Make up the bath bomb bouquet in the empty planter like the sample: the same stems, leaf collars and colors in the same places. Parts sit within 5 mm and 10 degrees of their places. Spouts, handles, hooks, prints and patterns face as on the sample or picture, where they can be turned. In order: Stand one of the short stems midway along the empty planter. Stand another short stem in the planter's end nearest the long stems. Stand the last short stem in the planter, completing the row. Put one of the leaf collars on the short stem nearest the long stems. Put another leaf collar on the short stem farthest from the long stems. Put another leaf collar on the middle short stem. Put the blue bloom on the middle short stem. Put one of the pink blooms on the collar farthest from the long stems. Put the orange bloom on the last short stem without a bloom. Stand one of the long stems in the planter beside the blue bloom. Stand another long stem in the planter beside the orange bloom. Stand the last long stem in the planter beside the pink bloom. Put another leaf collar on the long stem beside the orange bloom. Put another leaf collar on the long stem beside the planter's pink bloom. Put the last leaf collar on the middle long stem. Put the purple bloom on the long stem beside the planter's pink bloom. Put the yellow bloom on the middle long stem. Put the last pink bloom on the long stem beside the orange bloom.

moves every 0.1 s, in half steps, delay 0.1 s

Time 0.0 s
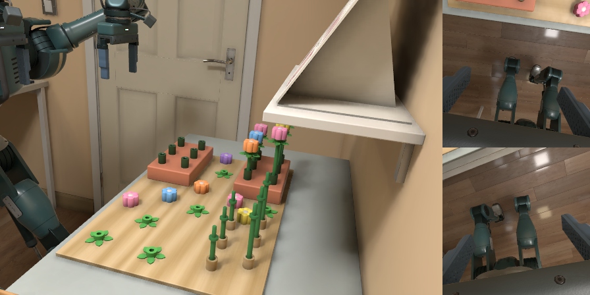C521 R392550433500600500463500407110e345507376 L435551499500600499463499407110e427510573

hold
B501498500
B504494501
B508489501
B512484502
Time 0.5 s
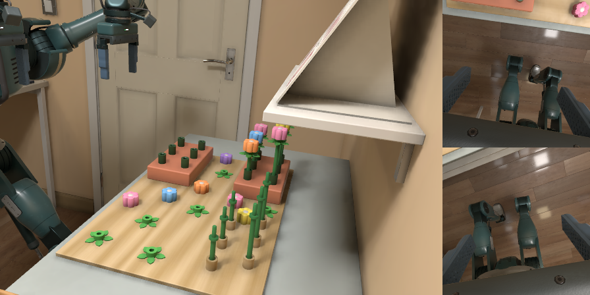C521 R393550432500600499463500407110e346507375 L435551497500600499463499407110e428510572

B516479502
B519474503
B522470503
B523468503
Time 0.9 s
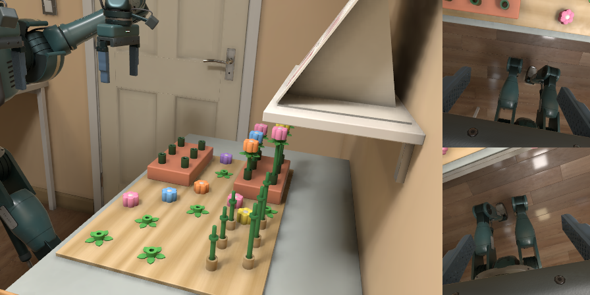C521 R397550418500600500463500407110e351507360 L439551484500600499464499407110e431510558

B525466503
B526465504
B526465504
B525466504
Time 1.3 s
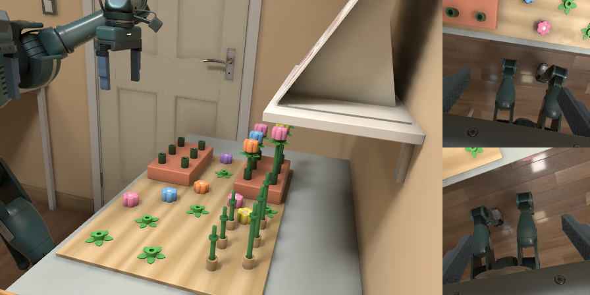C521 R402550402500600500464500407110e355507346 L443551469500600499464499407110e434510545

B524467503
B522469503
B520473503
B517476503
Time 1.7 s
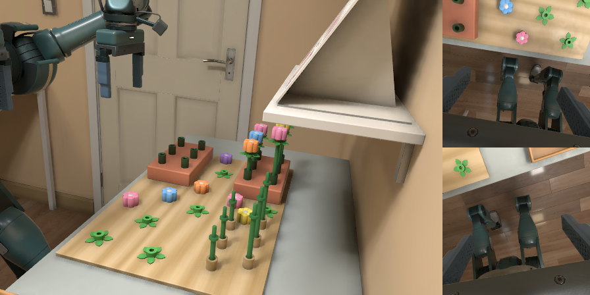C521 R407550386500600500465500406110e361507329 L448551453500600499465499406110e438510528

B514481502
B510486501
B507491501
hold
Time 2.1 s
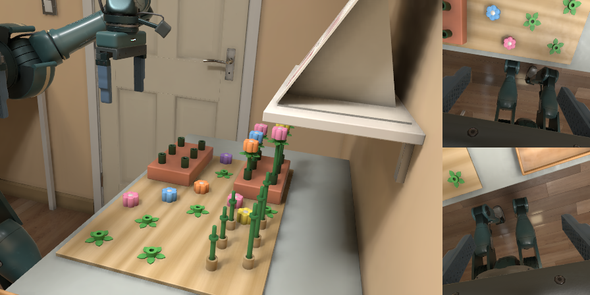C521 R410550376500600500466500406110e365507318 L451551444500600499466499406110e441510517

hold
hold
hold
hold
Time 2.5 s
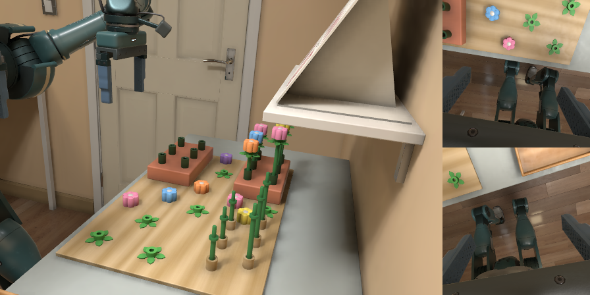C521 R410550377500600500466500406110e366507318 L451551444500600499466499406110e441510517

L511494494500500500460
L523492488500500498460
L543506475499500496460
L561522464499500496460
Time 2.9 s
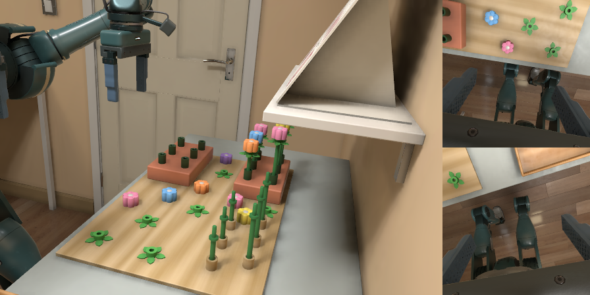C521 R410550377500600500466500406110e366507318 L454550442501600499466499406091e441510516

L573536458499500496460
L575544457497500493460e520514457
L575546457497500491460e518514457
L577548457497500491463e519518451
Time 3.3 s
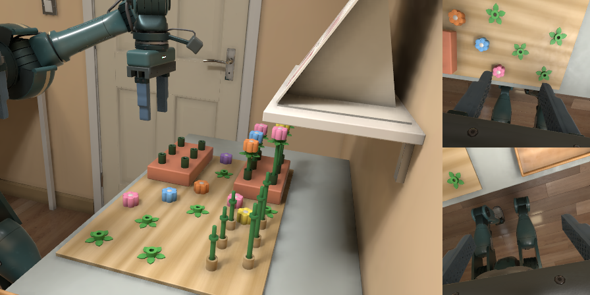C521 R410550377500600500466500406110e366507318 L472560432505600498466499406051e447513504

L577552457497500493500
L575552457497500493500
L573554458497500493500
L571556458497502493500
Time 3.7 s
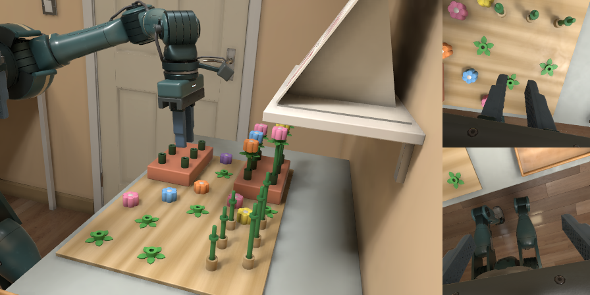C521 R410550377500600500466500406110e366507318 L489571423509599496466500406023e451520492

L571556458497502491500
L570558460497500491500
L561560466497500493500
L550560472497500493500
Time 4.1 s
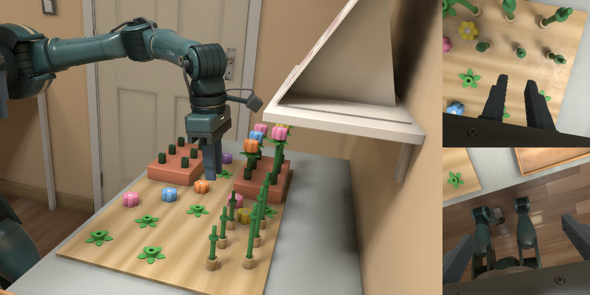C521 R410550377500600500466500406110e366507318 L504584414514599495466500406023e453529479

L530548483
L512532492
L503516496
L500506500
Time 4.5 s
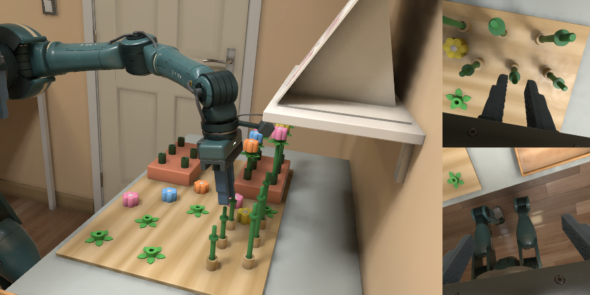C521 R410550377500600500466500406110e366507318 L507592412515599494466500406023e453533475

hold
hold
L498508500
L498518502
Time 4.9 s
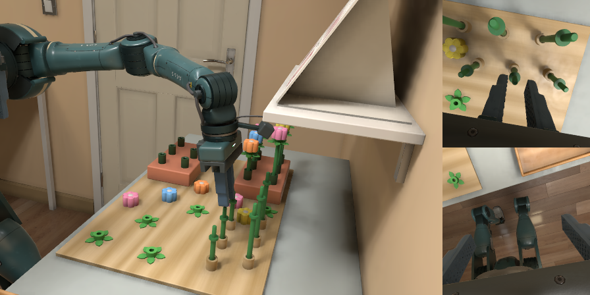C521 R410550377500600500466500406110e366507318 L507593412516599494466500406023e454534475

L500526502
L500530500
L500528500
L498520500
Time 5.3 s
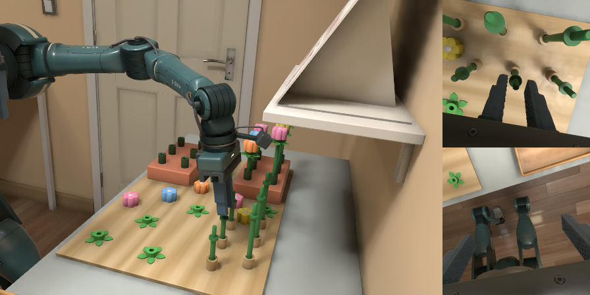C521 R410550377500600500466500406110e366507318 L507599412516599494466500406023e454537475

L500510500
hold
hold
hold
L500500500500500500477
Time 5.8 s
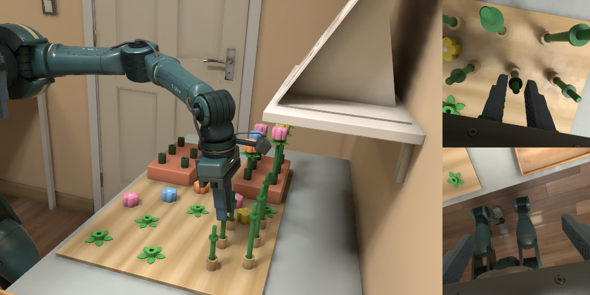C521 R410550377500600500466500406110e366507318 L507600412516599494466500406023e454538475

hold
hold
hold
hold
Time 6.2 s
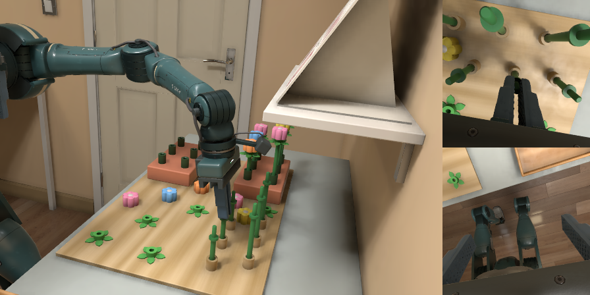C521 R410550377500600500466500406110e366507318 L507601412516599494466500406006e454538475

hold
L500492500
L500478500
L500466500
L500464500
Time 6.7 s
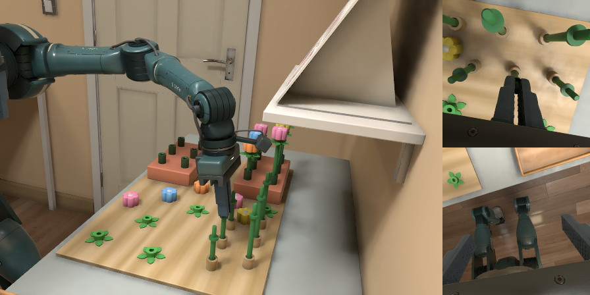C521 R410550377500600500466500406110e366507318 L507597412516599494466500406006e454536476

L496464511500498500500
L488462530
L477462557500496500500e499462571
L469466580500494500500
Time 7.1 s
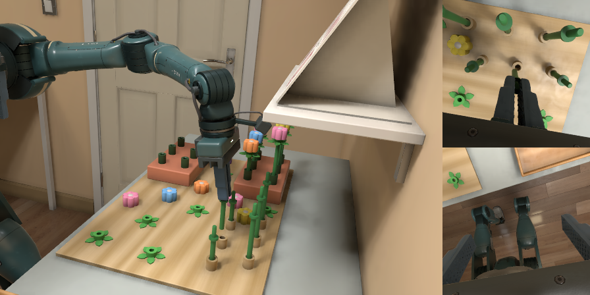C521 R411550377500600500466500406110e366507318 L506590415516599494467500406006e454532480

L464470595500494502500
L463474601500494502500
L463476601500494502500
L461480601502494502500
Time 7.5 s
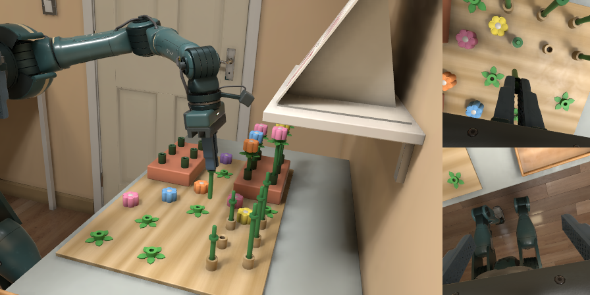C521 R411550377500600500466500406110e366507318 L498582438517598494472499404006e450525508

L462482599502494500500
L461482601502494500500
L463482603500494502500
L463484601500494502500e446510586
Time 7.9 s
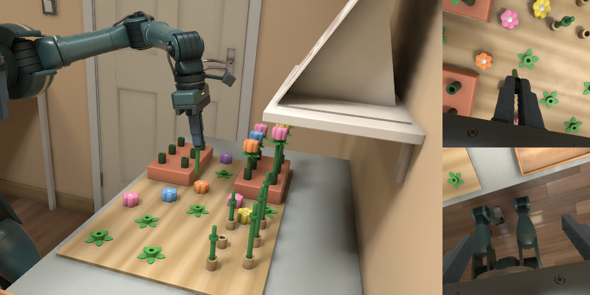C521 R410550377500600500466500406110e366507318 L490578457517598496475500403006e443525524

L461486603502494502500e440514583
L461486603502494500500
L463488603502492500500
L463490603
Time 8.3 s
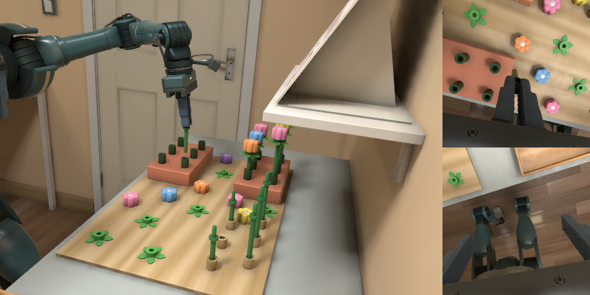C521 R410550377500600500466500406110e366507318 L481575479517598496480500402006e430529543

L464494599502494502500
L464500595500494500500
L472506578500494500500
L482514552
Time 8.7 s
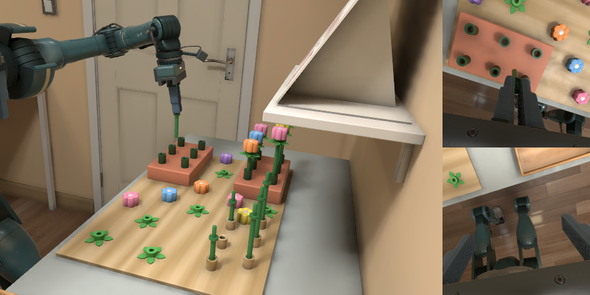C521 R410550377500600500466500406110e366507318 L472574503518598497485499401006e411541558

L491514527
hold
L500502502
hold
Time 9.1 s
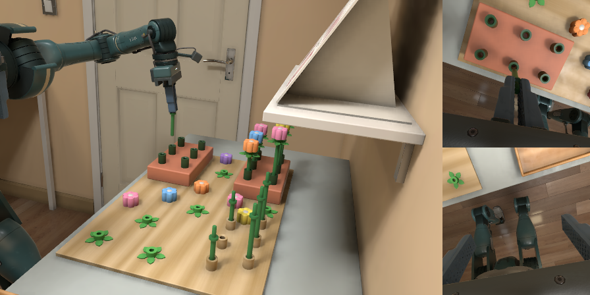C521 R410550377500600500466500406110e366507318 L470576509517599498486500401006e408543559

hold
L502514500
L504530501500500502500
L504538503
L502538502
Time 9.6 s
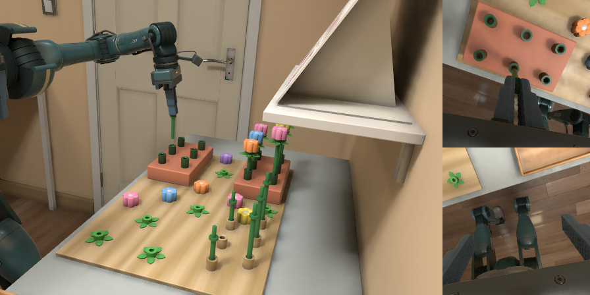C521 R410550377500600500466500406110e366507318 L471579509516599498486500401006e408544559

L498534500500498502500
L498530500
L500530500
L500526500
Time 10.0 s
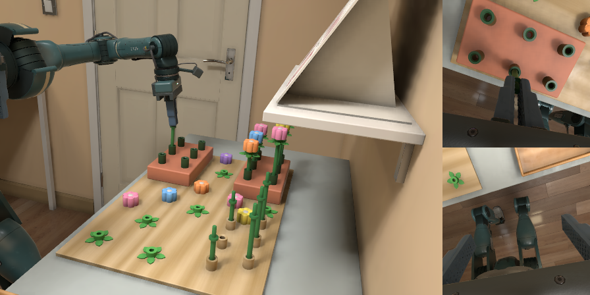C521 R410550377500600500466500406110e366507318 L471588509515599498487500401006e407545560

L500514500
L500504500
hold
hold
L500502500500500500516
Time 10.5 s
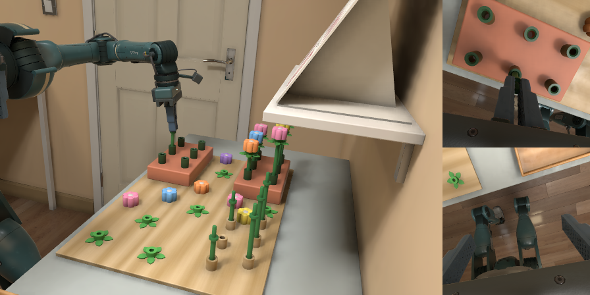C521 R410550377500600500466500406110e366507318 L471590509515599498487500401006e407545560

hold
hold
hold
L500490500
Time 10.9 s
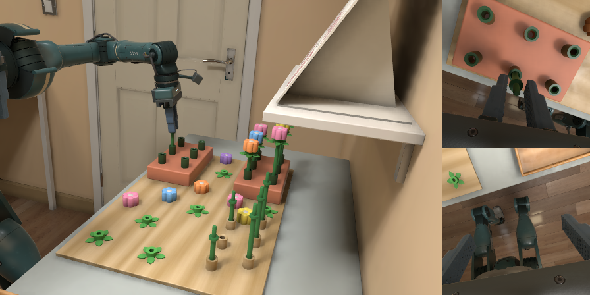C521 R410550377500600500466500406110e366507318 L471591509515599498487500401022e407545560

L500474500
L505452493500502500500
L512430480500502498500
L524424460501502496500
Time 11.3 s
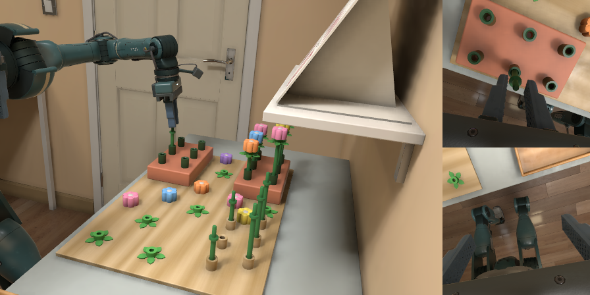C521 R410550377500600500466500406110e366507318 L471583508516599497486499401022e410543558

L536436435499502496500e560446462
L544454416498502498500e568438451
L545468409499502496500e570444441
L542486402499502496500
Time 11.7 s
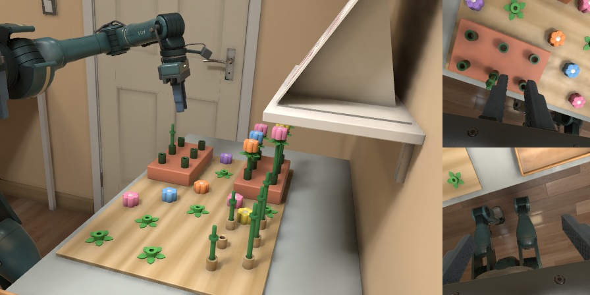C521 R410550377500600500466500406110e366507318 L480570493518598497485499401022e424531549

L541496400499502496500
L539504399499502496500
L537508397499504496500
L535512397499504496500
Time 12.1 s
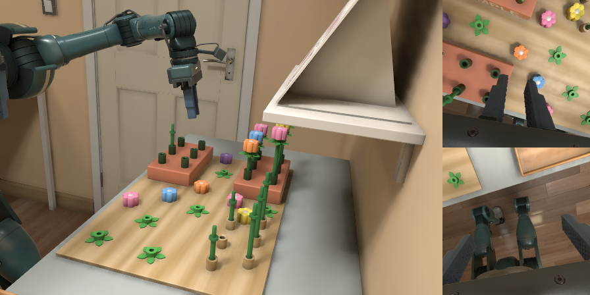C521 R410550377500600499466500406110e366507318 L489569470521598496483499401022e438524532

L531514396499502496500e546480413
L529516397499502496500
L527518395499504494500
L525522397
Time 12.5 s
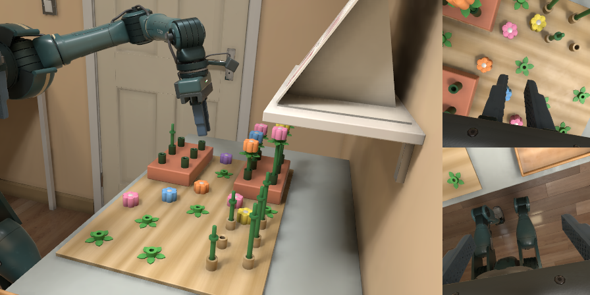C521 R410550377500600499466500406110e366507318 L496573447523597495481500402022e447521513

L521524396497502495500
L519526398497502495500
L517528397499504494500
L515530397
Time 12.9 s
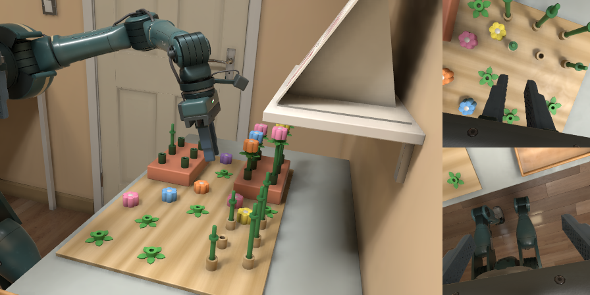C521 R410550377500600499466500406110e366507318 L500578424525597494479499402022e452524491

L511532396499502496500e500518398
L507534404499502496500e493520405
L506538414499504496500
L503538438499502496500
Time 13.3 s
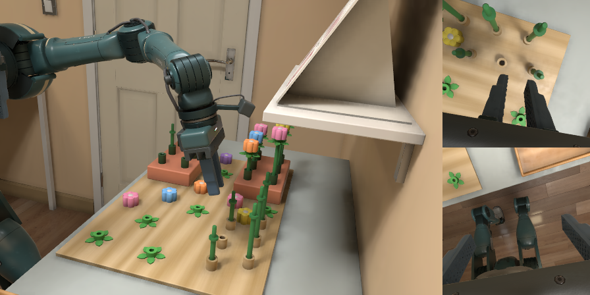C521 R410550377500600500466500406110e366507318 L502584404528596493478500403022e452527474

L502536468
L502524490
L500512498
hold
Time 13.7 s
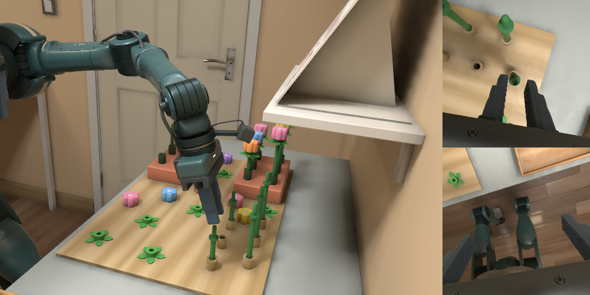C521 R411550377500600500466500406110e366507318 L503592395529595493477500403022e451532465

hold
hold
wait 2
L502498502
hold
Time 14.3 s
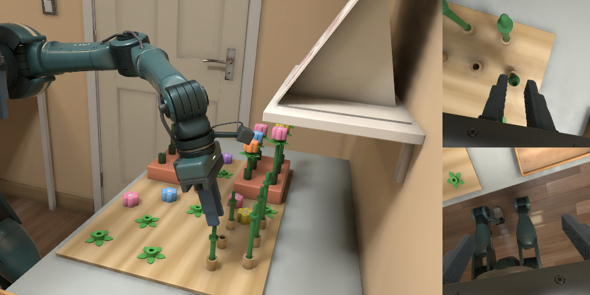C521 R410550377500600500466500406110e366507318 L502592395529595493477500403022e451532465

hold
hold
L498516500
L498532500500502500500
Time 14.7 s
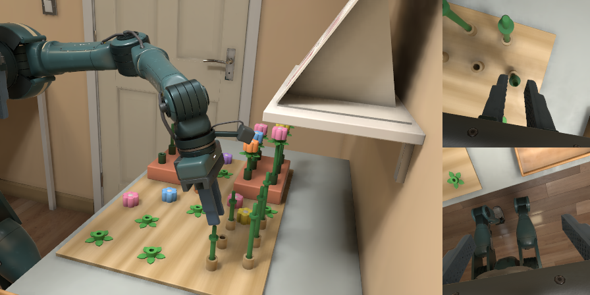C521 R410550377500600500466500406110e366507318 L502593395529595493477500403022e451533465

L500536500
L500532500
L500520500
hold
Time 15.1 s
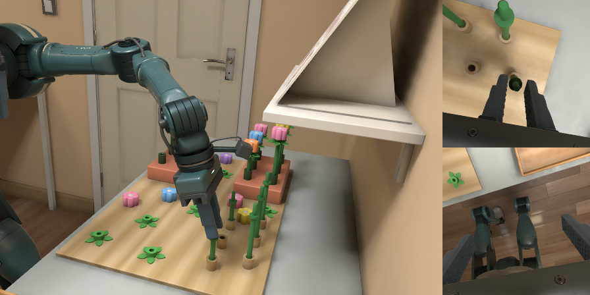C521 R410550377500600500466500406110e366507318 L502600395529595492476500403022e451536465

hold
hold
L500500500500500500478
hold
hold
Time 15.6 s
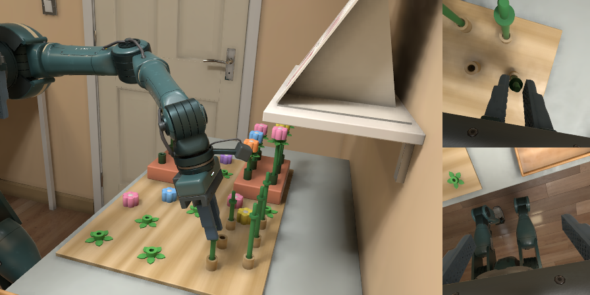C521 R410550377500600500466500406110e366507318 L502600395529595492476500403010e451536465

hold
hold
hold
L500492500
L500478500
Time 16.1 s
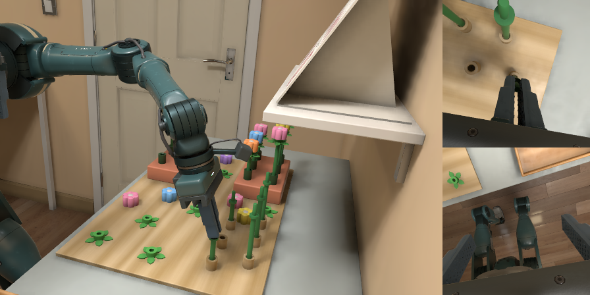C521 R410550377500600500466500406110e366507318 L502600395529595492476500403006e451536465

L500468500
L500464500
L496462511
L488462532
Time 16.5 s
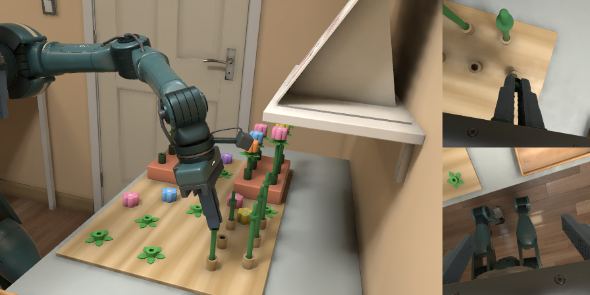C521 R410550377500600500466500406110e366507318 L502593395529595492476500403006e451532467

L480462555
L471466580
L464470595
L462474599
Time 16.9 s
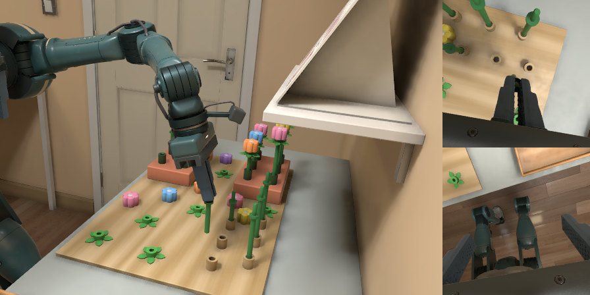C521 R410550377500600500466500406110e366507318 L498586407530595492476499403006e453526480

L461478601e485474607
L463480601
L461480603
L461482603
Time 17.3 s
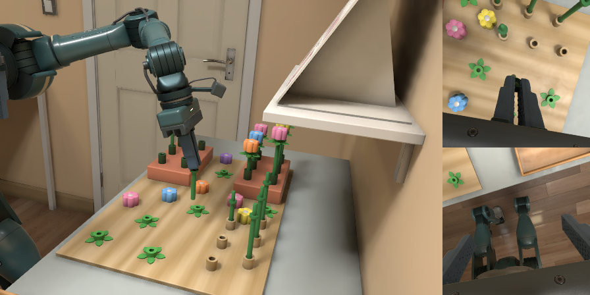C521 R410550377500600500466500406110e366508318 L489579431530595492476499403006e448521510

L463484601
L463484601
L463486603
L461488603
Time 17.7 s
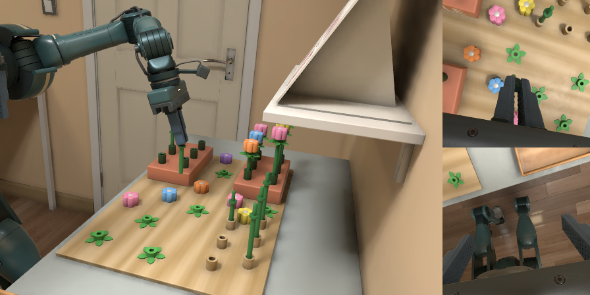C521 R411550377500600500466500406110e366508318 L480576454530595492476499403006e438524532

L461488601
L463490603
L463494601
L466500596
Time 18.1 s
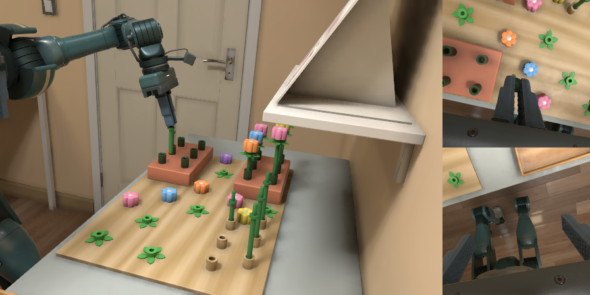C521 R410550377500600500466500406110e366508318 L471573476530595492476499403006e422533550

L472506578
L482514552
L491516529
hold
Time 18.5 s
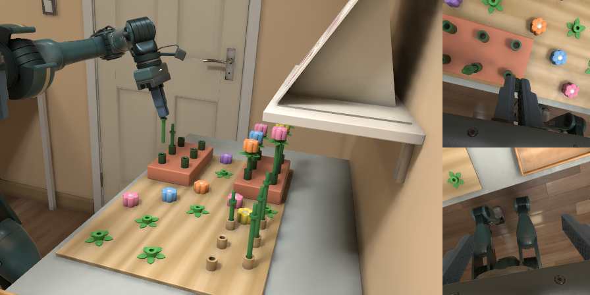C521 R410550377500600500466500406110e366508318 L466575491530595492476500403006e412541558

L500502502
hold
hold
L500516500
L500530500
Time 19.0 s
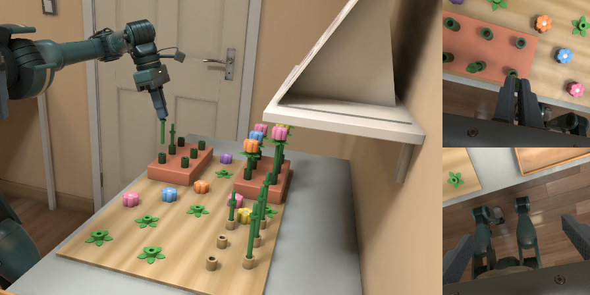C521 R410550377500600500466500406110e366507318 L466576491530595493476500403006e411542558

L500536500
L500536500500500502500
L500534500
L500532500
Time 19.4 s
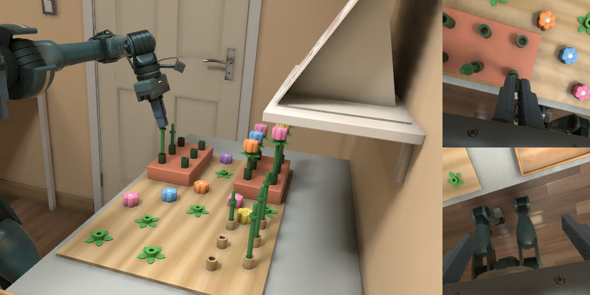C521 R410550377500600500466500406110e366507318 L466584491529595493476500403006e410543558

L498528500
L500524500
L500514500
hold
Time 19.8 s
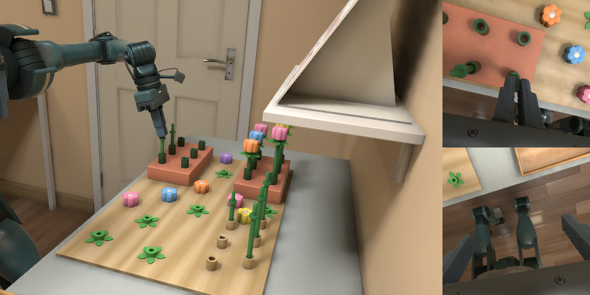C521 R410550377500600500466500406110e366507318 L466589491529595493476500403006e410544559

hold
hold
L500502500500500500516
hold
hold
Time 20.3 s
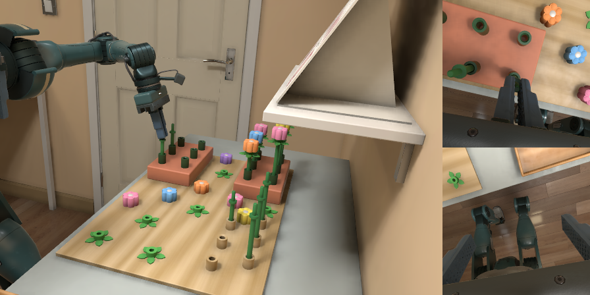C521 R410550377500600500466500406110e366508318 L466590491529595493476500403014e410544559

hold
L500492500
L500478500
L507460493500500502500
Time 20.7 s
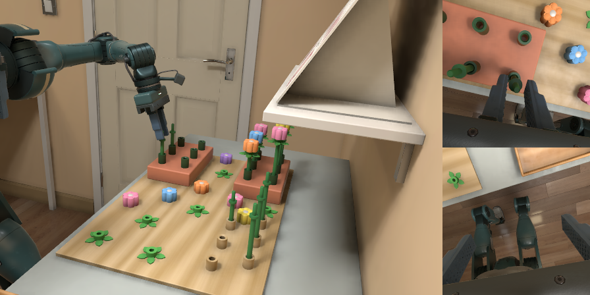C521 R410550377500600500466500406110e366507318 L466589491529595493476500403022e410544558

L516446479
L530446459502500502500e553448467
L546460439501498504500
L556476429501500504500
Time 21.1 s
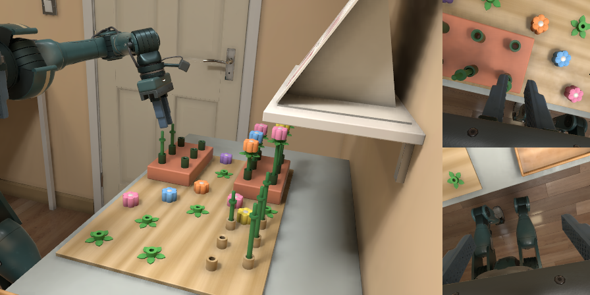C521 R410550377500600499466500406110e366507318 L471578485527596493476500403022e421534551

L559494423501500504500
L559500421501500504500
L559506419
L559510421500500502500e553474418
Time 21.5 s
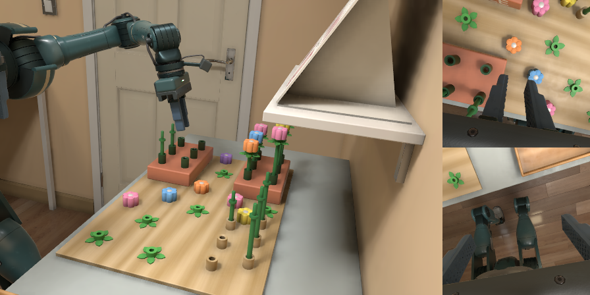C521 R410550377500600499466500406110e366507318 L484576468523597494476500403022e437525535

L559514423499500504500
L559516423502500502500
L559520423502500502500
L556522425500500502500
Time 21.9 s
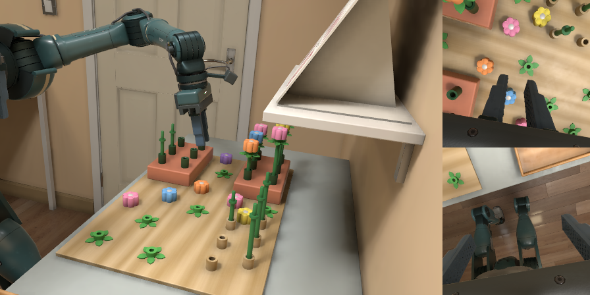C521 R410550377500600500466500406110e366507318 L495579453521598495476500403022e445523520

L556526425500500502500
L556532429502500502500
L550538438502502502500
L535538455500502502500
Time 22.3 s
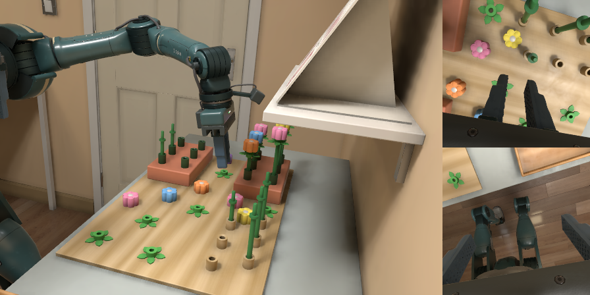C521 R410550377500600500466500406110e366507318 L509586434517598496477500403022e453528493

L518534481
L507524495
L502512500
hold
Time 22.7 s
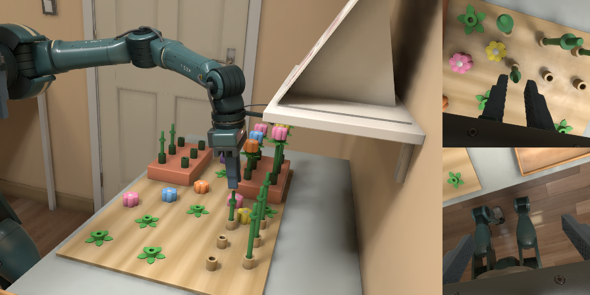C521 R410550377500600500466500406110e366507318 L512592430516599495476500403022e454532489

hold
hold
L500514502
L500530500
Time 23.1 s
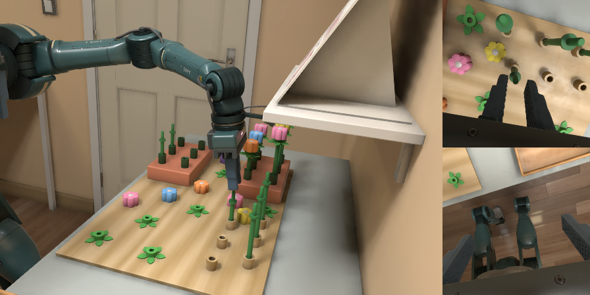C521 R410550377500600500466500406110e366507318 L512594430517598495476499403022e454532489

L500536500
L500532500
L500520500
hold
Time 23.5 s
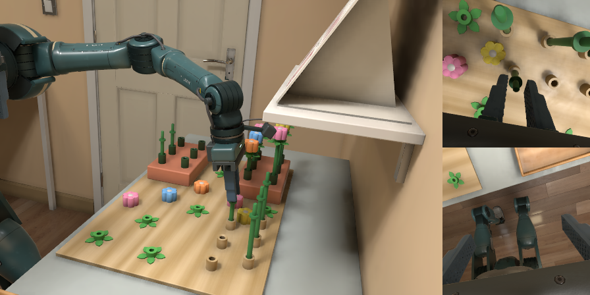C521 R410550377500600500466500406110e366507318 L512600430517598495476500403022e455535489

hold
hold
L500498500500500500478
hold
hold
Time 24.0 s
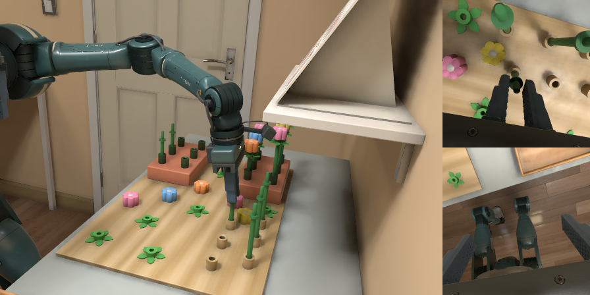C521 R410550377500600500466500406110e366507318 L512600430517598495476500403009e455535489

hold
hold
hold
L500492500
L500478500
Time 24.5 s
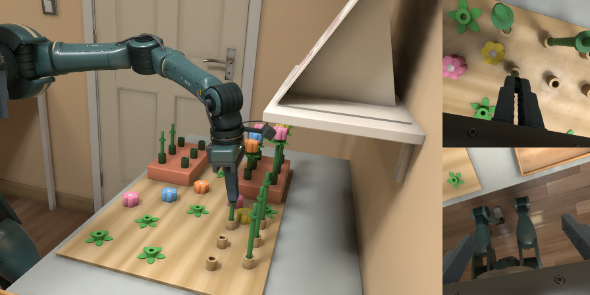C521 R410550377500600500466500406110e366507318 L512600430517598495476500403006e455535489

L500468500e496478501
L500466500
L496464511500498500500
L488462530500496500500
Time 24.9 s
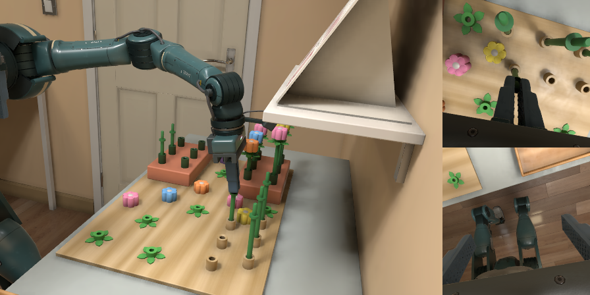C521 R410550377500600500466500406110e366507318 L512594430517598495476499403006e454532489

L479462557500494500500
L471466580500492502500
L465472593500490502500
L462474599500490502500
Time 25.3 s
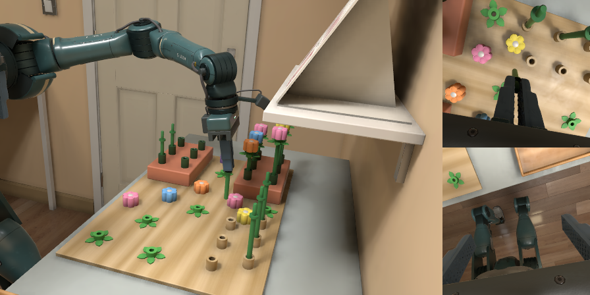C521 R410550377500600500466500406110e366507318 L508586441517598496480499402006e452527502

L461476601500490500500
L463478601502492500500
L461480601502492502500e452498587
L461482601500490502500
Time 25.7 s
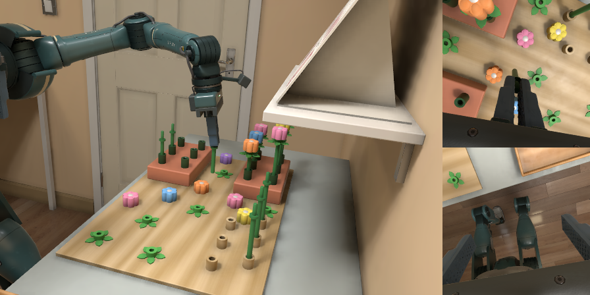C521 R410550377500600500466500406110e366507318 L499580463518598497487499401006e443525524

L463484601500490500500
L463484603502490500500
L463484601502492502500
L464486599502492502500
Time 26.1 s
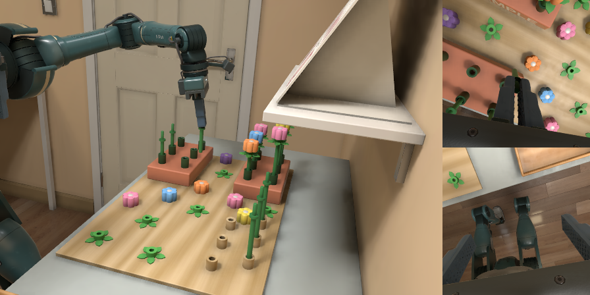C521 R410550377500600500466500406110e366507318 L491577486518598498495499400006e431528542

L464488599502490500500
L461490603500490500500
L464494599500492500500
L466500596502492500500
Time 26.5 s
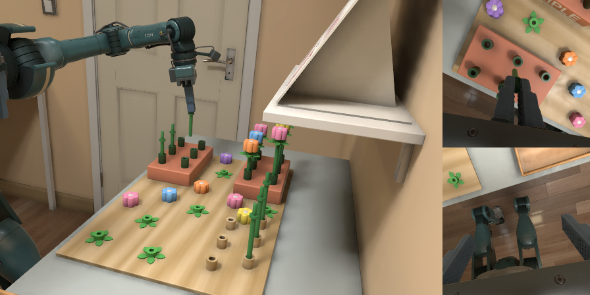C521 R410550377500600500466500406110e366507318 L481574511518598499502499400006e412540557

L472506576502492500500
L481514551
L491514527500496502500
L498508510
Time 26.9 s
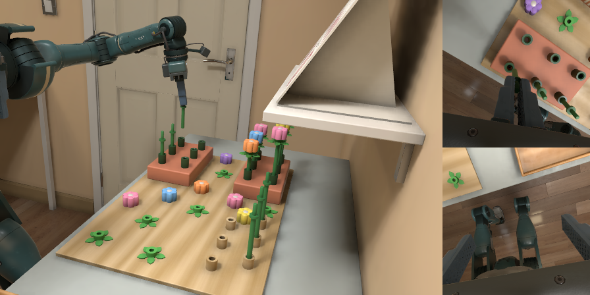C521 R410550377500600500466500406110e366507318 L476575525518598501507499400006e405546560

L500502502
hold
hold
L502514500
L502530500
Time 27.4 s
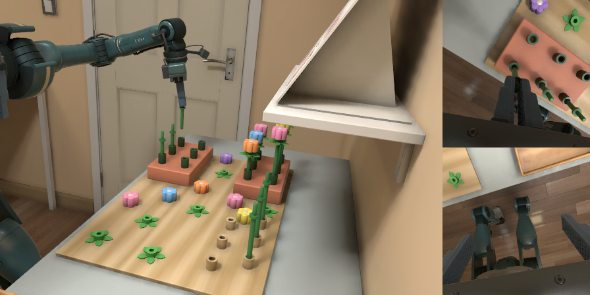C521 R410550377500600500466500406110e366507318 L475577526517598501508499400006e404547561

L502536500500502502500
L500536500
L500534500500500502500
L498532500
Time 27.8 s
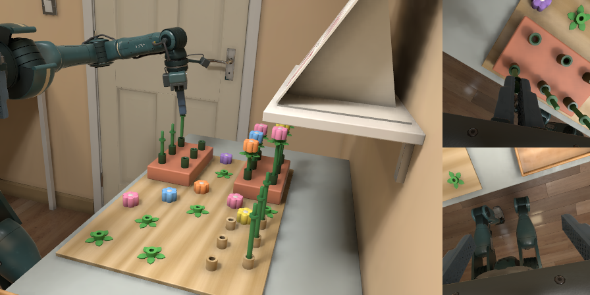C521 R410550377500600500466500406110e366507318 L476584526516599501507499400006e403548561

L500528500
L500524500
L498514500
Le498508498
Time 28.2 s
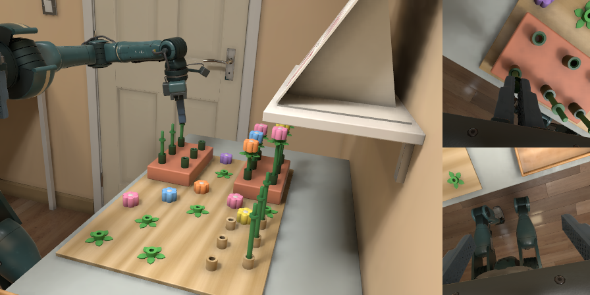C521 R410550377500600500466500406110e366507318 L476590526516599501507499400006e402548561

L500502500
hold
hold
L500502500500500500529
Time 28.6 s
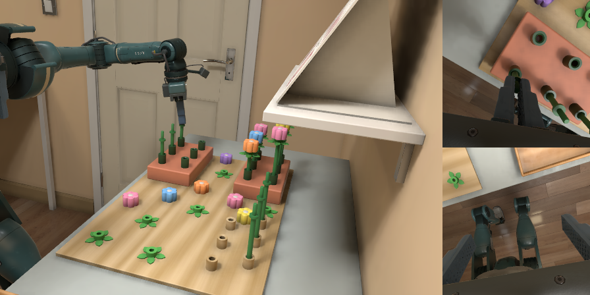C521 R410550377500600500466500406110e366507318 L475590526516599501507499400006e402549561

hold
hold
hold
hold
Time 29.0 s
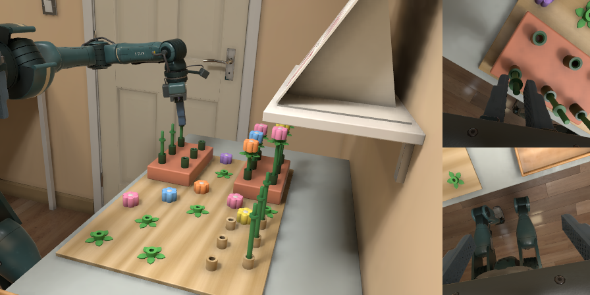C521 R410550377500600500466500406110e366507318 L475590526516599501507500400029e402549561

hold
L500498500
L500486500
L506474499
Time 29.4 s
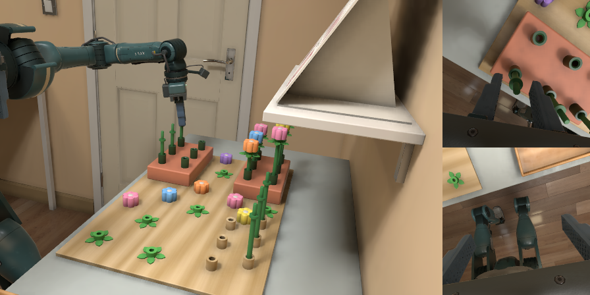C521 R410550377500600500466500406110e366507318 L475590526516599501507499400035e402549561

L529476495500502500500
L554488492500504500500
L575508479500504500500
L585526467500506500500
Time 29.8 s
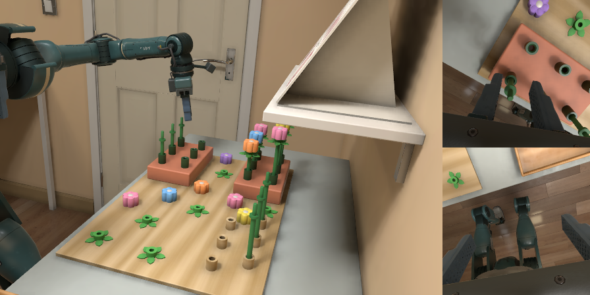C521 R410550377500600500466500406110e366507318 L484586525516599500506499400035e411542558

L584538454500506498500
L573546442500506498500e572468448
L563550434500504498500e569474443
L551552430501504496500e561484444
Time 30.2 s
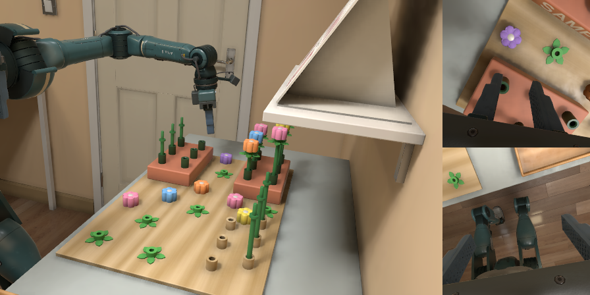C521 R410550377500600499466500406110e366507318 L501595514516599500501500400035e428535546

L539558430500506498500
L526558438500506498500
L513550462
L503536484
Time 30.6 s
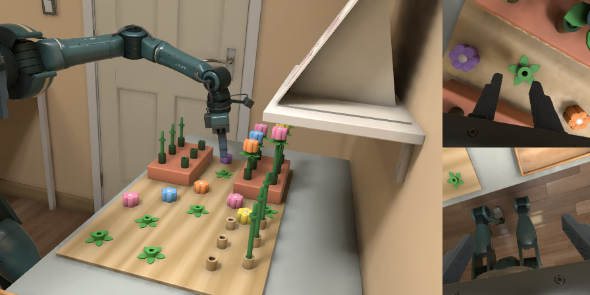C521 R411550377500600500466500406110e366507318 L509606501517599500498500400035e436535538

L501520496
hold
hold
hold
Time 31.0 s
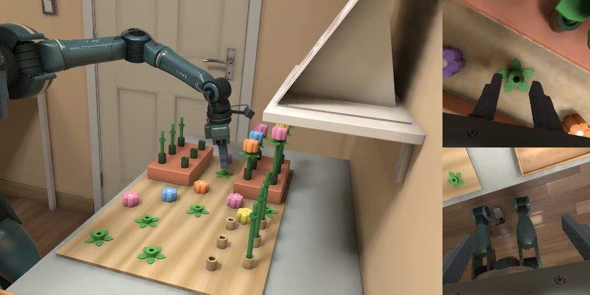C521 R410550377500600500466500406110e366507318 L509611499517598500498500400035e438536536

L500512500
L500526498498502500500
L500532498
L500528500
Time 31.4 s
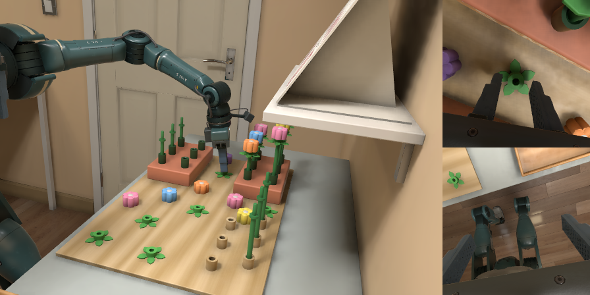C521 R410550377500600500466500406110e366507318 L510615499517598499497499400035e438538536

L500516500
hold
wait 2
L500500502500500500477
hold
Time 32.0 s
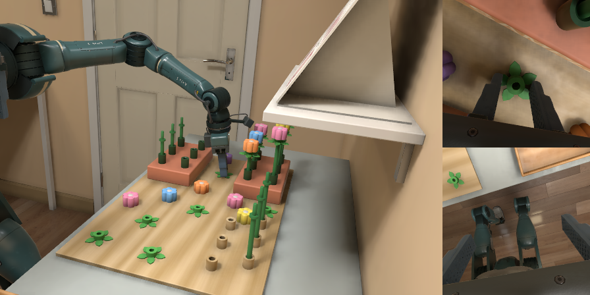C521 R410550377500600500466500406110e366507318 L510617499518598499497499400035e439539535

L500500500
hold
hold
hold
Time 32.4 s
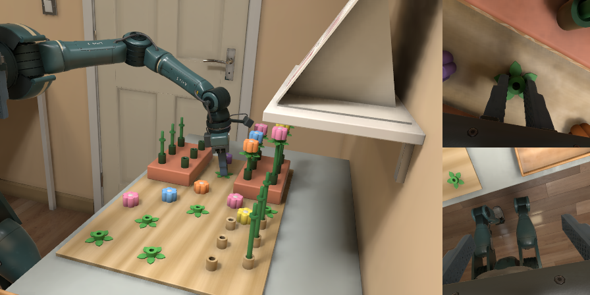C521 R410550377500600500466500406110e366507318 L509617499517598499497499400020e439539535

L500492500
L498480500500498500500
L490462498500492500500
L476442496502488500500
L460430495500484500500
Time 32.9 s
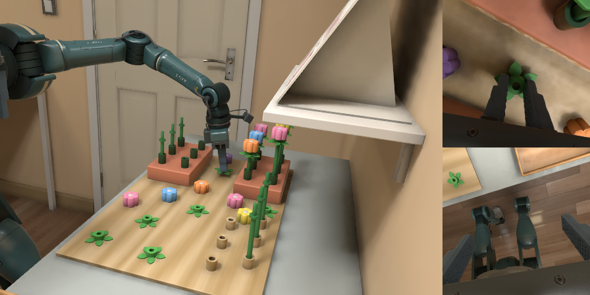C521 R411550377500600500466500406110e366507318 L508611499518598500501499400020e436536538

L445428492500482500500
L435430490500480502500
L429434489500480502500e466482528
L425440488500482502500e466490528
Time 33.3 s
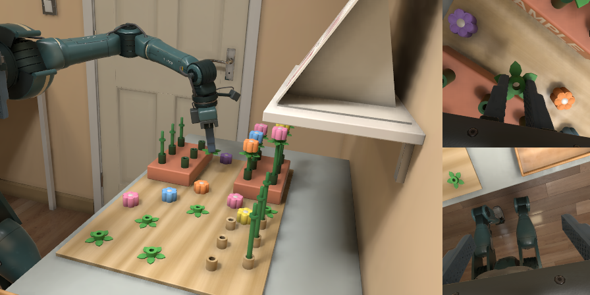C521 R410550377500600500466500406110e366507318 L495595497518598502514499401020e428533545

L419442487502480500500e466498528
L417446487502480500500e471502523
L417450487500482502500e474502520
L425464488500482502500e479502516
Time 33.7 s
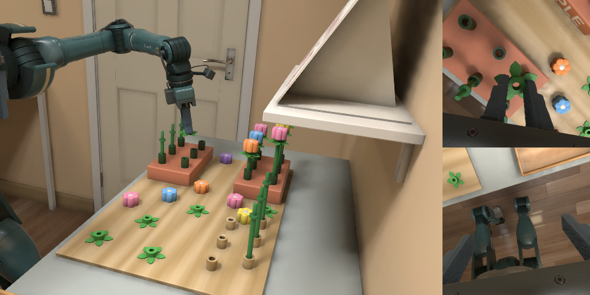C521 R410550377500600500466500406110e366507318 L478583494518598505529500404020e422533551

L435480490500486502500
L452500493500490502500
L476518496500494502500
L494520499500496502500
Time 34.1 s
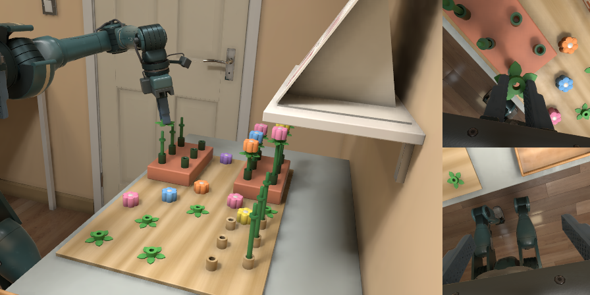C521 R410550377500600500466500406110e366507318 L465580492517598506538500407020e419534553

L500512500
hold
hold
hold
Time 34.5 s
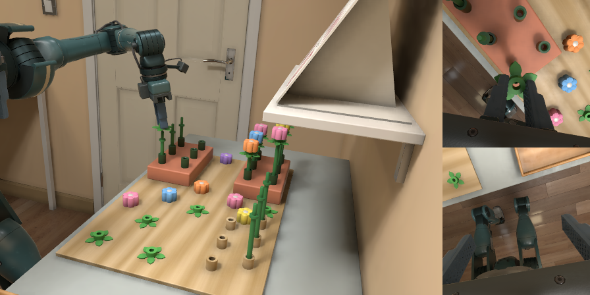C521 R410550377500600500466500406110e366507318 L465582492516599506539500408020e419535553

L500508500
L500518500
L498526500
L498528498
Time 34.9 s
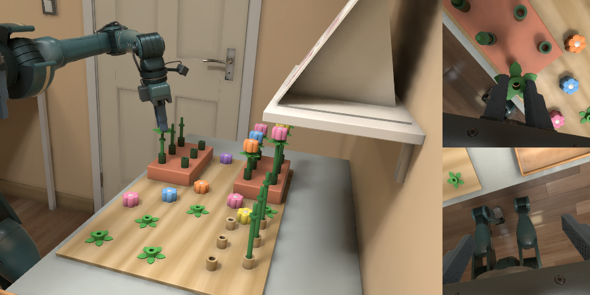C521 R410550377500600500466500406110e366507318 L465586492516599507539500408020e419535553

L500524500
L500520500
L500514500
L500504500500498500500
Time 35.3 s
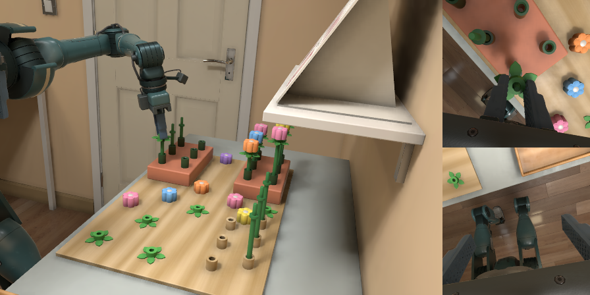C521 R410550377500600500466500406110e366507318 L465590491516599507539500408020e419536553

hold
L500500500500500500500
L500500500500500500515
hold
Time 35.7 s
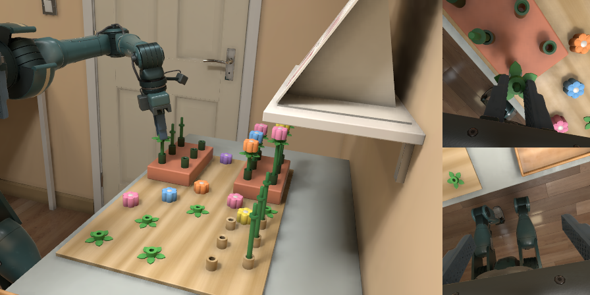C521 R410550377500600500466500406110e366507318 L465590491516598507539500408021e419536553

hold
hold
L500498500
L500486500
L502470498
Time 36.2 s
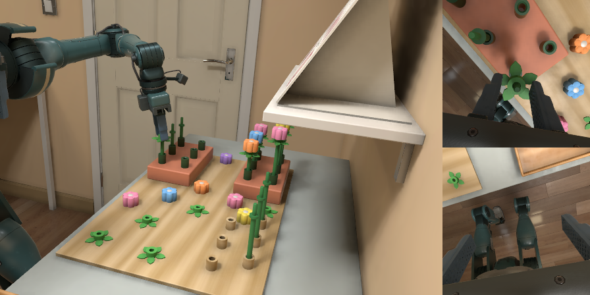C521 R410550377500600500466500406110e366507318 L465589491516599507540500408035e419536553

L506450491500500502500
L512438480497500506500
L524454458497500506500e535452464
L538480438499500506500
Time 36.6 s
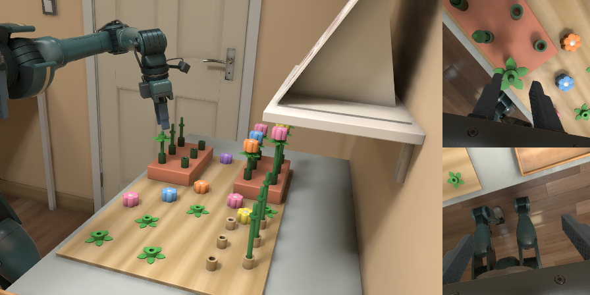C521 R410550377500600500466500406110e366507318 L466580489514599505540499408035e421533551

L546506427499500506500
L546530425497500506500
L544546427497500506500
L541552428497500506500
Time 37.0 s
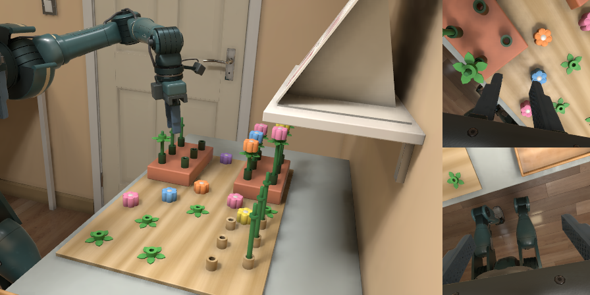C521 R410550377500600500466500406110e366507318 L477581472509600504540500408035e437523533

L543556429497500506500
L541558432497500506500
L538564436495500505500
L537566440495500503500e535524431
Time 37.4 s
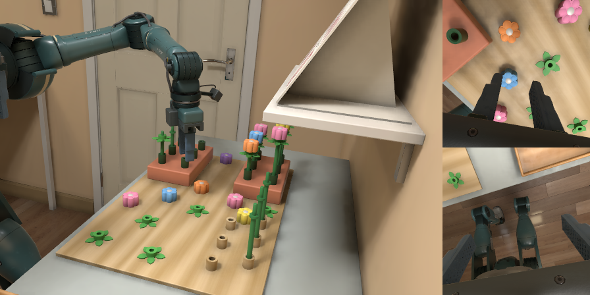C521 R410550377500600500466500406110e366507318 L486594457504600502540501408035e447527517

L534566447497500504500
L526564458497502504500
L514552476
L506536491498500502500
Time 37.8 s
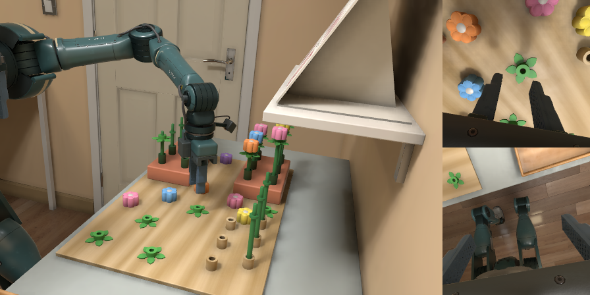C521 R411550377500600500466500406110e366507318 L492608446500600500539500408035e452533506

L500518498
hold
hold
hold
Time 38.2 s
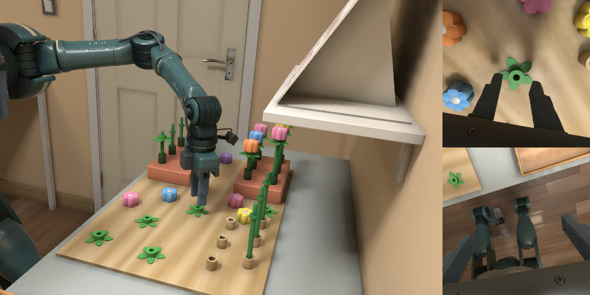C521 R410550377500600500466500406110e366507318 L493611445500600499539500408035e453535505

L502512500
L500526500
L500530500
L500526500
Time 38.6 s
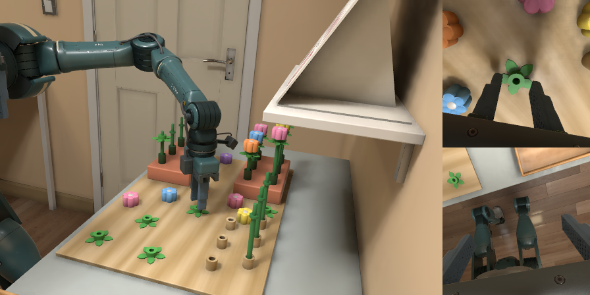C521 R411550377500600500466500406110e366507318 L493616445500600499539500408035e453537505

L500516500
hold
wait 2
L500500500500500500477
hold
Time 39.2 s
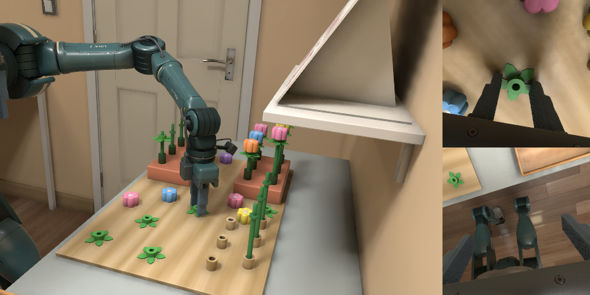C521 R410550377500600500466500406110e366507318 L493618445500600499539499408035e453538504

hold
hold
hold
hold
L500492502
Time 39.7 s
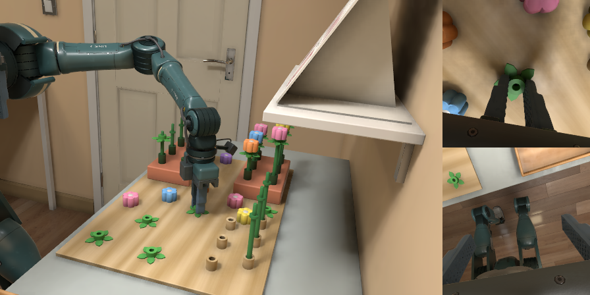C521 R410550377500600500466500406110e366507318 L493618445500600499539499408020e453538504

L500478502500502500500
L498456514500504500500
L492434531500508500500
L488426555500510500500e478460555
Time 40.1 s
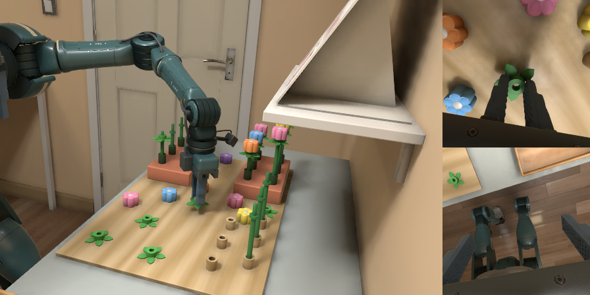C521 R411550377500600500466500406110e366507318 L492608449500600499536499407020e452534509

L484432574502510500500
L480440586502512500500
L479446592500512500500
L481452596500512502500
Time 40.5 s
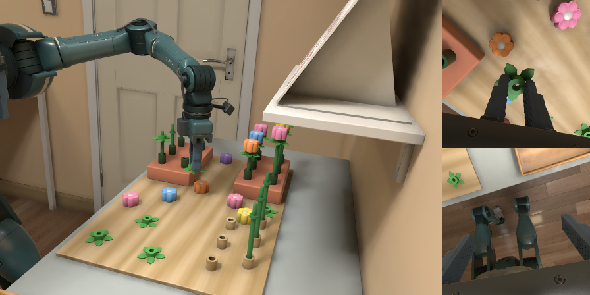C521 R410550377500600500466500406110e366507318 L489596464501600499529499404020e446528522

L480456598502512502500
L480462598502512500500
L480464600502512500500
L478466600502510500500
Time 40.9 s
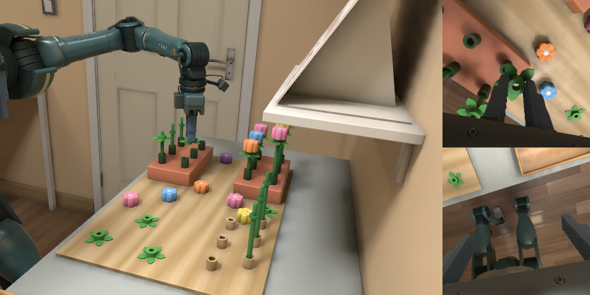C521 R410550377500600500466500406110e366507318 L483585489500600500519499402020e431531543

L479470602500510500500
L479472604500512502500
L479476604502512502500
L480484598502510500500
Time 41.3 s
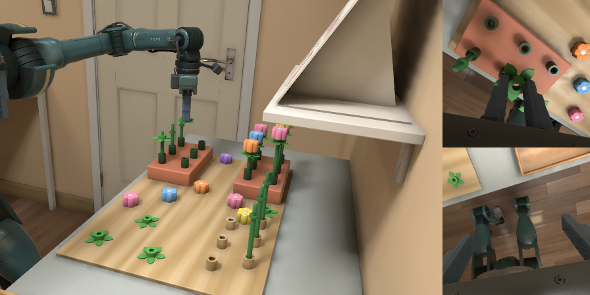C521 R410550377500600500466500406110e366507318 L478579512500600499510499401020e417537554

L482494588502510500500
L488506565502508500500
L494520535
L498522510500502500500
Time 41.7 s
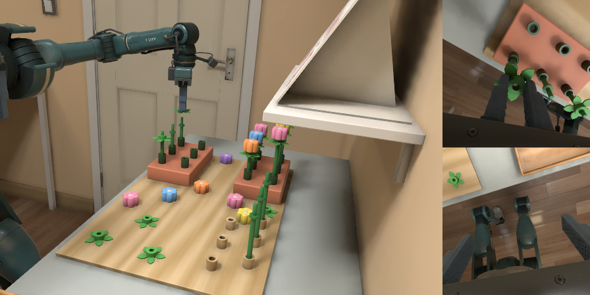C521 R410550377500600500466500406110e366507318 L475580525500600500505500400020e410542558

L500512502500502500500
hold
hold
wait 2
L500510500
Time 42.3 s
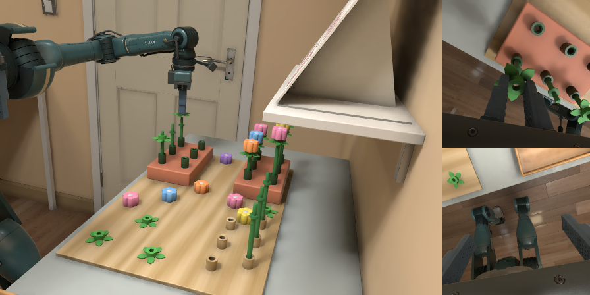C521 R410550377500600500466500406110e366507318 L475582526500600500504500400020e409543559

L500520500
L500526500
L500526500
L500526500500498500500
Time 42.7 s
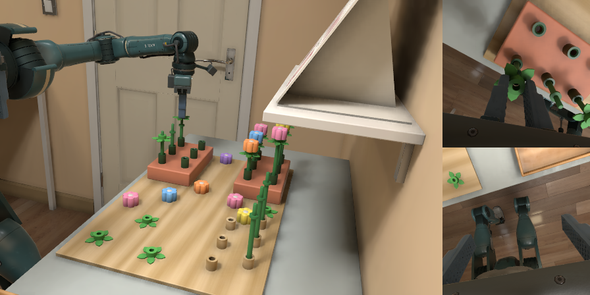C521 R410550377500600500466500406110e366507318 L475586526500600500504500400020e408544559

L500522500
L500512500
L500504500
hold
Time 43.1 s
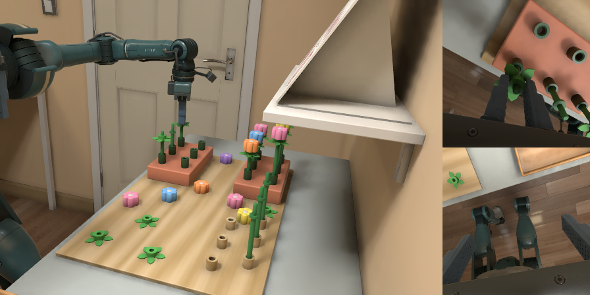C521 R410550377500600500466500406110e366507318 L475590526500600500505500400020e408544559

hold
L500500500500500500516
hold
hold
hold
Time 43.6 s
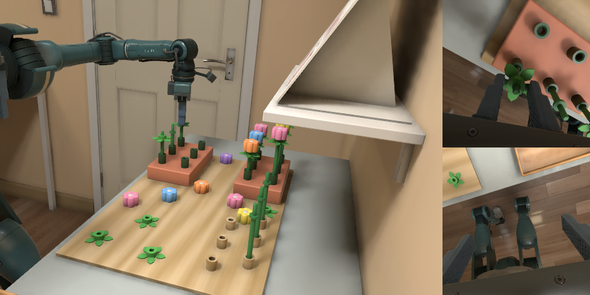C521 R410550377500600500466500406110e366507318 L475590526500600500505500400036e408544559

L500492500
L500474500
L500452490
L494430475
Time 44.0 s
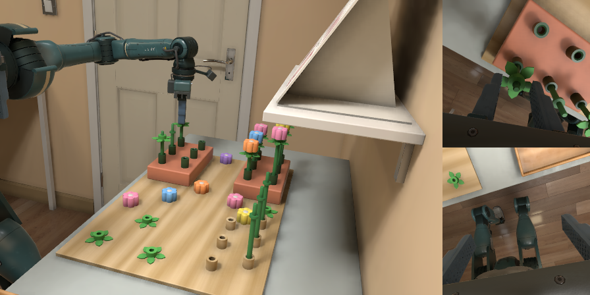C521 R410550377500600500466500406110e366507318 L475586526500600500505500400036e409544559

L487430451
L477446425
L472472406e528466481
L470492397
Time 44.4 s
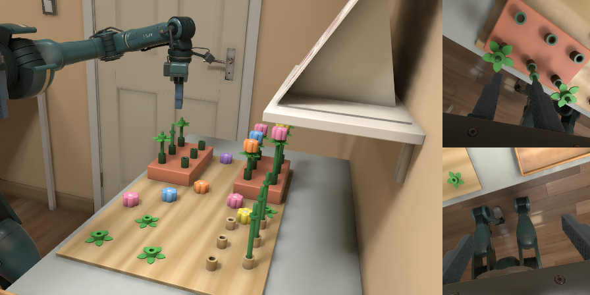C521 R410550377500600500466500406110e366507318 L471573513500600500505500400036e415538556

L470506397
L470516397
L470522397e544466461
L470528397e547464454
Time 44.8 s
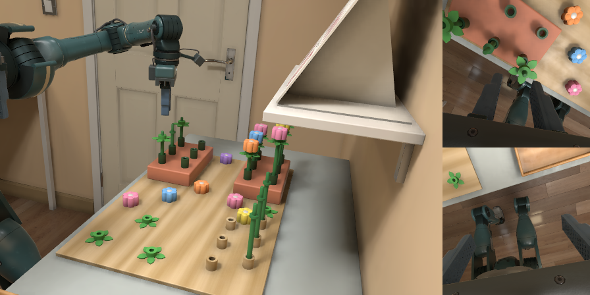C521 R410550377500600500466500406110e366507318 L466574493500600500505500400036e421533551

L472530399e548466450
L472534399
L473536400
L472538399
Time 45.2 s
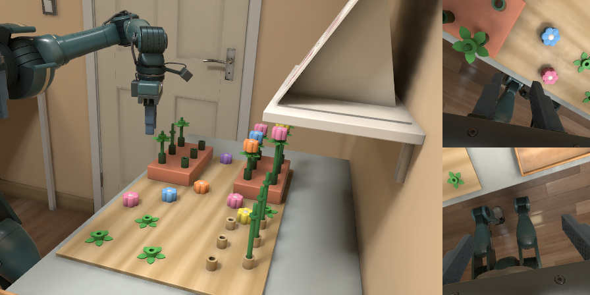C521 R410550377500600500466500406110e366507318 L459581467500600500505500400036e435524536

L472540399e552482416
L473540402e547484409
L475542402e542490402
L473546402
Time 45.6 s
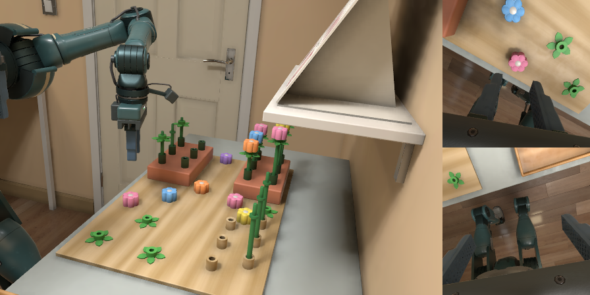C521 R410550377500600499466500406110e366507318 L452590445500600500505500400036e446520515

L475546404
L475548404
L478550411
L478554417
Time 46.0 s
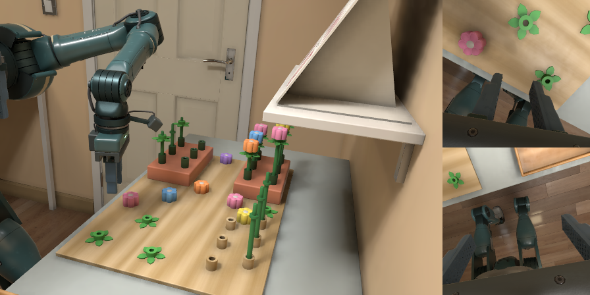C521 R410550377500600500466500406110e366507318 L447600424499600500505500400036e452524493

L485550438e505522426
L494542468
L500526490
L500512498
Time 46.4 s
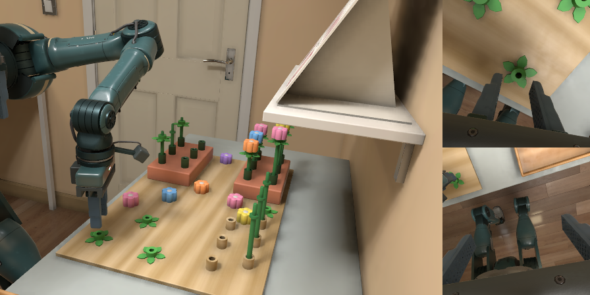C521 R410550377500600500466500406110e366507318 L444610413499600500505500400036e453528482

hold
hold
L500512498
L500526498
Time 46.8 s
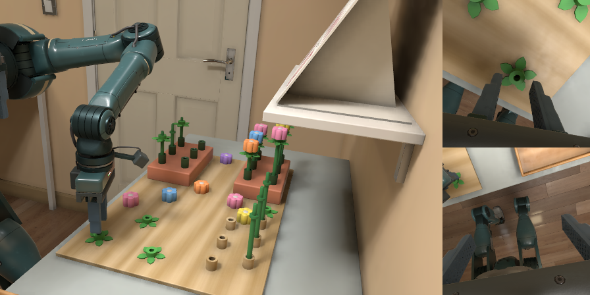C521 R410550377500600500466500406110e366507318 L444611413500600500505500400036e454529482

L500532500
L500528500
L500516500
hold
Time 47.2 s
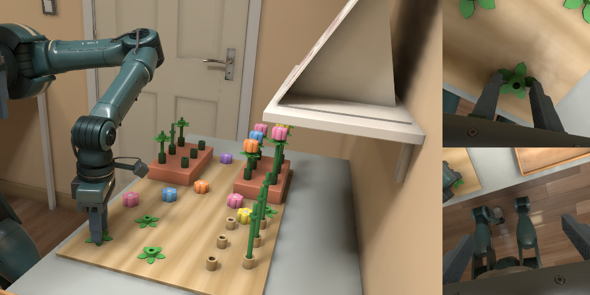C521 R410550377500600500466500406110e366507318 L444618413500600500505500400036e454532481

hold
L500500500500500500476
hold
hold
hold
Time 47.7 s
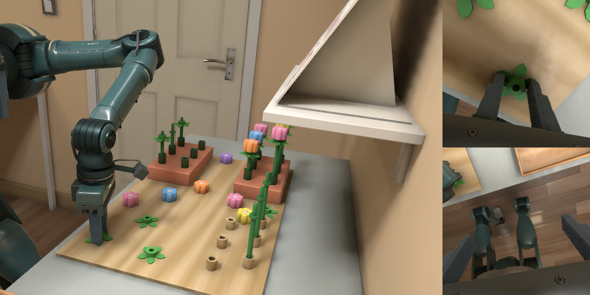C521 R410550377500600500466500406110e366507318 L444618413500600500505500400026e454532481

hold
hold
L500498500
L500486502
L501472506500496500500
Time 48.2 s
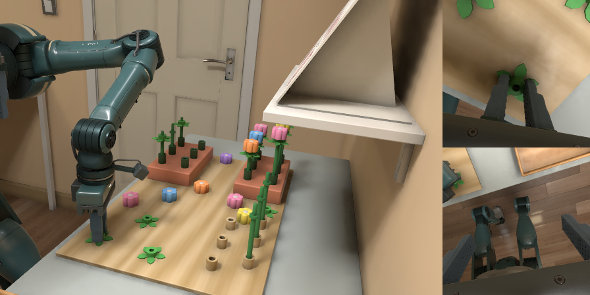C521 R410550377500600500466500406110e366507318 L444618413500600500505500400020e454532481

L508456526500492500500
L513444549500486500500
L518442568500484500500
L522446579500482500500
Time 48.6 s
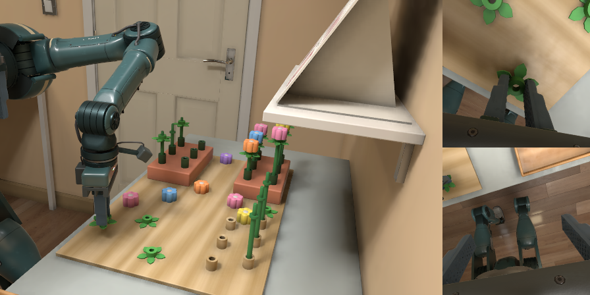C521 R410550377500600500466500406110e366507318 L446607420500600499512499401020e453525494

L523452584500482500500e479474594
L525456586502482500500e473478591
L525458588502482500500e467488592
L525460588502482500500e463496591
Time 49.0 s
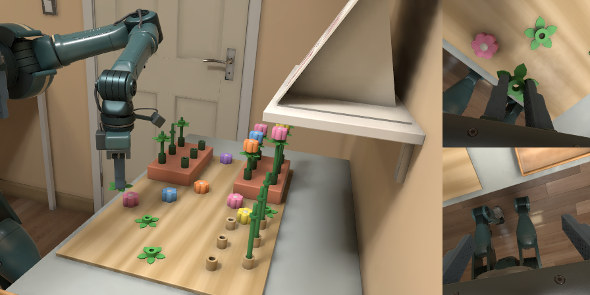C521 R410550377500600500466500406110e366507318 L451596439500600499526499403020e447521515

L526462590502482500500e460504588
L526464590502482500500e454506585
L526466590500482500500e452514577
L526466590502482500500e450518574
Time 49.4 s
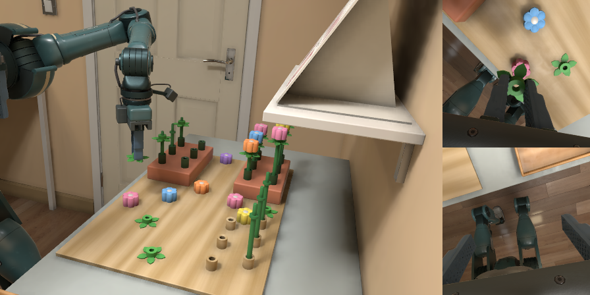C521 R410550377500600500466500406110e366507318 L457588459500600499539499408020e436523534

L526468592502482500500e449522566
L528470592502482500500e451526558
L528472592502482500500e452530552
L528474594502482498500e453532546
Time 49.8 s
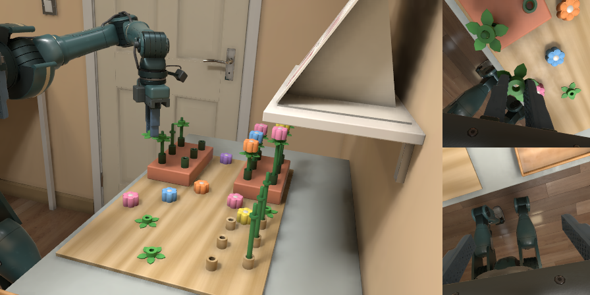C521 R410550377500600500466500406110e366507318 L462581480500600499551499414020e425529548

L530478595502482498500e456532539
L530486593500482500500e462534532
L527500586500484500500e467530525
L522514571502486498500
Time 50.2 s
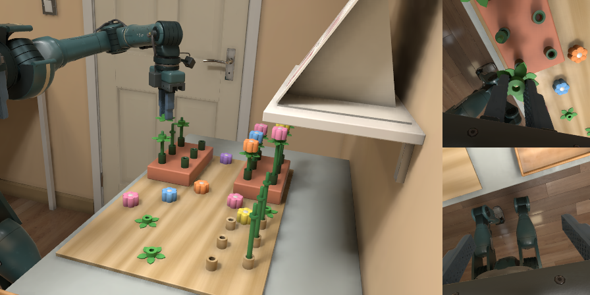C521 R410550377500600500466500406110e366507318 L468577501500600499563499422020e416537555

L513524541502490498500
L505528515502494500500
L502518502
L500506500
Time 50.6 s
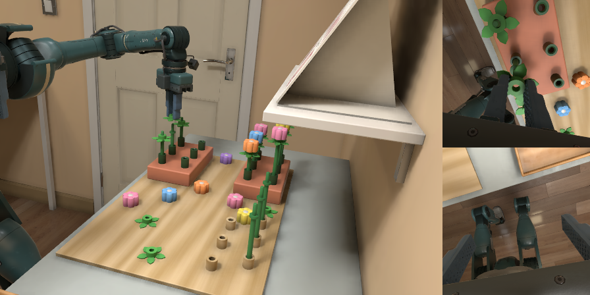C521 R410550377500600500466500406110e366507318 L470582509500600500568500426020e414539556

hold
hold
L500510500
L500520502
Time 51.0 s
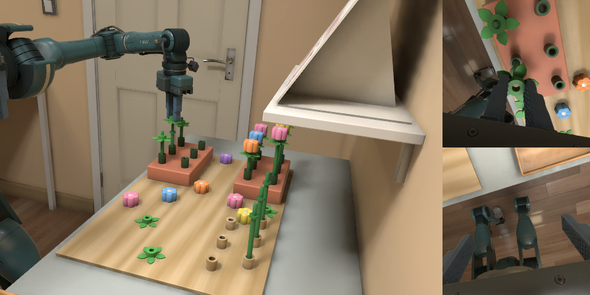C521 R410550377500600500466500406110e366507318 L470583509500600500568500426020e413539557

L500526502498500500500
L498526500
L498526500
L500522500
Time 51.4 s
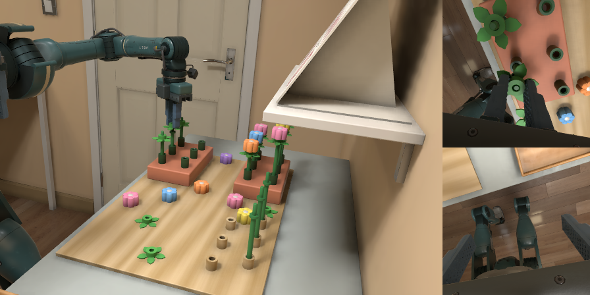C521 R410550377500600500466500406110e366507318 L470589509500600499568499426020e412541557

L500514500
hold
hold
L500500500500500500533
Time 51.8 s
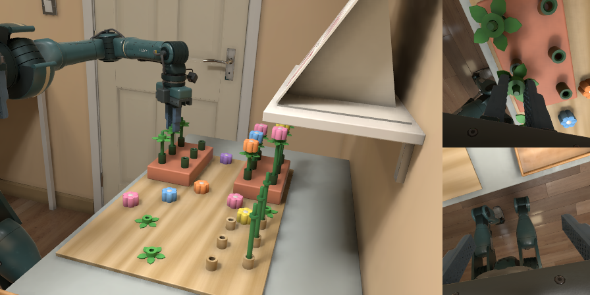C521 R410550377500600500466500406110e366507318 L470590509501600499568499426020e412541557

hold
hold
hold
hold
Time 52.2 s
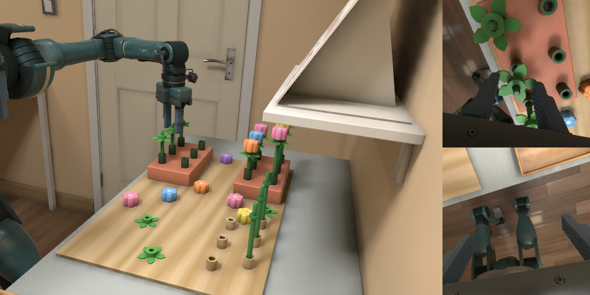C521 R410550377500600500466500406110e366507318 L470590509501600499568499426051e412541557

hold
L500492500
L500476500500502500500
L502458488500508500500
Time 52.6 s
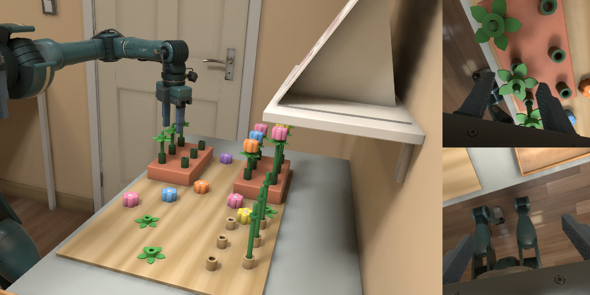C521 R410550377500600500466500406110e366507318 L470589509501600499568499426053e412541557

L503442470500518500500
L504450444500526500500
L507474416500530500500e550446460
L508502400502530502500e558448451
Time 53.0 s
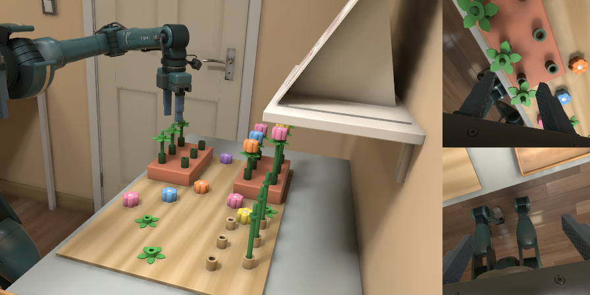C521 R410550377500600499466500406110e366507318 L471579497500600499553499415053e420533552

L508522400500530500500e559460444
L508538402498532500500
L507546406500532500500
L506556410500532500500
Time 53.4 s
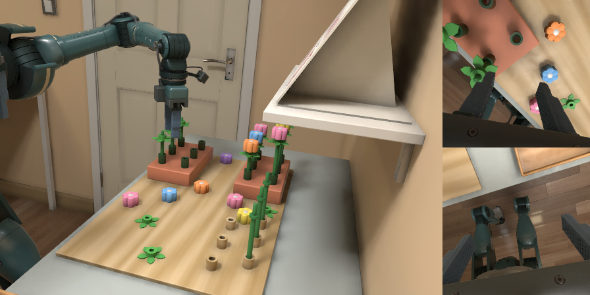C521 R410550377500600499466500406110e366507318 L473586475500600500531500405053e433526538

L507568418498530500500
L506576432498530500500
L505582452498528500500e535520452
L501574472498522500500e521518471
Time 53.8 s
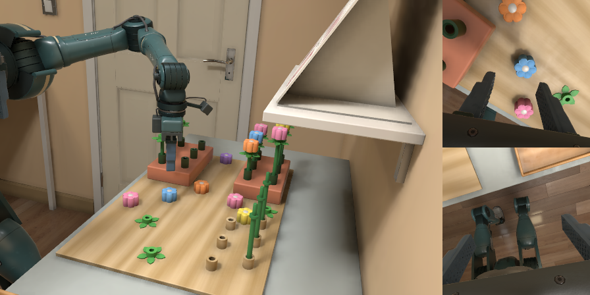C521 R411550377500600500466500406110e366507318 L474602460500600500509500400053e443528526

L500556488498516500500
L500532498500508500500
L502512502500502498500
hold
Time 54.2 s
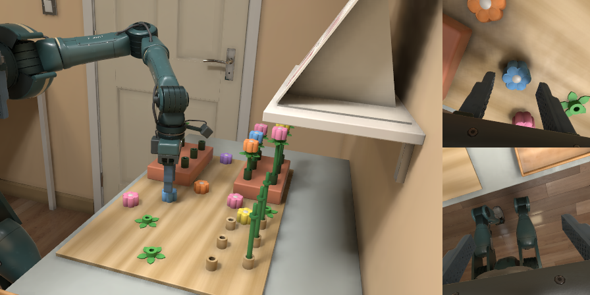C521 R411550377500600500466500406110e366507318 L474610458500600500501500400053e445531523

hold
L500514498
L500528498
L500534500
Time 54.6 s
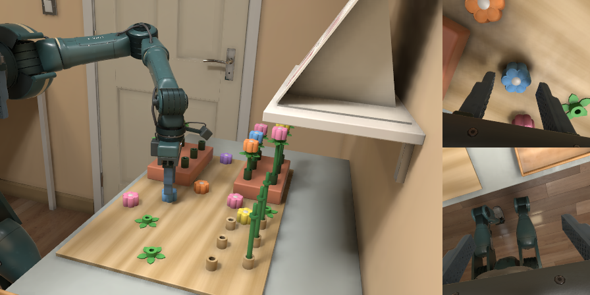C521 R410550377500600500466500406110e366507318 L474613458500600500502500400053e446532523

L500532500
L500518500
L500506500
hold
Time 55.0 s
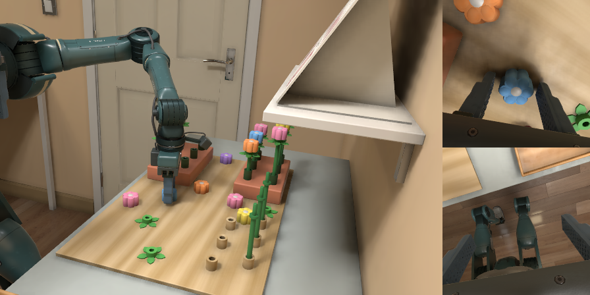C521 R410550377500600500466500406110e366507318 L474617458500600500502500400053e447534522

hold
L500500500500500500480
hold
hold
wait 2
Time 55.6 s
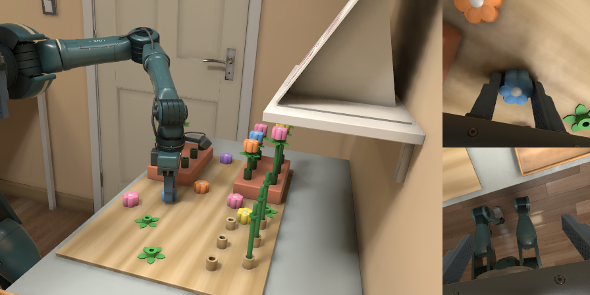C521 R410550377500600500466500406110e366507318 L474617458500600500502500400038e447534522

hold
L500490500
L500476500500496500500
L499452504500490500500
L500426512500484500500
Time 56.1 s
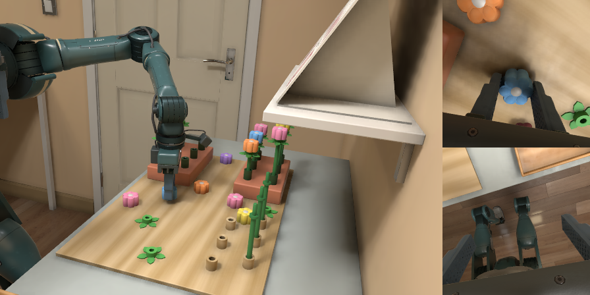C521 R411550377500600500466500406110e366507318 L474614458500600500504500400038e445532524

L498408524500478500500e474462532
L497406540500476500500e467464539
L496412556500476500500
L495422572502474502500
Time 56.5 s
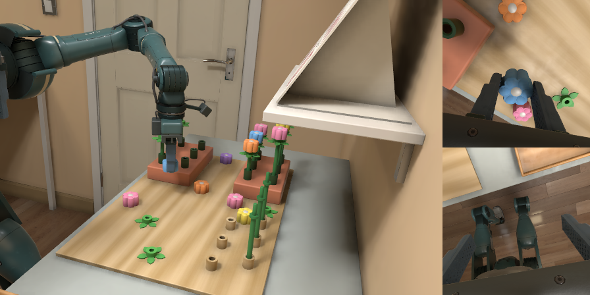C521 R410550377500600500466500406110e366507318 L474596463501600499518499402038e440526530

L495434584502474502500
L493446592502476500500
L492458600502476500500
L493470606500474500500
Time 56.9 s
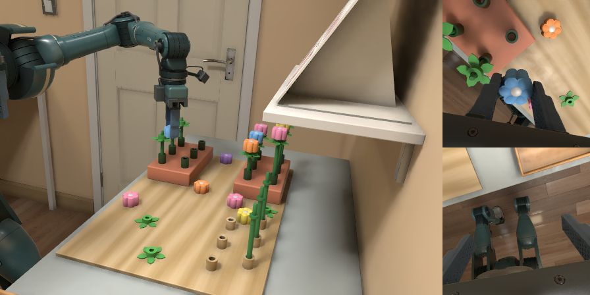C521 R410550377500600500466500406110e366507318 L472581481501600499536499407038e429527543

L493484604500474500500
L493500594502478500500
L495516572502482500500
L499528536502488500500
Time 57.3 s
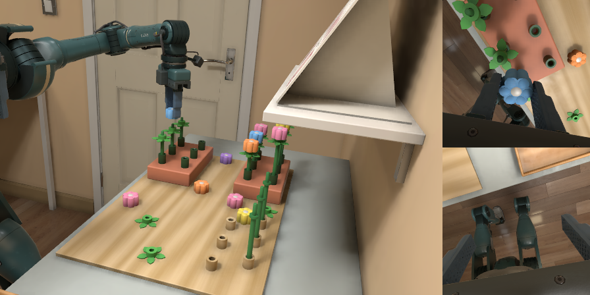C521 R410550377500600500466500406110e366508318 L470577506501600499555499416038e415538556

L500526512502494500500
L500514502
hold
hold
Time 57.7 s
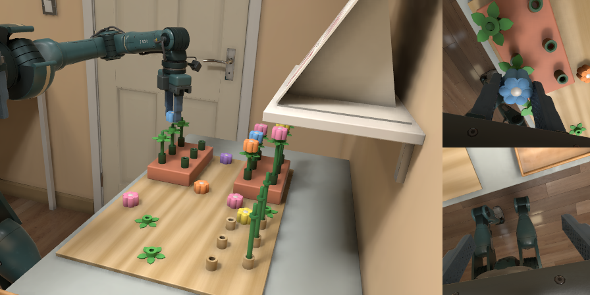C521 R410550377500600500466500406110e366507318 L470582509500600500558500419038e414540556

hold
L500510500
L500520500
L500524502
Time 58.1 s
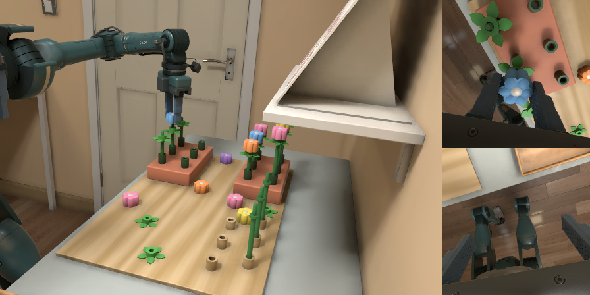C521 R410550377500600500466500406110e366507318 L470584509500600500558500419038e413540557

L500520500
L498512500
L500504500
hold
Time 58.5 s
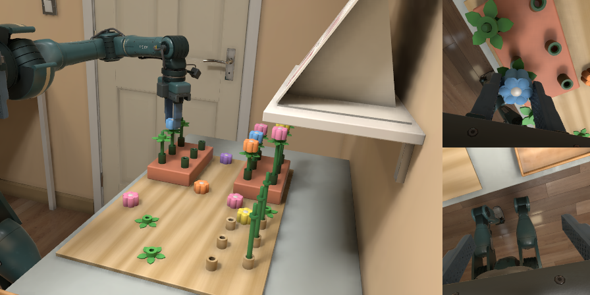C521 R410550377500600500466500406110e366507318 L470587509500600500558500419038e413541557

hold
L500500500500500500515
hold
hold
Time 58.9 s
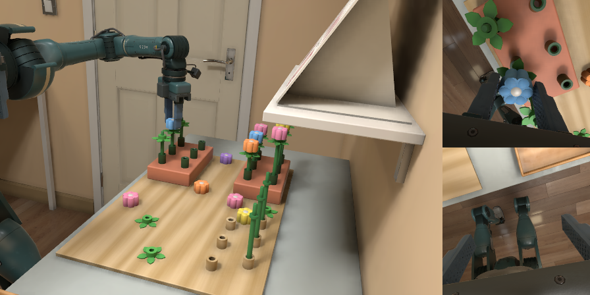C521 R410550377500600500466500406110e366507318 L470587509500600500558500419046e413541557

hold
L500498500
L500486500500502500500
L498470498500504500500
L493454482500508500500
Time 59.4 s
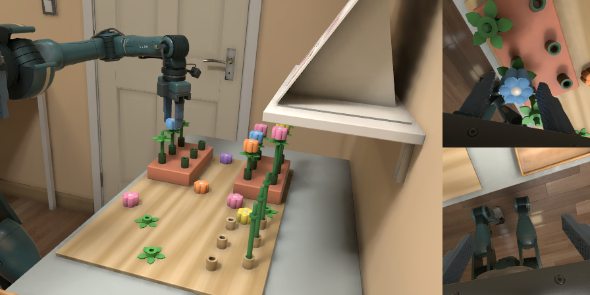C521 R410550377500600500466500406110e366507318 L470585509500600500557500418053e413540557

L489448461500512500500e519472487
L482468434500516500500e526460480
L473496414500518500500
L470516405500520500500
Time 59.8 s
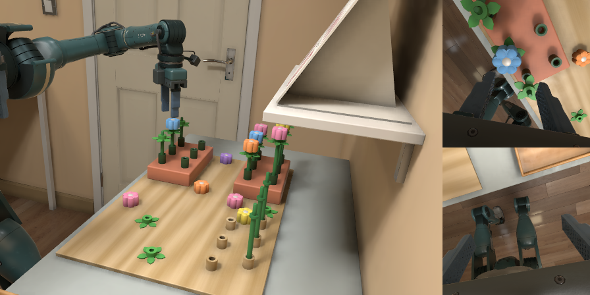C521 R410550377500600500466500406110e366507318 L467577498501600500548499413053e419533553

L470530407500520502500
L470538409500520502500
L472544409498520500500
L473548412498520500500e548476446
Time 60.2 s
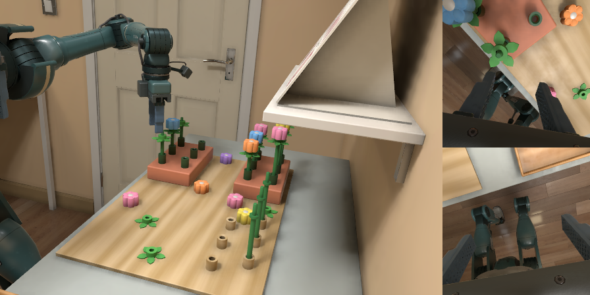C521 R410550377500600500466500406110e366507318 L460583477500600500534500406053e429527543

L475552416498518500500e550478438
L474558418498518500500
L477562423498520502500
L481566436498518502500
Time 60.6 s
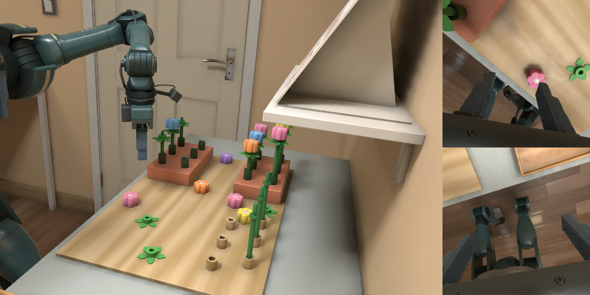C521 R410550377500600500466500406110e366507318 L455595458500600500520500402053e441524528

L487568451498516500500
L493556472500512500500
L497538491500506500500
L498520498498504500500e503502496
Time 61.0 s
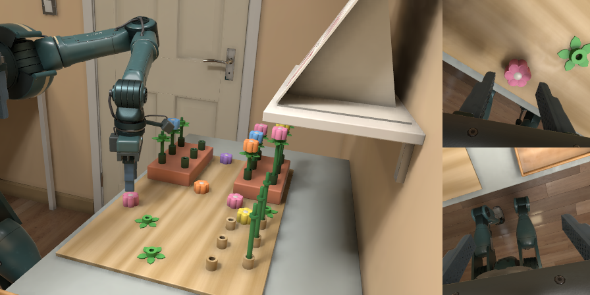C521 R411550377500600500466500406110e366507318 L452608449500600500510500400053e447528520

L500506500
hold
hold
L500514500
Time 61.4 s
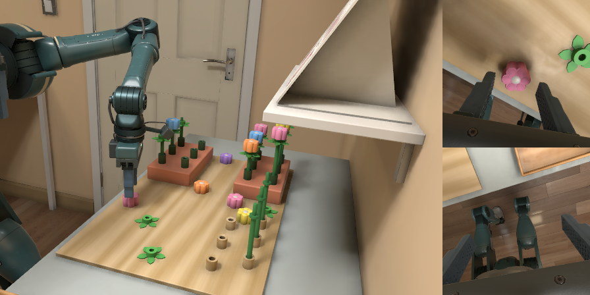C521 R410550377500600500466500406110e366507318 L452610449500600499509499400053e447528520

L500528500
L500534500
L500532500
L500518500
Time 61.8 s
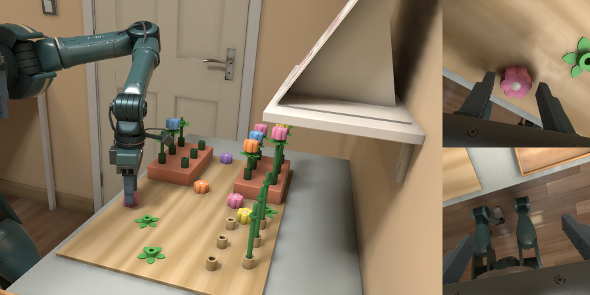C521 R410550377500600500466500406110e366507318 L452615449500600499509499400053e448530518

L500506500
hold
hold
L500500500500500500481
hold
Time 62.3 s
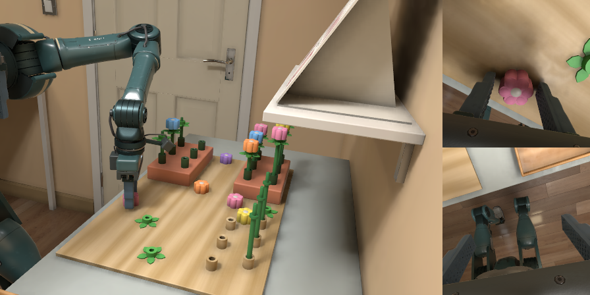C521 R410550377500600500466500406110e366507318 L452617449500600499509499400052e448531518

hold
hold
hold
hold
L500492500500498500500
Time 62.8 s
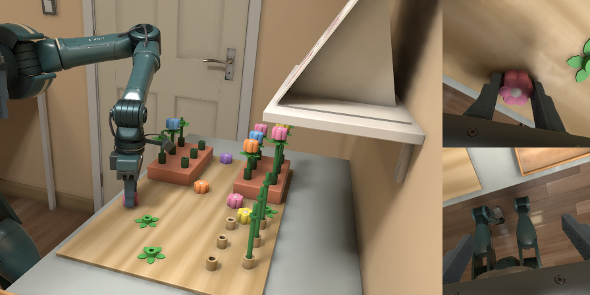C521 R410550377500600500466500406110e366507318 L452617449500600499509499400038e448531518

L500478500
L501458504500496500500
L504436513500490500500
L508420526500488500500
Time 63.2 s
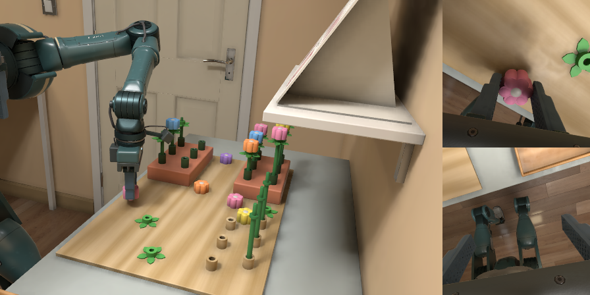C521 R411550377500600500466500406110e366507318 L453611450500600499512499401038e447530520

L511414541500486500500e463466548
L517420554500486500500e457476557
L520428567502486500500
L523440575502486500500
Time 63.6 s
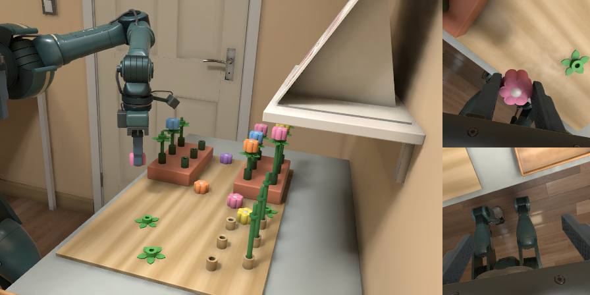C521 R410550377500600500466500406110e366507318 L455592460500600499522499402038e439524531

L528446582502486500500
L527456586502486500500
L528462591500486500500
L530466593500486500500
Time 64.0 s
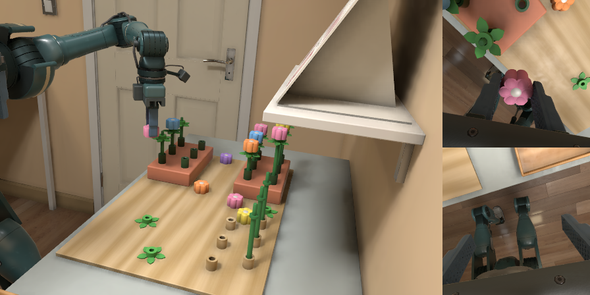C521 R410550377500600500466500406110e366507318 L462580481500600499534499406038e425529547

L530472593502486498500
L532478595502486498500
L532482595502486500500
L533488597502484500500
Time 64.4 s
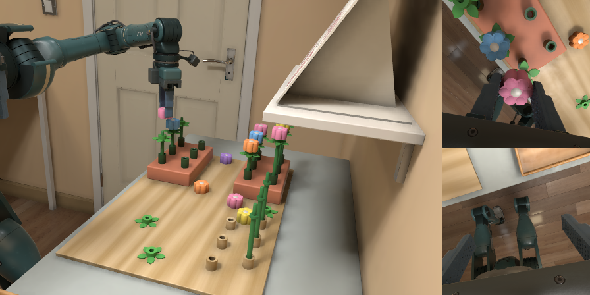C521 R410550377500600500466500406110e366507318 L468575502500600499543499410038e416536555

L533494597502484500500
L530506593502486500500
L526524582502488498500
L518532556502490498500
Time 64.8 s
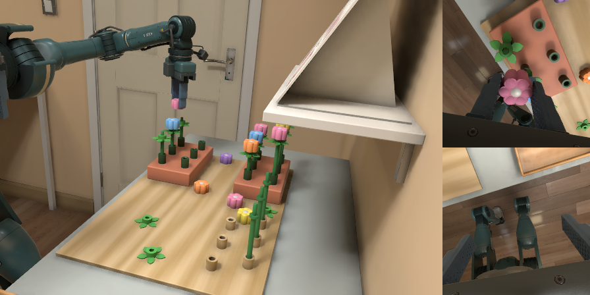C521 R410550377500600500466500406110e366507318 L474576523500600499553499415038e411541558

L509534526
L503526507500498500500
L500512500500498500500
hold
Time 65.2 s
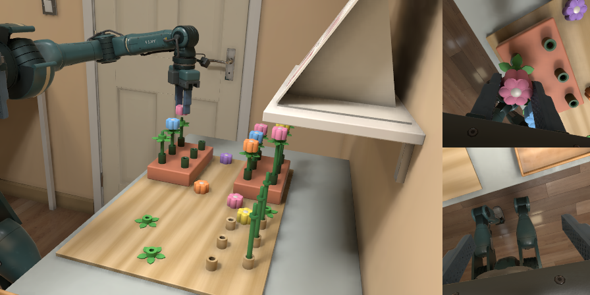C521 R411550377500600500466500406110e366507318 L475581526500600499555499417038e409543559

hold
hold
hold
L500500498
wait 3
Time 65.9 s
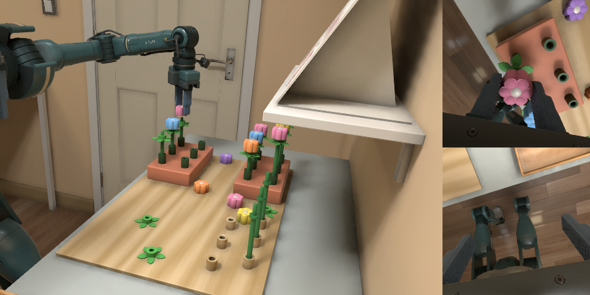C521 R410550377500600500466500406110e366507318 L475581526500600500556500417038e409543559

L498510500500500498500
L498520502
L500524502500498498500
L500522500
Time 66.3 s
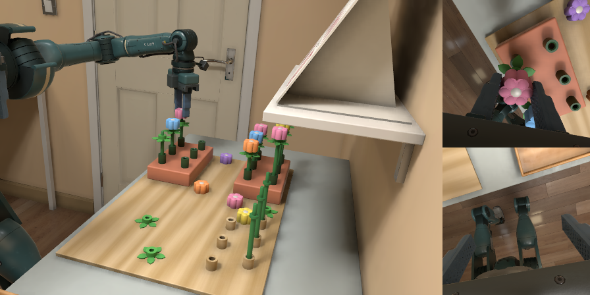C521 R410550377500600500466500406110e366507318 L475584526501600500556499417038e409544559

hold
L500504500
hold
hold
L500500500500500500515
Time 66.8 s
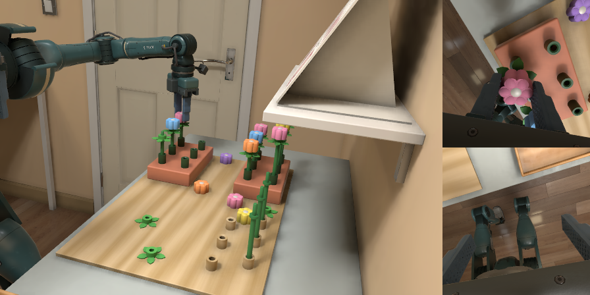C521 R410550377500600500466500406110e366507318 L475587526502600500556499417038e408544559

hold
hold
hold
L500496500
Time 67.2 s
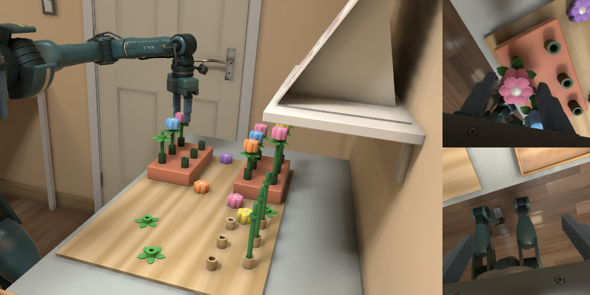C521 R410550377500600500466500406110e366507318 L475587526502600500556499417053e408544559

L500482500500502500500
L500466498500506498500
L504440491501514496500
L508424479501522496500
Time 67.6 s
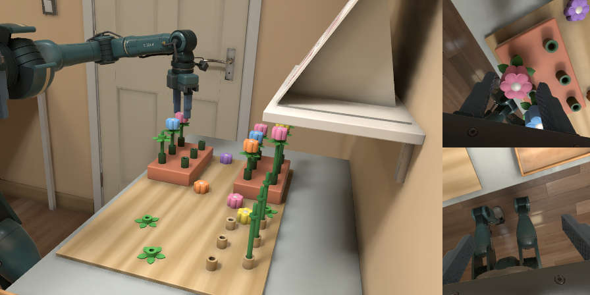C521 R410550377500600500466500406110e366507318 L475581526502600500554499416053e409543559

L517438452503526496500
L527466428503528494500
L530504412501530494500
L531534410501530494500
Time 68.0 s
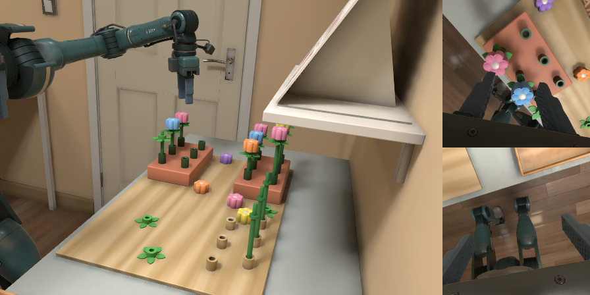C521 R410550377500600500466500406110e366507318 L480570513507600501535498406053e418536554

L530552412501530494500e543476467
L529560416499530494500e541478465
L527564418499532494500
L527570419501532494500
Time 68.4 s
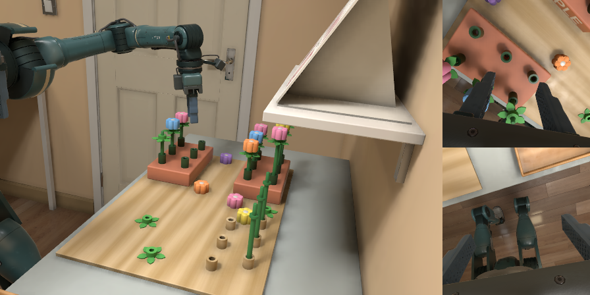C521 R410550377500600500466500406110e366507318 L486582494511599500512498401053e428532545

L526572425501530494500
L525576429499530494500
L524576435499528494500
L520572447499526494500
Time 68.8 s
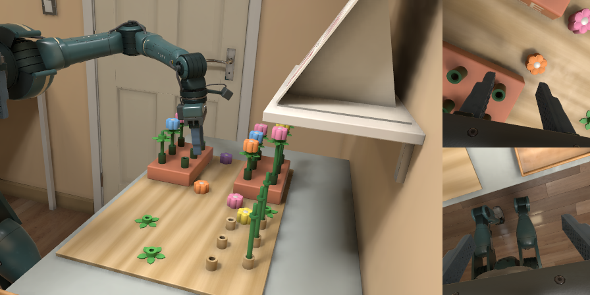C521 R410550377500600500466500406110e366507318 L492598478515599498489499401053e438533535

L512558468499520496500
L504542489500512498500
L502522498500504498500
hold
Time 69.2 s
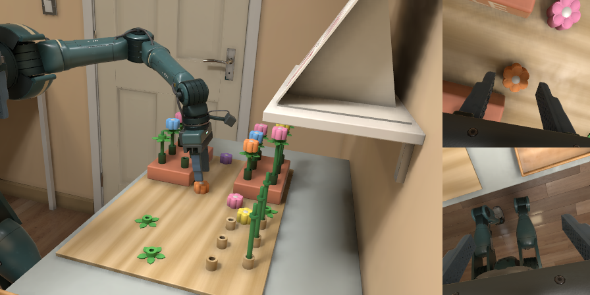C521 R410550377500600500466500406110e366507318 L494609472516599496476500403053e441536532

hold
hold
hold
L498514500
L498528498
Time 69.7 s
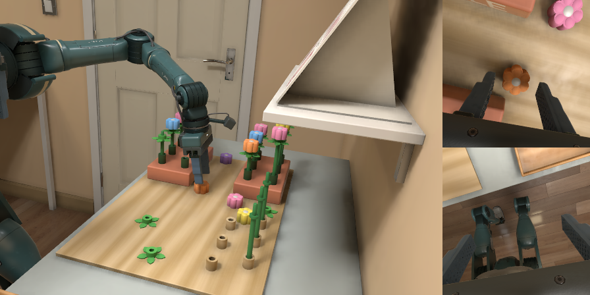C521 R410550377500600500466500406110e366507318 L494610472517598496477500403053e441537532

L500534498e505504493
L500532500
L500518500
L500506500
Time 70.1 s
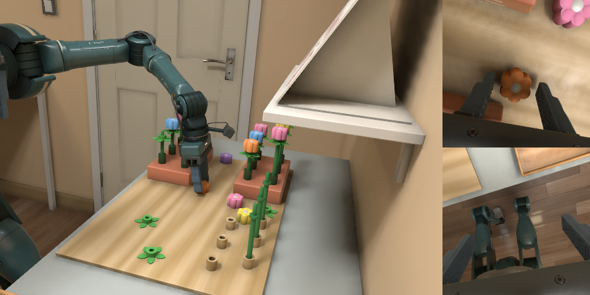C521 R410550377500600500466500406110e366507318 L494617471517598496477500403053e442538530

hold
hold
L500500500500500500481
hold
hold
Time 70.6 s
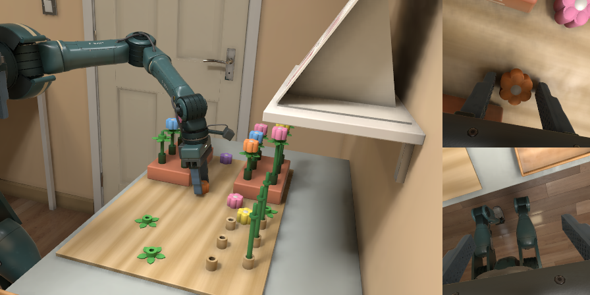C521 R410550377500600500466500406110e366507318 L494617471517598496477500403042e442538530

hold
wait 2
L500496500
L500484500
L498466502500496500500
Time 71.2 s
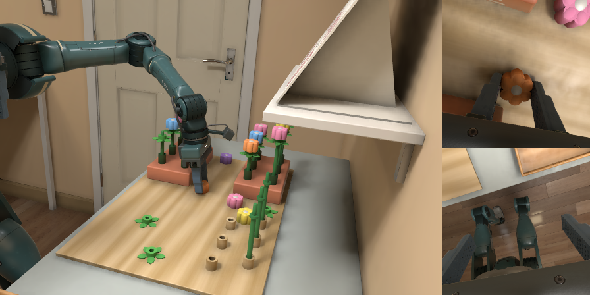C521 R411550377500600500466500406110e366507318 L494616471517598496477500403038e442538531

L495438503500490500500
L493414507500486500500
L481402515500484500500
L469402523500482500500
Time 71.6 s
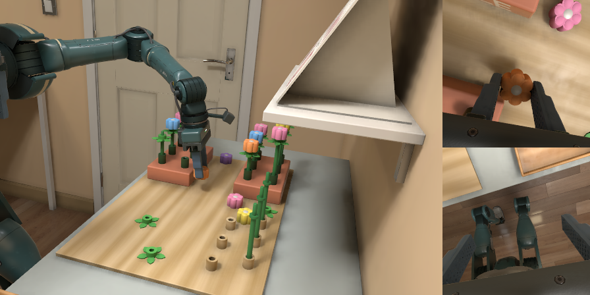C521 R411550377500600500466500406110e366507318 L493604472517598497483500401038e440534533

L455408533500482500500e463474538
L442418540500482500500
L430436548500482502500
L423452553502482502500
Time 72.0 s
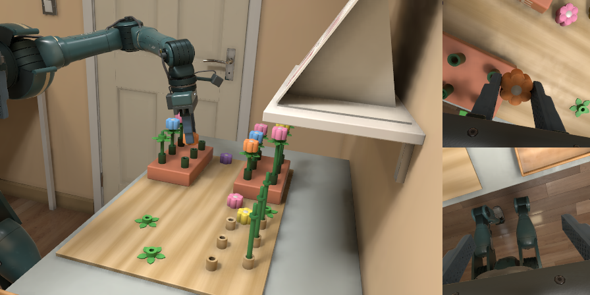C521 R410550377500600500466500406110e366507318 L484583479519598499496499400038e431529542

L425476554502482500500
L433500547500484500500
L458520531500490502500
L481530513500494502500
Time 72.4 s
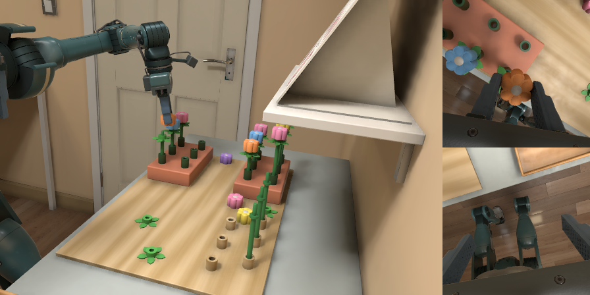C521 R410550377500600500466500406110e366507318 L468577490519598501509499400038e419535553

L496522501
hold
L500500500
hold
L500502500
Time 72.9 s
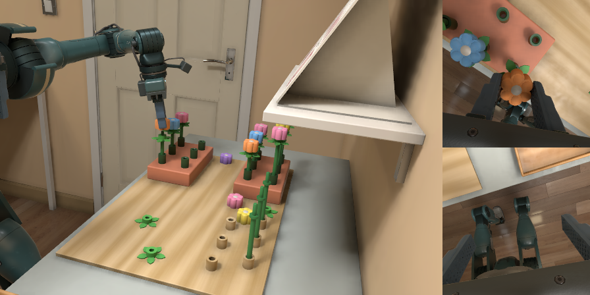C521 R410550377500600500466500406110e366507318 L465581491518598501512499401038e417537554

L500510500
L500520500
L500524500
L500520500500502500500
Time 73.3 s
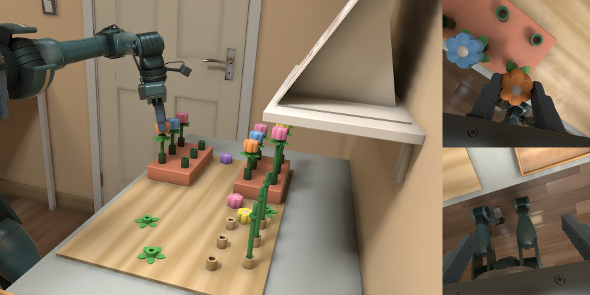C521 R410550377500600500466500406110e366507318 L465584491518598501512499401038e417538554

L500512500
hold
hold
L500502500500500500515
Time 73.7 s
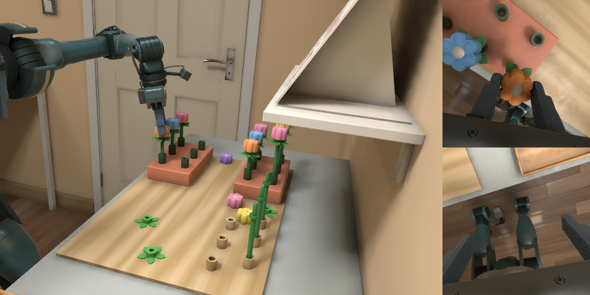C521 R410550377500600500466500406110e366507318 L465586491518598501511499401038e417539555

hold
hold
hold
L500490500
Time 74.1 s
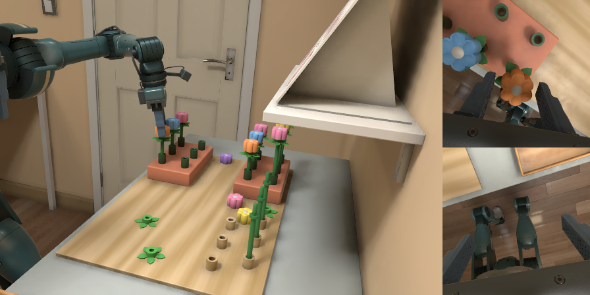C521 R410550377500600500466500406110e366507318 L465587491518598501511499401053e417539555

L500474500
L507452493501504496500
L522432482501508494500
L541428465499512492500e534454470
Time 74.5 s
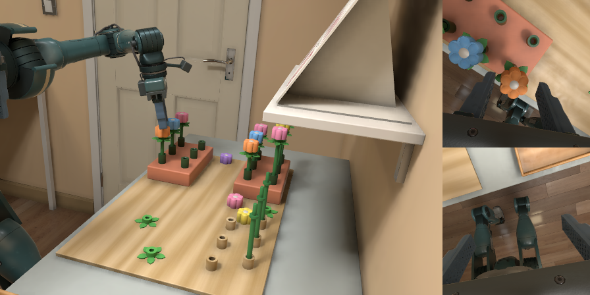C521 R410550377500600500466500406110e366507318 L467577490520598501508499400053e419536553

L558442448499512492500
L573460434499512492500
L578478427499514492500
L581488425498514489500
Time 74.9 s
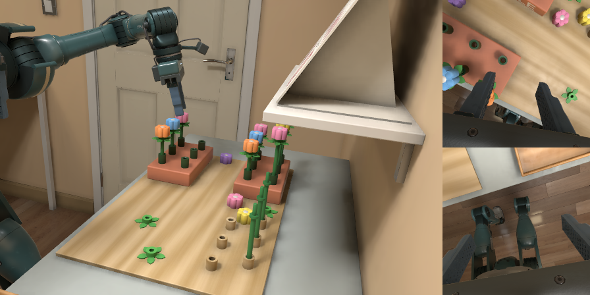C521 R411550377500600500466500406110e366507318 L482567476526597498498499400053e431525541

L583498426498514489500e549472430
L581504425499514492500e546478427
L581508425498512489500e544488425
L583512424498512489500
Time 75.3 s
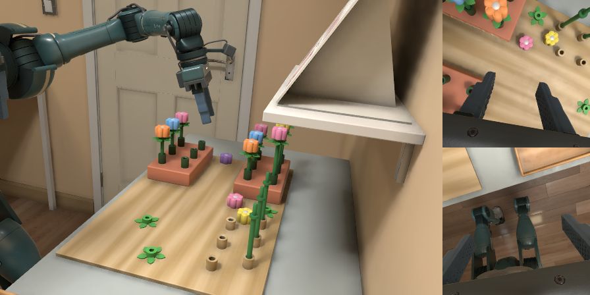C521 R410550377500600500466500406110e366507318 L500567459532595494488498401053e442520525

L582516428498514489500
L583520426498514489500
L581524425500514490500
L576528430500514490500
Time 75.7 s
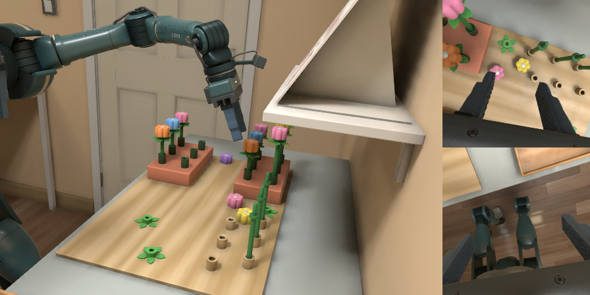C521 R410550377500600499466500406110e366507318 L518571443537592490478499402053e450523506

L571534436498512489500
L553538453497510491500
L529538475
L511528494501502496500
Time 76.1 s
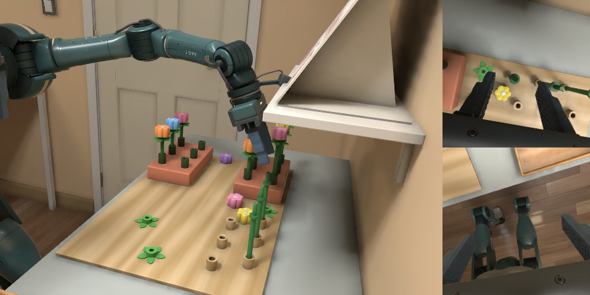C521 R411550377500600500466500406110e366507318 L530579433541590487471499404053e454529493

L502514500500502498500
hold
hold
hold
hold
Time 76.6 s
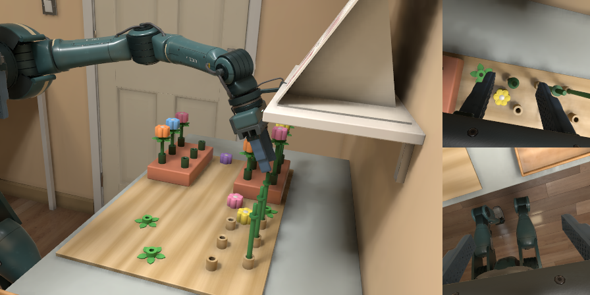C521 R410550377500600500466500406110e366507318 L530581433541590486470499405053e454530493

L502516500500500500470
L502530500
L500536500
L500532500
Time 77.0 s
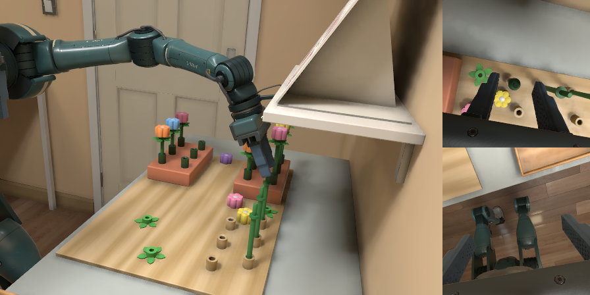C521 R411550377500600500466500406110e366507318 L530585433541590486470499405038e454531493

L500520500
hold
hold
L498500500500500500477
L500500500
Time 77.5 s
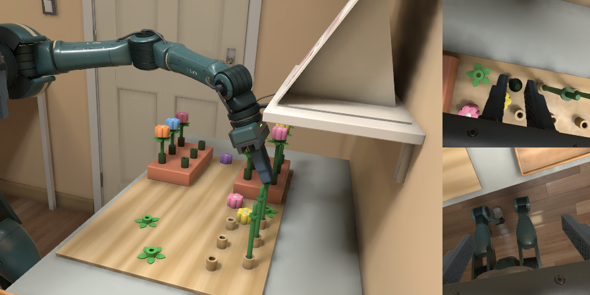C521 R410550377500600500466500406110e366507318 L530588433541590486470499405022e454533493

hold
hold
hold
hold
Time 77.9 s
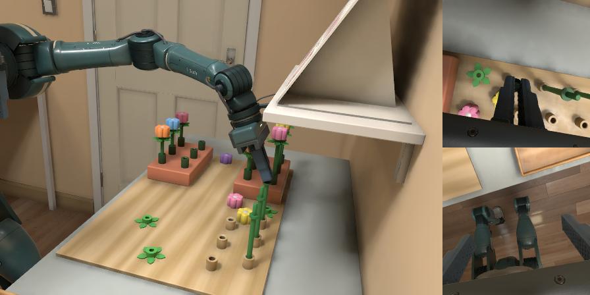C521 R410550377500600500466500406110e366507318 L530588433541590487470499405006e454533493

L500498500
L500486500
L500470500
L500464500
L498464502e494474501
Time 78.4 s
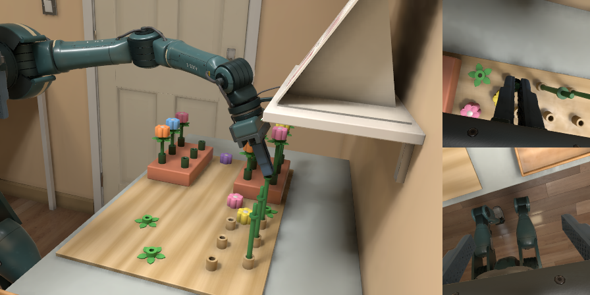C521 R410550377500600500466500406110e366507318 L530584433542590486470499405006e454532493

L489462514e492472519
L480462533500498500500
L469464557500496500500
L458466574500496500500
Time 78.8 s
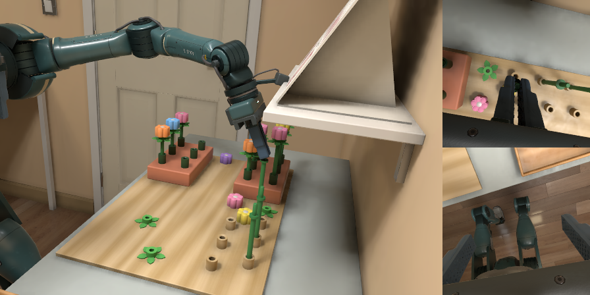C521 R411550377500600500466500406110e366507318 L526575440542590487471500404006e452525502

L450468582
L448472586500496500500
L450476586
L450478586502496502500
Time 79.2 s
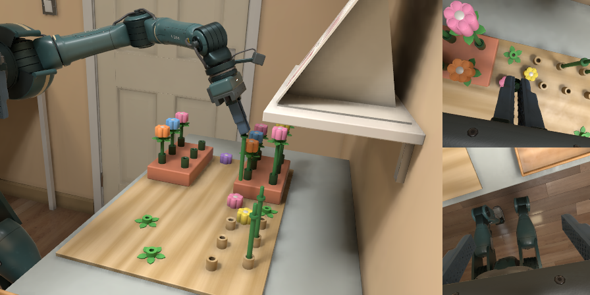C521 R410550377500600500466500406110e366507318 L515568458543589488474500404006e444523523

L450478586
L450480584500496502500
L448484586
L447484588502496500500
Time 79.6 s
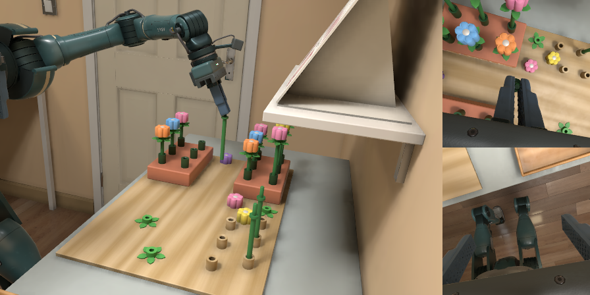C521 R410550377500600500466500406110e366507318 L505564474543590489476499403006e435525536

L449486588502496500500
L450488586
L452496583500496502500
L458502574
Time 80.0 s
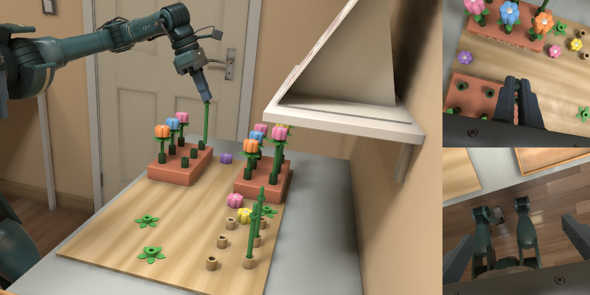C521 R410550377500600500466500406110e366507318 L492561496543590490479500402006e419535553

L470510552
L482516531502498500500
L493512515
hold
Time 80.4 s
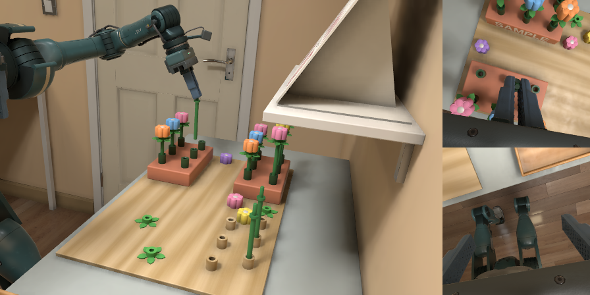C521 R410550377500600500466500406110e366507318 L487564504543590491480500402006e412540557

L500500500
hold
L500502500
L500514500
L500528502
L500536502
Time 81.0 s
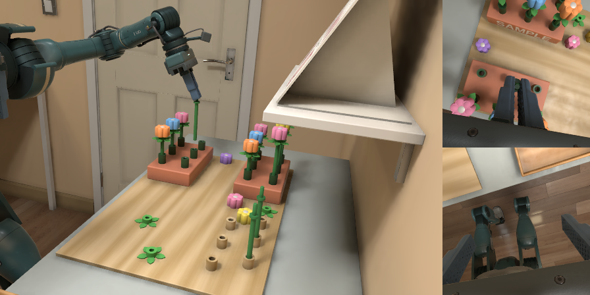C521 R410550377500600500466500406110e366507318 L487565504543590492480500402006e412540557

L500538500
L500534500
L500532500498500502500
L500530500
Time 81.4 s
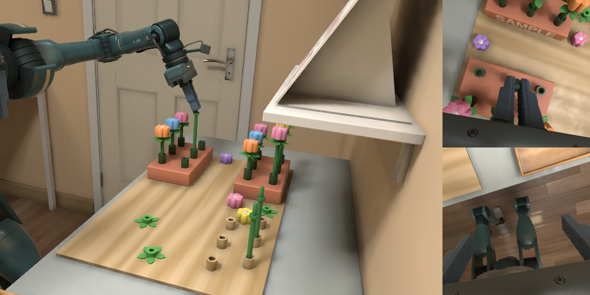C521 R410550377500600500466500406110e366507318 L487574504543590491480500402006e410543558

L498526500
L498514500
hold
hold
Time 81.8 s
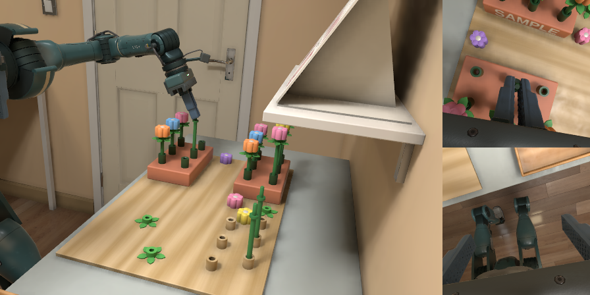C521 R410550377500600500466500406110e366507318 L487578504543590491480500402006e409543559

L500502500500500500516
hold
hold
hold
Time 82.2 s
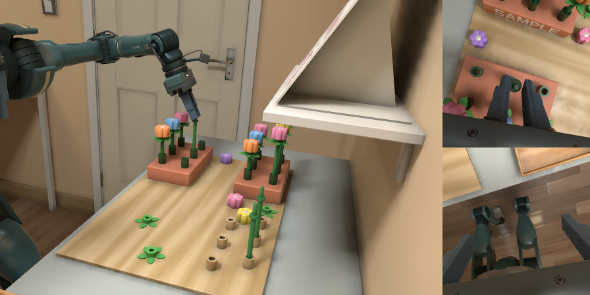C521 R410550377500600500466500406110e366507318 L487578504543590491480500402022e409543559

L500496500
L500484500
L502466498
L504444489500502500500
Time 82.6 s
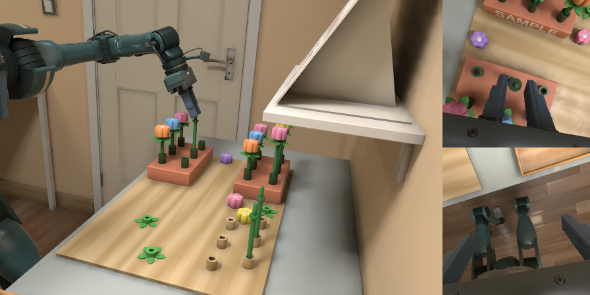C521 R410550377500600500466500406110e366507318 L487575504543590491480500402022e410543558

L507428475
L515430452e544452471
L523442429500502500500e554438459
L528458414
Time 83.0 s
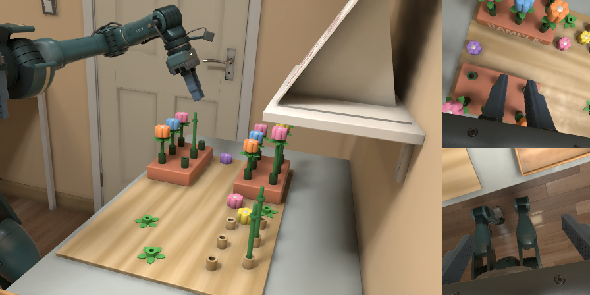C521 R410550377500600500466500406110e366507318 L490560494543590490479499402022e419533552

L527476405500502500500
L530490402500504500500
L530500402
L530506402500502500500
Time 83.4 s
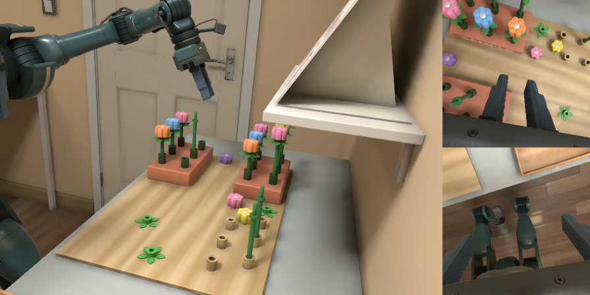C521 R410550377500600500466500406110e366507318 L497557472542590490477500403022e432523538

L530508402500504500500
L530512402e543476422
L528516403498502498500e539482422
L527518405498502498500e535490419
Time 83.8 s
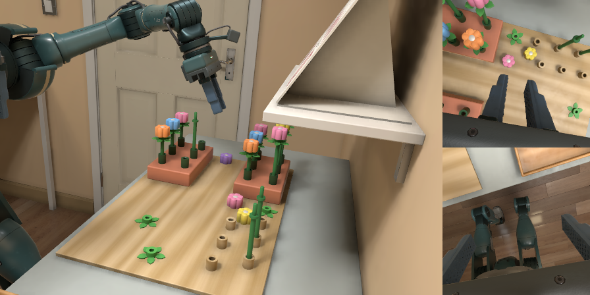C521 R410550377500600499466500406110e366507318 L504560450542590489475500403022e443518521

L529520406e532494414
L530524404500504500500
L530524404
L529526406498504498500
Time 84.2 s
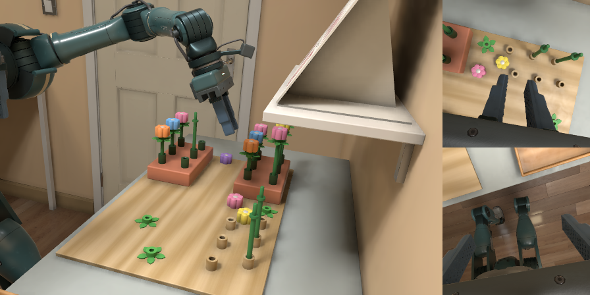C521 R410550377500600500466500406110e366507318 L510565429541590488473499404022e450518500

L529528406
L531530406500502498500
L529534408500504500500
L525538417
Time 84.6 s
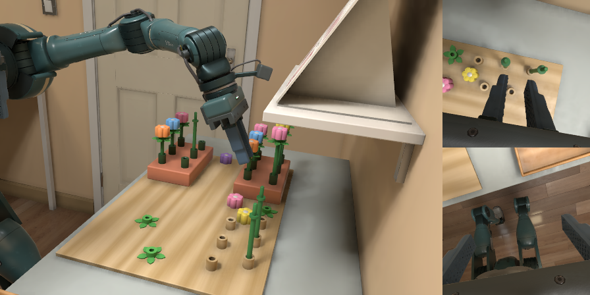C521 R410550377500600500466500406110e366507318 L517572408541590487471499404022e452524477

L522538433
L516536458498502498500
L507530485
L504516499
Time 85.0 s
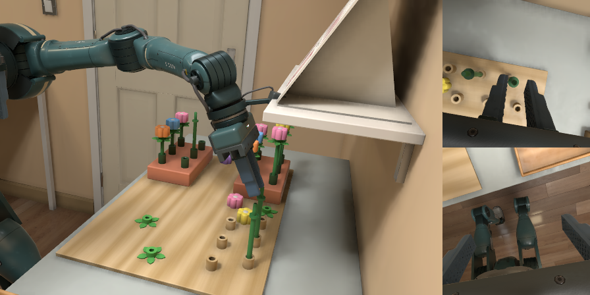C521 R410550377500600500466500406110e366507318 L520580398541590486470499405022e450531465

L502504500
L500500500
hold
hold
hold
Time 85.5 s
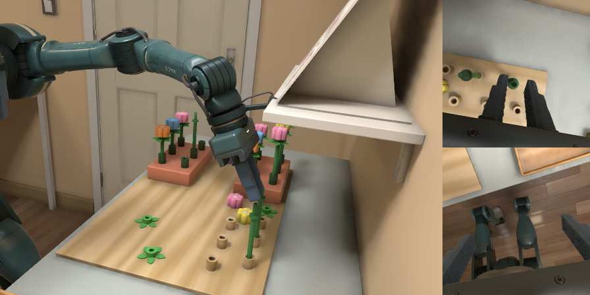C521 R410550377500600500466500406110e366507318 L520581398541590486470499405022e451531465

L500516500
L500530500
L500536500
L500532500
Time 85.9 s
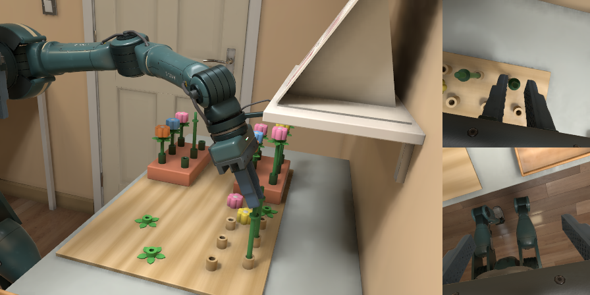C521 R411550377500600500466500406110e366507318 L520585398541590486470499405022e451532465

L500520500
L500506500
hold
hold
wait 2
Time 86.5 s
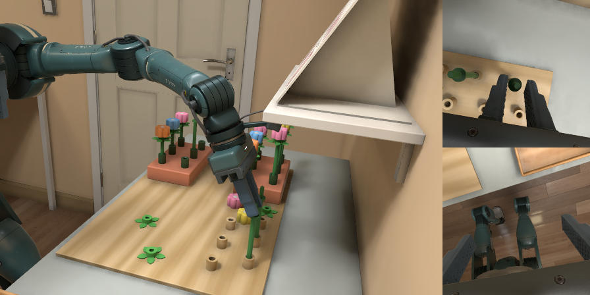C521 R410550377500600500466500406110e366507318 L520588398541590486470499405022e451534465

L500500500502500500478
hold
L500500500500500500500
hold
L500500500
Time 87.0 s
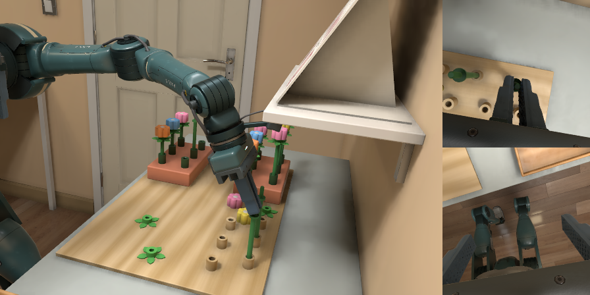C521 R410550377500600500466500406110e366507318 L520588398541590486470499405007e451534465

hold
L500492500
L500478500
L500468500
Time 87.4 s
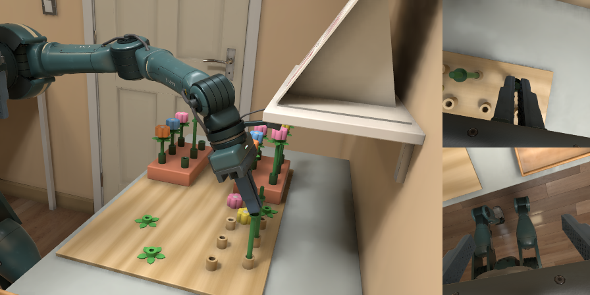C521 R411550377500600500466500406110e366507318 L520587398541590486470499405006e451534465

L498466500
L494464509
L489462526
L481464551500498500500
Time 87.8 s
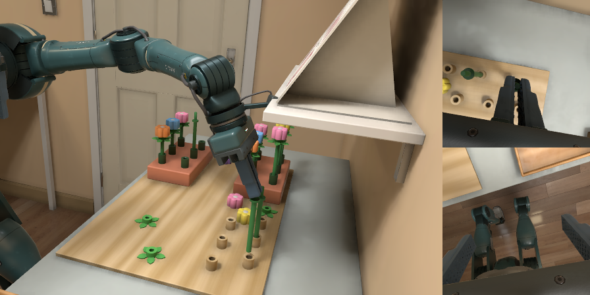C521 R410550377500600500466500406110e366507318 L519579399541590486470499405006e451530466

L470466574500496500500
L464470587
L461474593500496502500e493466606
L461476594
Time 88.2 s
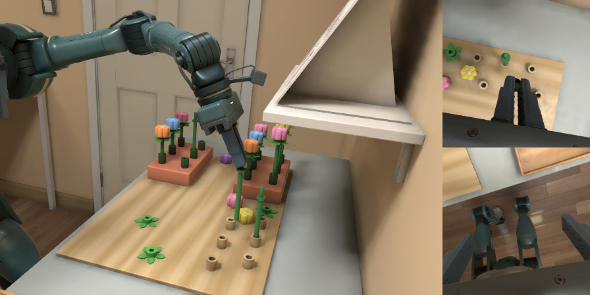C521 R410550377500600500466500406110e366507318 L512572416542590487472499404006e452523485

L461478594502498502500
L462480595502496500500
L462482595
L461484594500496502500
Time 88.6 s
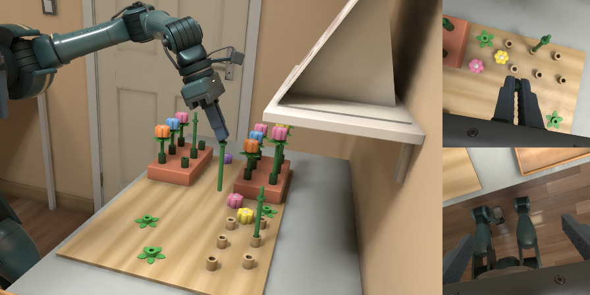C521 R410550377500600500466500406110e366507318 L502566439543589488474499403006e446518513

L461484594
L461486594502496500500
L461488594502496500500
L462488597e447518580
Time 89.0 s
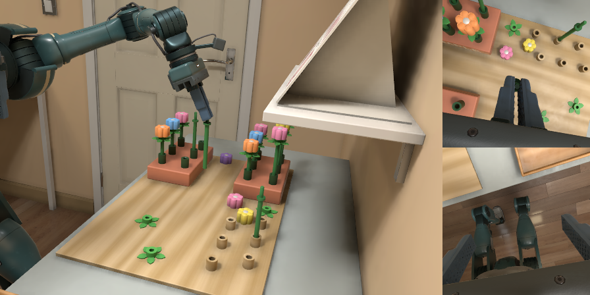C521 R410550377500600500466500406110e366507318 L493563460543589489477499403006e437521533

L462490597500498502500
L461494591500496502500
L464500587502496500500
L473506570
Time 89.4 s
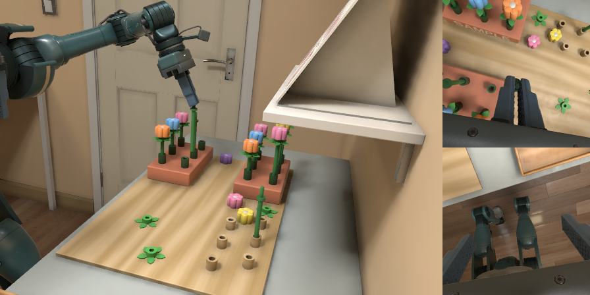C521 R410550377500600500466500406110e366507318 L485561480544589490479499402006e424529548

L481514547
L492514523
L496508509
hold
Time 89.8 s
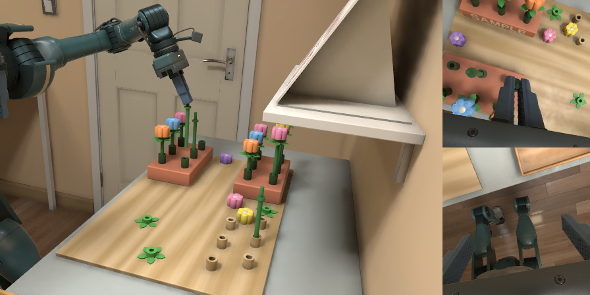C521 R410550377500600500466500406110e366507318 L482564487543590491479500402006e419533553

L500500500500498500500
hold
hold
L500516500
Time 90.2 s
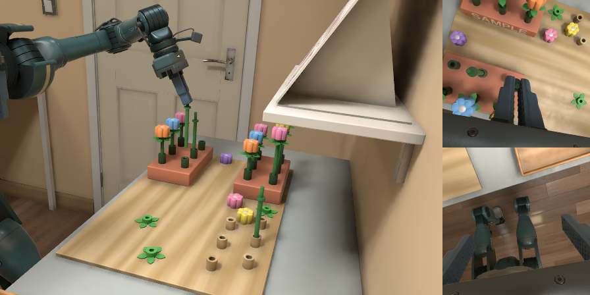C521 R410550377500600500466500406110e366507318 L482564487544590491480500402006e419533553

L500530500
L500536500
L500536500
L500534500
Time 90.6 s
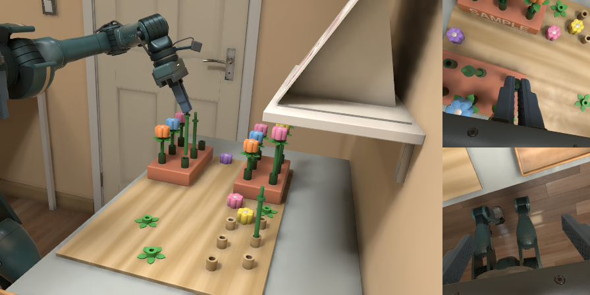C521 R410550377500600500466500406110e366507318 L482571487544590491480500402006e418536553

L500532500500500502500
L500528500
L500524500
L500514500
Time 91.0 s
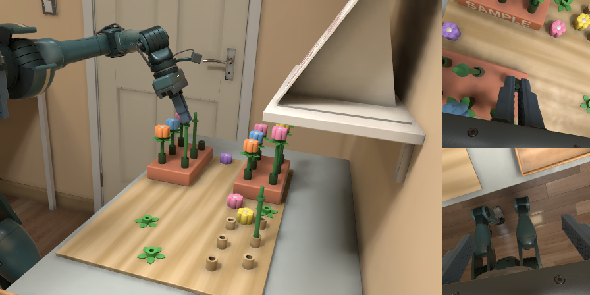C521 R410550377500600500466500406110e366507318 L482577487543590491480500402006e418537554

L500504500
hold
hold
L500500500500500500516
hold
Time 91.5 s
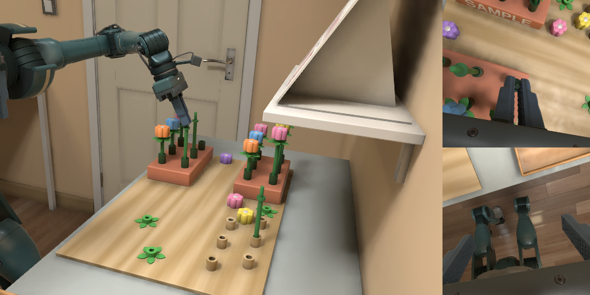C521 R410550377500600500466500406110e366507318 L482578487543590491480500402008e418537554

hold
hold
L500492500
L500476500
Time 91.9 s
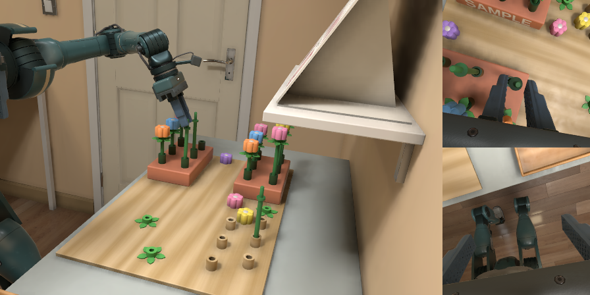C521 R410550377500600500466500406110e366507318 L482577487543590491480500402022e418537554

L506454491500502500500
L514434478e524464478
L526434456500502500500e537446464
L541448432500504500500
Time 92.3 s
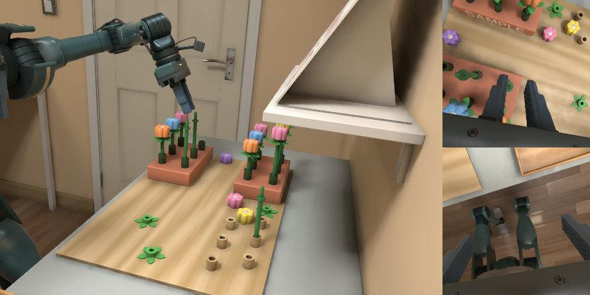C521 R410550377500600500466500406110e366507318 L484566483543590490479499402022e420533552

L550468416
L553488410500502500500
L555500408500504498500
L555508410
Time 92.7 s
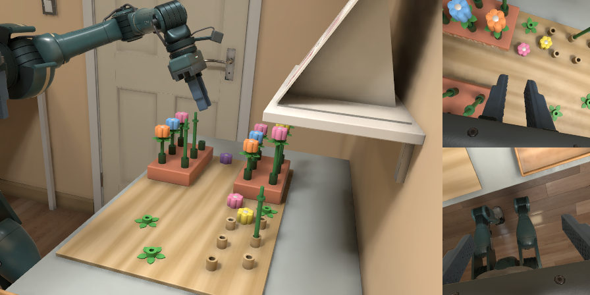C521 R410550377500600499466500406110e366507318 L497561462542590490476500403022e436520532

L555514410498504500500
L555520410498504500500
L555524410500504498500e537496407
L553526410e532500404
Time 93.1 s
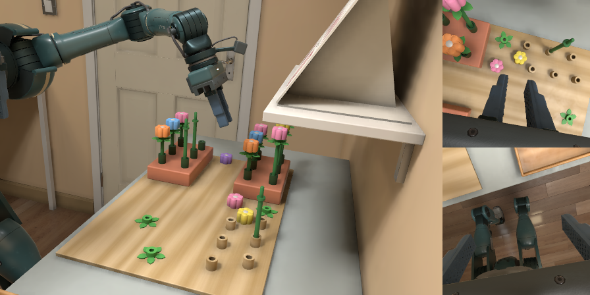C521 R410550377500600499466500406110e366507318 L509565442542590488474499403022e447518512

L553528412500504498500
L554532414
L551538420498504500500
L546544425
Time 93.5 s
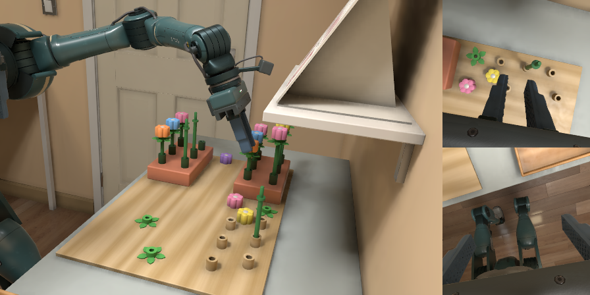C521 R410550377500600500466500406110e366507318 L520572423541590487471499404022e452523490

L534544445500502498500
L519538473
L507526493
L502512500
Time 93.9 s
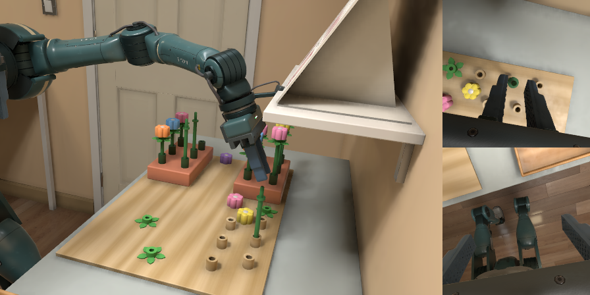C521 R410550377500600500466500406110e366507318 L525580415541590487471500404022e453529479

hold
hold
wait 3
L502500502
hold
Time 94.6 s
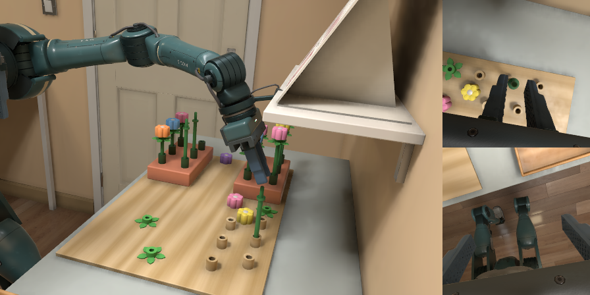C521 R410550377500600500466500406110e366507318 L525581415542590487471500404022e453529479

hold
hold
L498516500
L498532500
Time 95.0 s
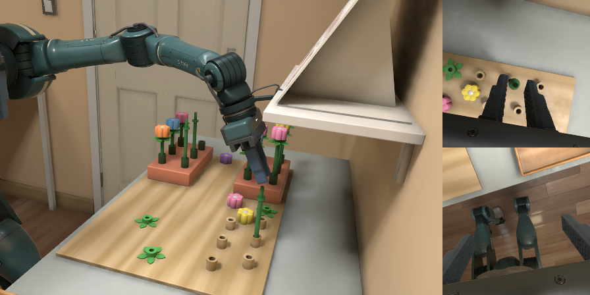C521 R410550377500600500466500406110e366507318 L525582415542590487471500404022e453530480

L500536500500502500500
L502530500
L500520500
hold
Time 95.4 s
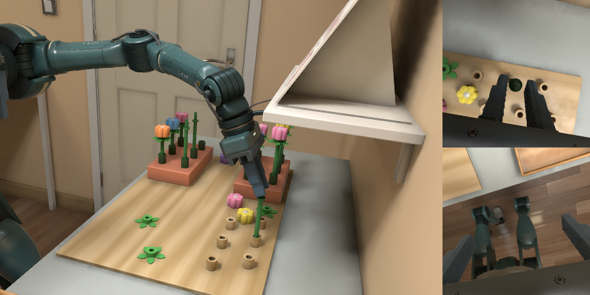C521 R410550377500600500466500406110e366507318 L525588415541590487470500405022e454533480

hold
hold
L500498500498500500478
hold
L500500500500500500500
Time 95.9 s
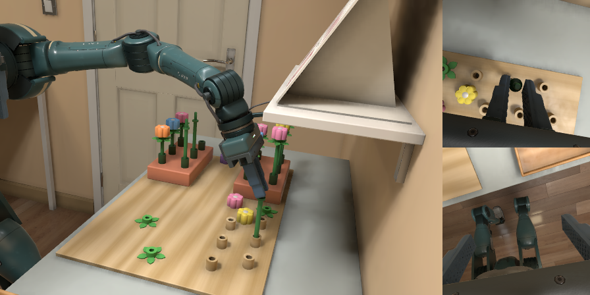C521 R410550377500600500466500406110e366507318 L525588415542590486470499405008e454533480

hold
hold
hold
L500492500
L500478500
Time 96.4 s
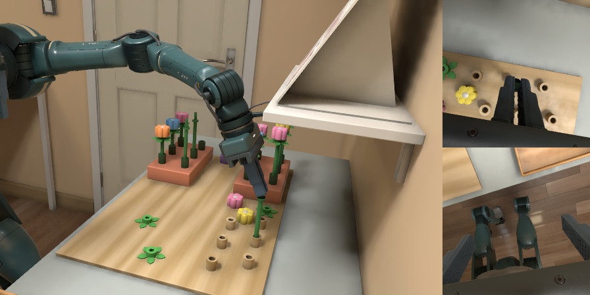C521 R411550377500600500466500406110e366507318 L525588415542590486470499405006e454532480

L500468500
L500464500
L496464511500498500500
L490462531500496500500
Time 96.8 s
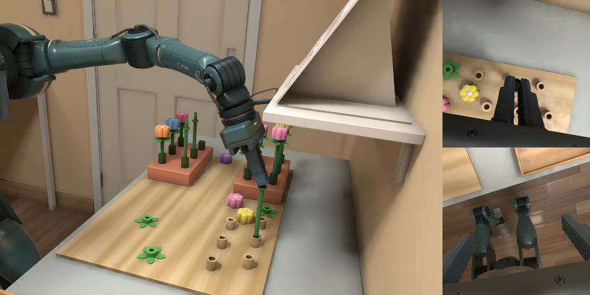C521 R411550377500600500466500406110e366507318 L525580416542590486470499404006e453529481

L484466556500494500500
L477468579500494500500
L473472593500492500500e485470595
L470476598500492502500
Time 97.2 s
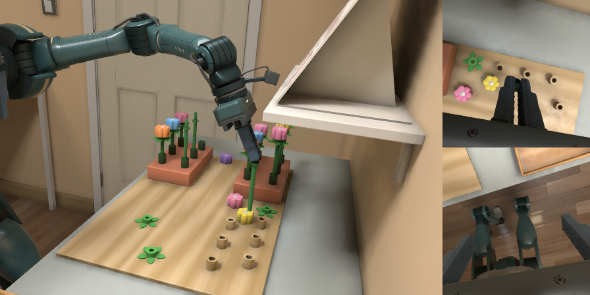C521 R411550377500600500466500406110e366507318 L520573432543589488475499403006e451523499

L470478600502492502500
L472480599502492502500
L470482600502490500500
L470484600500490500500
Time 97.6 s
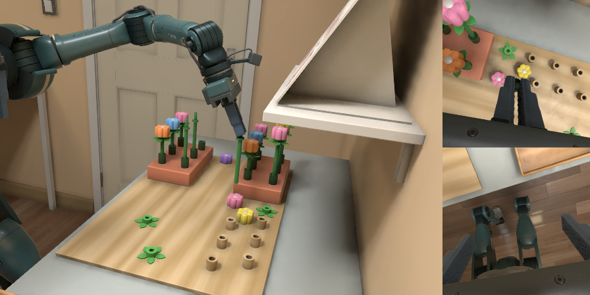C521 R411550377500600500466500406110e366507318 L513568454543590491481500402006e445521519

L470484598500492502500
L472484599502492502500
L472484599502492500500
L470486598500492500500e447516570
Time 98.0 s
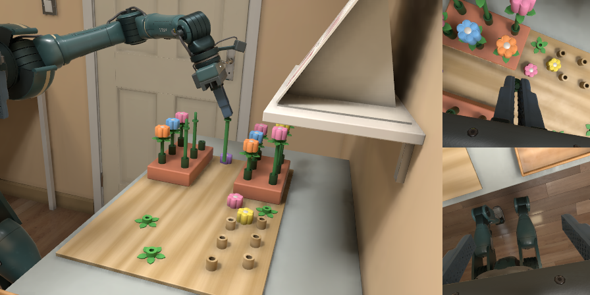C521 R411550377500600500466500406110e366507318 L506564476544590494488500401006e435524537

L470488600500492500500
L470490600500492500500
L472492599500492500500
L472492601502492500500
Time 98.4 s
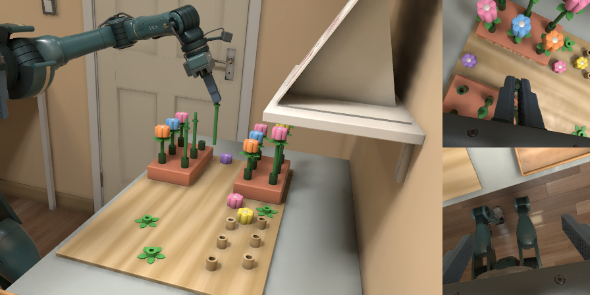C521 R410550377500600500466500406110e366507318 L500562496544590496493499400006e425529547

L470494596502492500500
L471500590500492500500
L478508575500492502500
L487514550502494502500
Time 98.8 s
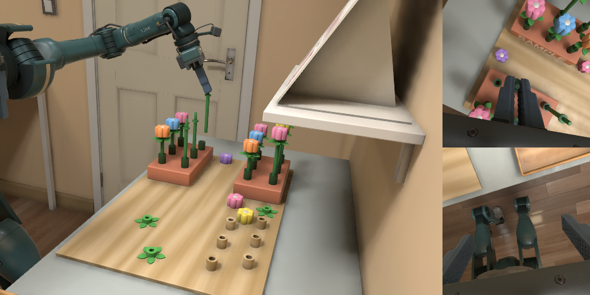C521 R410550377500600500466500406110e366507318 L493562518544590499499499400006e411540558

L493514525
hold
hold
L500500500
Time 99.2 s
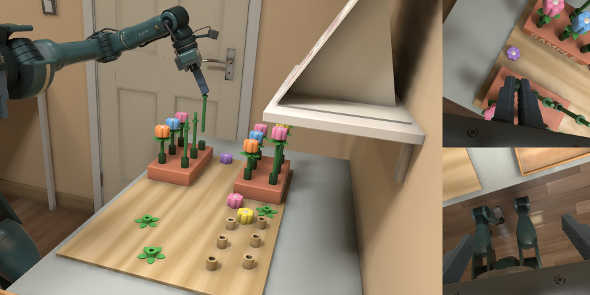C521 R410550377500600500466500406110e366507318 L492564521544590500501500400006e409542559

hold
L500508500
L498522502
L498534502498500498500
L500536500
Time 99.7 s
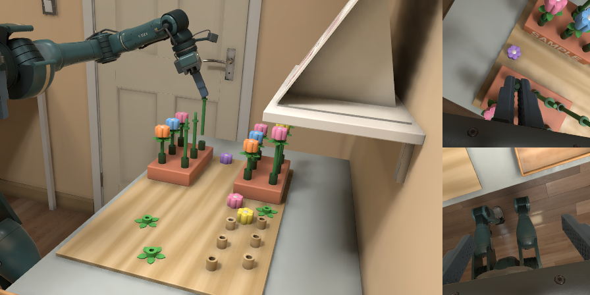C521 R410550377500600500466500406110e366507318 L492568522544590500501500400006e408544559

L500534500
L500534500
L500530500
L500528500
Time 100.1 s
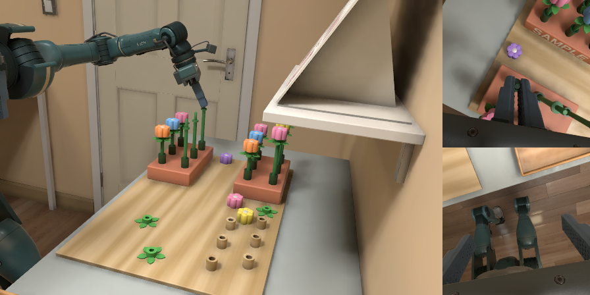C521 R410550377500600500466500406110e366507318 L492576522545589500501500400006e406546560

L500520500
hold
hold
L500502500500498502529
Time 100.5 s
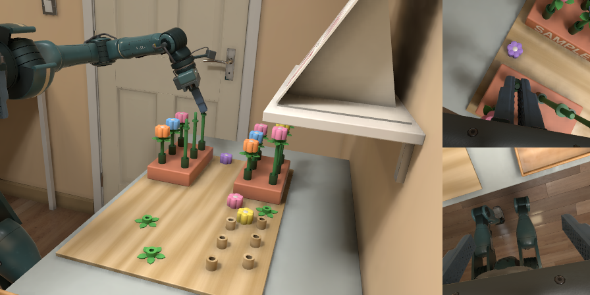C521 R410550377500600500466500406110e366507318 L492578522545589500501500400006e405546560

hold
L500500500500500500500
hold
hold
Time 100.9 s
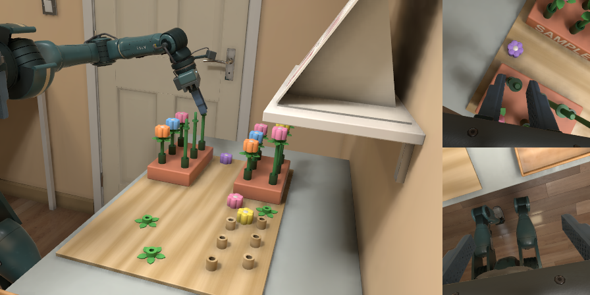C521 R410550377500600500466500406110e366507318 L492578522544590500501500400036e405546560

hold
L500498500
L500486500
L498468498500502502500
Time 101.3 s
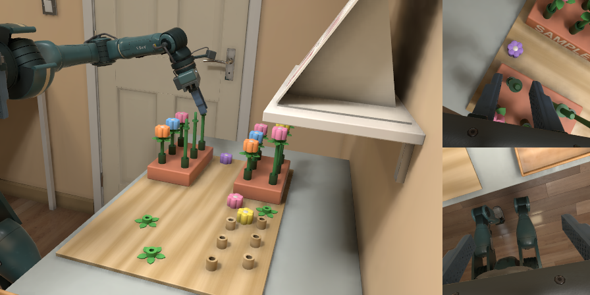C521 R410550377500600500466500406110e366507318 L492577522544590500501500400035e406546560

L489452484501504506500
L477444467501506508500
L464460443502506511500
L453486422502506511500
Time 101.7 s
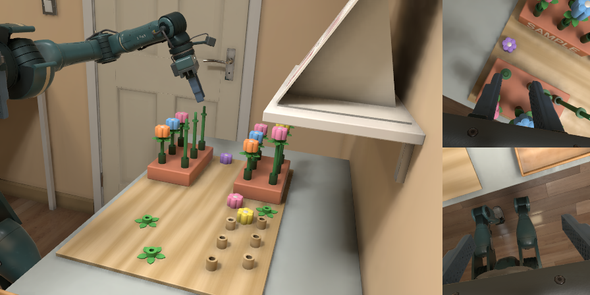C521 R410550377500600500466500406110e366507318 L488567516540591499498500400035e408543559

L453508412502508513500
L456522409502508513500e532468479
L459532411502508513500e535464476
L463536412502508513500e540464471
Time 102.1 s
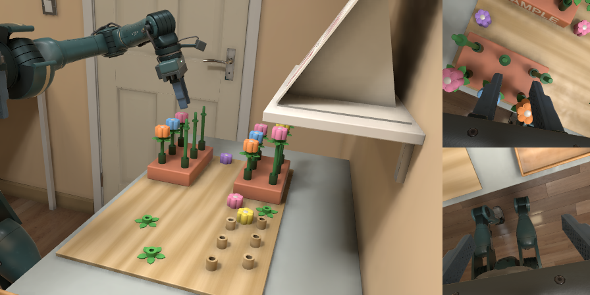C521 R411550377500600500466500406110e366507318 L478570497532595499492501400035e415537555

L465542410502508513500
L470542409500508512500
L472544409500510512500
L475546412500510512500
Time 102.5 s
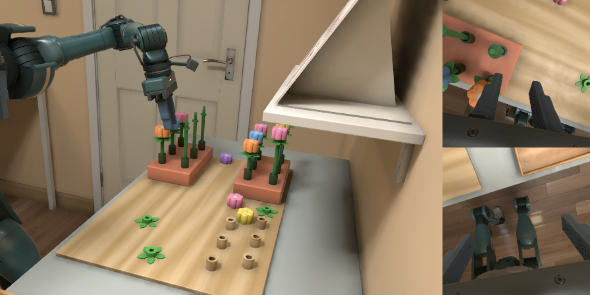C521 R410550377500600500466500406110e366507318 L471579477523597498486502401035e426530547

L479548413500508512500e555476431
L483548414502508511500
L485548412502508511500
L489552413500508512500
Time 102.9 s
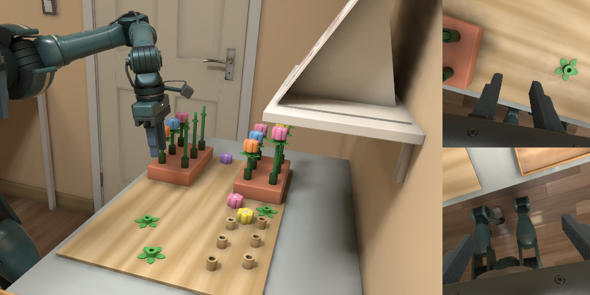C521 R410550377500600500466500406110e366507318 L467591454513599499479502402035e442525527

L493554415500508512500
L495554418500508510500e540516414
L498556422500508510500e533520417
L501554437500506510500e523522427
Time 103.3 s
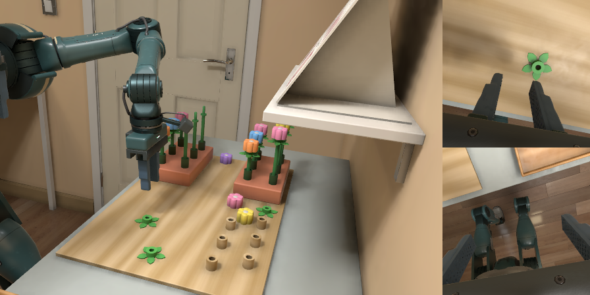C521 R410550377500600500466500406110e366507318 L465603436504600499473500404035e451528508

L501546462501506506500e514524456
L501532486500504502500e507520483
L500516498
L500506500
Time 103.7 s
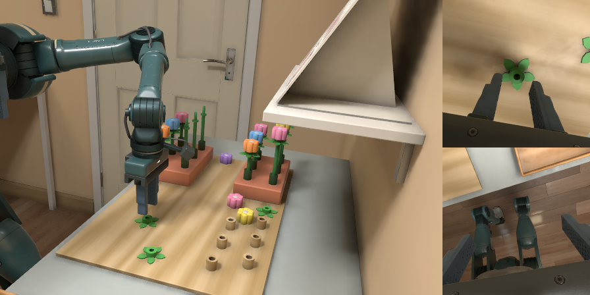C521 R410550377500600500466500406110e366507318 L466611431500600499470499405035e453532501

hold
hold
L500512500
L500524500
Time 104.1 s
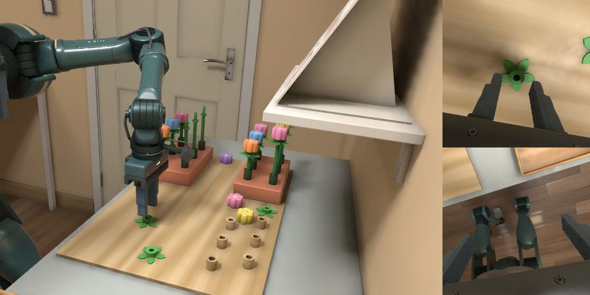C521 R410550377500600500466500406110e366507318 L466612431500600499470499405035e453533501

L500530500
L500528500
L500518500
hold
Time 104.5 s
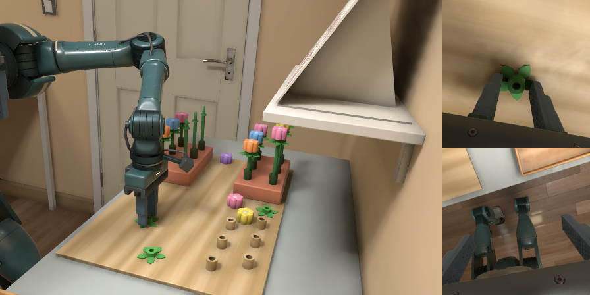C521 R410550377500600500466500406110e366507318 L466618431500600499470499405035e454536500

hold
hold
L500500500500500502477
hold
L500500500500500500500
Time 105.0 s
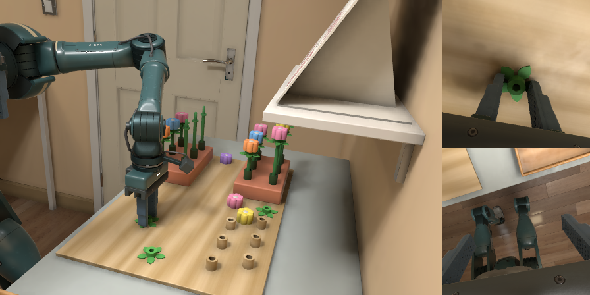C521 R410550377500600500466500406110e366507318 L466618431500600499470499405022e454536500

hold
hold
hold
L500492500
L500478500
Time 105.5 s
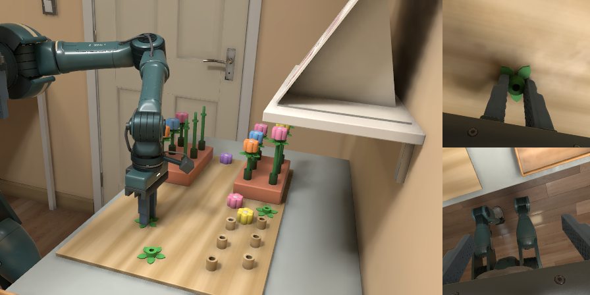C521 R410550377500600500466500406110e366507318 L466618431500600499470499405020e454535500

L503456509500498500500
L506434521
L512420537500498500500
L517416554500496500500e478462555
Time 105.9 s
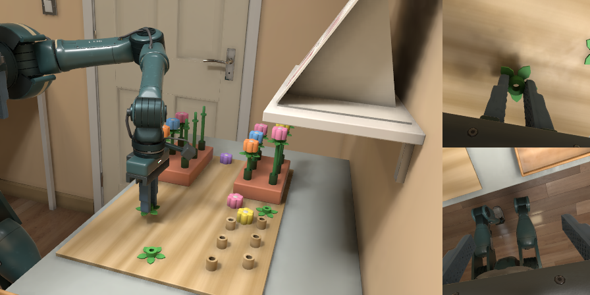C521 R410550377500600500466500406110e366507318 L466608433500600499471499404020e453532504

L519420564e472464562
L521426573502498500500
L523432575502496500500
L522436579
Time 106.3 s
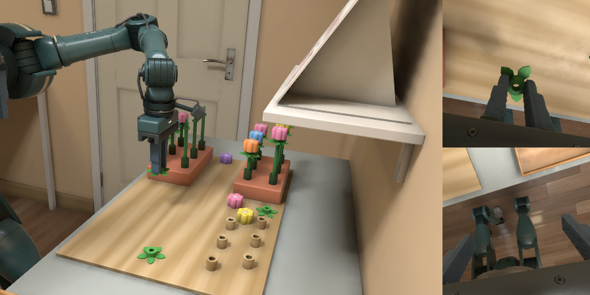C521 R410550377500600500466500406110e366507318 L471589449500600499473499404020e445524521

L524440582500498500500
L525442584500498500500
L527446586502496500500e465496548
L527450588502496500500e466498543
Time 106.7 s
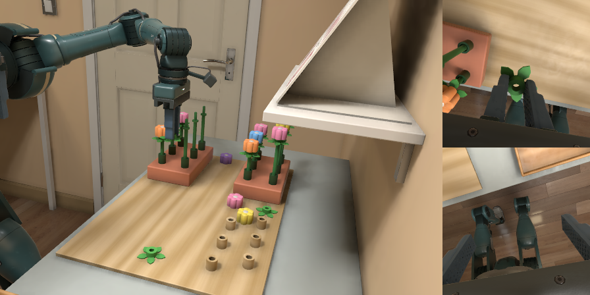C521 R410550377500600500466500406110e366507318 L476575467500600498475498403020e437523534

L524462582e471504535
L521476573500498500500
L517494554
L509514526
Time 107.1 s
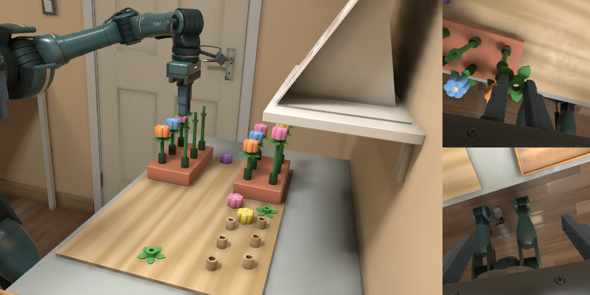C521 R410550377500600500466500406110e366507318 L481568484500600498477498403020e431525541

L503520507
L500512500
hold
hold
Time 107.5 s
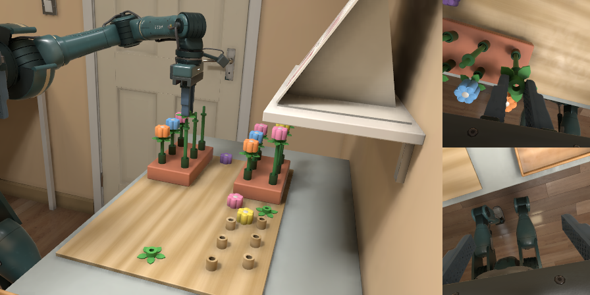C521 R411550377500600500466500406110e366507318 L481571486500600499477499403020e431527542

hold
hold
hold
L500500498
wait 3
L500510500
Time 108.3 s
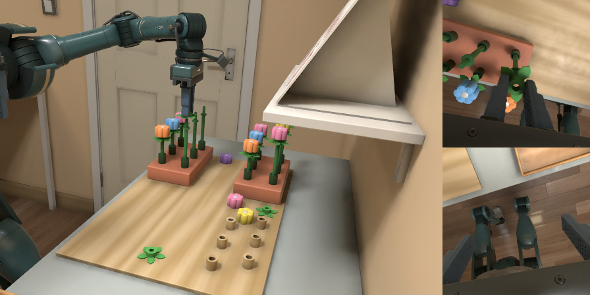C521 R410550377500600500466500406110e366507318 L481571486500600499477499403020e431527541

L500520500
L500526500
L500526500
L498526500
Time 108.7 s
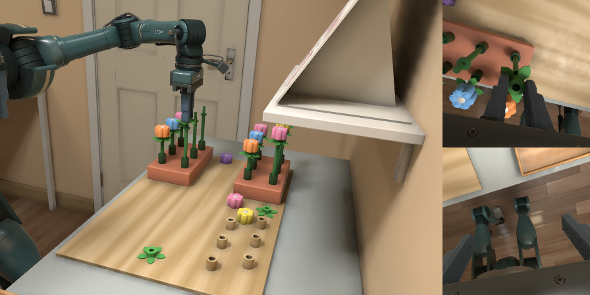C521 R410550377500600500466500406110e366507318 L481576486500600499477499403020e431528542

L498522500
L500512500
hold
hold
L500502500502498500516
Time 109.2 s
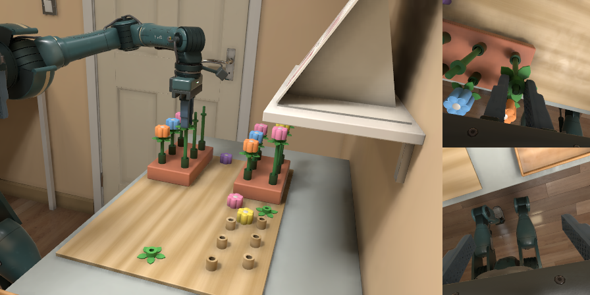C521 R410550377500600500466500406110e366507318 L481579486500600499477499403020e431529542

hold
L502502500500500500500
hold
hold
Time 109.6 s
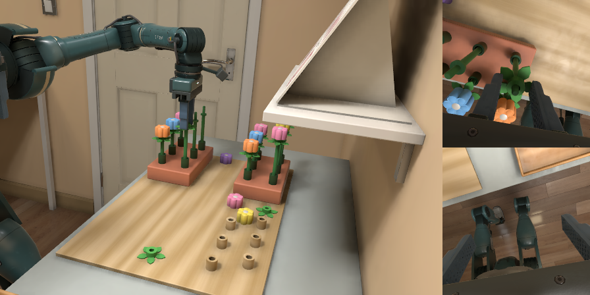C521 R410550377500600500466500406110e366507318 L481579486500600500478500402036e431529542

hold
L500492500
L500478500500500498500
L503460494501498496500
L509444483499494494500e504472487
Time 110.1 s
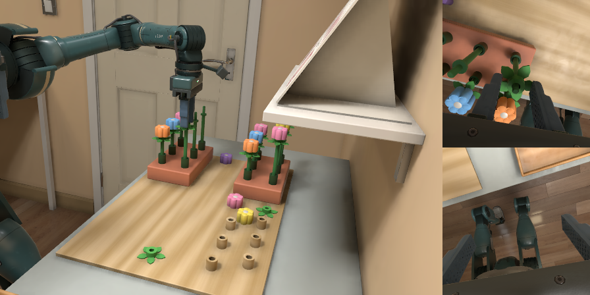C521 R410550377500600500466500406110e366507318 L482576486501600499478500402036e431528542

L523448463499492492500
L539474440499490492500
L556506427499490492500
L564528428500490490500
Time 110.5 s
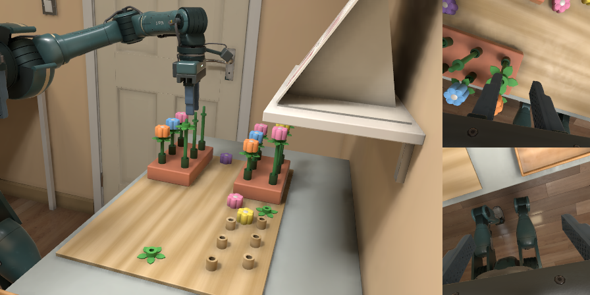C521 R410550377500600500466500406110e366507318 L488568476507600499485500401036e438522531

L564542436500490488500
L566552441498490489500
L568556447498490489500e534512437
L571560454498490487500e532518437
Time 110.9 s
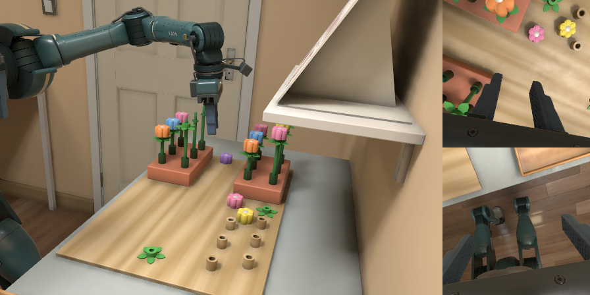C521 R410550377500600499466500406110e366507318 L503578462514599500492501400036e446524517

L573560458498490487500e528524438
L572564464498490489500
L575566469500490488500
L576568473500490488500
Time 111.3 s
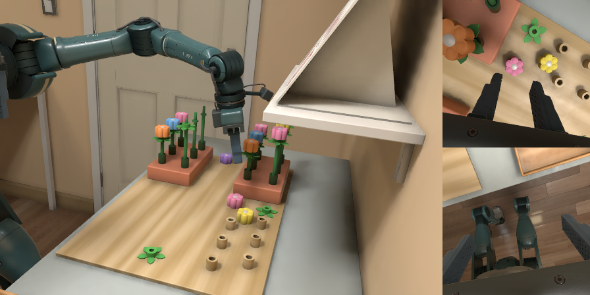C521 R410550377500600500466500406110e366507318 L516589454521598500500500400036e451528506

L571568480498492489500
L563566487498492489500
L546558492500492490500
L525546496
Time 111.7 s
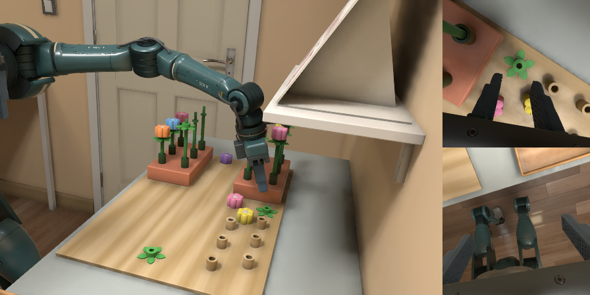C521 R411550377500600500466500406110e366507318 L532604450527596501507500400036e455539491

L510528502501498496500
L504512503
hold
hold
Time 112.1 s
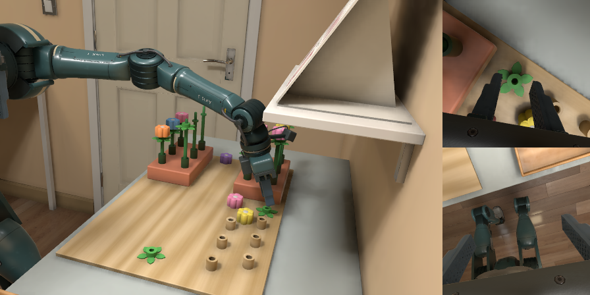C521 R410550377500600500466500406110e366507318 L535611449530595503509500400036e455544487

hold
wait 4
L500512502
L500526500
L500532500
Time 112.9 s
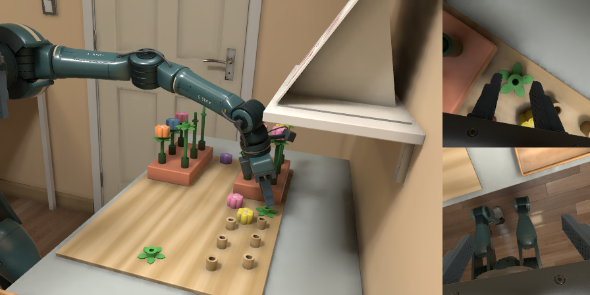C521 R410550377500600500466500406110e366507318 L535612450531595503509500400036e455544487

L500526498498500500500
L500516500
hold
L500500498
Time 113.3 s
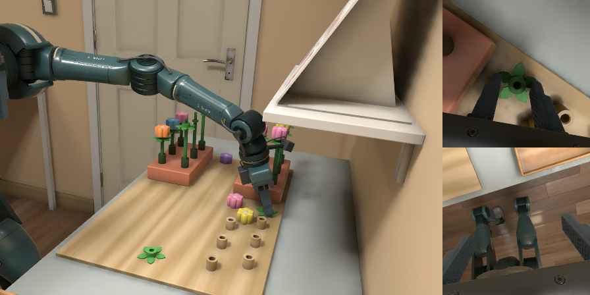C521 R410550377500600500466500406110e366507318 L535617450530595502509499400036e455547486

hold
hold
hold
L500500500500500500476
hold
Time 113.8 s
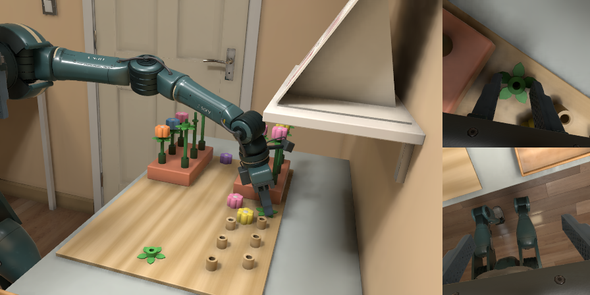C521 R410550377500600500466500406110e366507318 L535617450531595502509499400036e455548486

hold
hold
hold
hold
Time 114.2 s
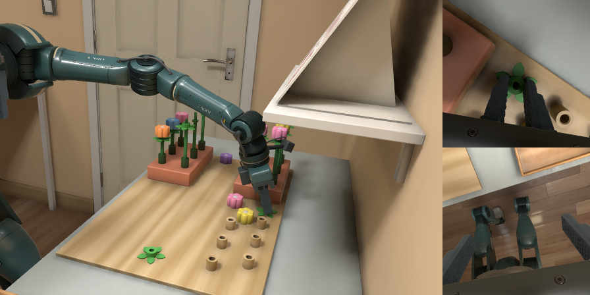C521 R410550377500600500466500406110e366507318 L535617450531595502509499400020e455548486

L500492500
L500478502500498500500
L497454504500494500500
L495428505500490500500
L490412508500488500500
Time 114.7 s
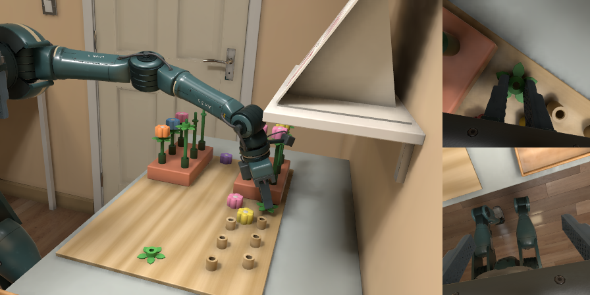C521 R411550377500600500466500406110e366507318 L535610450531595503512499401020e455542488

L483402513500486500500
L473402524502486500500
L466406530502486502500e484438546
L458416541500486502500e479440557
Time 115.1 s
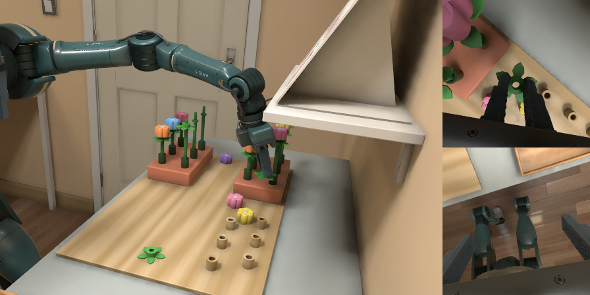C521 R410550377500600500466500406110e366507318 L530589454531595507522500402020e453529497

L450424550500486502500
L447432559500486500500
L443444567500486500500
L442456575500484502500
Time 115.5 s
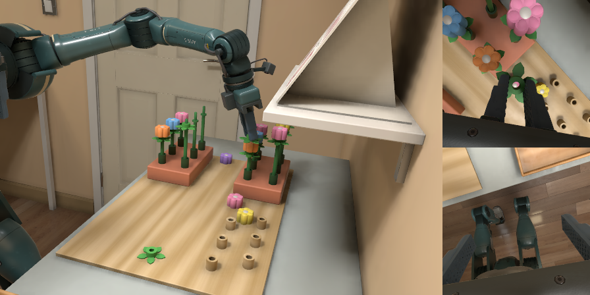C521 R410550377500600500466500406110e366507318 L519572465530595509532499405020e446519514

L443464581502484502500
L444472585502486502500
L447482590500486502500
L450488595500486500500
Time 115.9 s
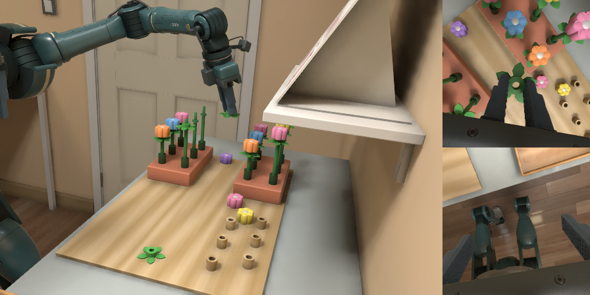C521 R410550377500600500466500406110e366507318 L506564483528595513543499410020e436519532

L454494595500486500500
L458500598500484502500
L464504599502486502500
L470512596502486500500
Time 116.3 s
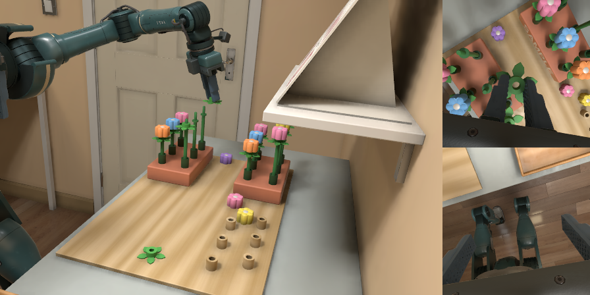C521 R410550377500600500466500406110e366507318 L496563504527595515553499415020e425526547

L478520587500486500500
L486526565500490500500
L494530533502494500500
L498526510
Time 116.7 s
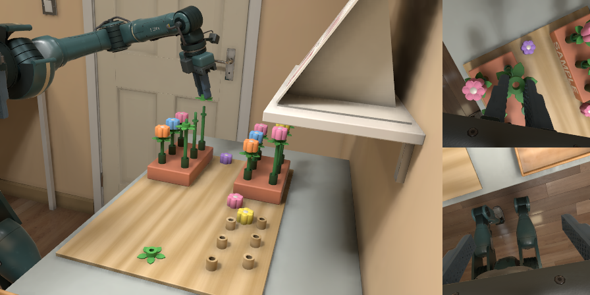C521 R410550377500600500466500406110e366507318 L492567520525595517559499420020e418533553

hold
hold
hold
L500510500
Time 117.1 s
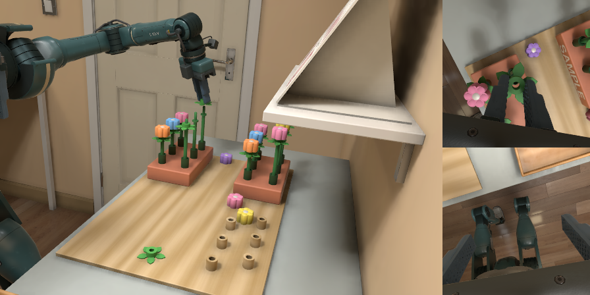C521 R410550377500600500466500406110e366507318 L491570521525595518560500420020e418534553

L502520500500498500500
L502526500
L500526500
L498524500498500500500
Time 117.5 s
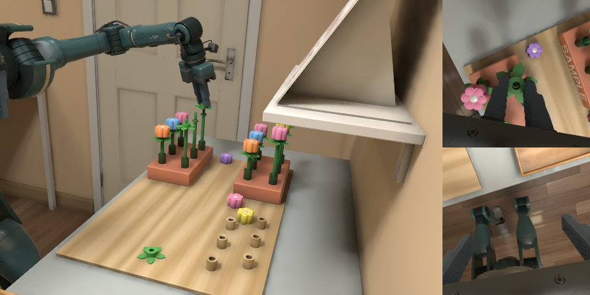C521 R410550377500600500466500406110e366507318 L492575521525595519561500421020e418536554

L500522500
L500514500
hold
hold
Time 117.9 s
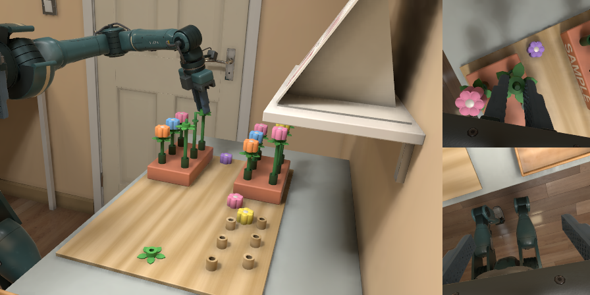C521 R410550377500600500466500406110e366507318 L491578522525595518561499421020e417537554

hold
hold
L500500500500500502516
hold
hold
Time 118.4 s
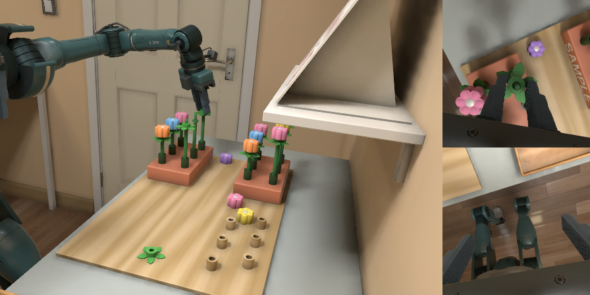C521 R410550377500600500466500406110e366507318 L491578522524595518561499421029e417537554

hold
L500498500
L500486500e500488498
L501468496500502500500
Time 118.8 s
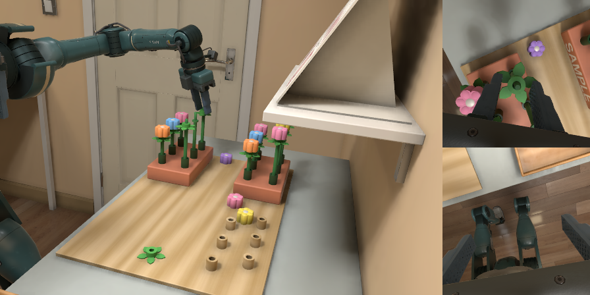C521 R411550377500600500466500406110e366507318 L491577521524595518561500421036e417536554

L498450479500508502500
L493444458499512506500
L488456431499516506500
L486478410499518506500
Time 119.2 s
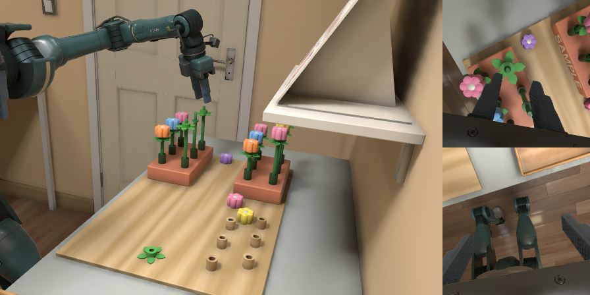C521 R410550377500600500466500406110e366507318 L490566512523596515554500416036e421530551

L483498401499518508500
L484510398499518508500e536464458
L484518399499516508500e535466455
L484520399497516506500e537474452
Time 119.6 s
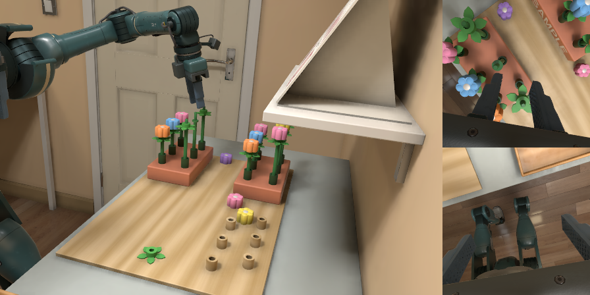C521 R410550377500600500466500406110e366507318 L487568490519597512542503409036e429522541

L483524401497518506500e538480450
L483528401497520508500e539482444
L483532403497518508500
L483534403497518506500
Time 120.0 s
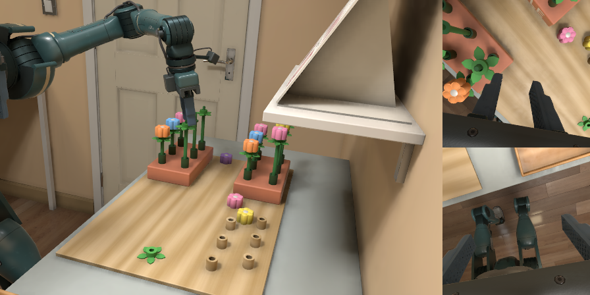C521 R410550377500600500466500406110e366507318 L484573470516598508530503405036e436519532

L485534406499518506500
L485534404499518508500
L485536404497518508500e532500424
L485538404497518506500
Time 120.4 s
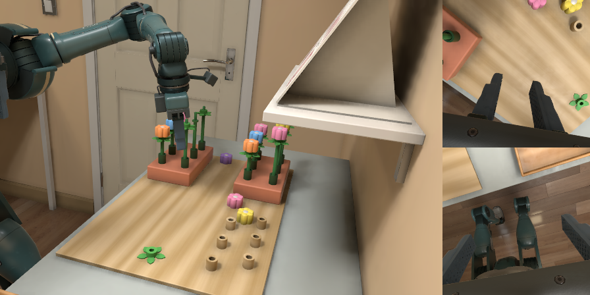C521 R411550377500600500466500406110e366507318 L480582446511599505515503401036e446518513

L484540408497518506500
L484542408497518508500
L486544410497518506500
L486546408497518506500
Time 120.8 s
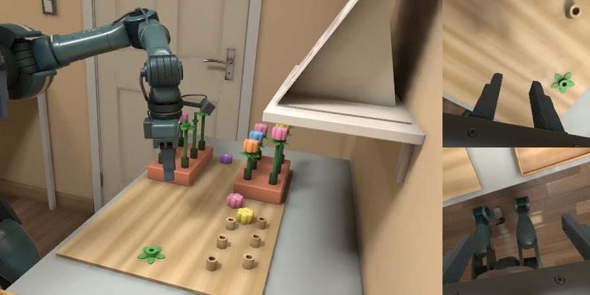C521 R411550377500600500466500406110e366507318 L477590428507600502503502400036e451521500

L486548410499518506500e509528414
L485552414499518506500e505534418
L487558426497516506500e501536427
L488558441497514506500e499538441
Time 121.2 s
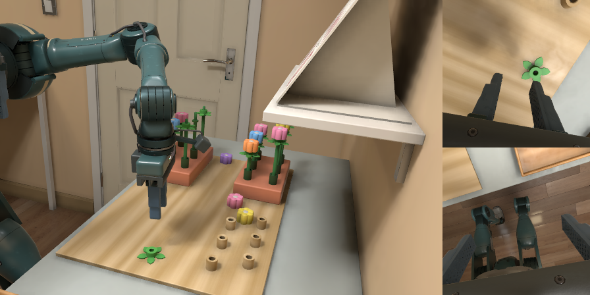C521 R410550377500600500466500406110e366507318 L474603407502600500488500401036e453530477

L494548464497510504500
L498536487498506502500
L500520500
L500504500
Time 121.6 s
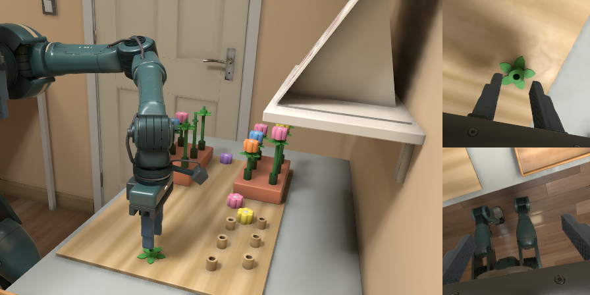C521 R411550377500600500466500406110e366507318 L473611402499600499483499402036e453535472

hold
hold
L500514500
L500526500
L500532500500502500500
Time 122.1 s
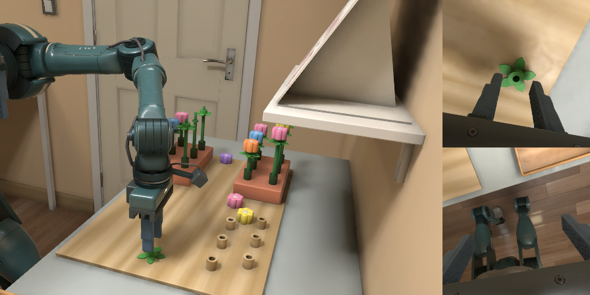C521 R410550377500600500466500406110e366507318 L473614402500600499483499401036e453537472

L500528500
L498516500
hold
L500500500
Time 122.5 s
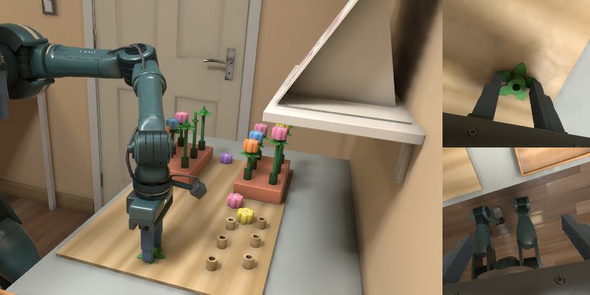C521 R410550377500600500466500406110e366507318 L472618402500600499482499402036e453539471

hold
L500500500500500500476
hold
hold
hold
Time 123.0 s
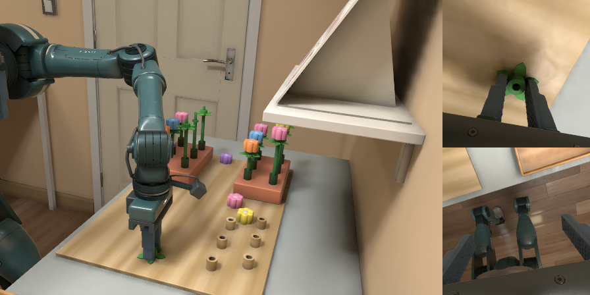C521 R410550377500600500466500406110e366507318 L472618402500600499482499402021e453539471

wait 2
L502498500
L501486504500498500500
L502470513500494500500
L504454535500488500500
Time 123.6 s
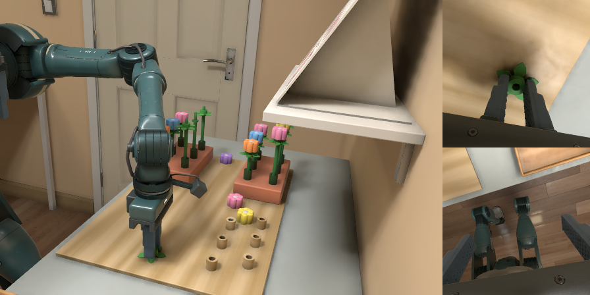C521 R411550377500600500466500406110e366507318 L473616403500600499483499401020e454537473

L509442561500482500500
L510438577500478502500
L511438585502478502500
L512440590502478500500
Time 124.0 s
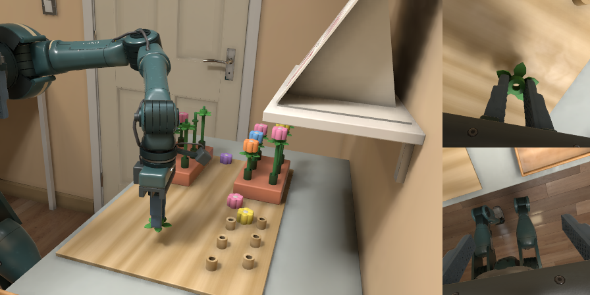C521 R410550377500600500466500406110e366507318 L474605414500600498495498400020e454531485

L512444590502478500500e485466583
L514446592502476500500e479468582
L514446592502476500500e475476581
L513446594500478500500e471482582
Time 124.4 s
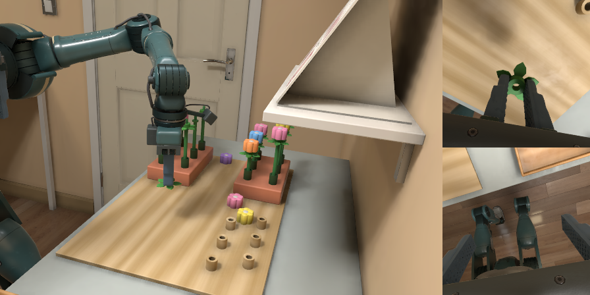C521 R410550377500600500466500406110e366507318 L477592434500600499512499401020e451524504

L512448592500478502500e468484576
L513448594502478502500
L515450594502478500500
L515452594500478500500
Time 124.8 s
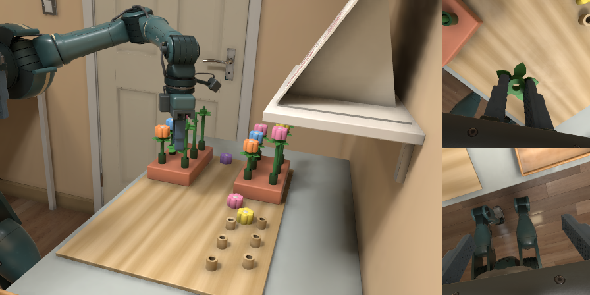C521 R410550377500600500466500406110e366507318 L480580455500600499529499404020e443520521

L513454596500476500500
L513456598502476500500
L515460598502478500500
L517466599502478500500e464504542
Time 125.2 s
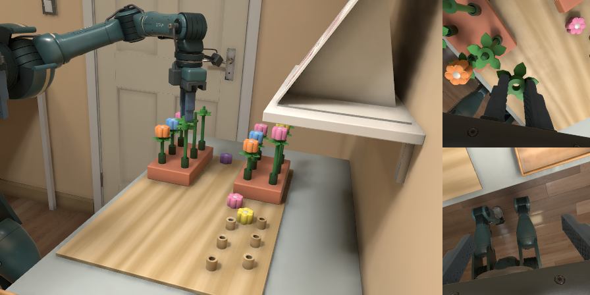C521 R410550377500600500466500406110e366507318 L483568479500600499548499412020e433523538

L516474601502478500500
L512496590502480500500
L511520573500482500500
L506532544500486498500
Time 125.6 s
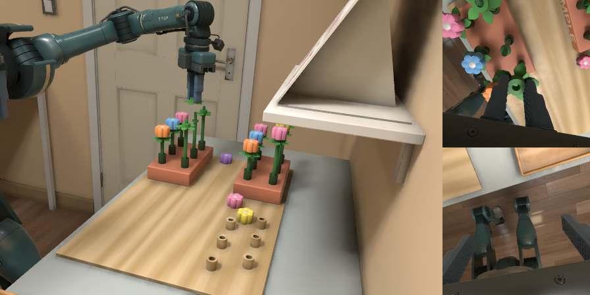C521 R410550377500600500466500406110e366507318 L486565500500600499561500421020e426526545

L503534517502492498500
L500522500
L500508498
hold
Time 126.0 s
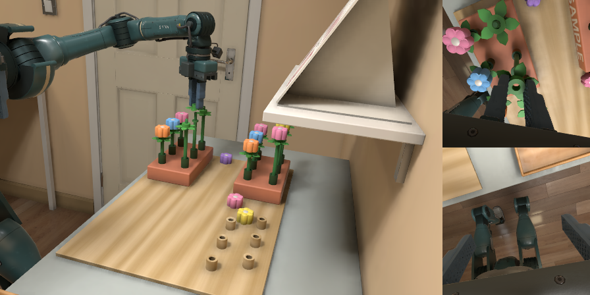C521 R411550377500600500466500406110e366507318 L486571504500600500565500424020e426528547

hold
L500508500
L500520500
L500526500
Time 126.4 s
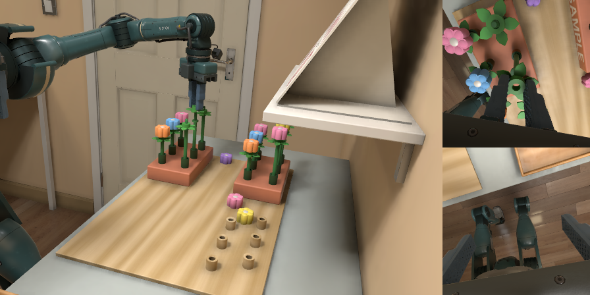C521 R410550377500600500466500406110e366507318 L486573504500600500565500424020e426529547

L500526500
L498524500
L500522500498500500500
L500514500
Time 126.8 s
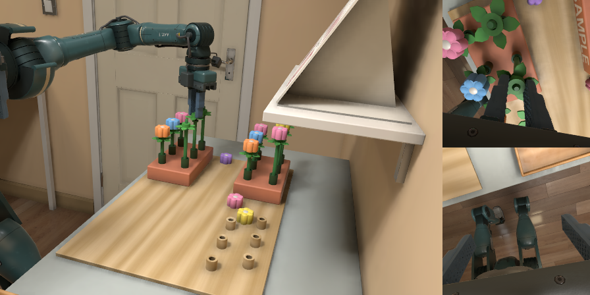C521 R410550377500600500466500406110e366507318 L486578504500600500565500424020e425530547

hold
hold
hold
L500500500500500500533
hold
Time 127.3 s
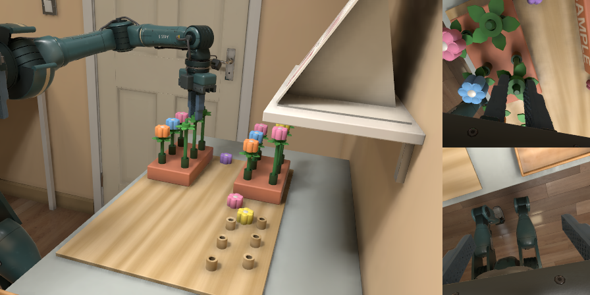C521 R410550377500600500466500406110e366507318 L486579504500600499565499424020e425531548

hold
hold
hold
hold
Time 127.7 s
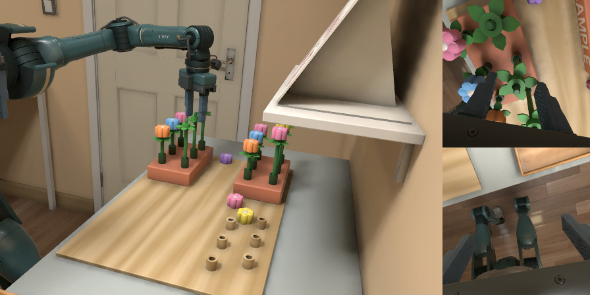C521 R410550377500600500466500406110e366507318 L486579504500600499565499424053e425531548

L500498500
L502484498
L508466499500500502500
L531450499497500504500
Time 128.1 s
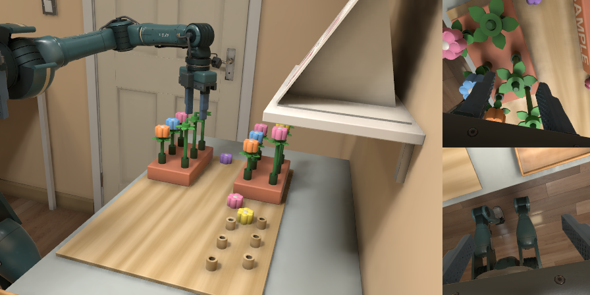C521 R410550377500600500466500406110e366507318 L487575504500600499565499424053e426530547

L559442501497500506500e537460454
L579452514497500506500e543462443
L585472534495500505500e546476439
L572512552495500505500
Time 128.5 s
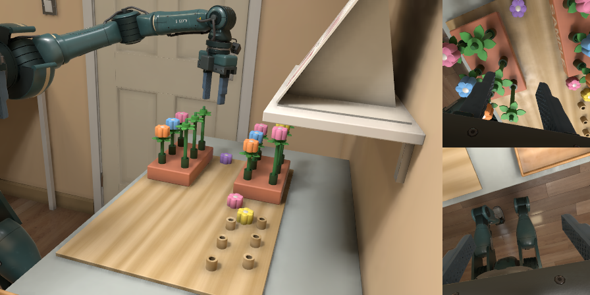C521 R410550377500600500466500406110e366507318 L502565507495600495565499424053e435523535

L554550561497500504500
L534580557497500504500
L518598546495500505500
L508606532495498505500
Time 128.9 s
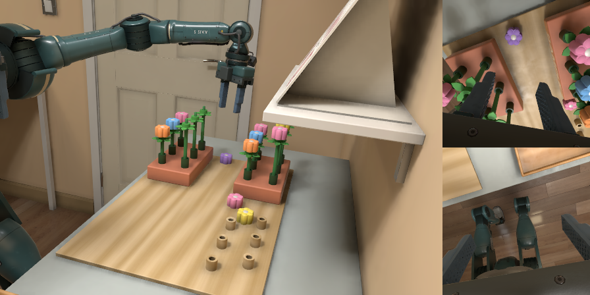C521 R410550377500600500466500406110e366507318 L510578518492599492565499424053e440527531

L502606521497500504500
L500604512497500504500
L499594508495500503500
L500572502495500503500
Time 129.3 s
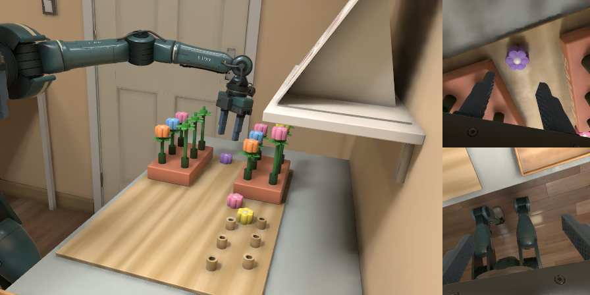C521 R410550377500600500466500406110e366507318 L511601522488599489566500425053e442537530

L500548500
L500522498
hold
hold
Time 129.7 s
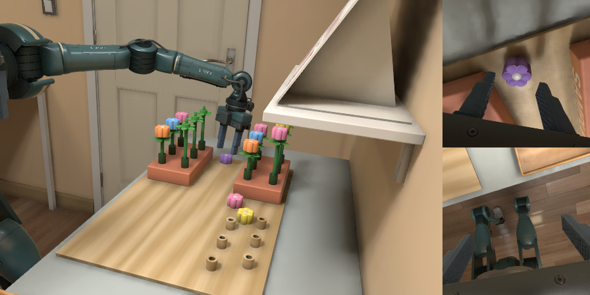C521 R410550377500600500466500406110e366507318 L511610522487598488566499425053e444543529

L500500502
L500502502
L500514500
L500528500
L500534500
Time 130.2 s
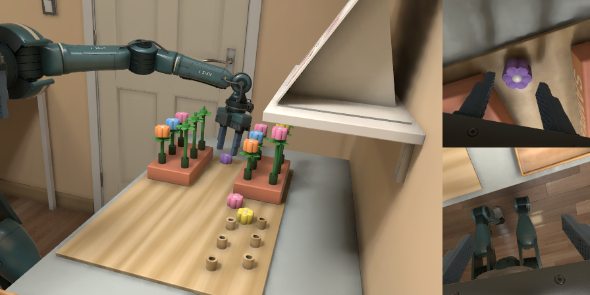C521 R410550377500600500466500406110e366507318 L511613522487598488566499425053e444544528

L500532500
L500518500
hold
L500500500
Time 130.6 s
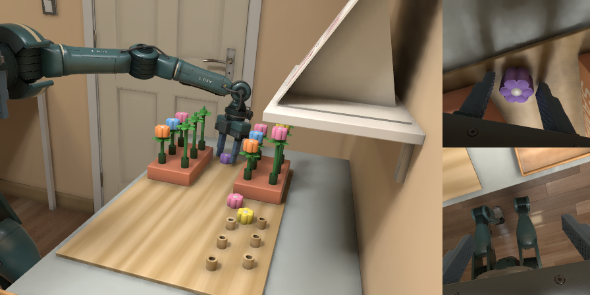C521 R410550377500600500466500406110e366507318 L511617522487598488566499425053e444546528

hold
L500502500500500502481
hold
hold
L500498500
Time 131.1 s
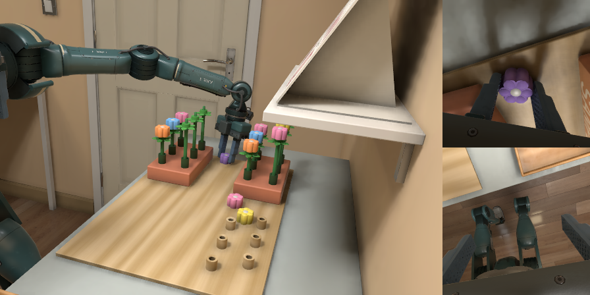C521 R411550377500600500466500406110e366507318 L511617522487598488566500425038e445547527

L500496500
L500486500
Re500500500 L500470500500502498500e497478506
L499444504500504500500
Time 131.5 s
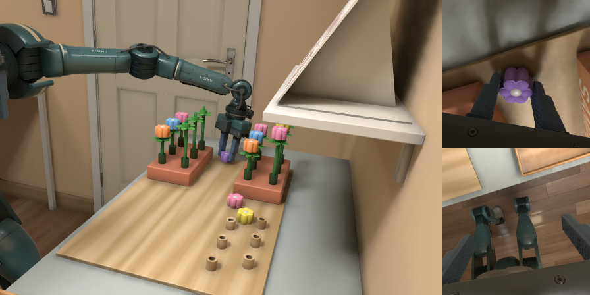C521 R411550377500600500466500406110e366507318 L511614522487598488565499424038e444544528

L496422509500504500500
L491412515500506500500
L488406520500506500500
L483404525500506500500
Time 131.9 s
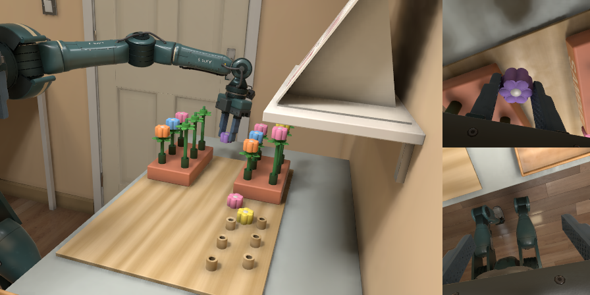C521 R410550377500600500466500406110e366507318 L509598525487598488562499422038e442538530

L479404529502506500500
L473406526502506500500
L467408523500506502500
L461408511500506502500
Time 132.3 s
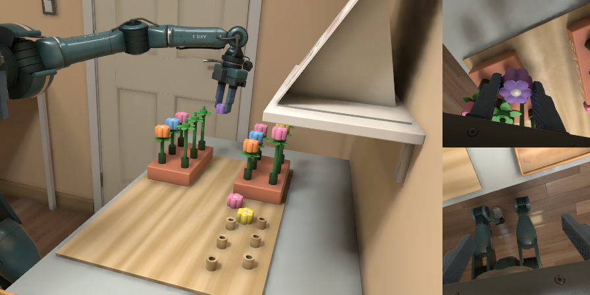C521 R411550377500600500466500406110e366507318 L504576530487599489559499419038e437530535

L458416498500506500500e471466523
L454438473500506500500e469478527
L455468455500506502500
L468512454500504502500
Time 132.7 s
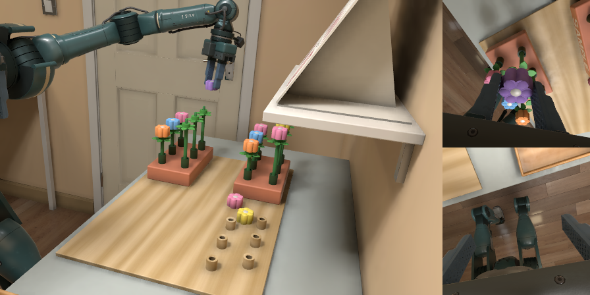C521 R410550377500600500466500406110e366507318 L494560526486599490554499416038e429525542

L480546462500504500500
L492552478498504500500
L499540494
L500520498
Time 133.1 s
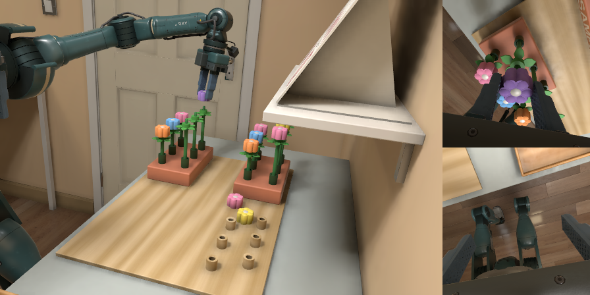C521 R410550377500600500466500406110e366507318 L491569521486599490552499415038e428529545

hold
hold
hold
L500508502
L500520502
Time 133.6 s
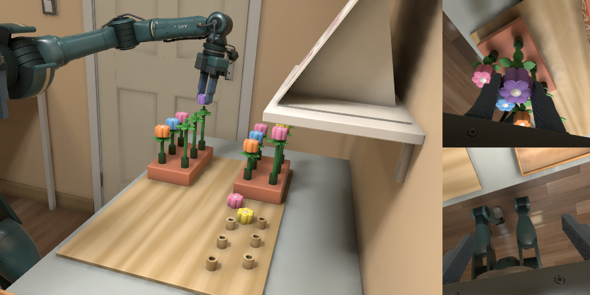C521 R410550377500600500466500406110e366507318 L491570521486599490552499415038e427529545

L500524500
L500522500
L500512500
L500504500
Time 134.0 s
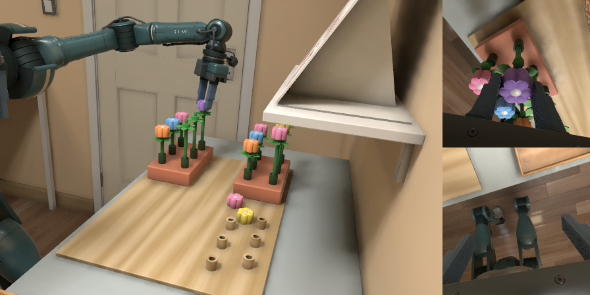C521 R410550377500600500466500406110e366507318 L491575521486599490552499415038e427531546

hold
hold
L500500500502500500515
hold
L500500500500500500500
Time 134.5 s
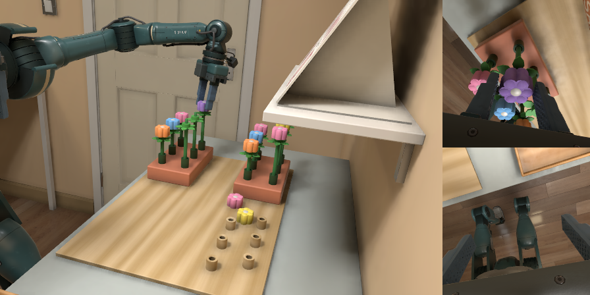C521 R410550377500600500466500406110e366507318 L491575521486599491552500415053e427531546

hold
L500496500
L500484500
L502468498500502498500
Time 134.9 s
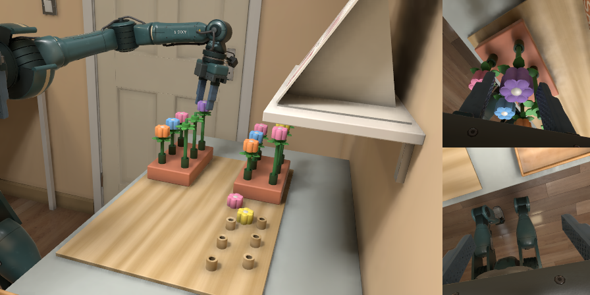C521 R410550377500600500466500406110e366507318 L491575521486599491552499415053e427531546

L506446491501506496500
L508432477503510494500e509468481
L517442450503512492500e520464469
L526466423501512492500e528470460
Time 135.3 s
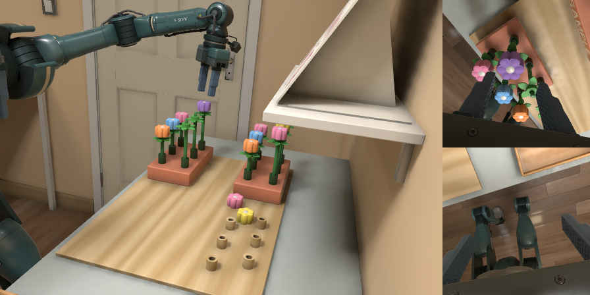C521 R410550377500600500466500406110e366507318 L493561515490599493546498411053e430525542

L532498412501512492500
L533520410503514492500
L531534410502514490500
L531540410502514490500
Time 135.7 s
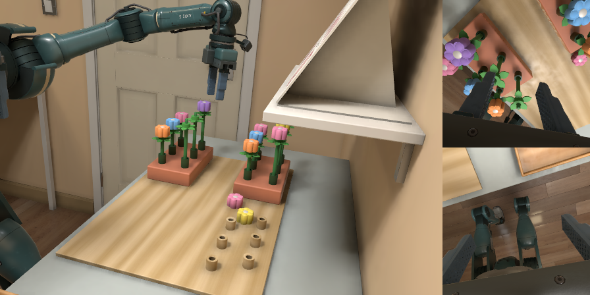C521 R410550377500600500466500406110e366507318 L500563498494600495538498408053e436522534

L530546414502514490500
L529550416502514490500
L529552420501512492500e530504446
L529554418501512492500
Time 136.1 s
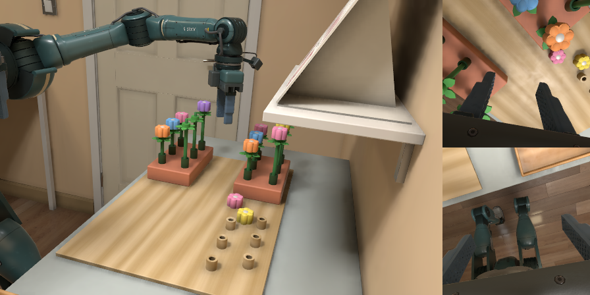C521 R410550377500600500466500406110e366507318 L507575477501600498527497404053e445523521

L529554420502514490500
L528556422502514490500
L526558421502514490500
L526560423502512490500
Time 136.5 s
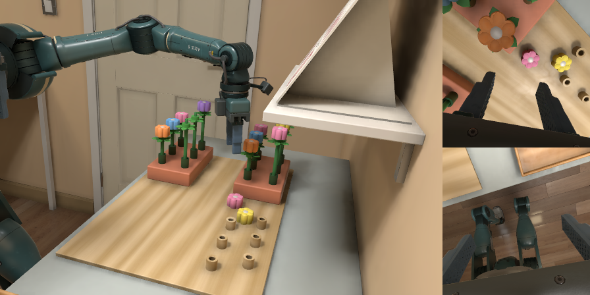C521 R410550377500600500466500406110e366507318 L513586461507600499518498402053e450526510

L528562424502512490500
L527562428502514490500
L524562435501514492500
L520560447501512492500
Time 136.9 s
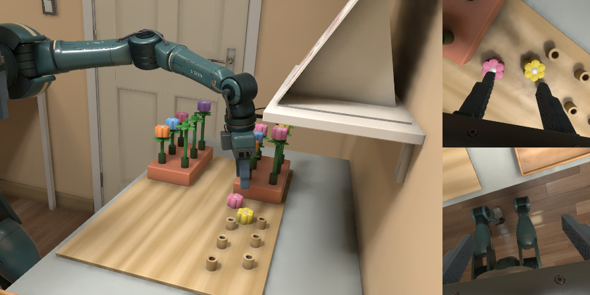C521 R410550377500600500466500406110e366507318 L519600445513599500508499400053e454533495

L512550468501508494500
L504536487501504496500
L500518498
hold
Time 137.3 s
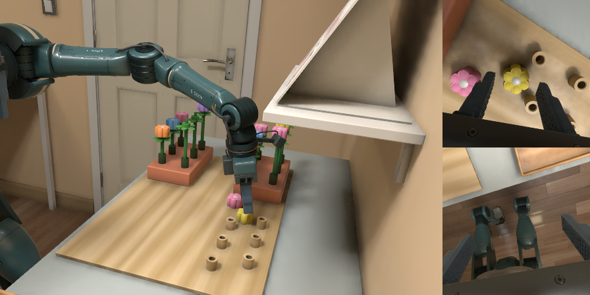C521 R411550377500600500466500406110e366507318 L521610439517599500503499400053e455540486

hold
hold
L502514500
L500528498
L500534498
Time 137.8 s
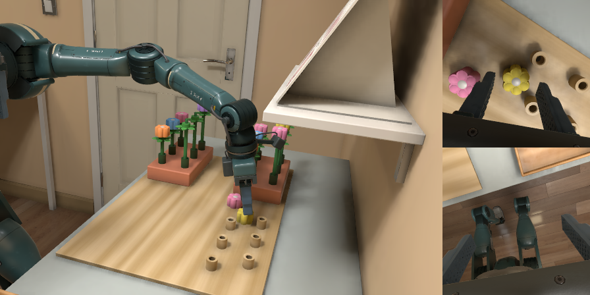C521 R410550377500600500466500406110e366507318 L521612439517599500503499400053e455542485

L500532500
L500520500
hold
hold
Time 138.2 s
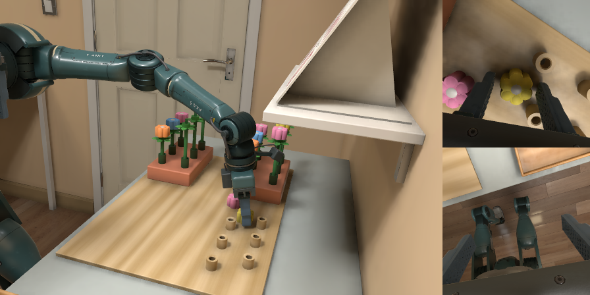C521 R411550377500600500466500406110e366507318 L521617439517599500503500400053e455544485

L500498500500500500481
hold
hold
hold
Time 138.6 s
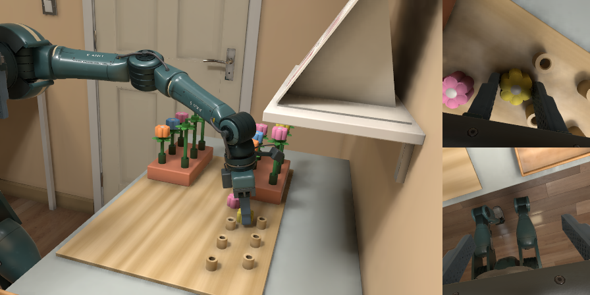C521 R410550377500600500466500406110e366507318 L521617438517599500503500400037e455544484

L500498502
L500486502
L497468504
L491444517
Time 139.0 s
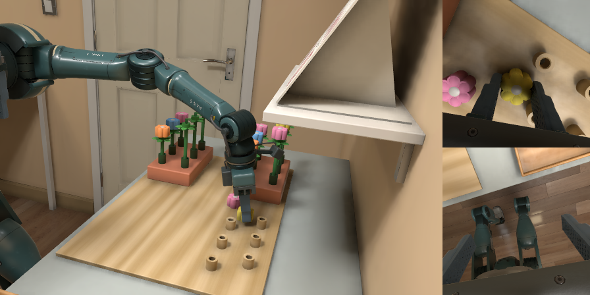C521 R411550377500600500466500406110e366507318 L521614439517599500503500400037e455542486

L484426532e495444550
L475422550
L466426563
L462432572500502500500
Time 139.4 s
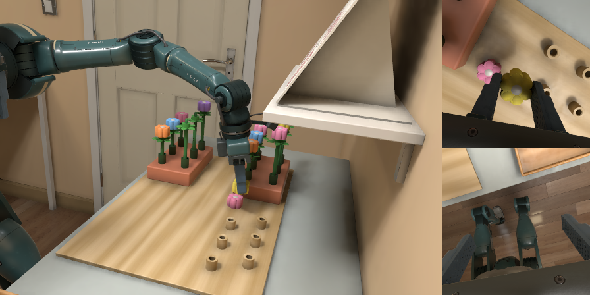C521 R410550377500600500466500406110e366507318 L516599447517598500503499400037e454533496

L462436576
L459442580
L459444580
L459448582
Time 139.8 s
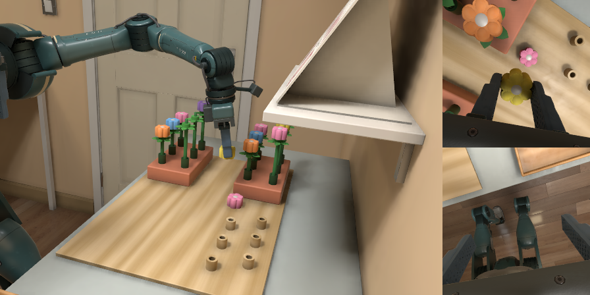C521 R410550377500600500466500406110e366507318 L507585464518598500502499400037e447525516

L456450584
L456452586502502502500
L456454587
L456458587
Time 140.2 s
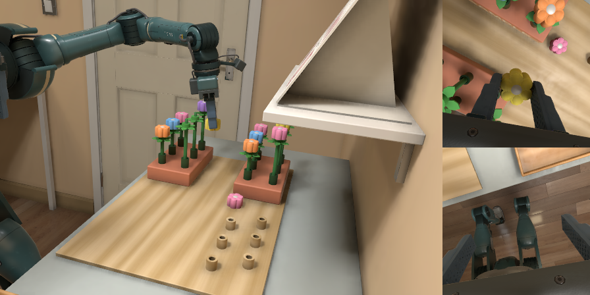C521 R410550377500600500466500406110e366507318 L496573485518598500501499400037e434525538

L458464588e444516561
L461474580e448522554
L467488567e456526543
L480508541
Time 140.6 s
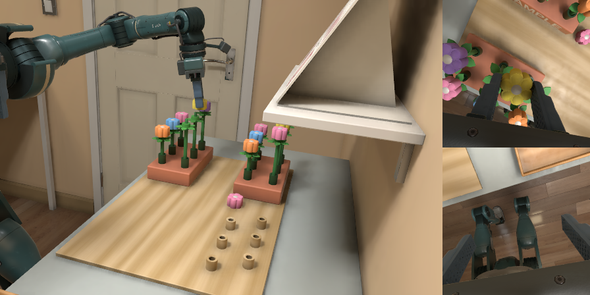C521 R410550377500600500466500406110e366507318 L488567502518598500501499400037e422530550

L491522515
L499516504
hold
L500500500
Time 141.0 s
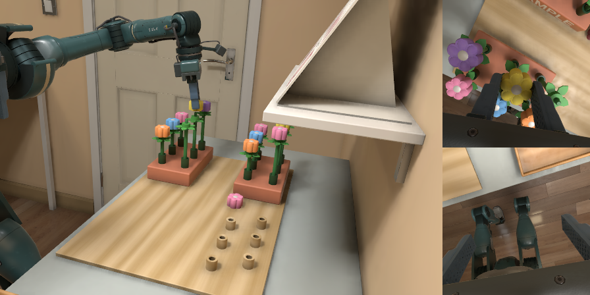C521 R410550377500600500466500406110e366507318 L486570504517599500501500400037e421531551

hold
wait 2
L500508500498504498500
L498518500499506496500
L498522500499504496500
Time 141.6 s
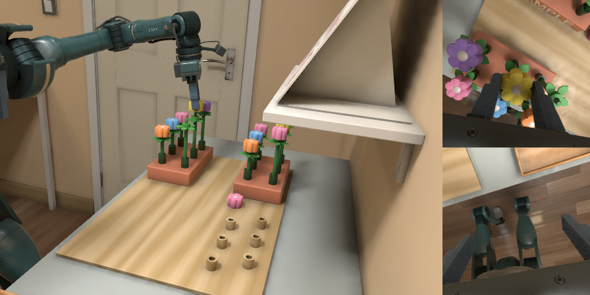C521 R410550377500600500466500406110e366507318 L486571504518598499499499400037e420533552

L500520498499502496500
L500512500
hold
hold
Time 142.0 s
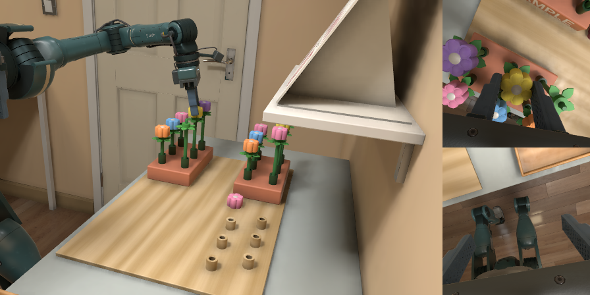C521 R410550377500600500466500406110e366507318 L486575504521598499498499400037e419534553

hold
L500500500500500500516
hold
hold
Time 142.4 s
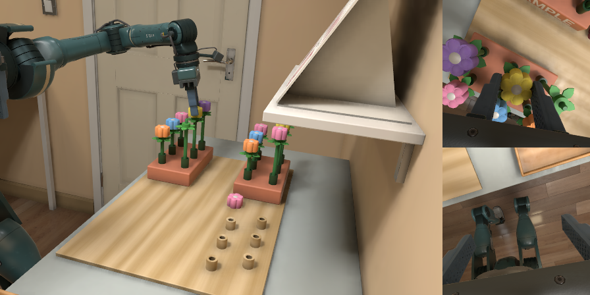C521 R410550377500600500466500406110e366507318 L486575504521598499498499400046e419534553

hold
L500492500
L500476500500498500500
L505456493500490500500
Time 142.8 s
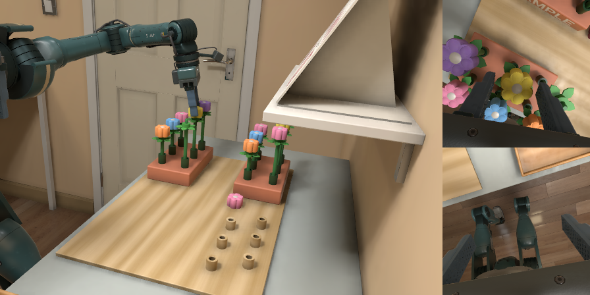C521 R410550377500600500466500406110e366507318 L486574504521598499498499400053e419534553

L513440482502480498500
L525454462503474496500
L538490438503470496500
L546526425503466496500e554458437
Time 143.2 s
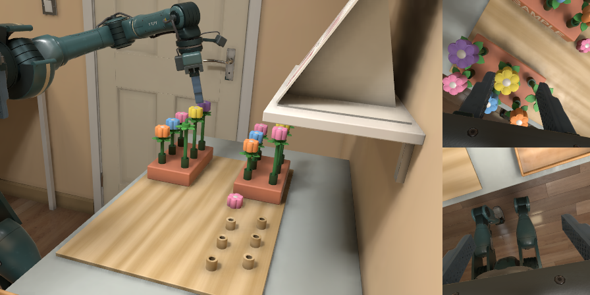C521 R410550377500600500466500406110e366507318 L490564498522597503514500401053e427526545

L549548421501466496500
L546558425501466496500
L543568429501464496500
L541570432501466494500
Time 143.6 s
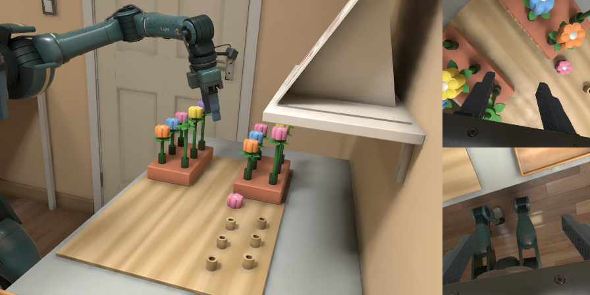C521 R410550377500600499466500406110e366507318 L501574481522597510539501408053e440521528

L541574432503466494500
L540574436501466494500
L538578438501466496500
L535578443501466496500e533532410
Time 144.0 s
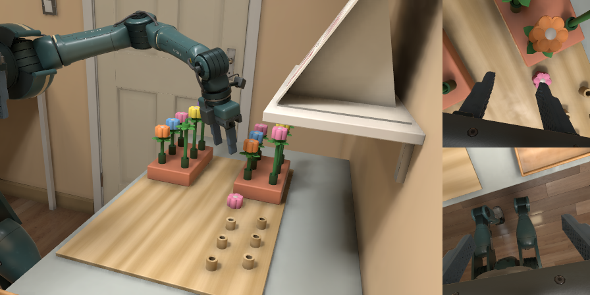C521 R410550377500600500466500406110e366507318 L510591466521596518563501422053e450526509

L532578449501468494500
L523566463501474496500
L511552482500484498500
L505532497500492498500
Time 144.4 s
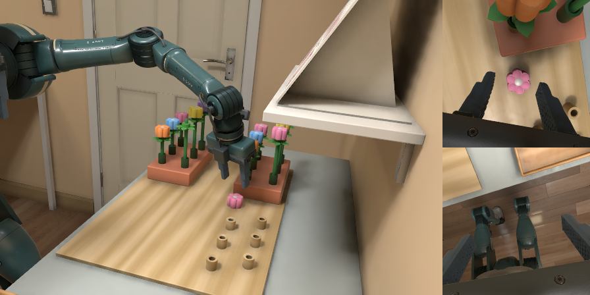C521 R411550377500600500466500406110e366507318 L515606456518596523578500438053e454534494

hold
hold
L500500500
hold
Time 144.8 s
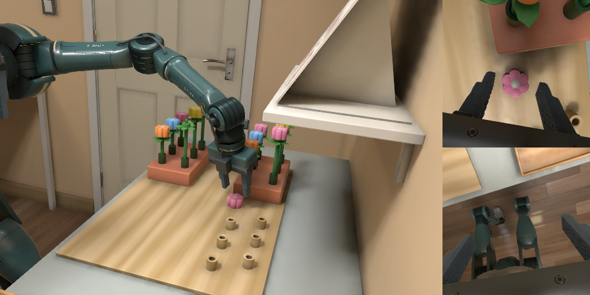C521 R410550377500600500466500406110e366507318 L516609456518595524579500439053e455535494

L500508500
L500522498
L500532498
L500534500
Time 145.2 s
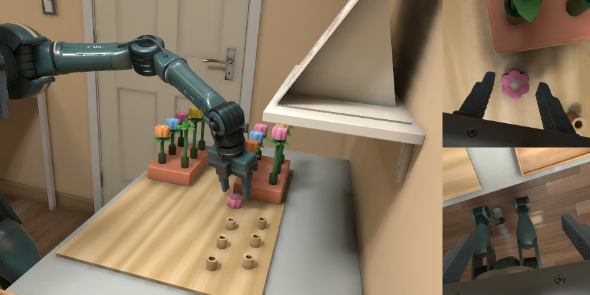C521 R410550377500600500466500406110e366507318 L516613456518595524579500439053e455538493

L500526500
hold
hold
hold
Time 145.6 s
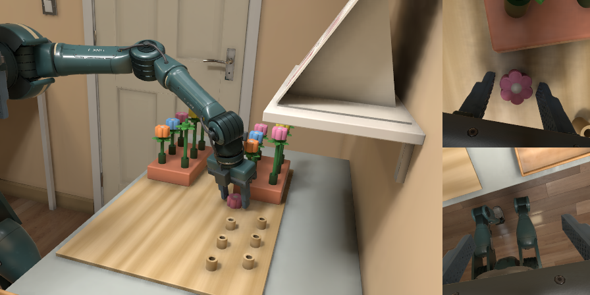C521 R410550377500600500466500406110e366507318 L516617456518595524579500439053e455539492

L500500502500500500480
hold
L500500500
hold
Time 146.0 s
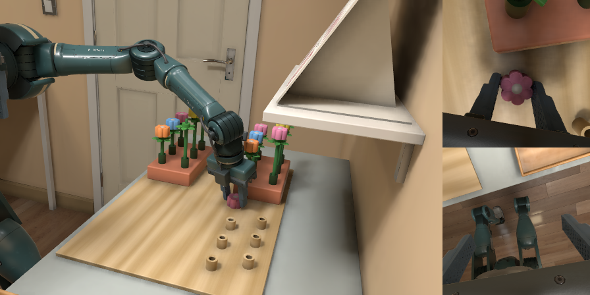C521 R410550377500600500466500406110e366507318 L516617456518595524579500439037e455539493

hold
hold
L500492500500502500500
L500478500500506500500
L493456507500514500500
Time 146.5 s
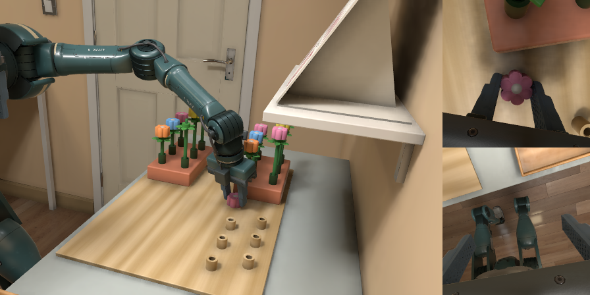C521 R411550377500600500466500406110e366507318 L516616456519595524579500438037e455539493

L483436515500524500500
L475424526500530500500
L466424532500532500500
L459424537500536500500
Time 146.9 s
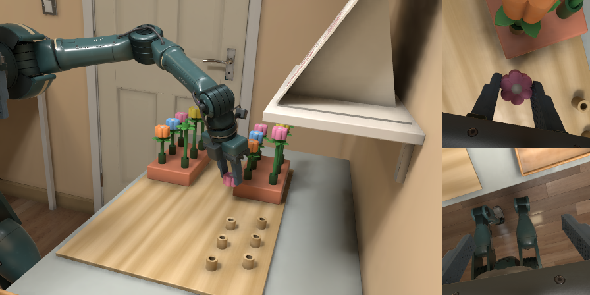C521 R410550377500600500466500406110e366507318 L511601460524595520565499424037e453531503

L456426539500536502500e464460577
L456426541500536502500
L454430542502536502500
L451434544502534500500
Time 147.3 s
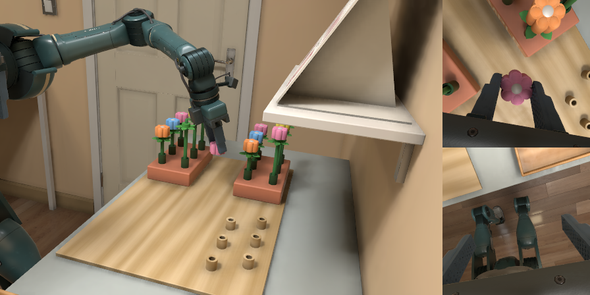C521 R410550377500600500466500406110e366507318 L500583470529595511539499408037e442521525

L449434546500536500500
L449436548500536502500
L446440551502536502500
L449456548502532500500
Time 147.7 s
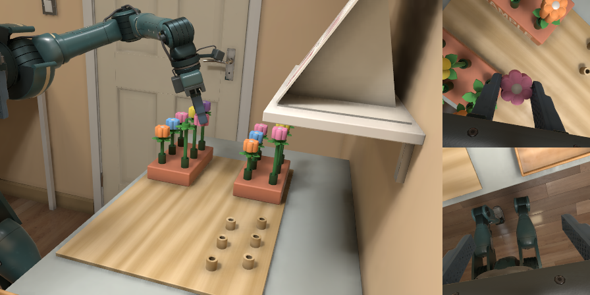C521 R410550377500600500466500406110e366507318 L490570479531595504515499401037e433522537

L454482540500526500500
L468504529500520502500
L485522514500514502500
L498524502500508500500
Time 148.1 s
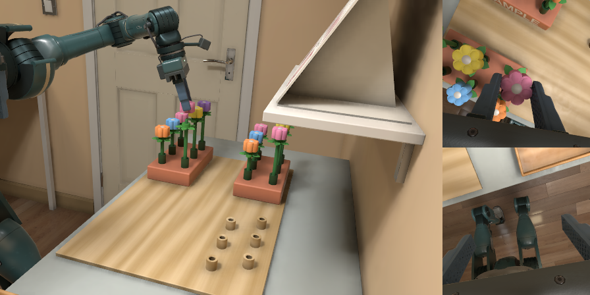C521 R410550377500600500466500406110e366507318 L482568487531595498496499400037e423529549

L500514500502504500500
hold
hold
L500510498
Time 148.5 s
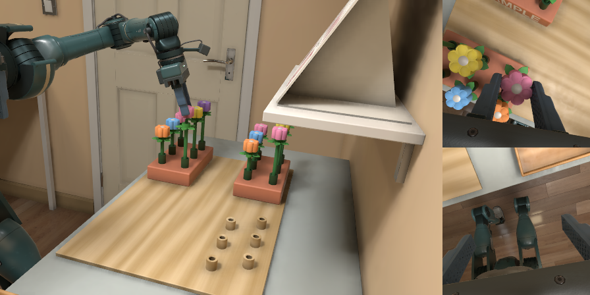C521 R410550377500600500466500406110e366507318 L482570487531595498494500400037e423529549

L500520498
L500524500
L500520500e495500505
L500512500
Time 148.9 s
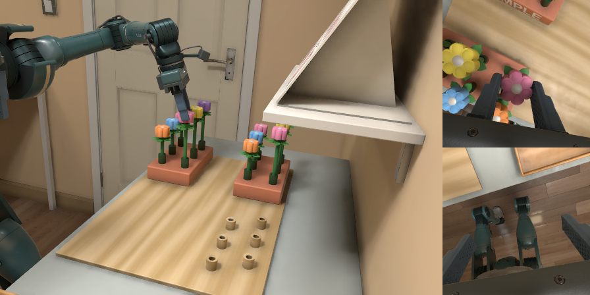C521 R411550377500600500466500406110e366507318 L482575487531595498494500400037e423530549

hold
hold
L500502500500500500526
hold
hold
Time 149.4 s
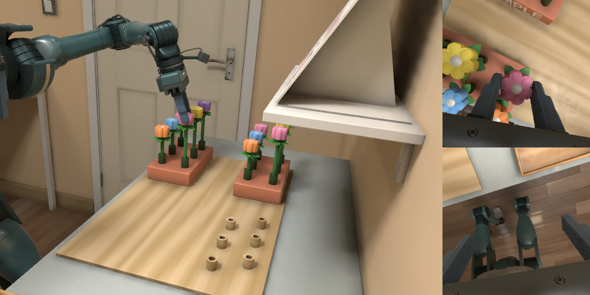C521 R410550377500600500466500406110e366507318 L482575486531595498494500400045e423530549

hold
hold
hold
L500498500
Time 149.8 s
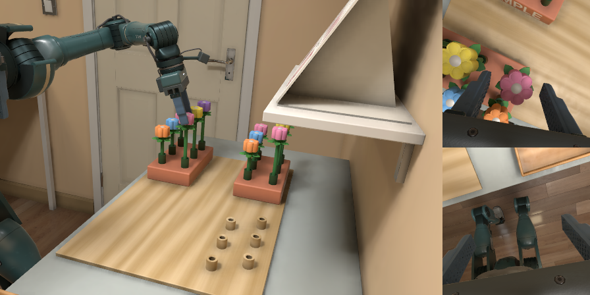C521 R410550377500600500466500406110e366507318 L482575486531595498494500400063e423530549

L500486500
L500472500
L493458503
L483444505
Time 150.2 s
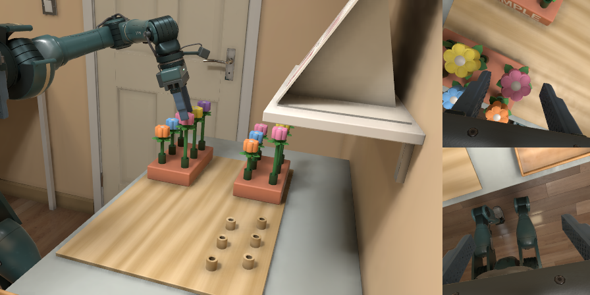C521 R411550377500600500466500406110e366507318 L481569487531595498494500400063e422529549

L464434510
L448432515
L444440516
L448454515
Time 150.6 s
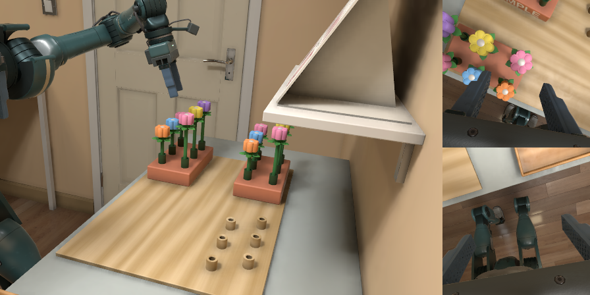C521 R410550377500600500466500406110e366507318 L471555489532595498494499400063e418529552

L463476512
L476496508
L487502504
hold
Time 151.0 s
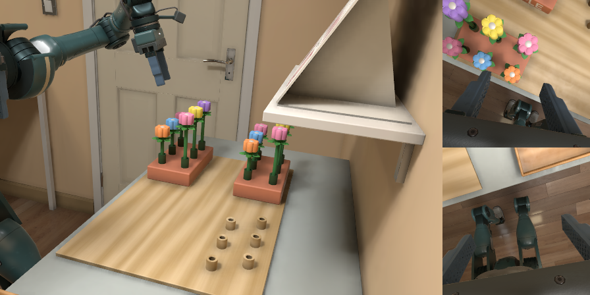C521 R410550377500600500466500406110e366507318 L465552491532595498494500400063e416530553

hold
hold
hold
hold
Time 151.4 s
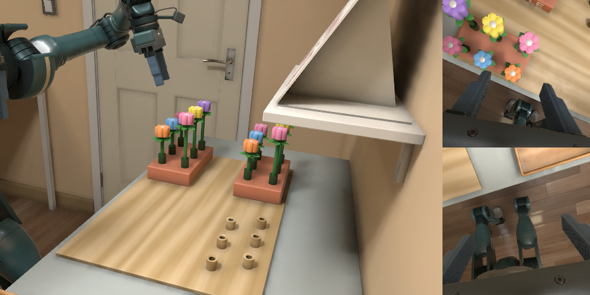C521 R410550377500600500466500406110e366507318 L465552491531595498494500400063e416530554

hold
hold
hold
hold
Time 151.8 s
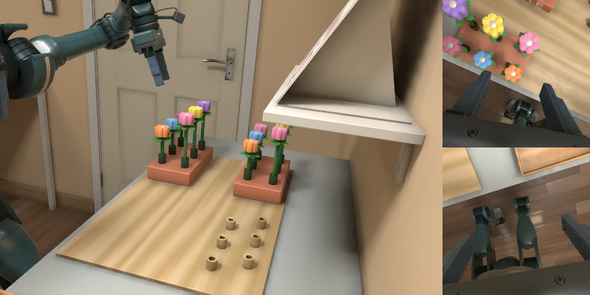C521 R410550377500600500466500406110e366507318 L465552491531595498494500400063e416530554

done
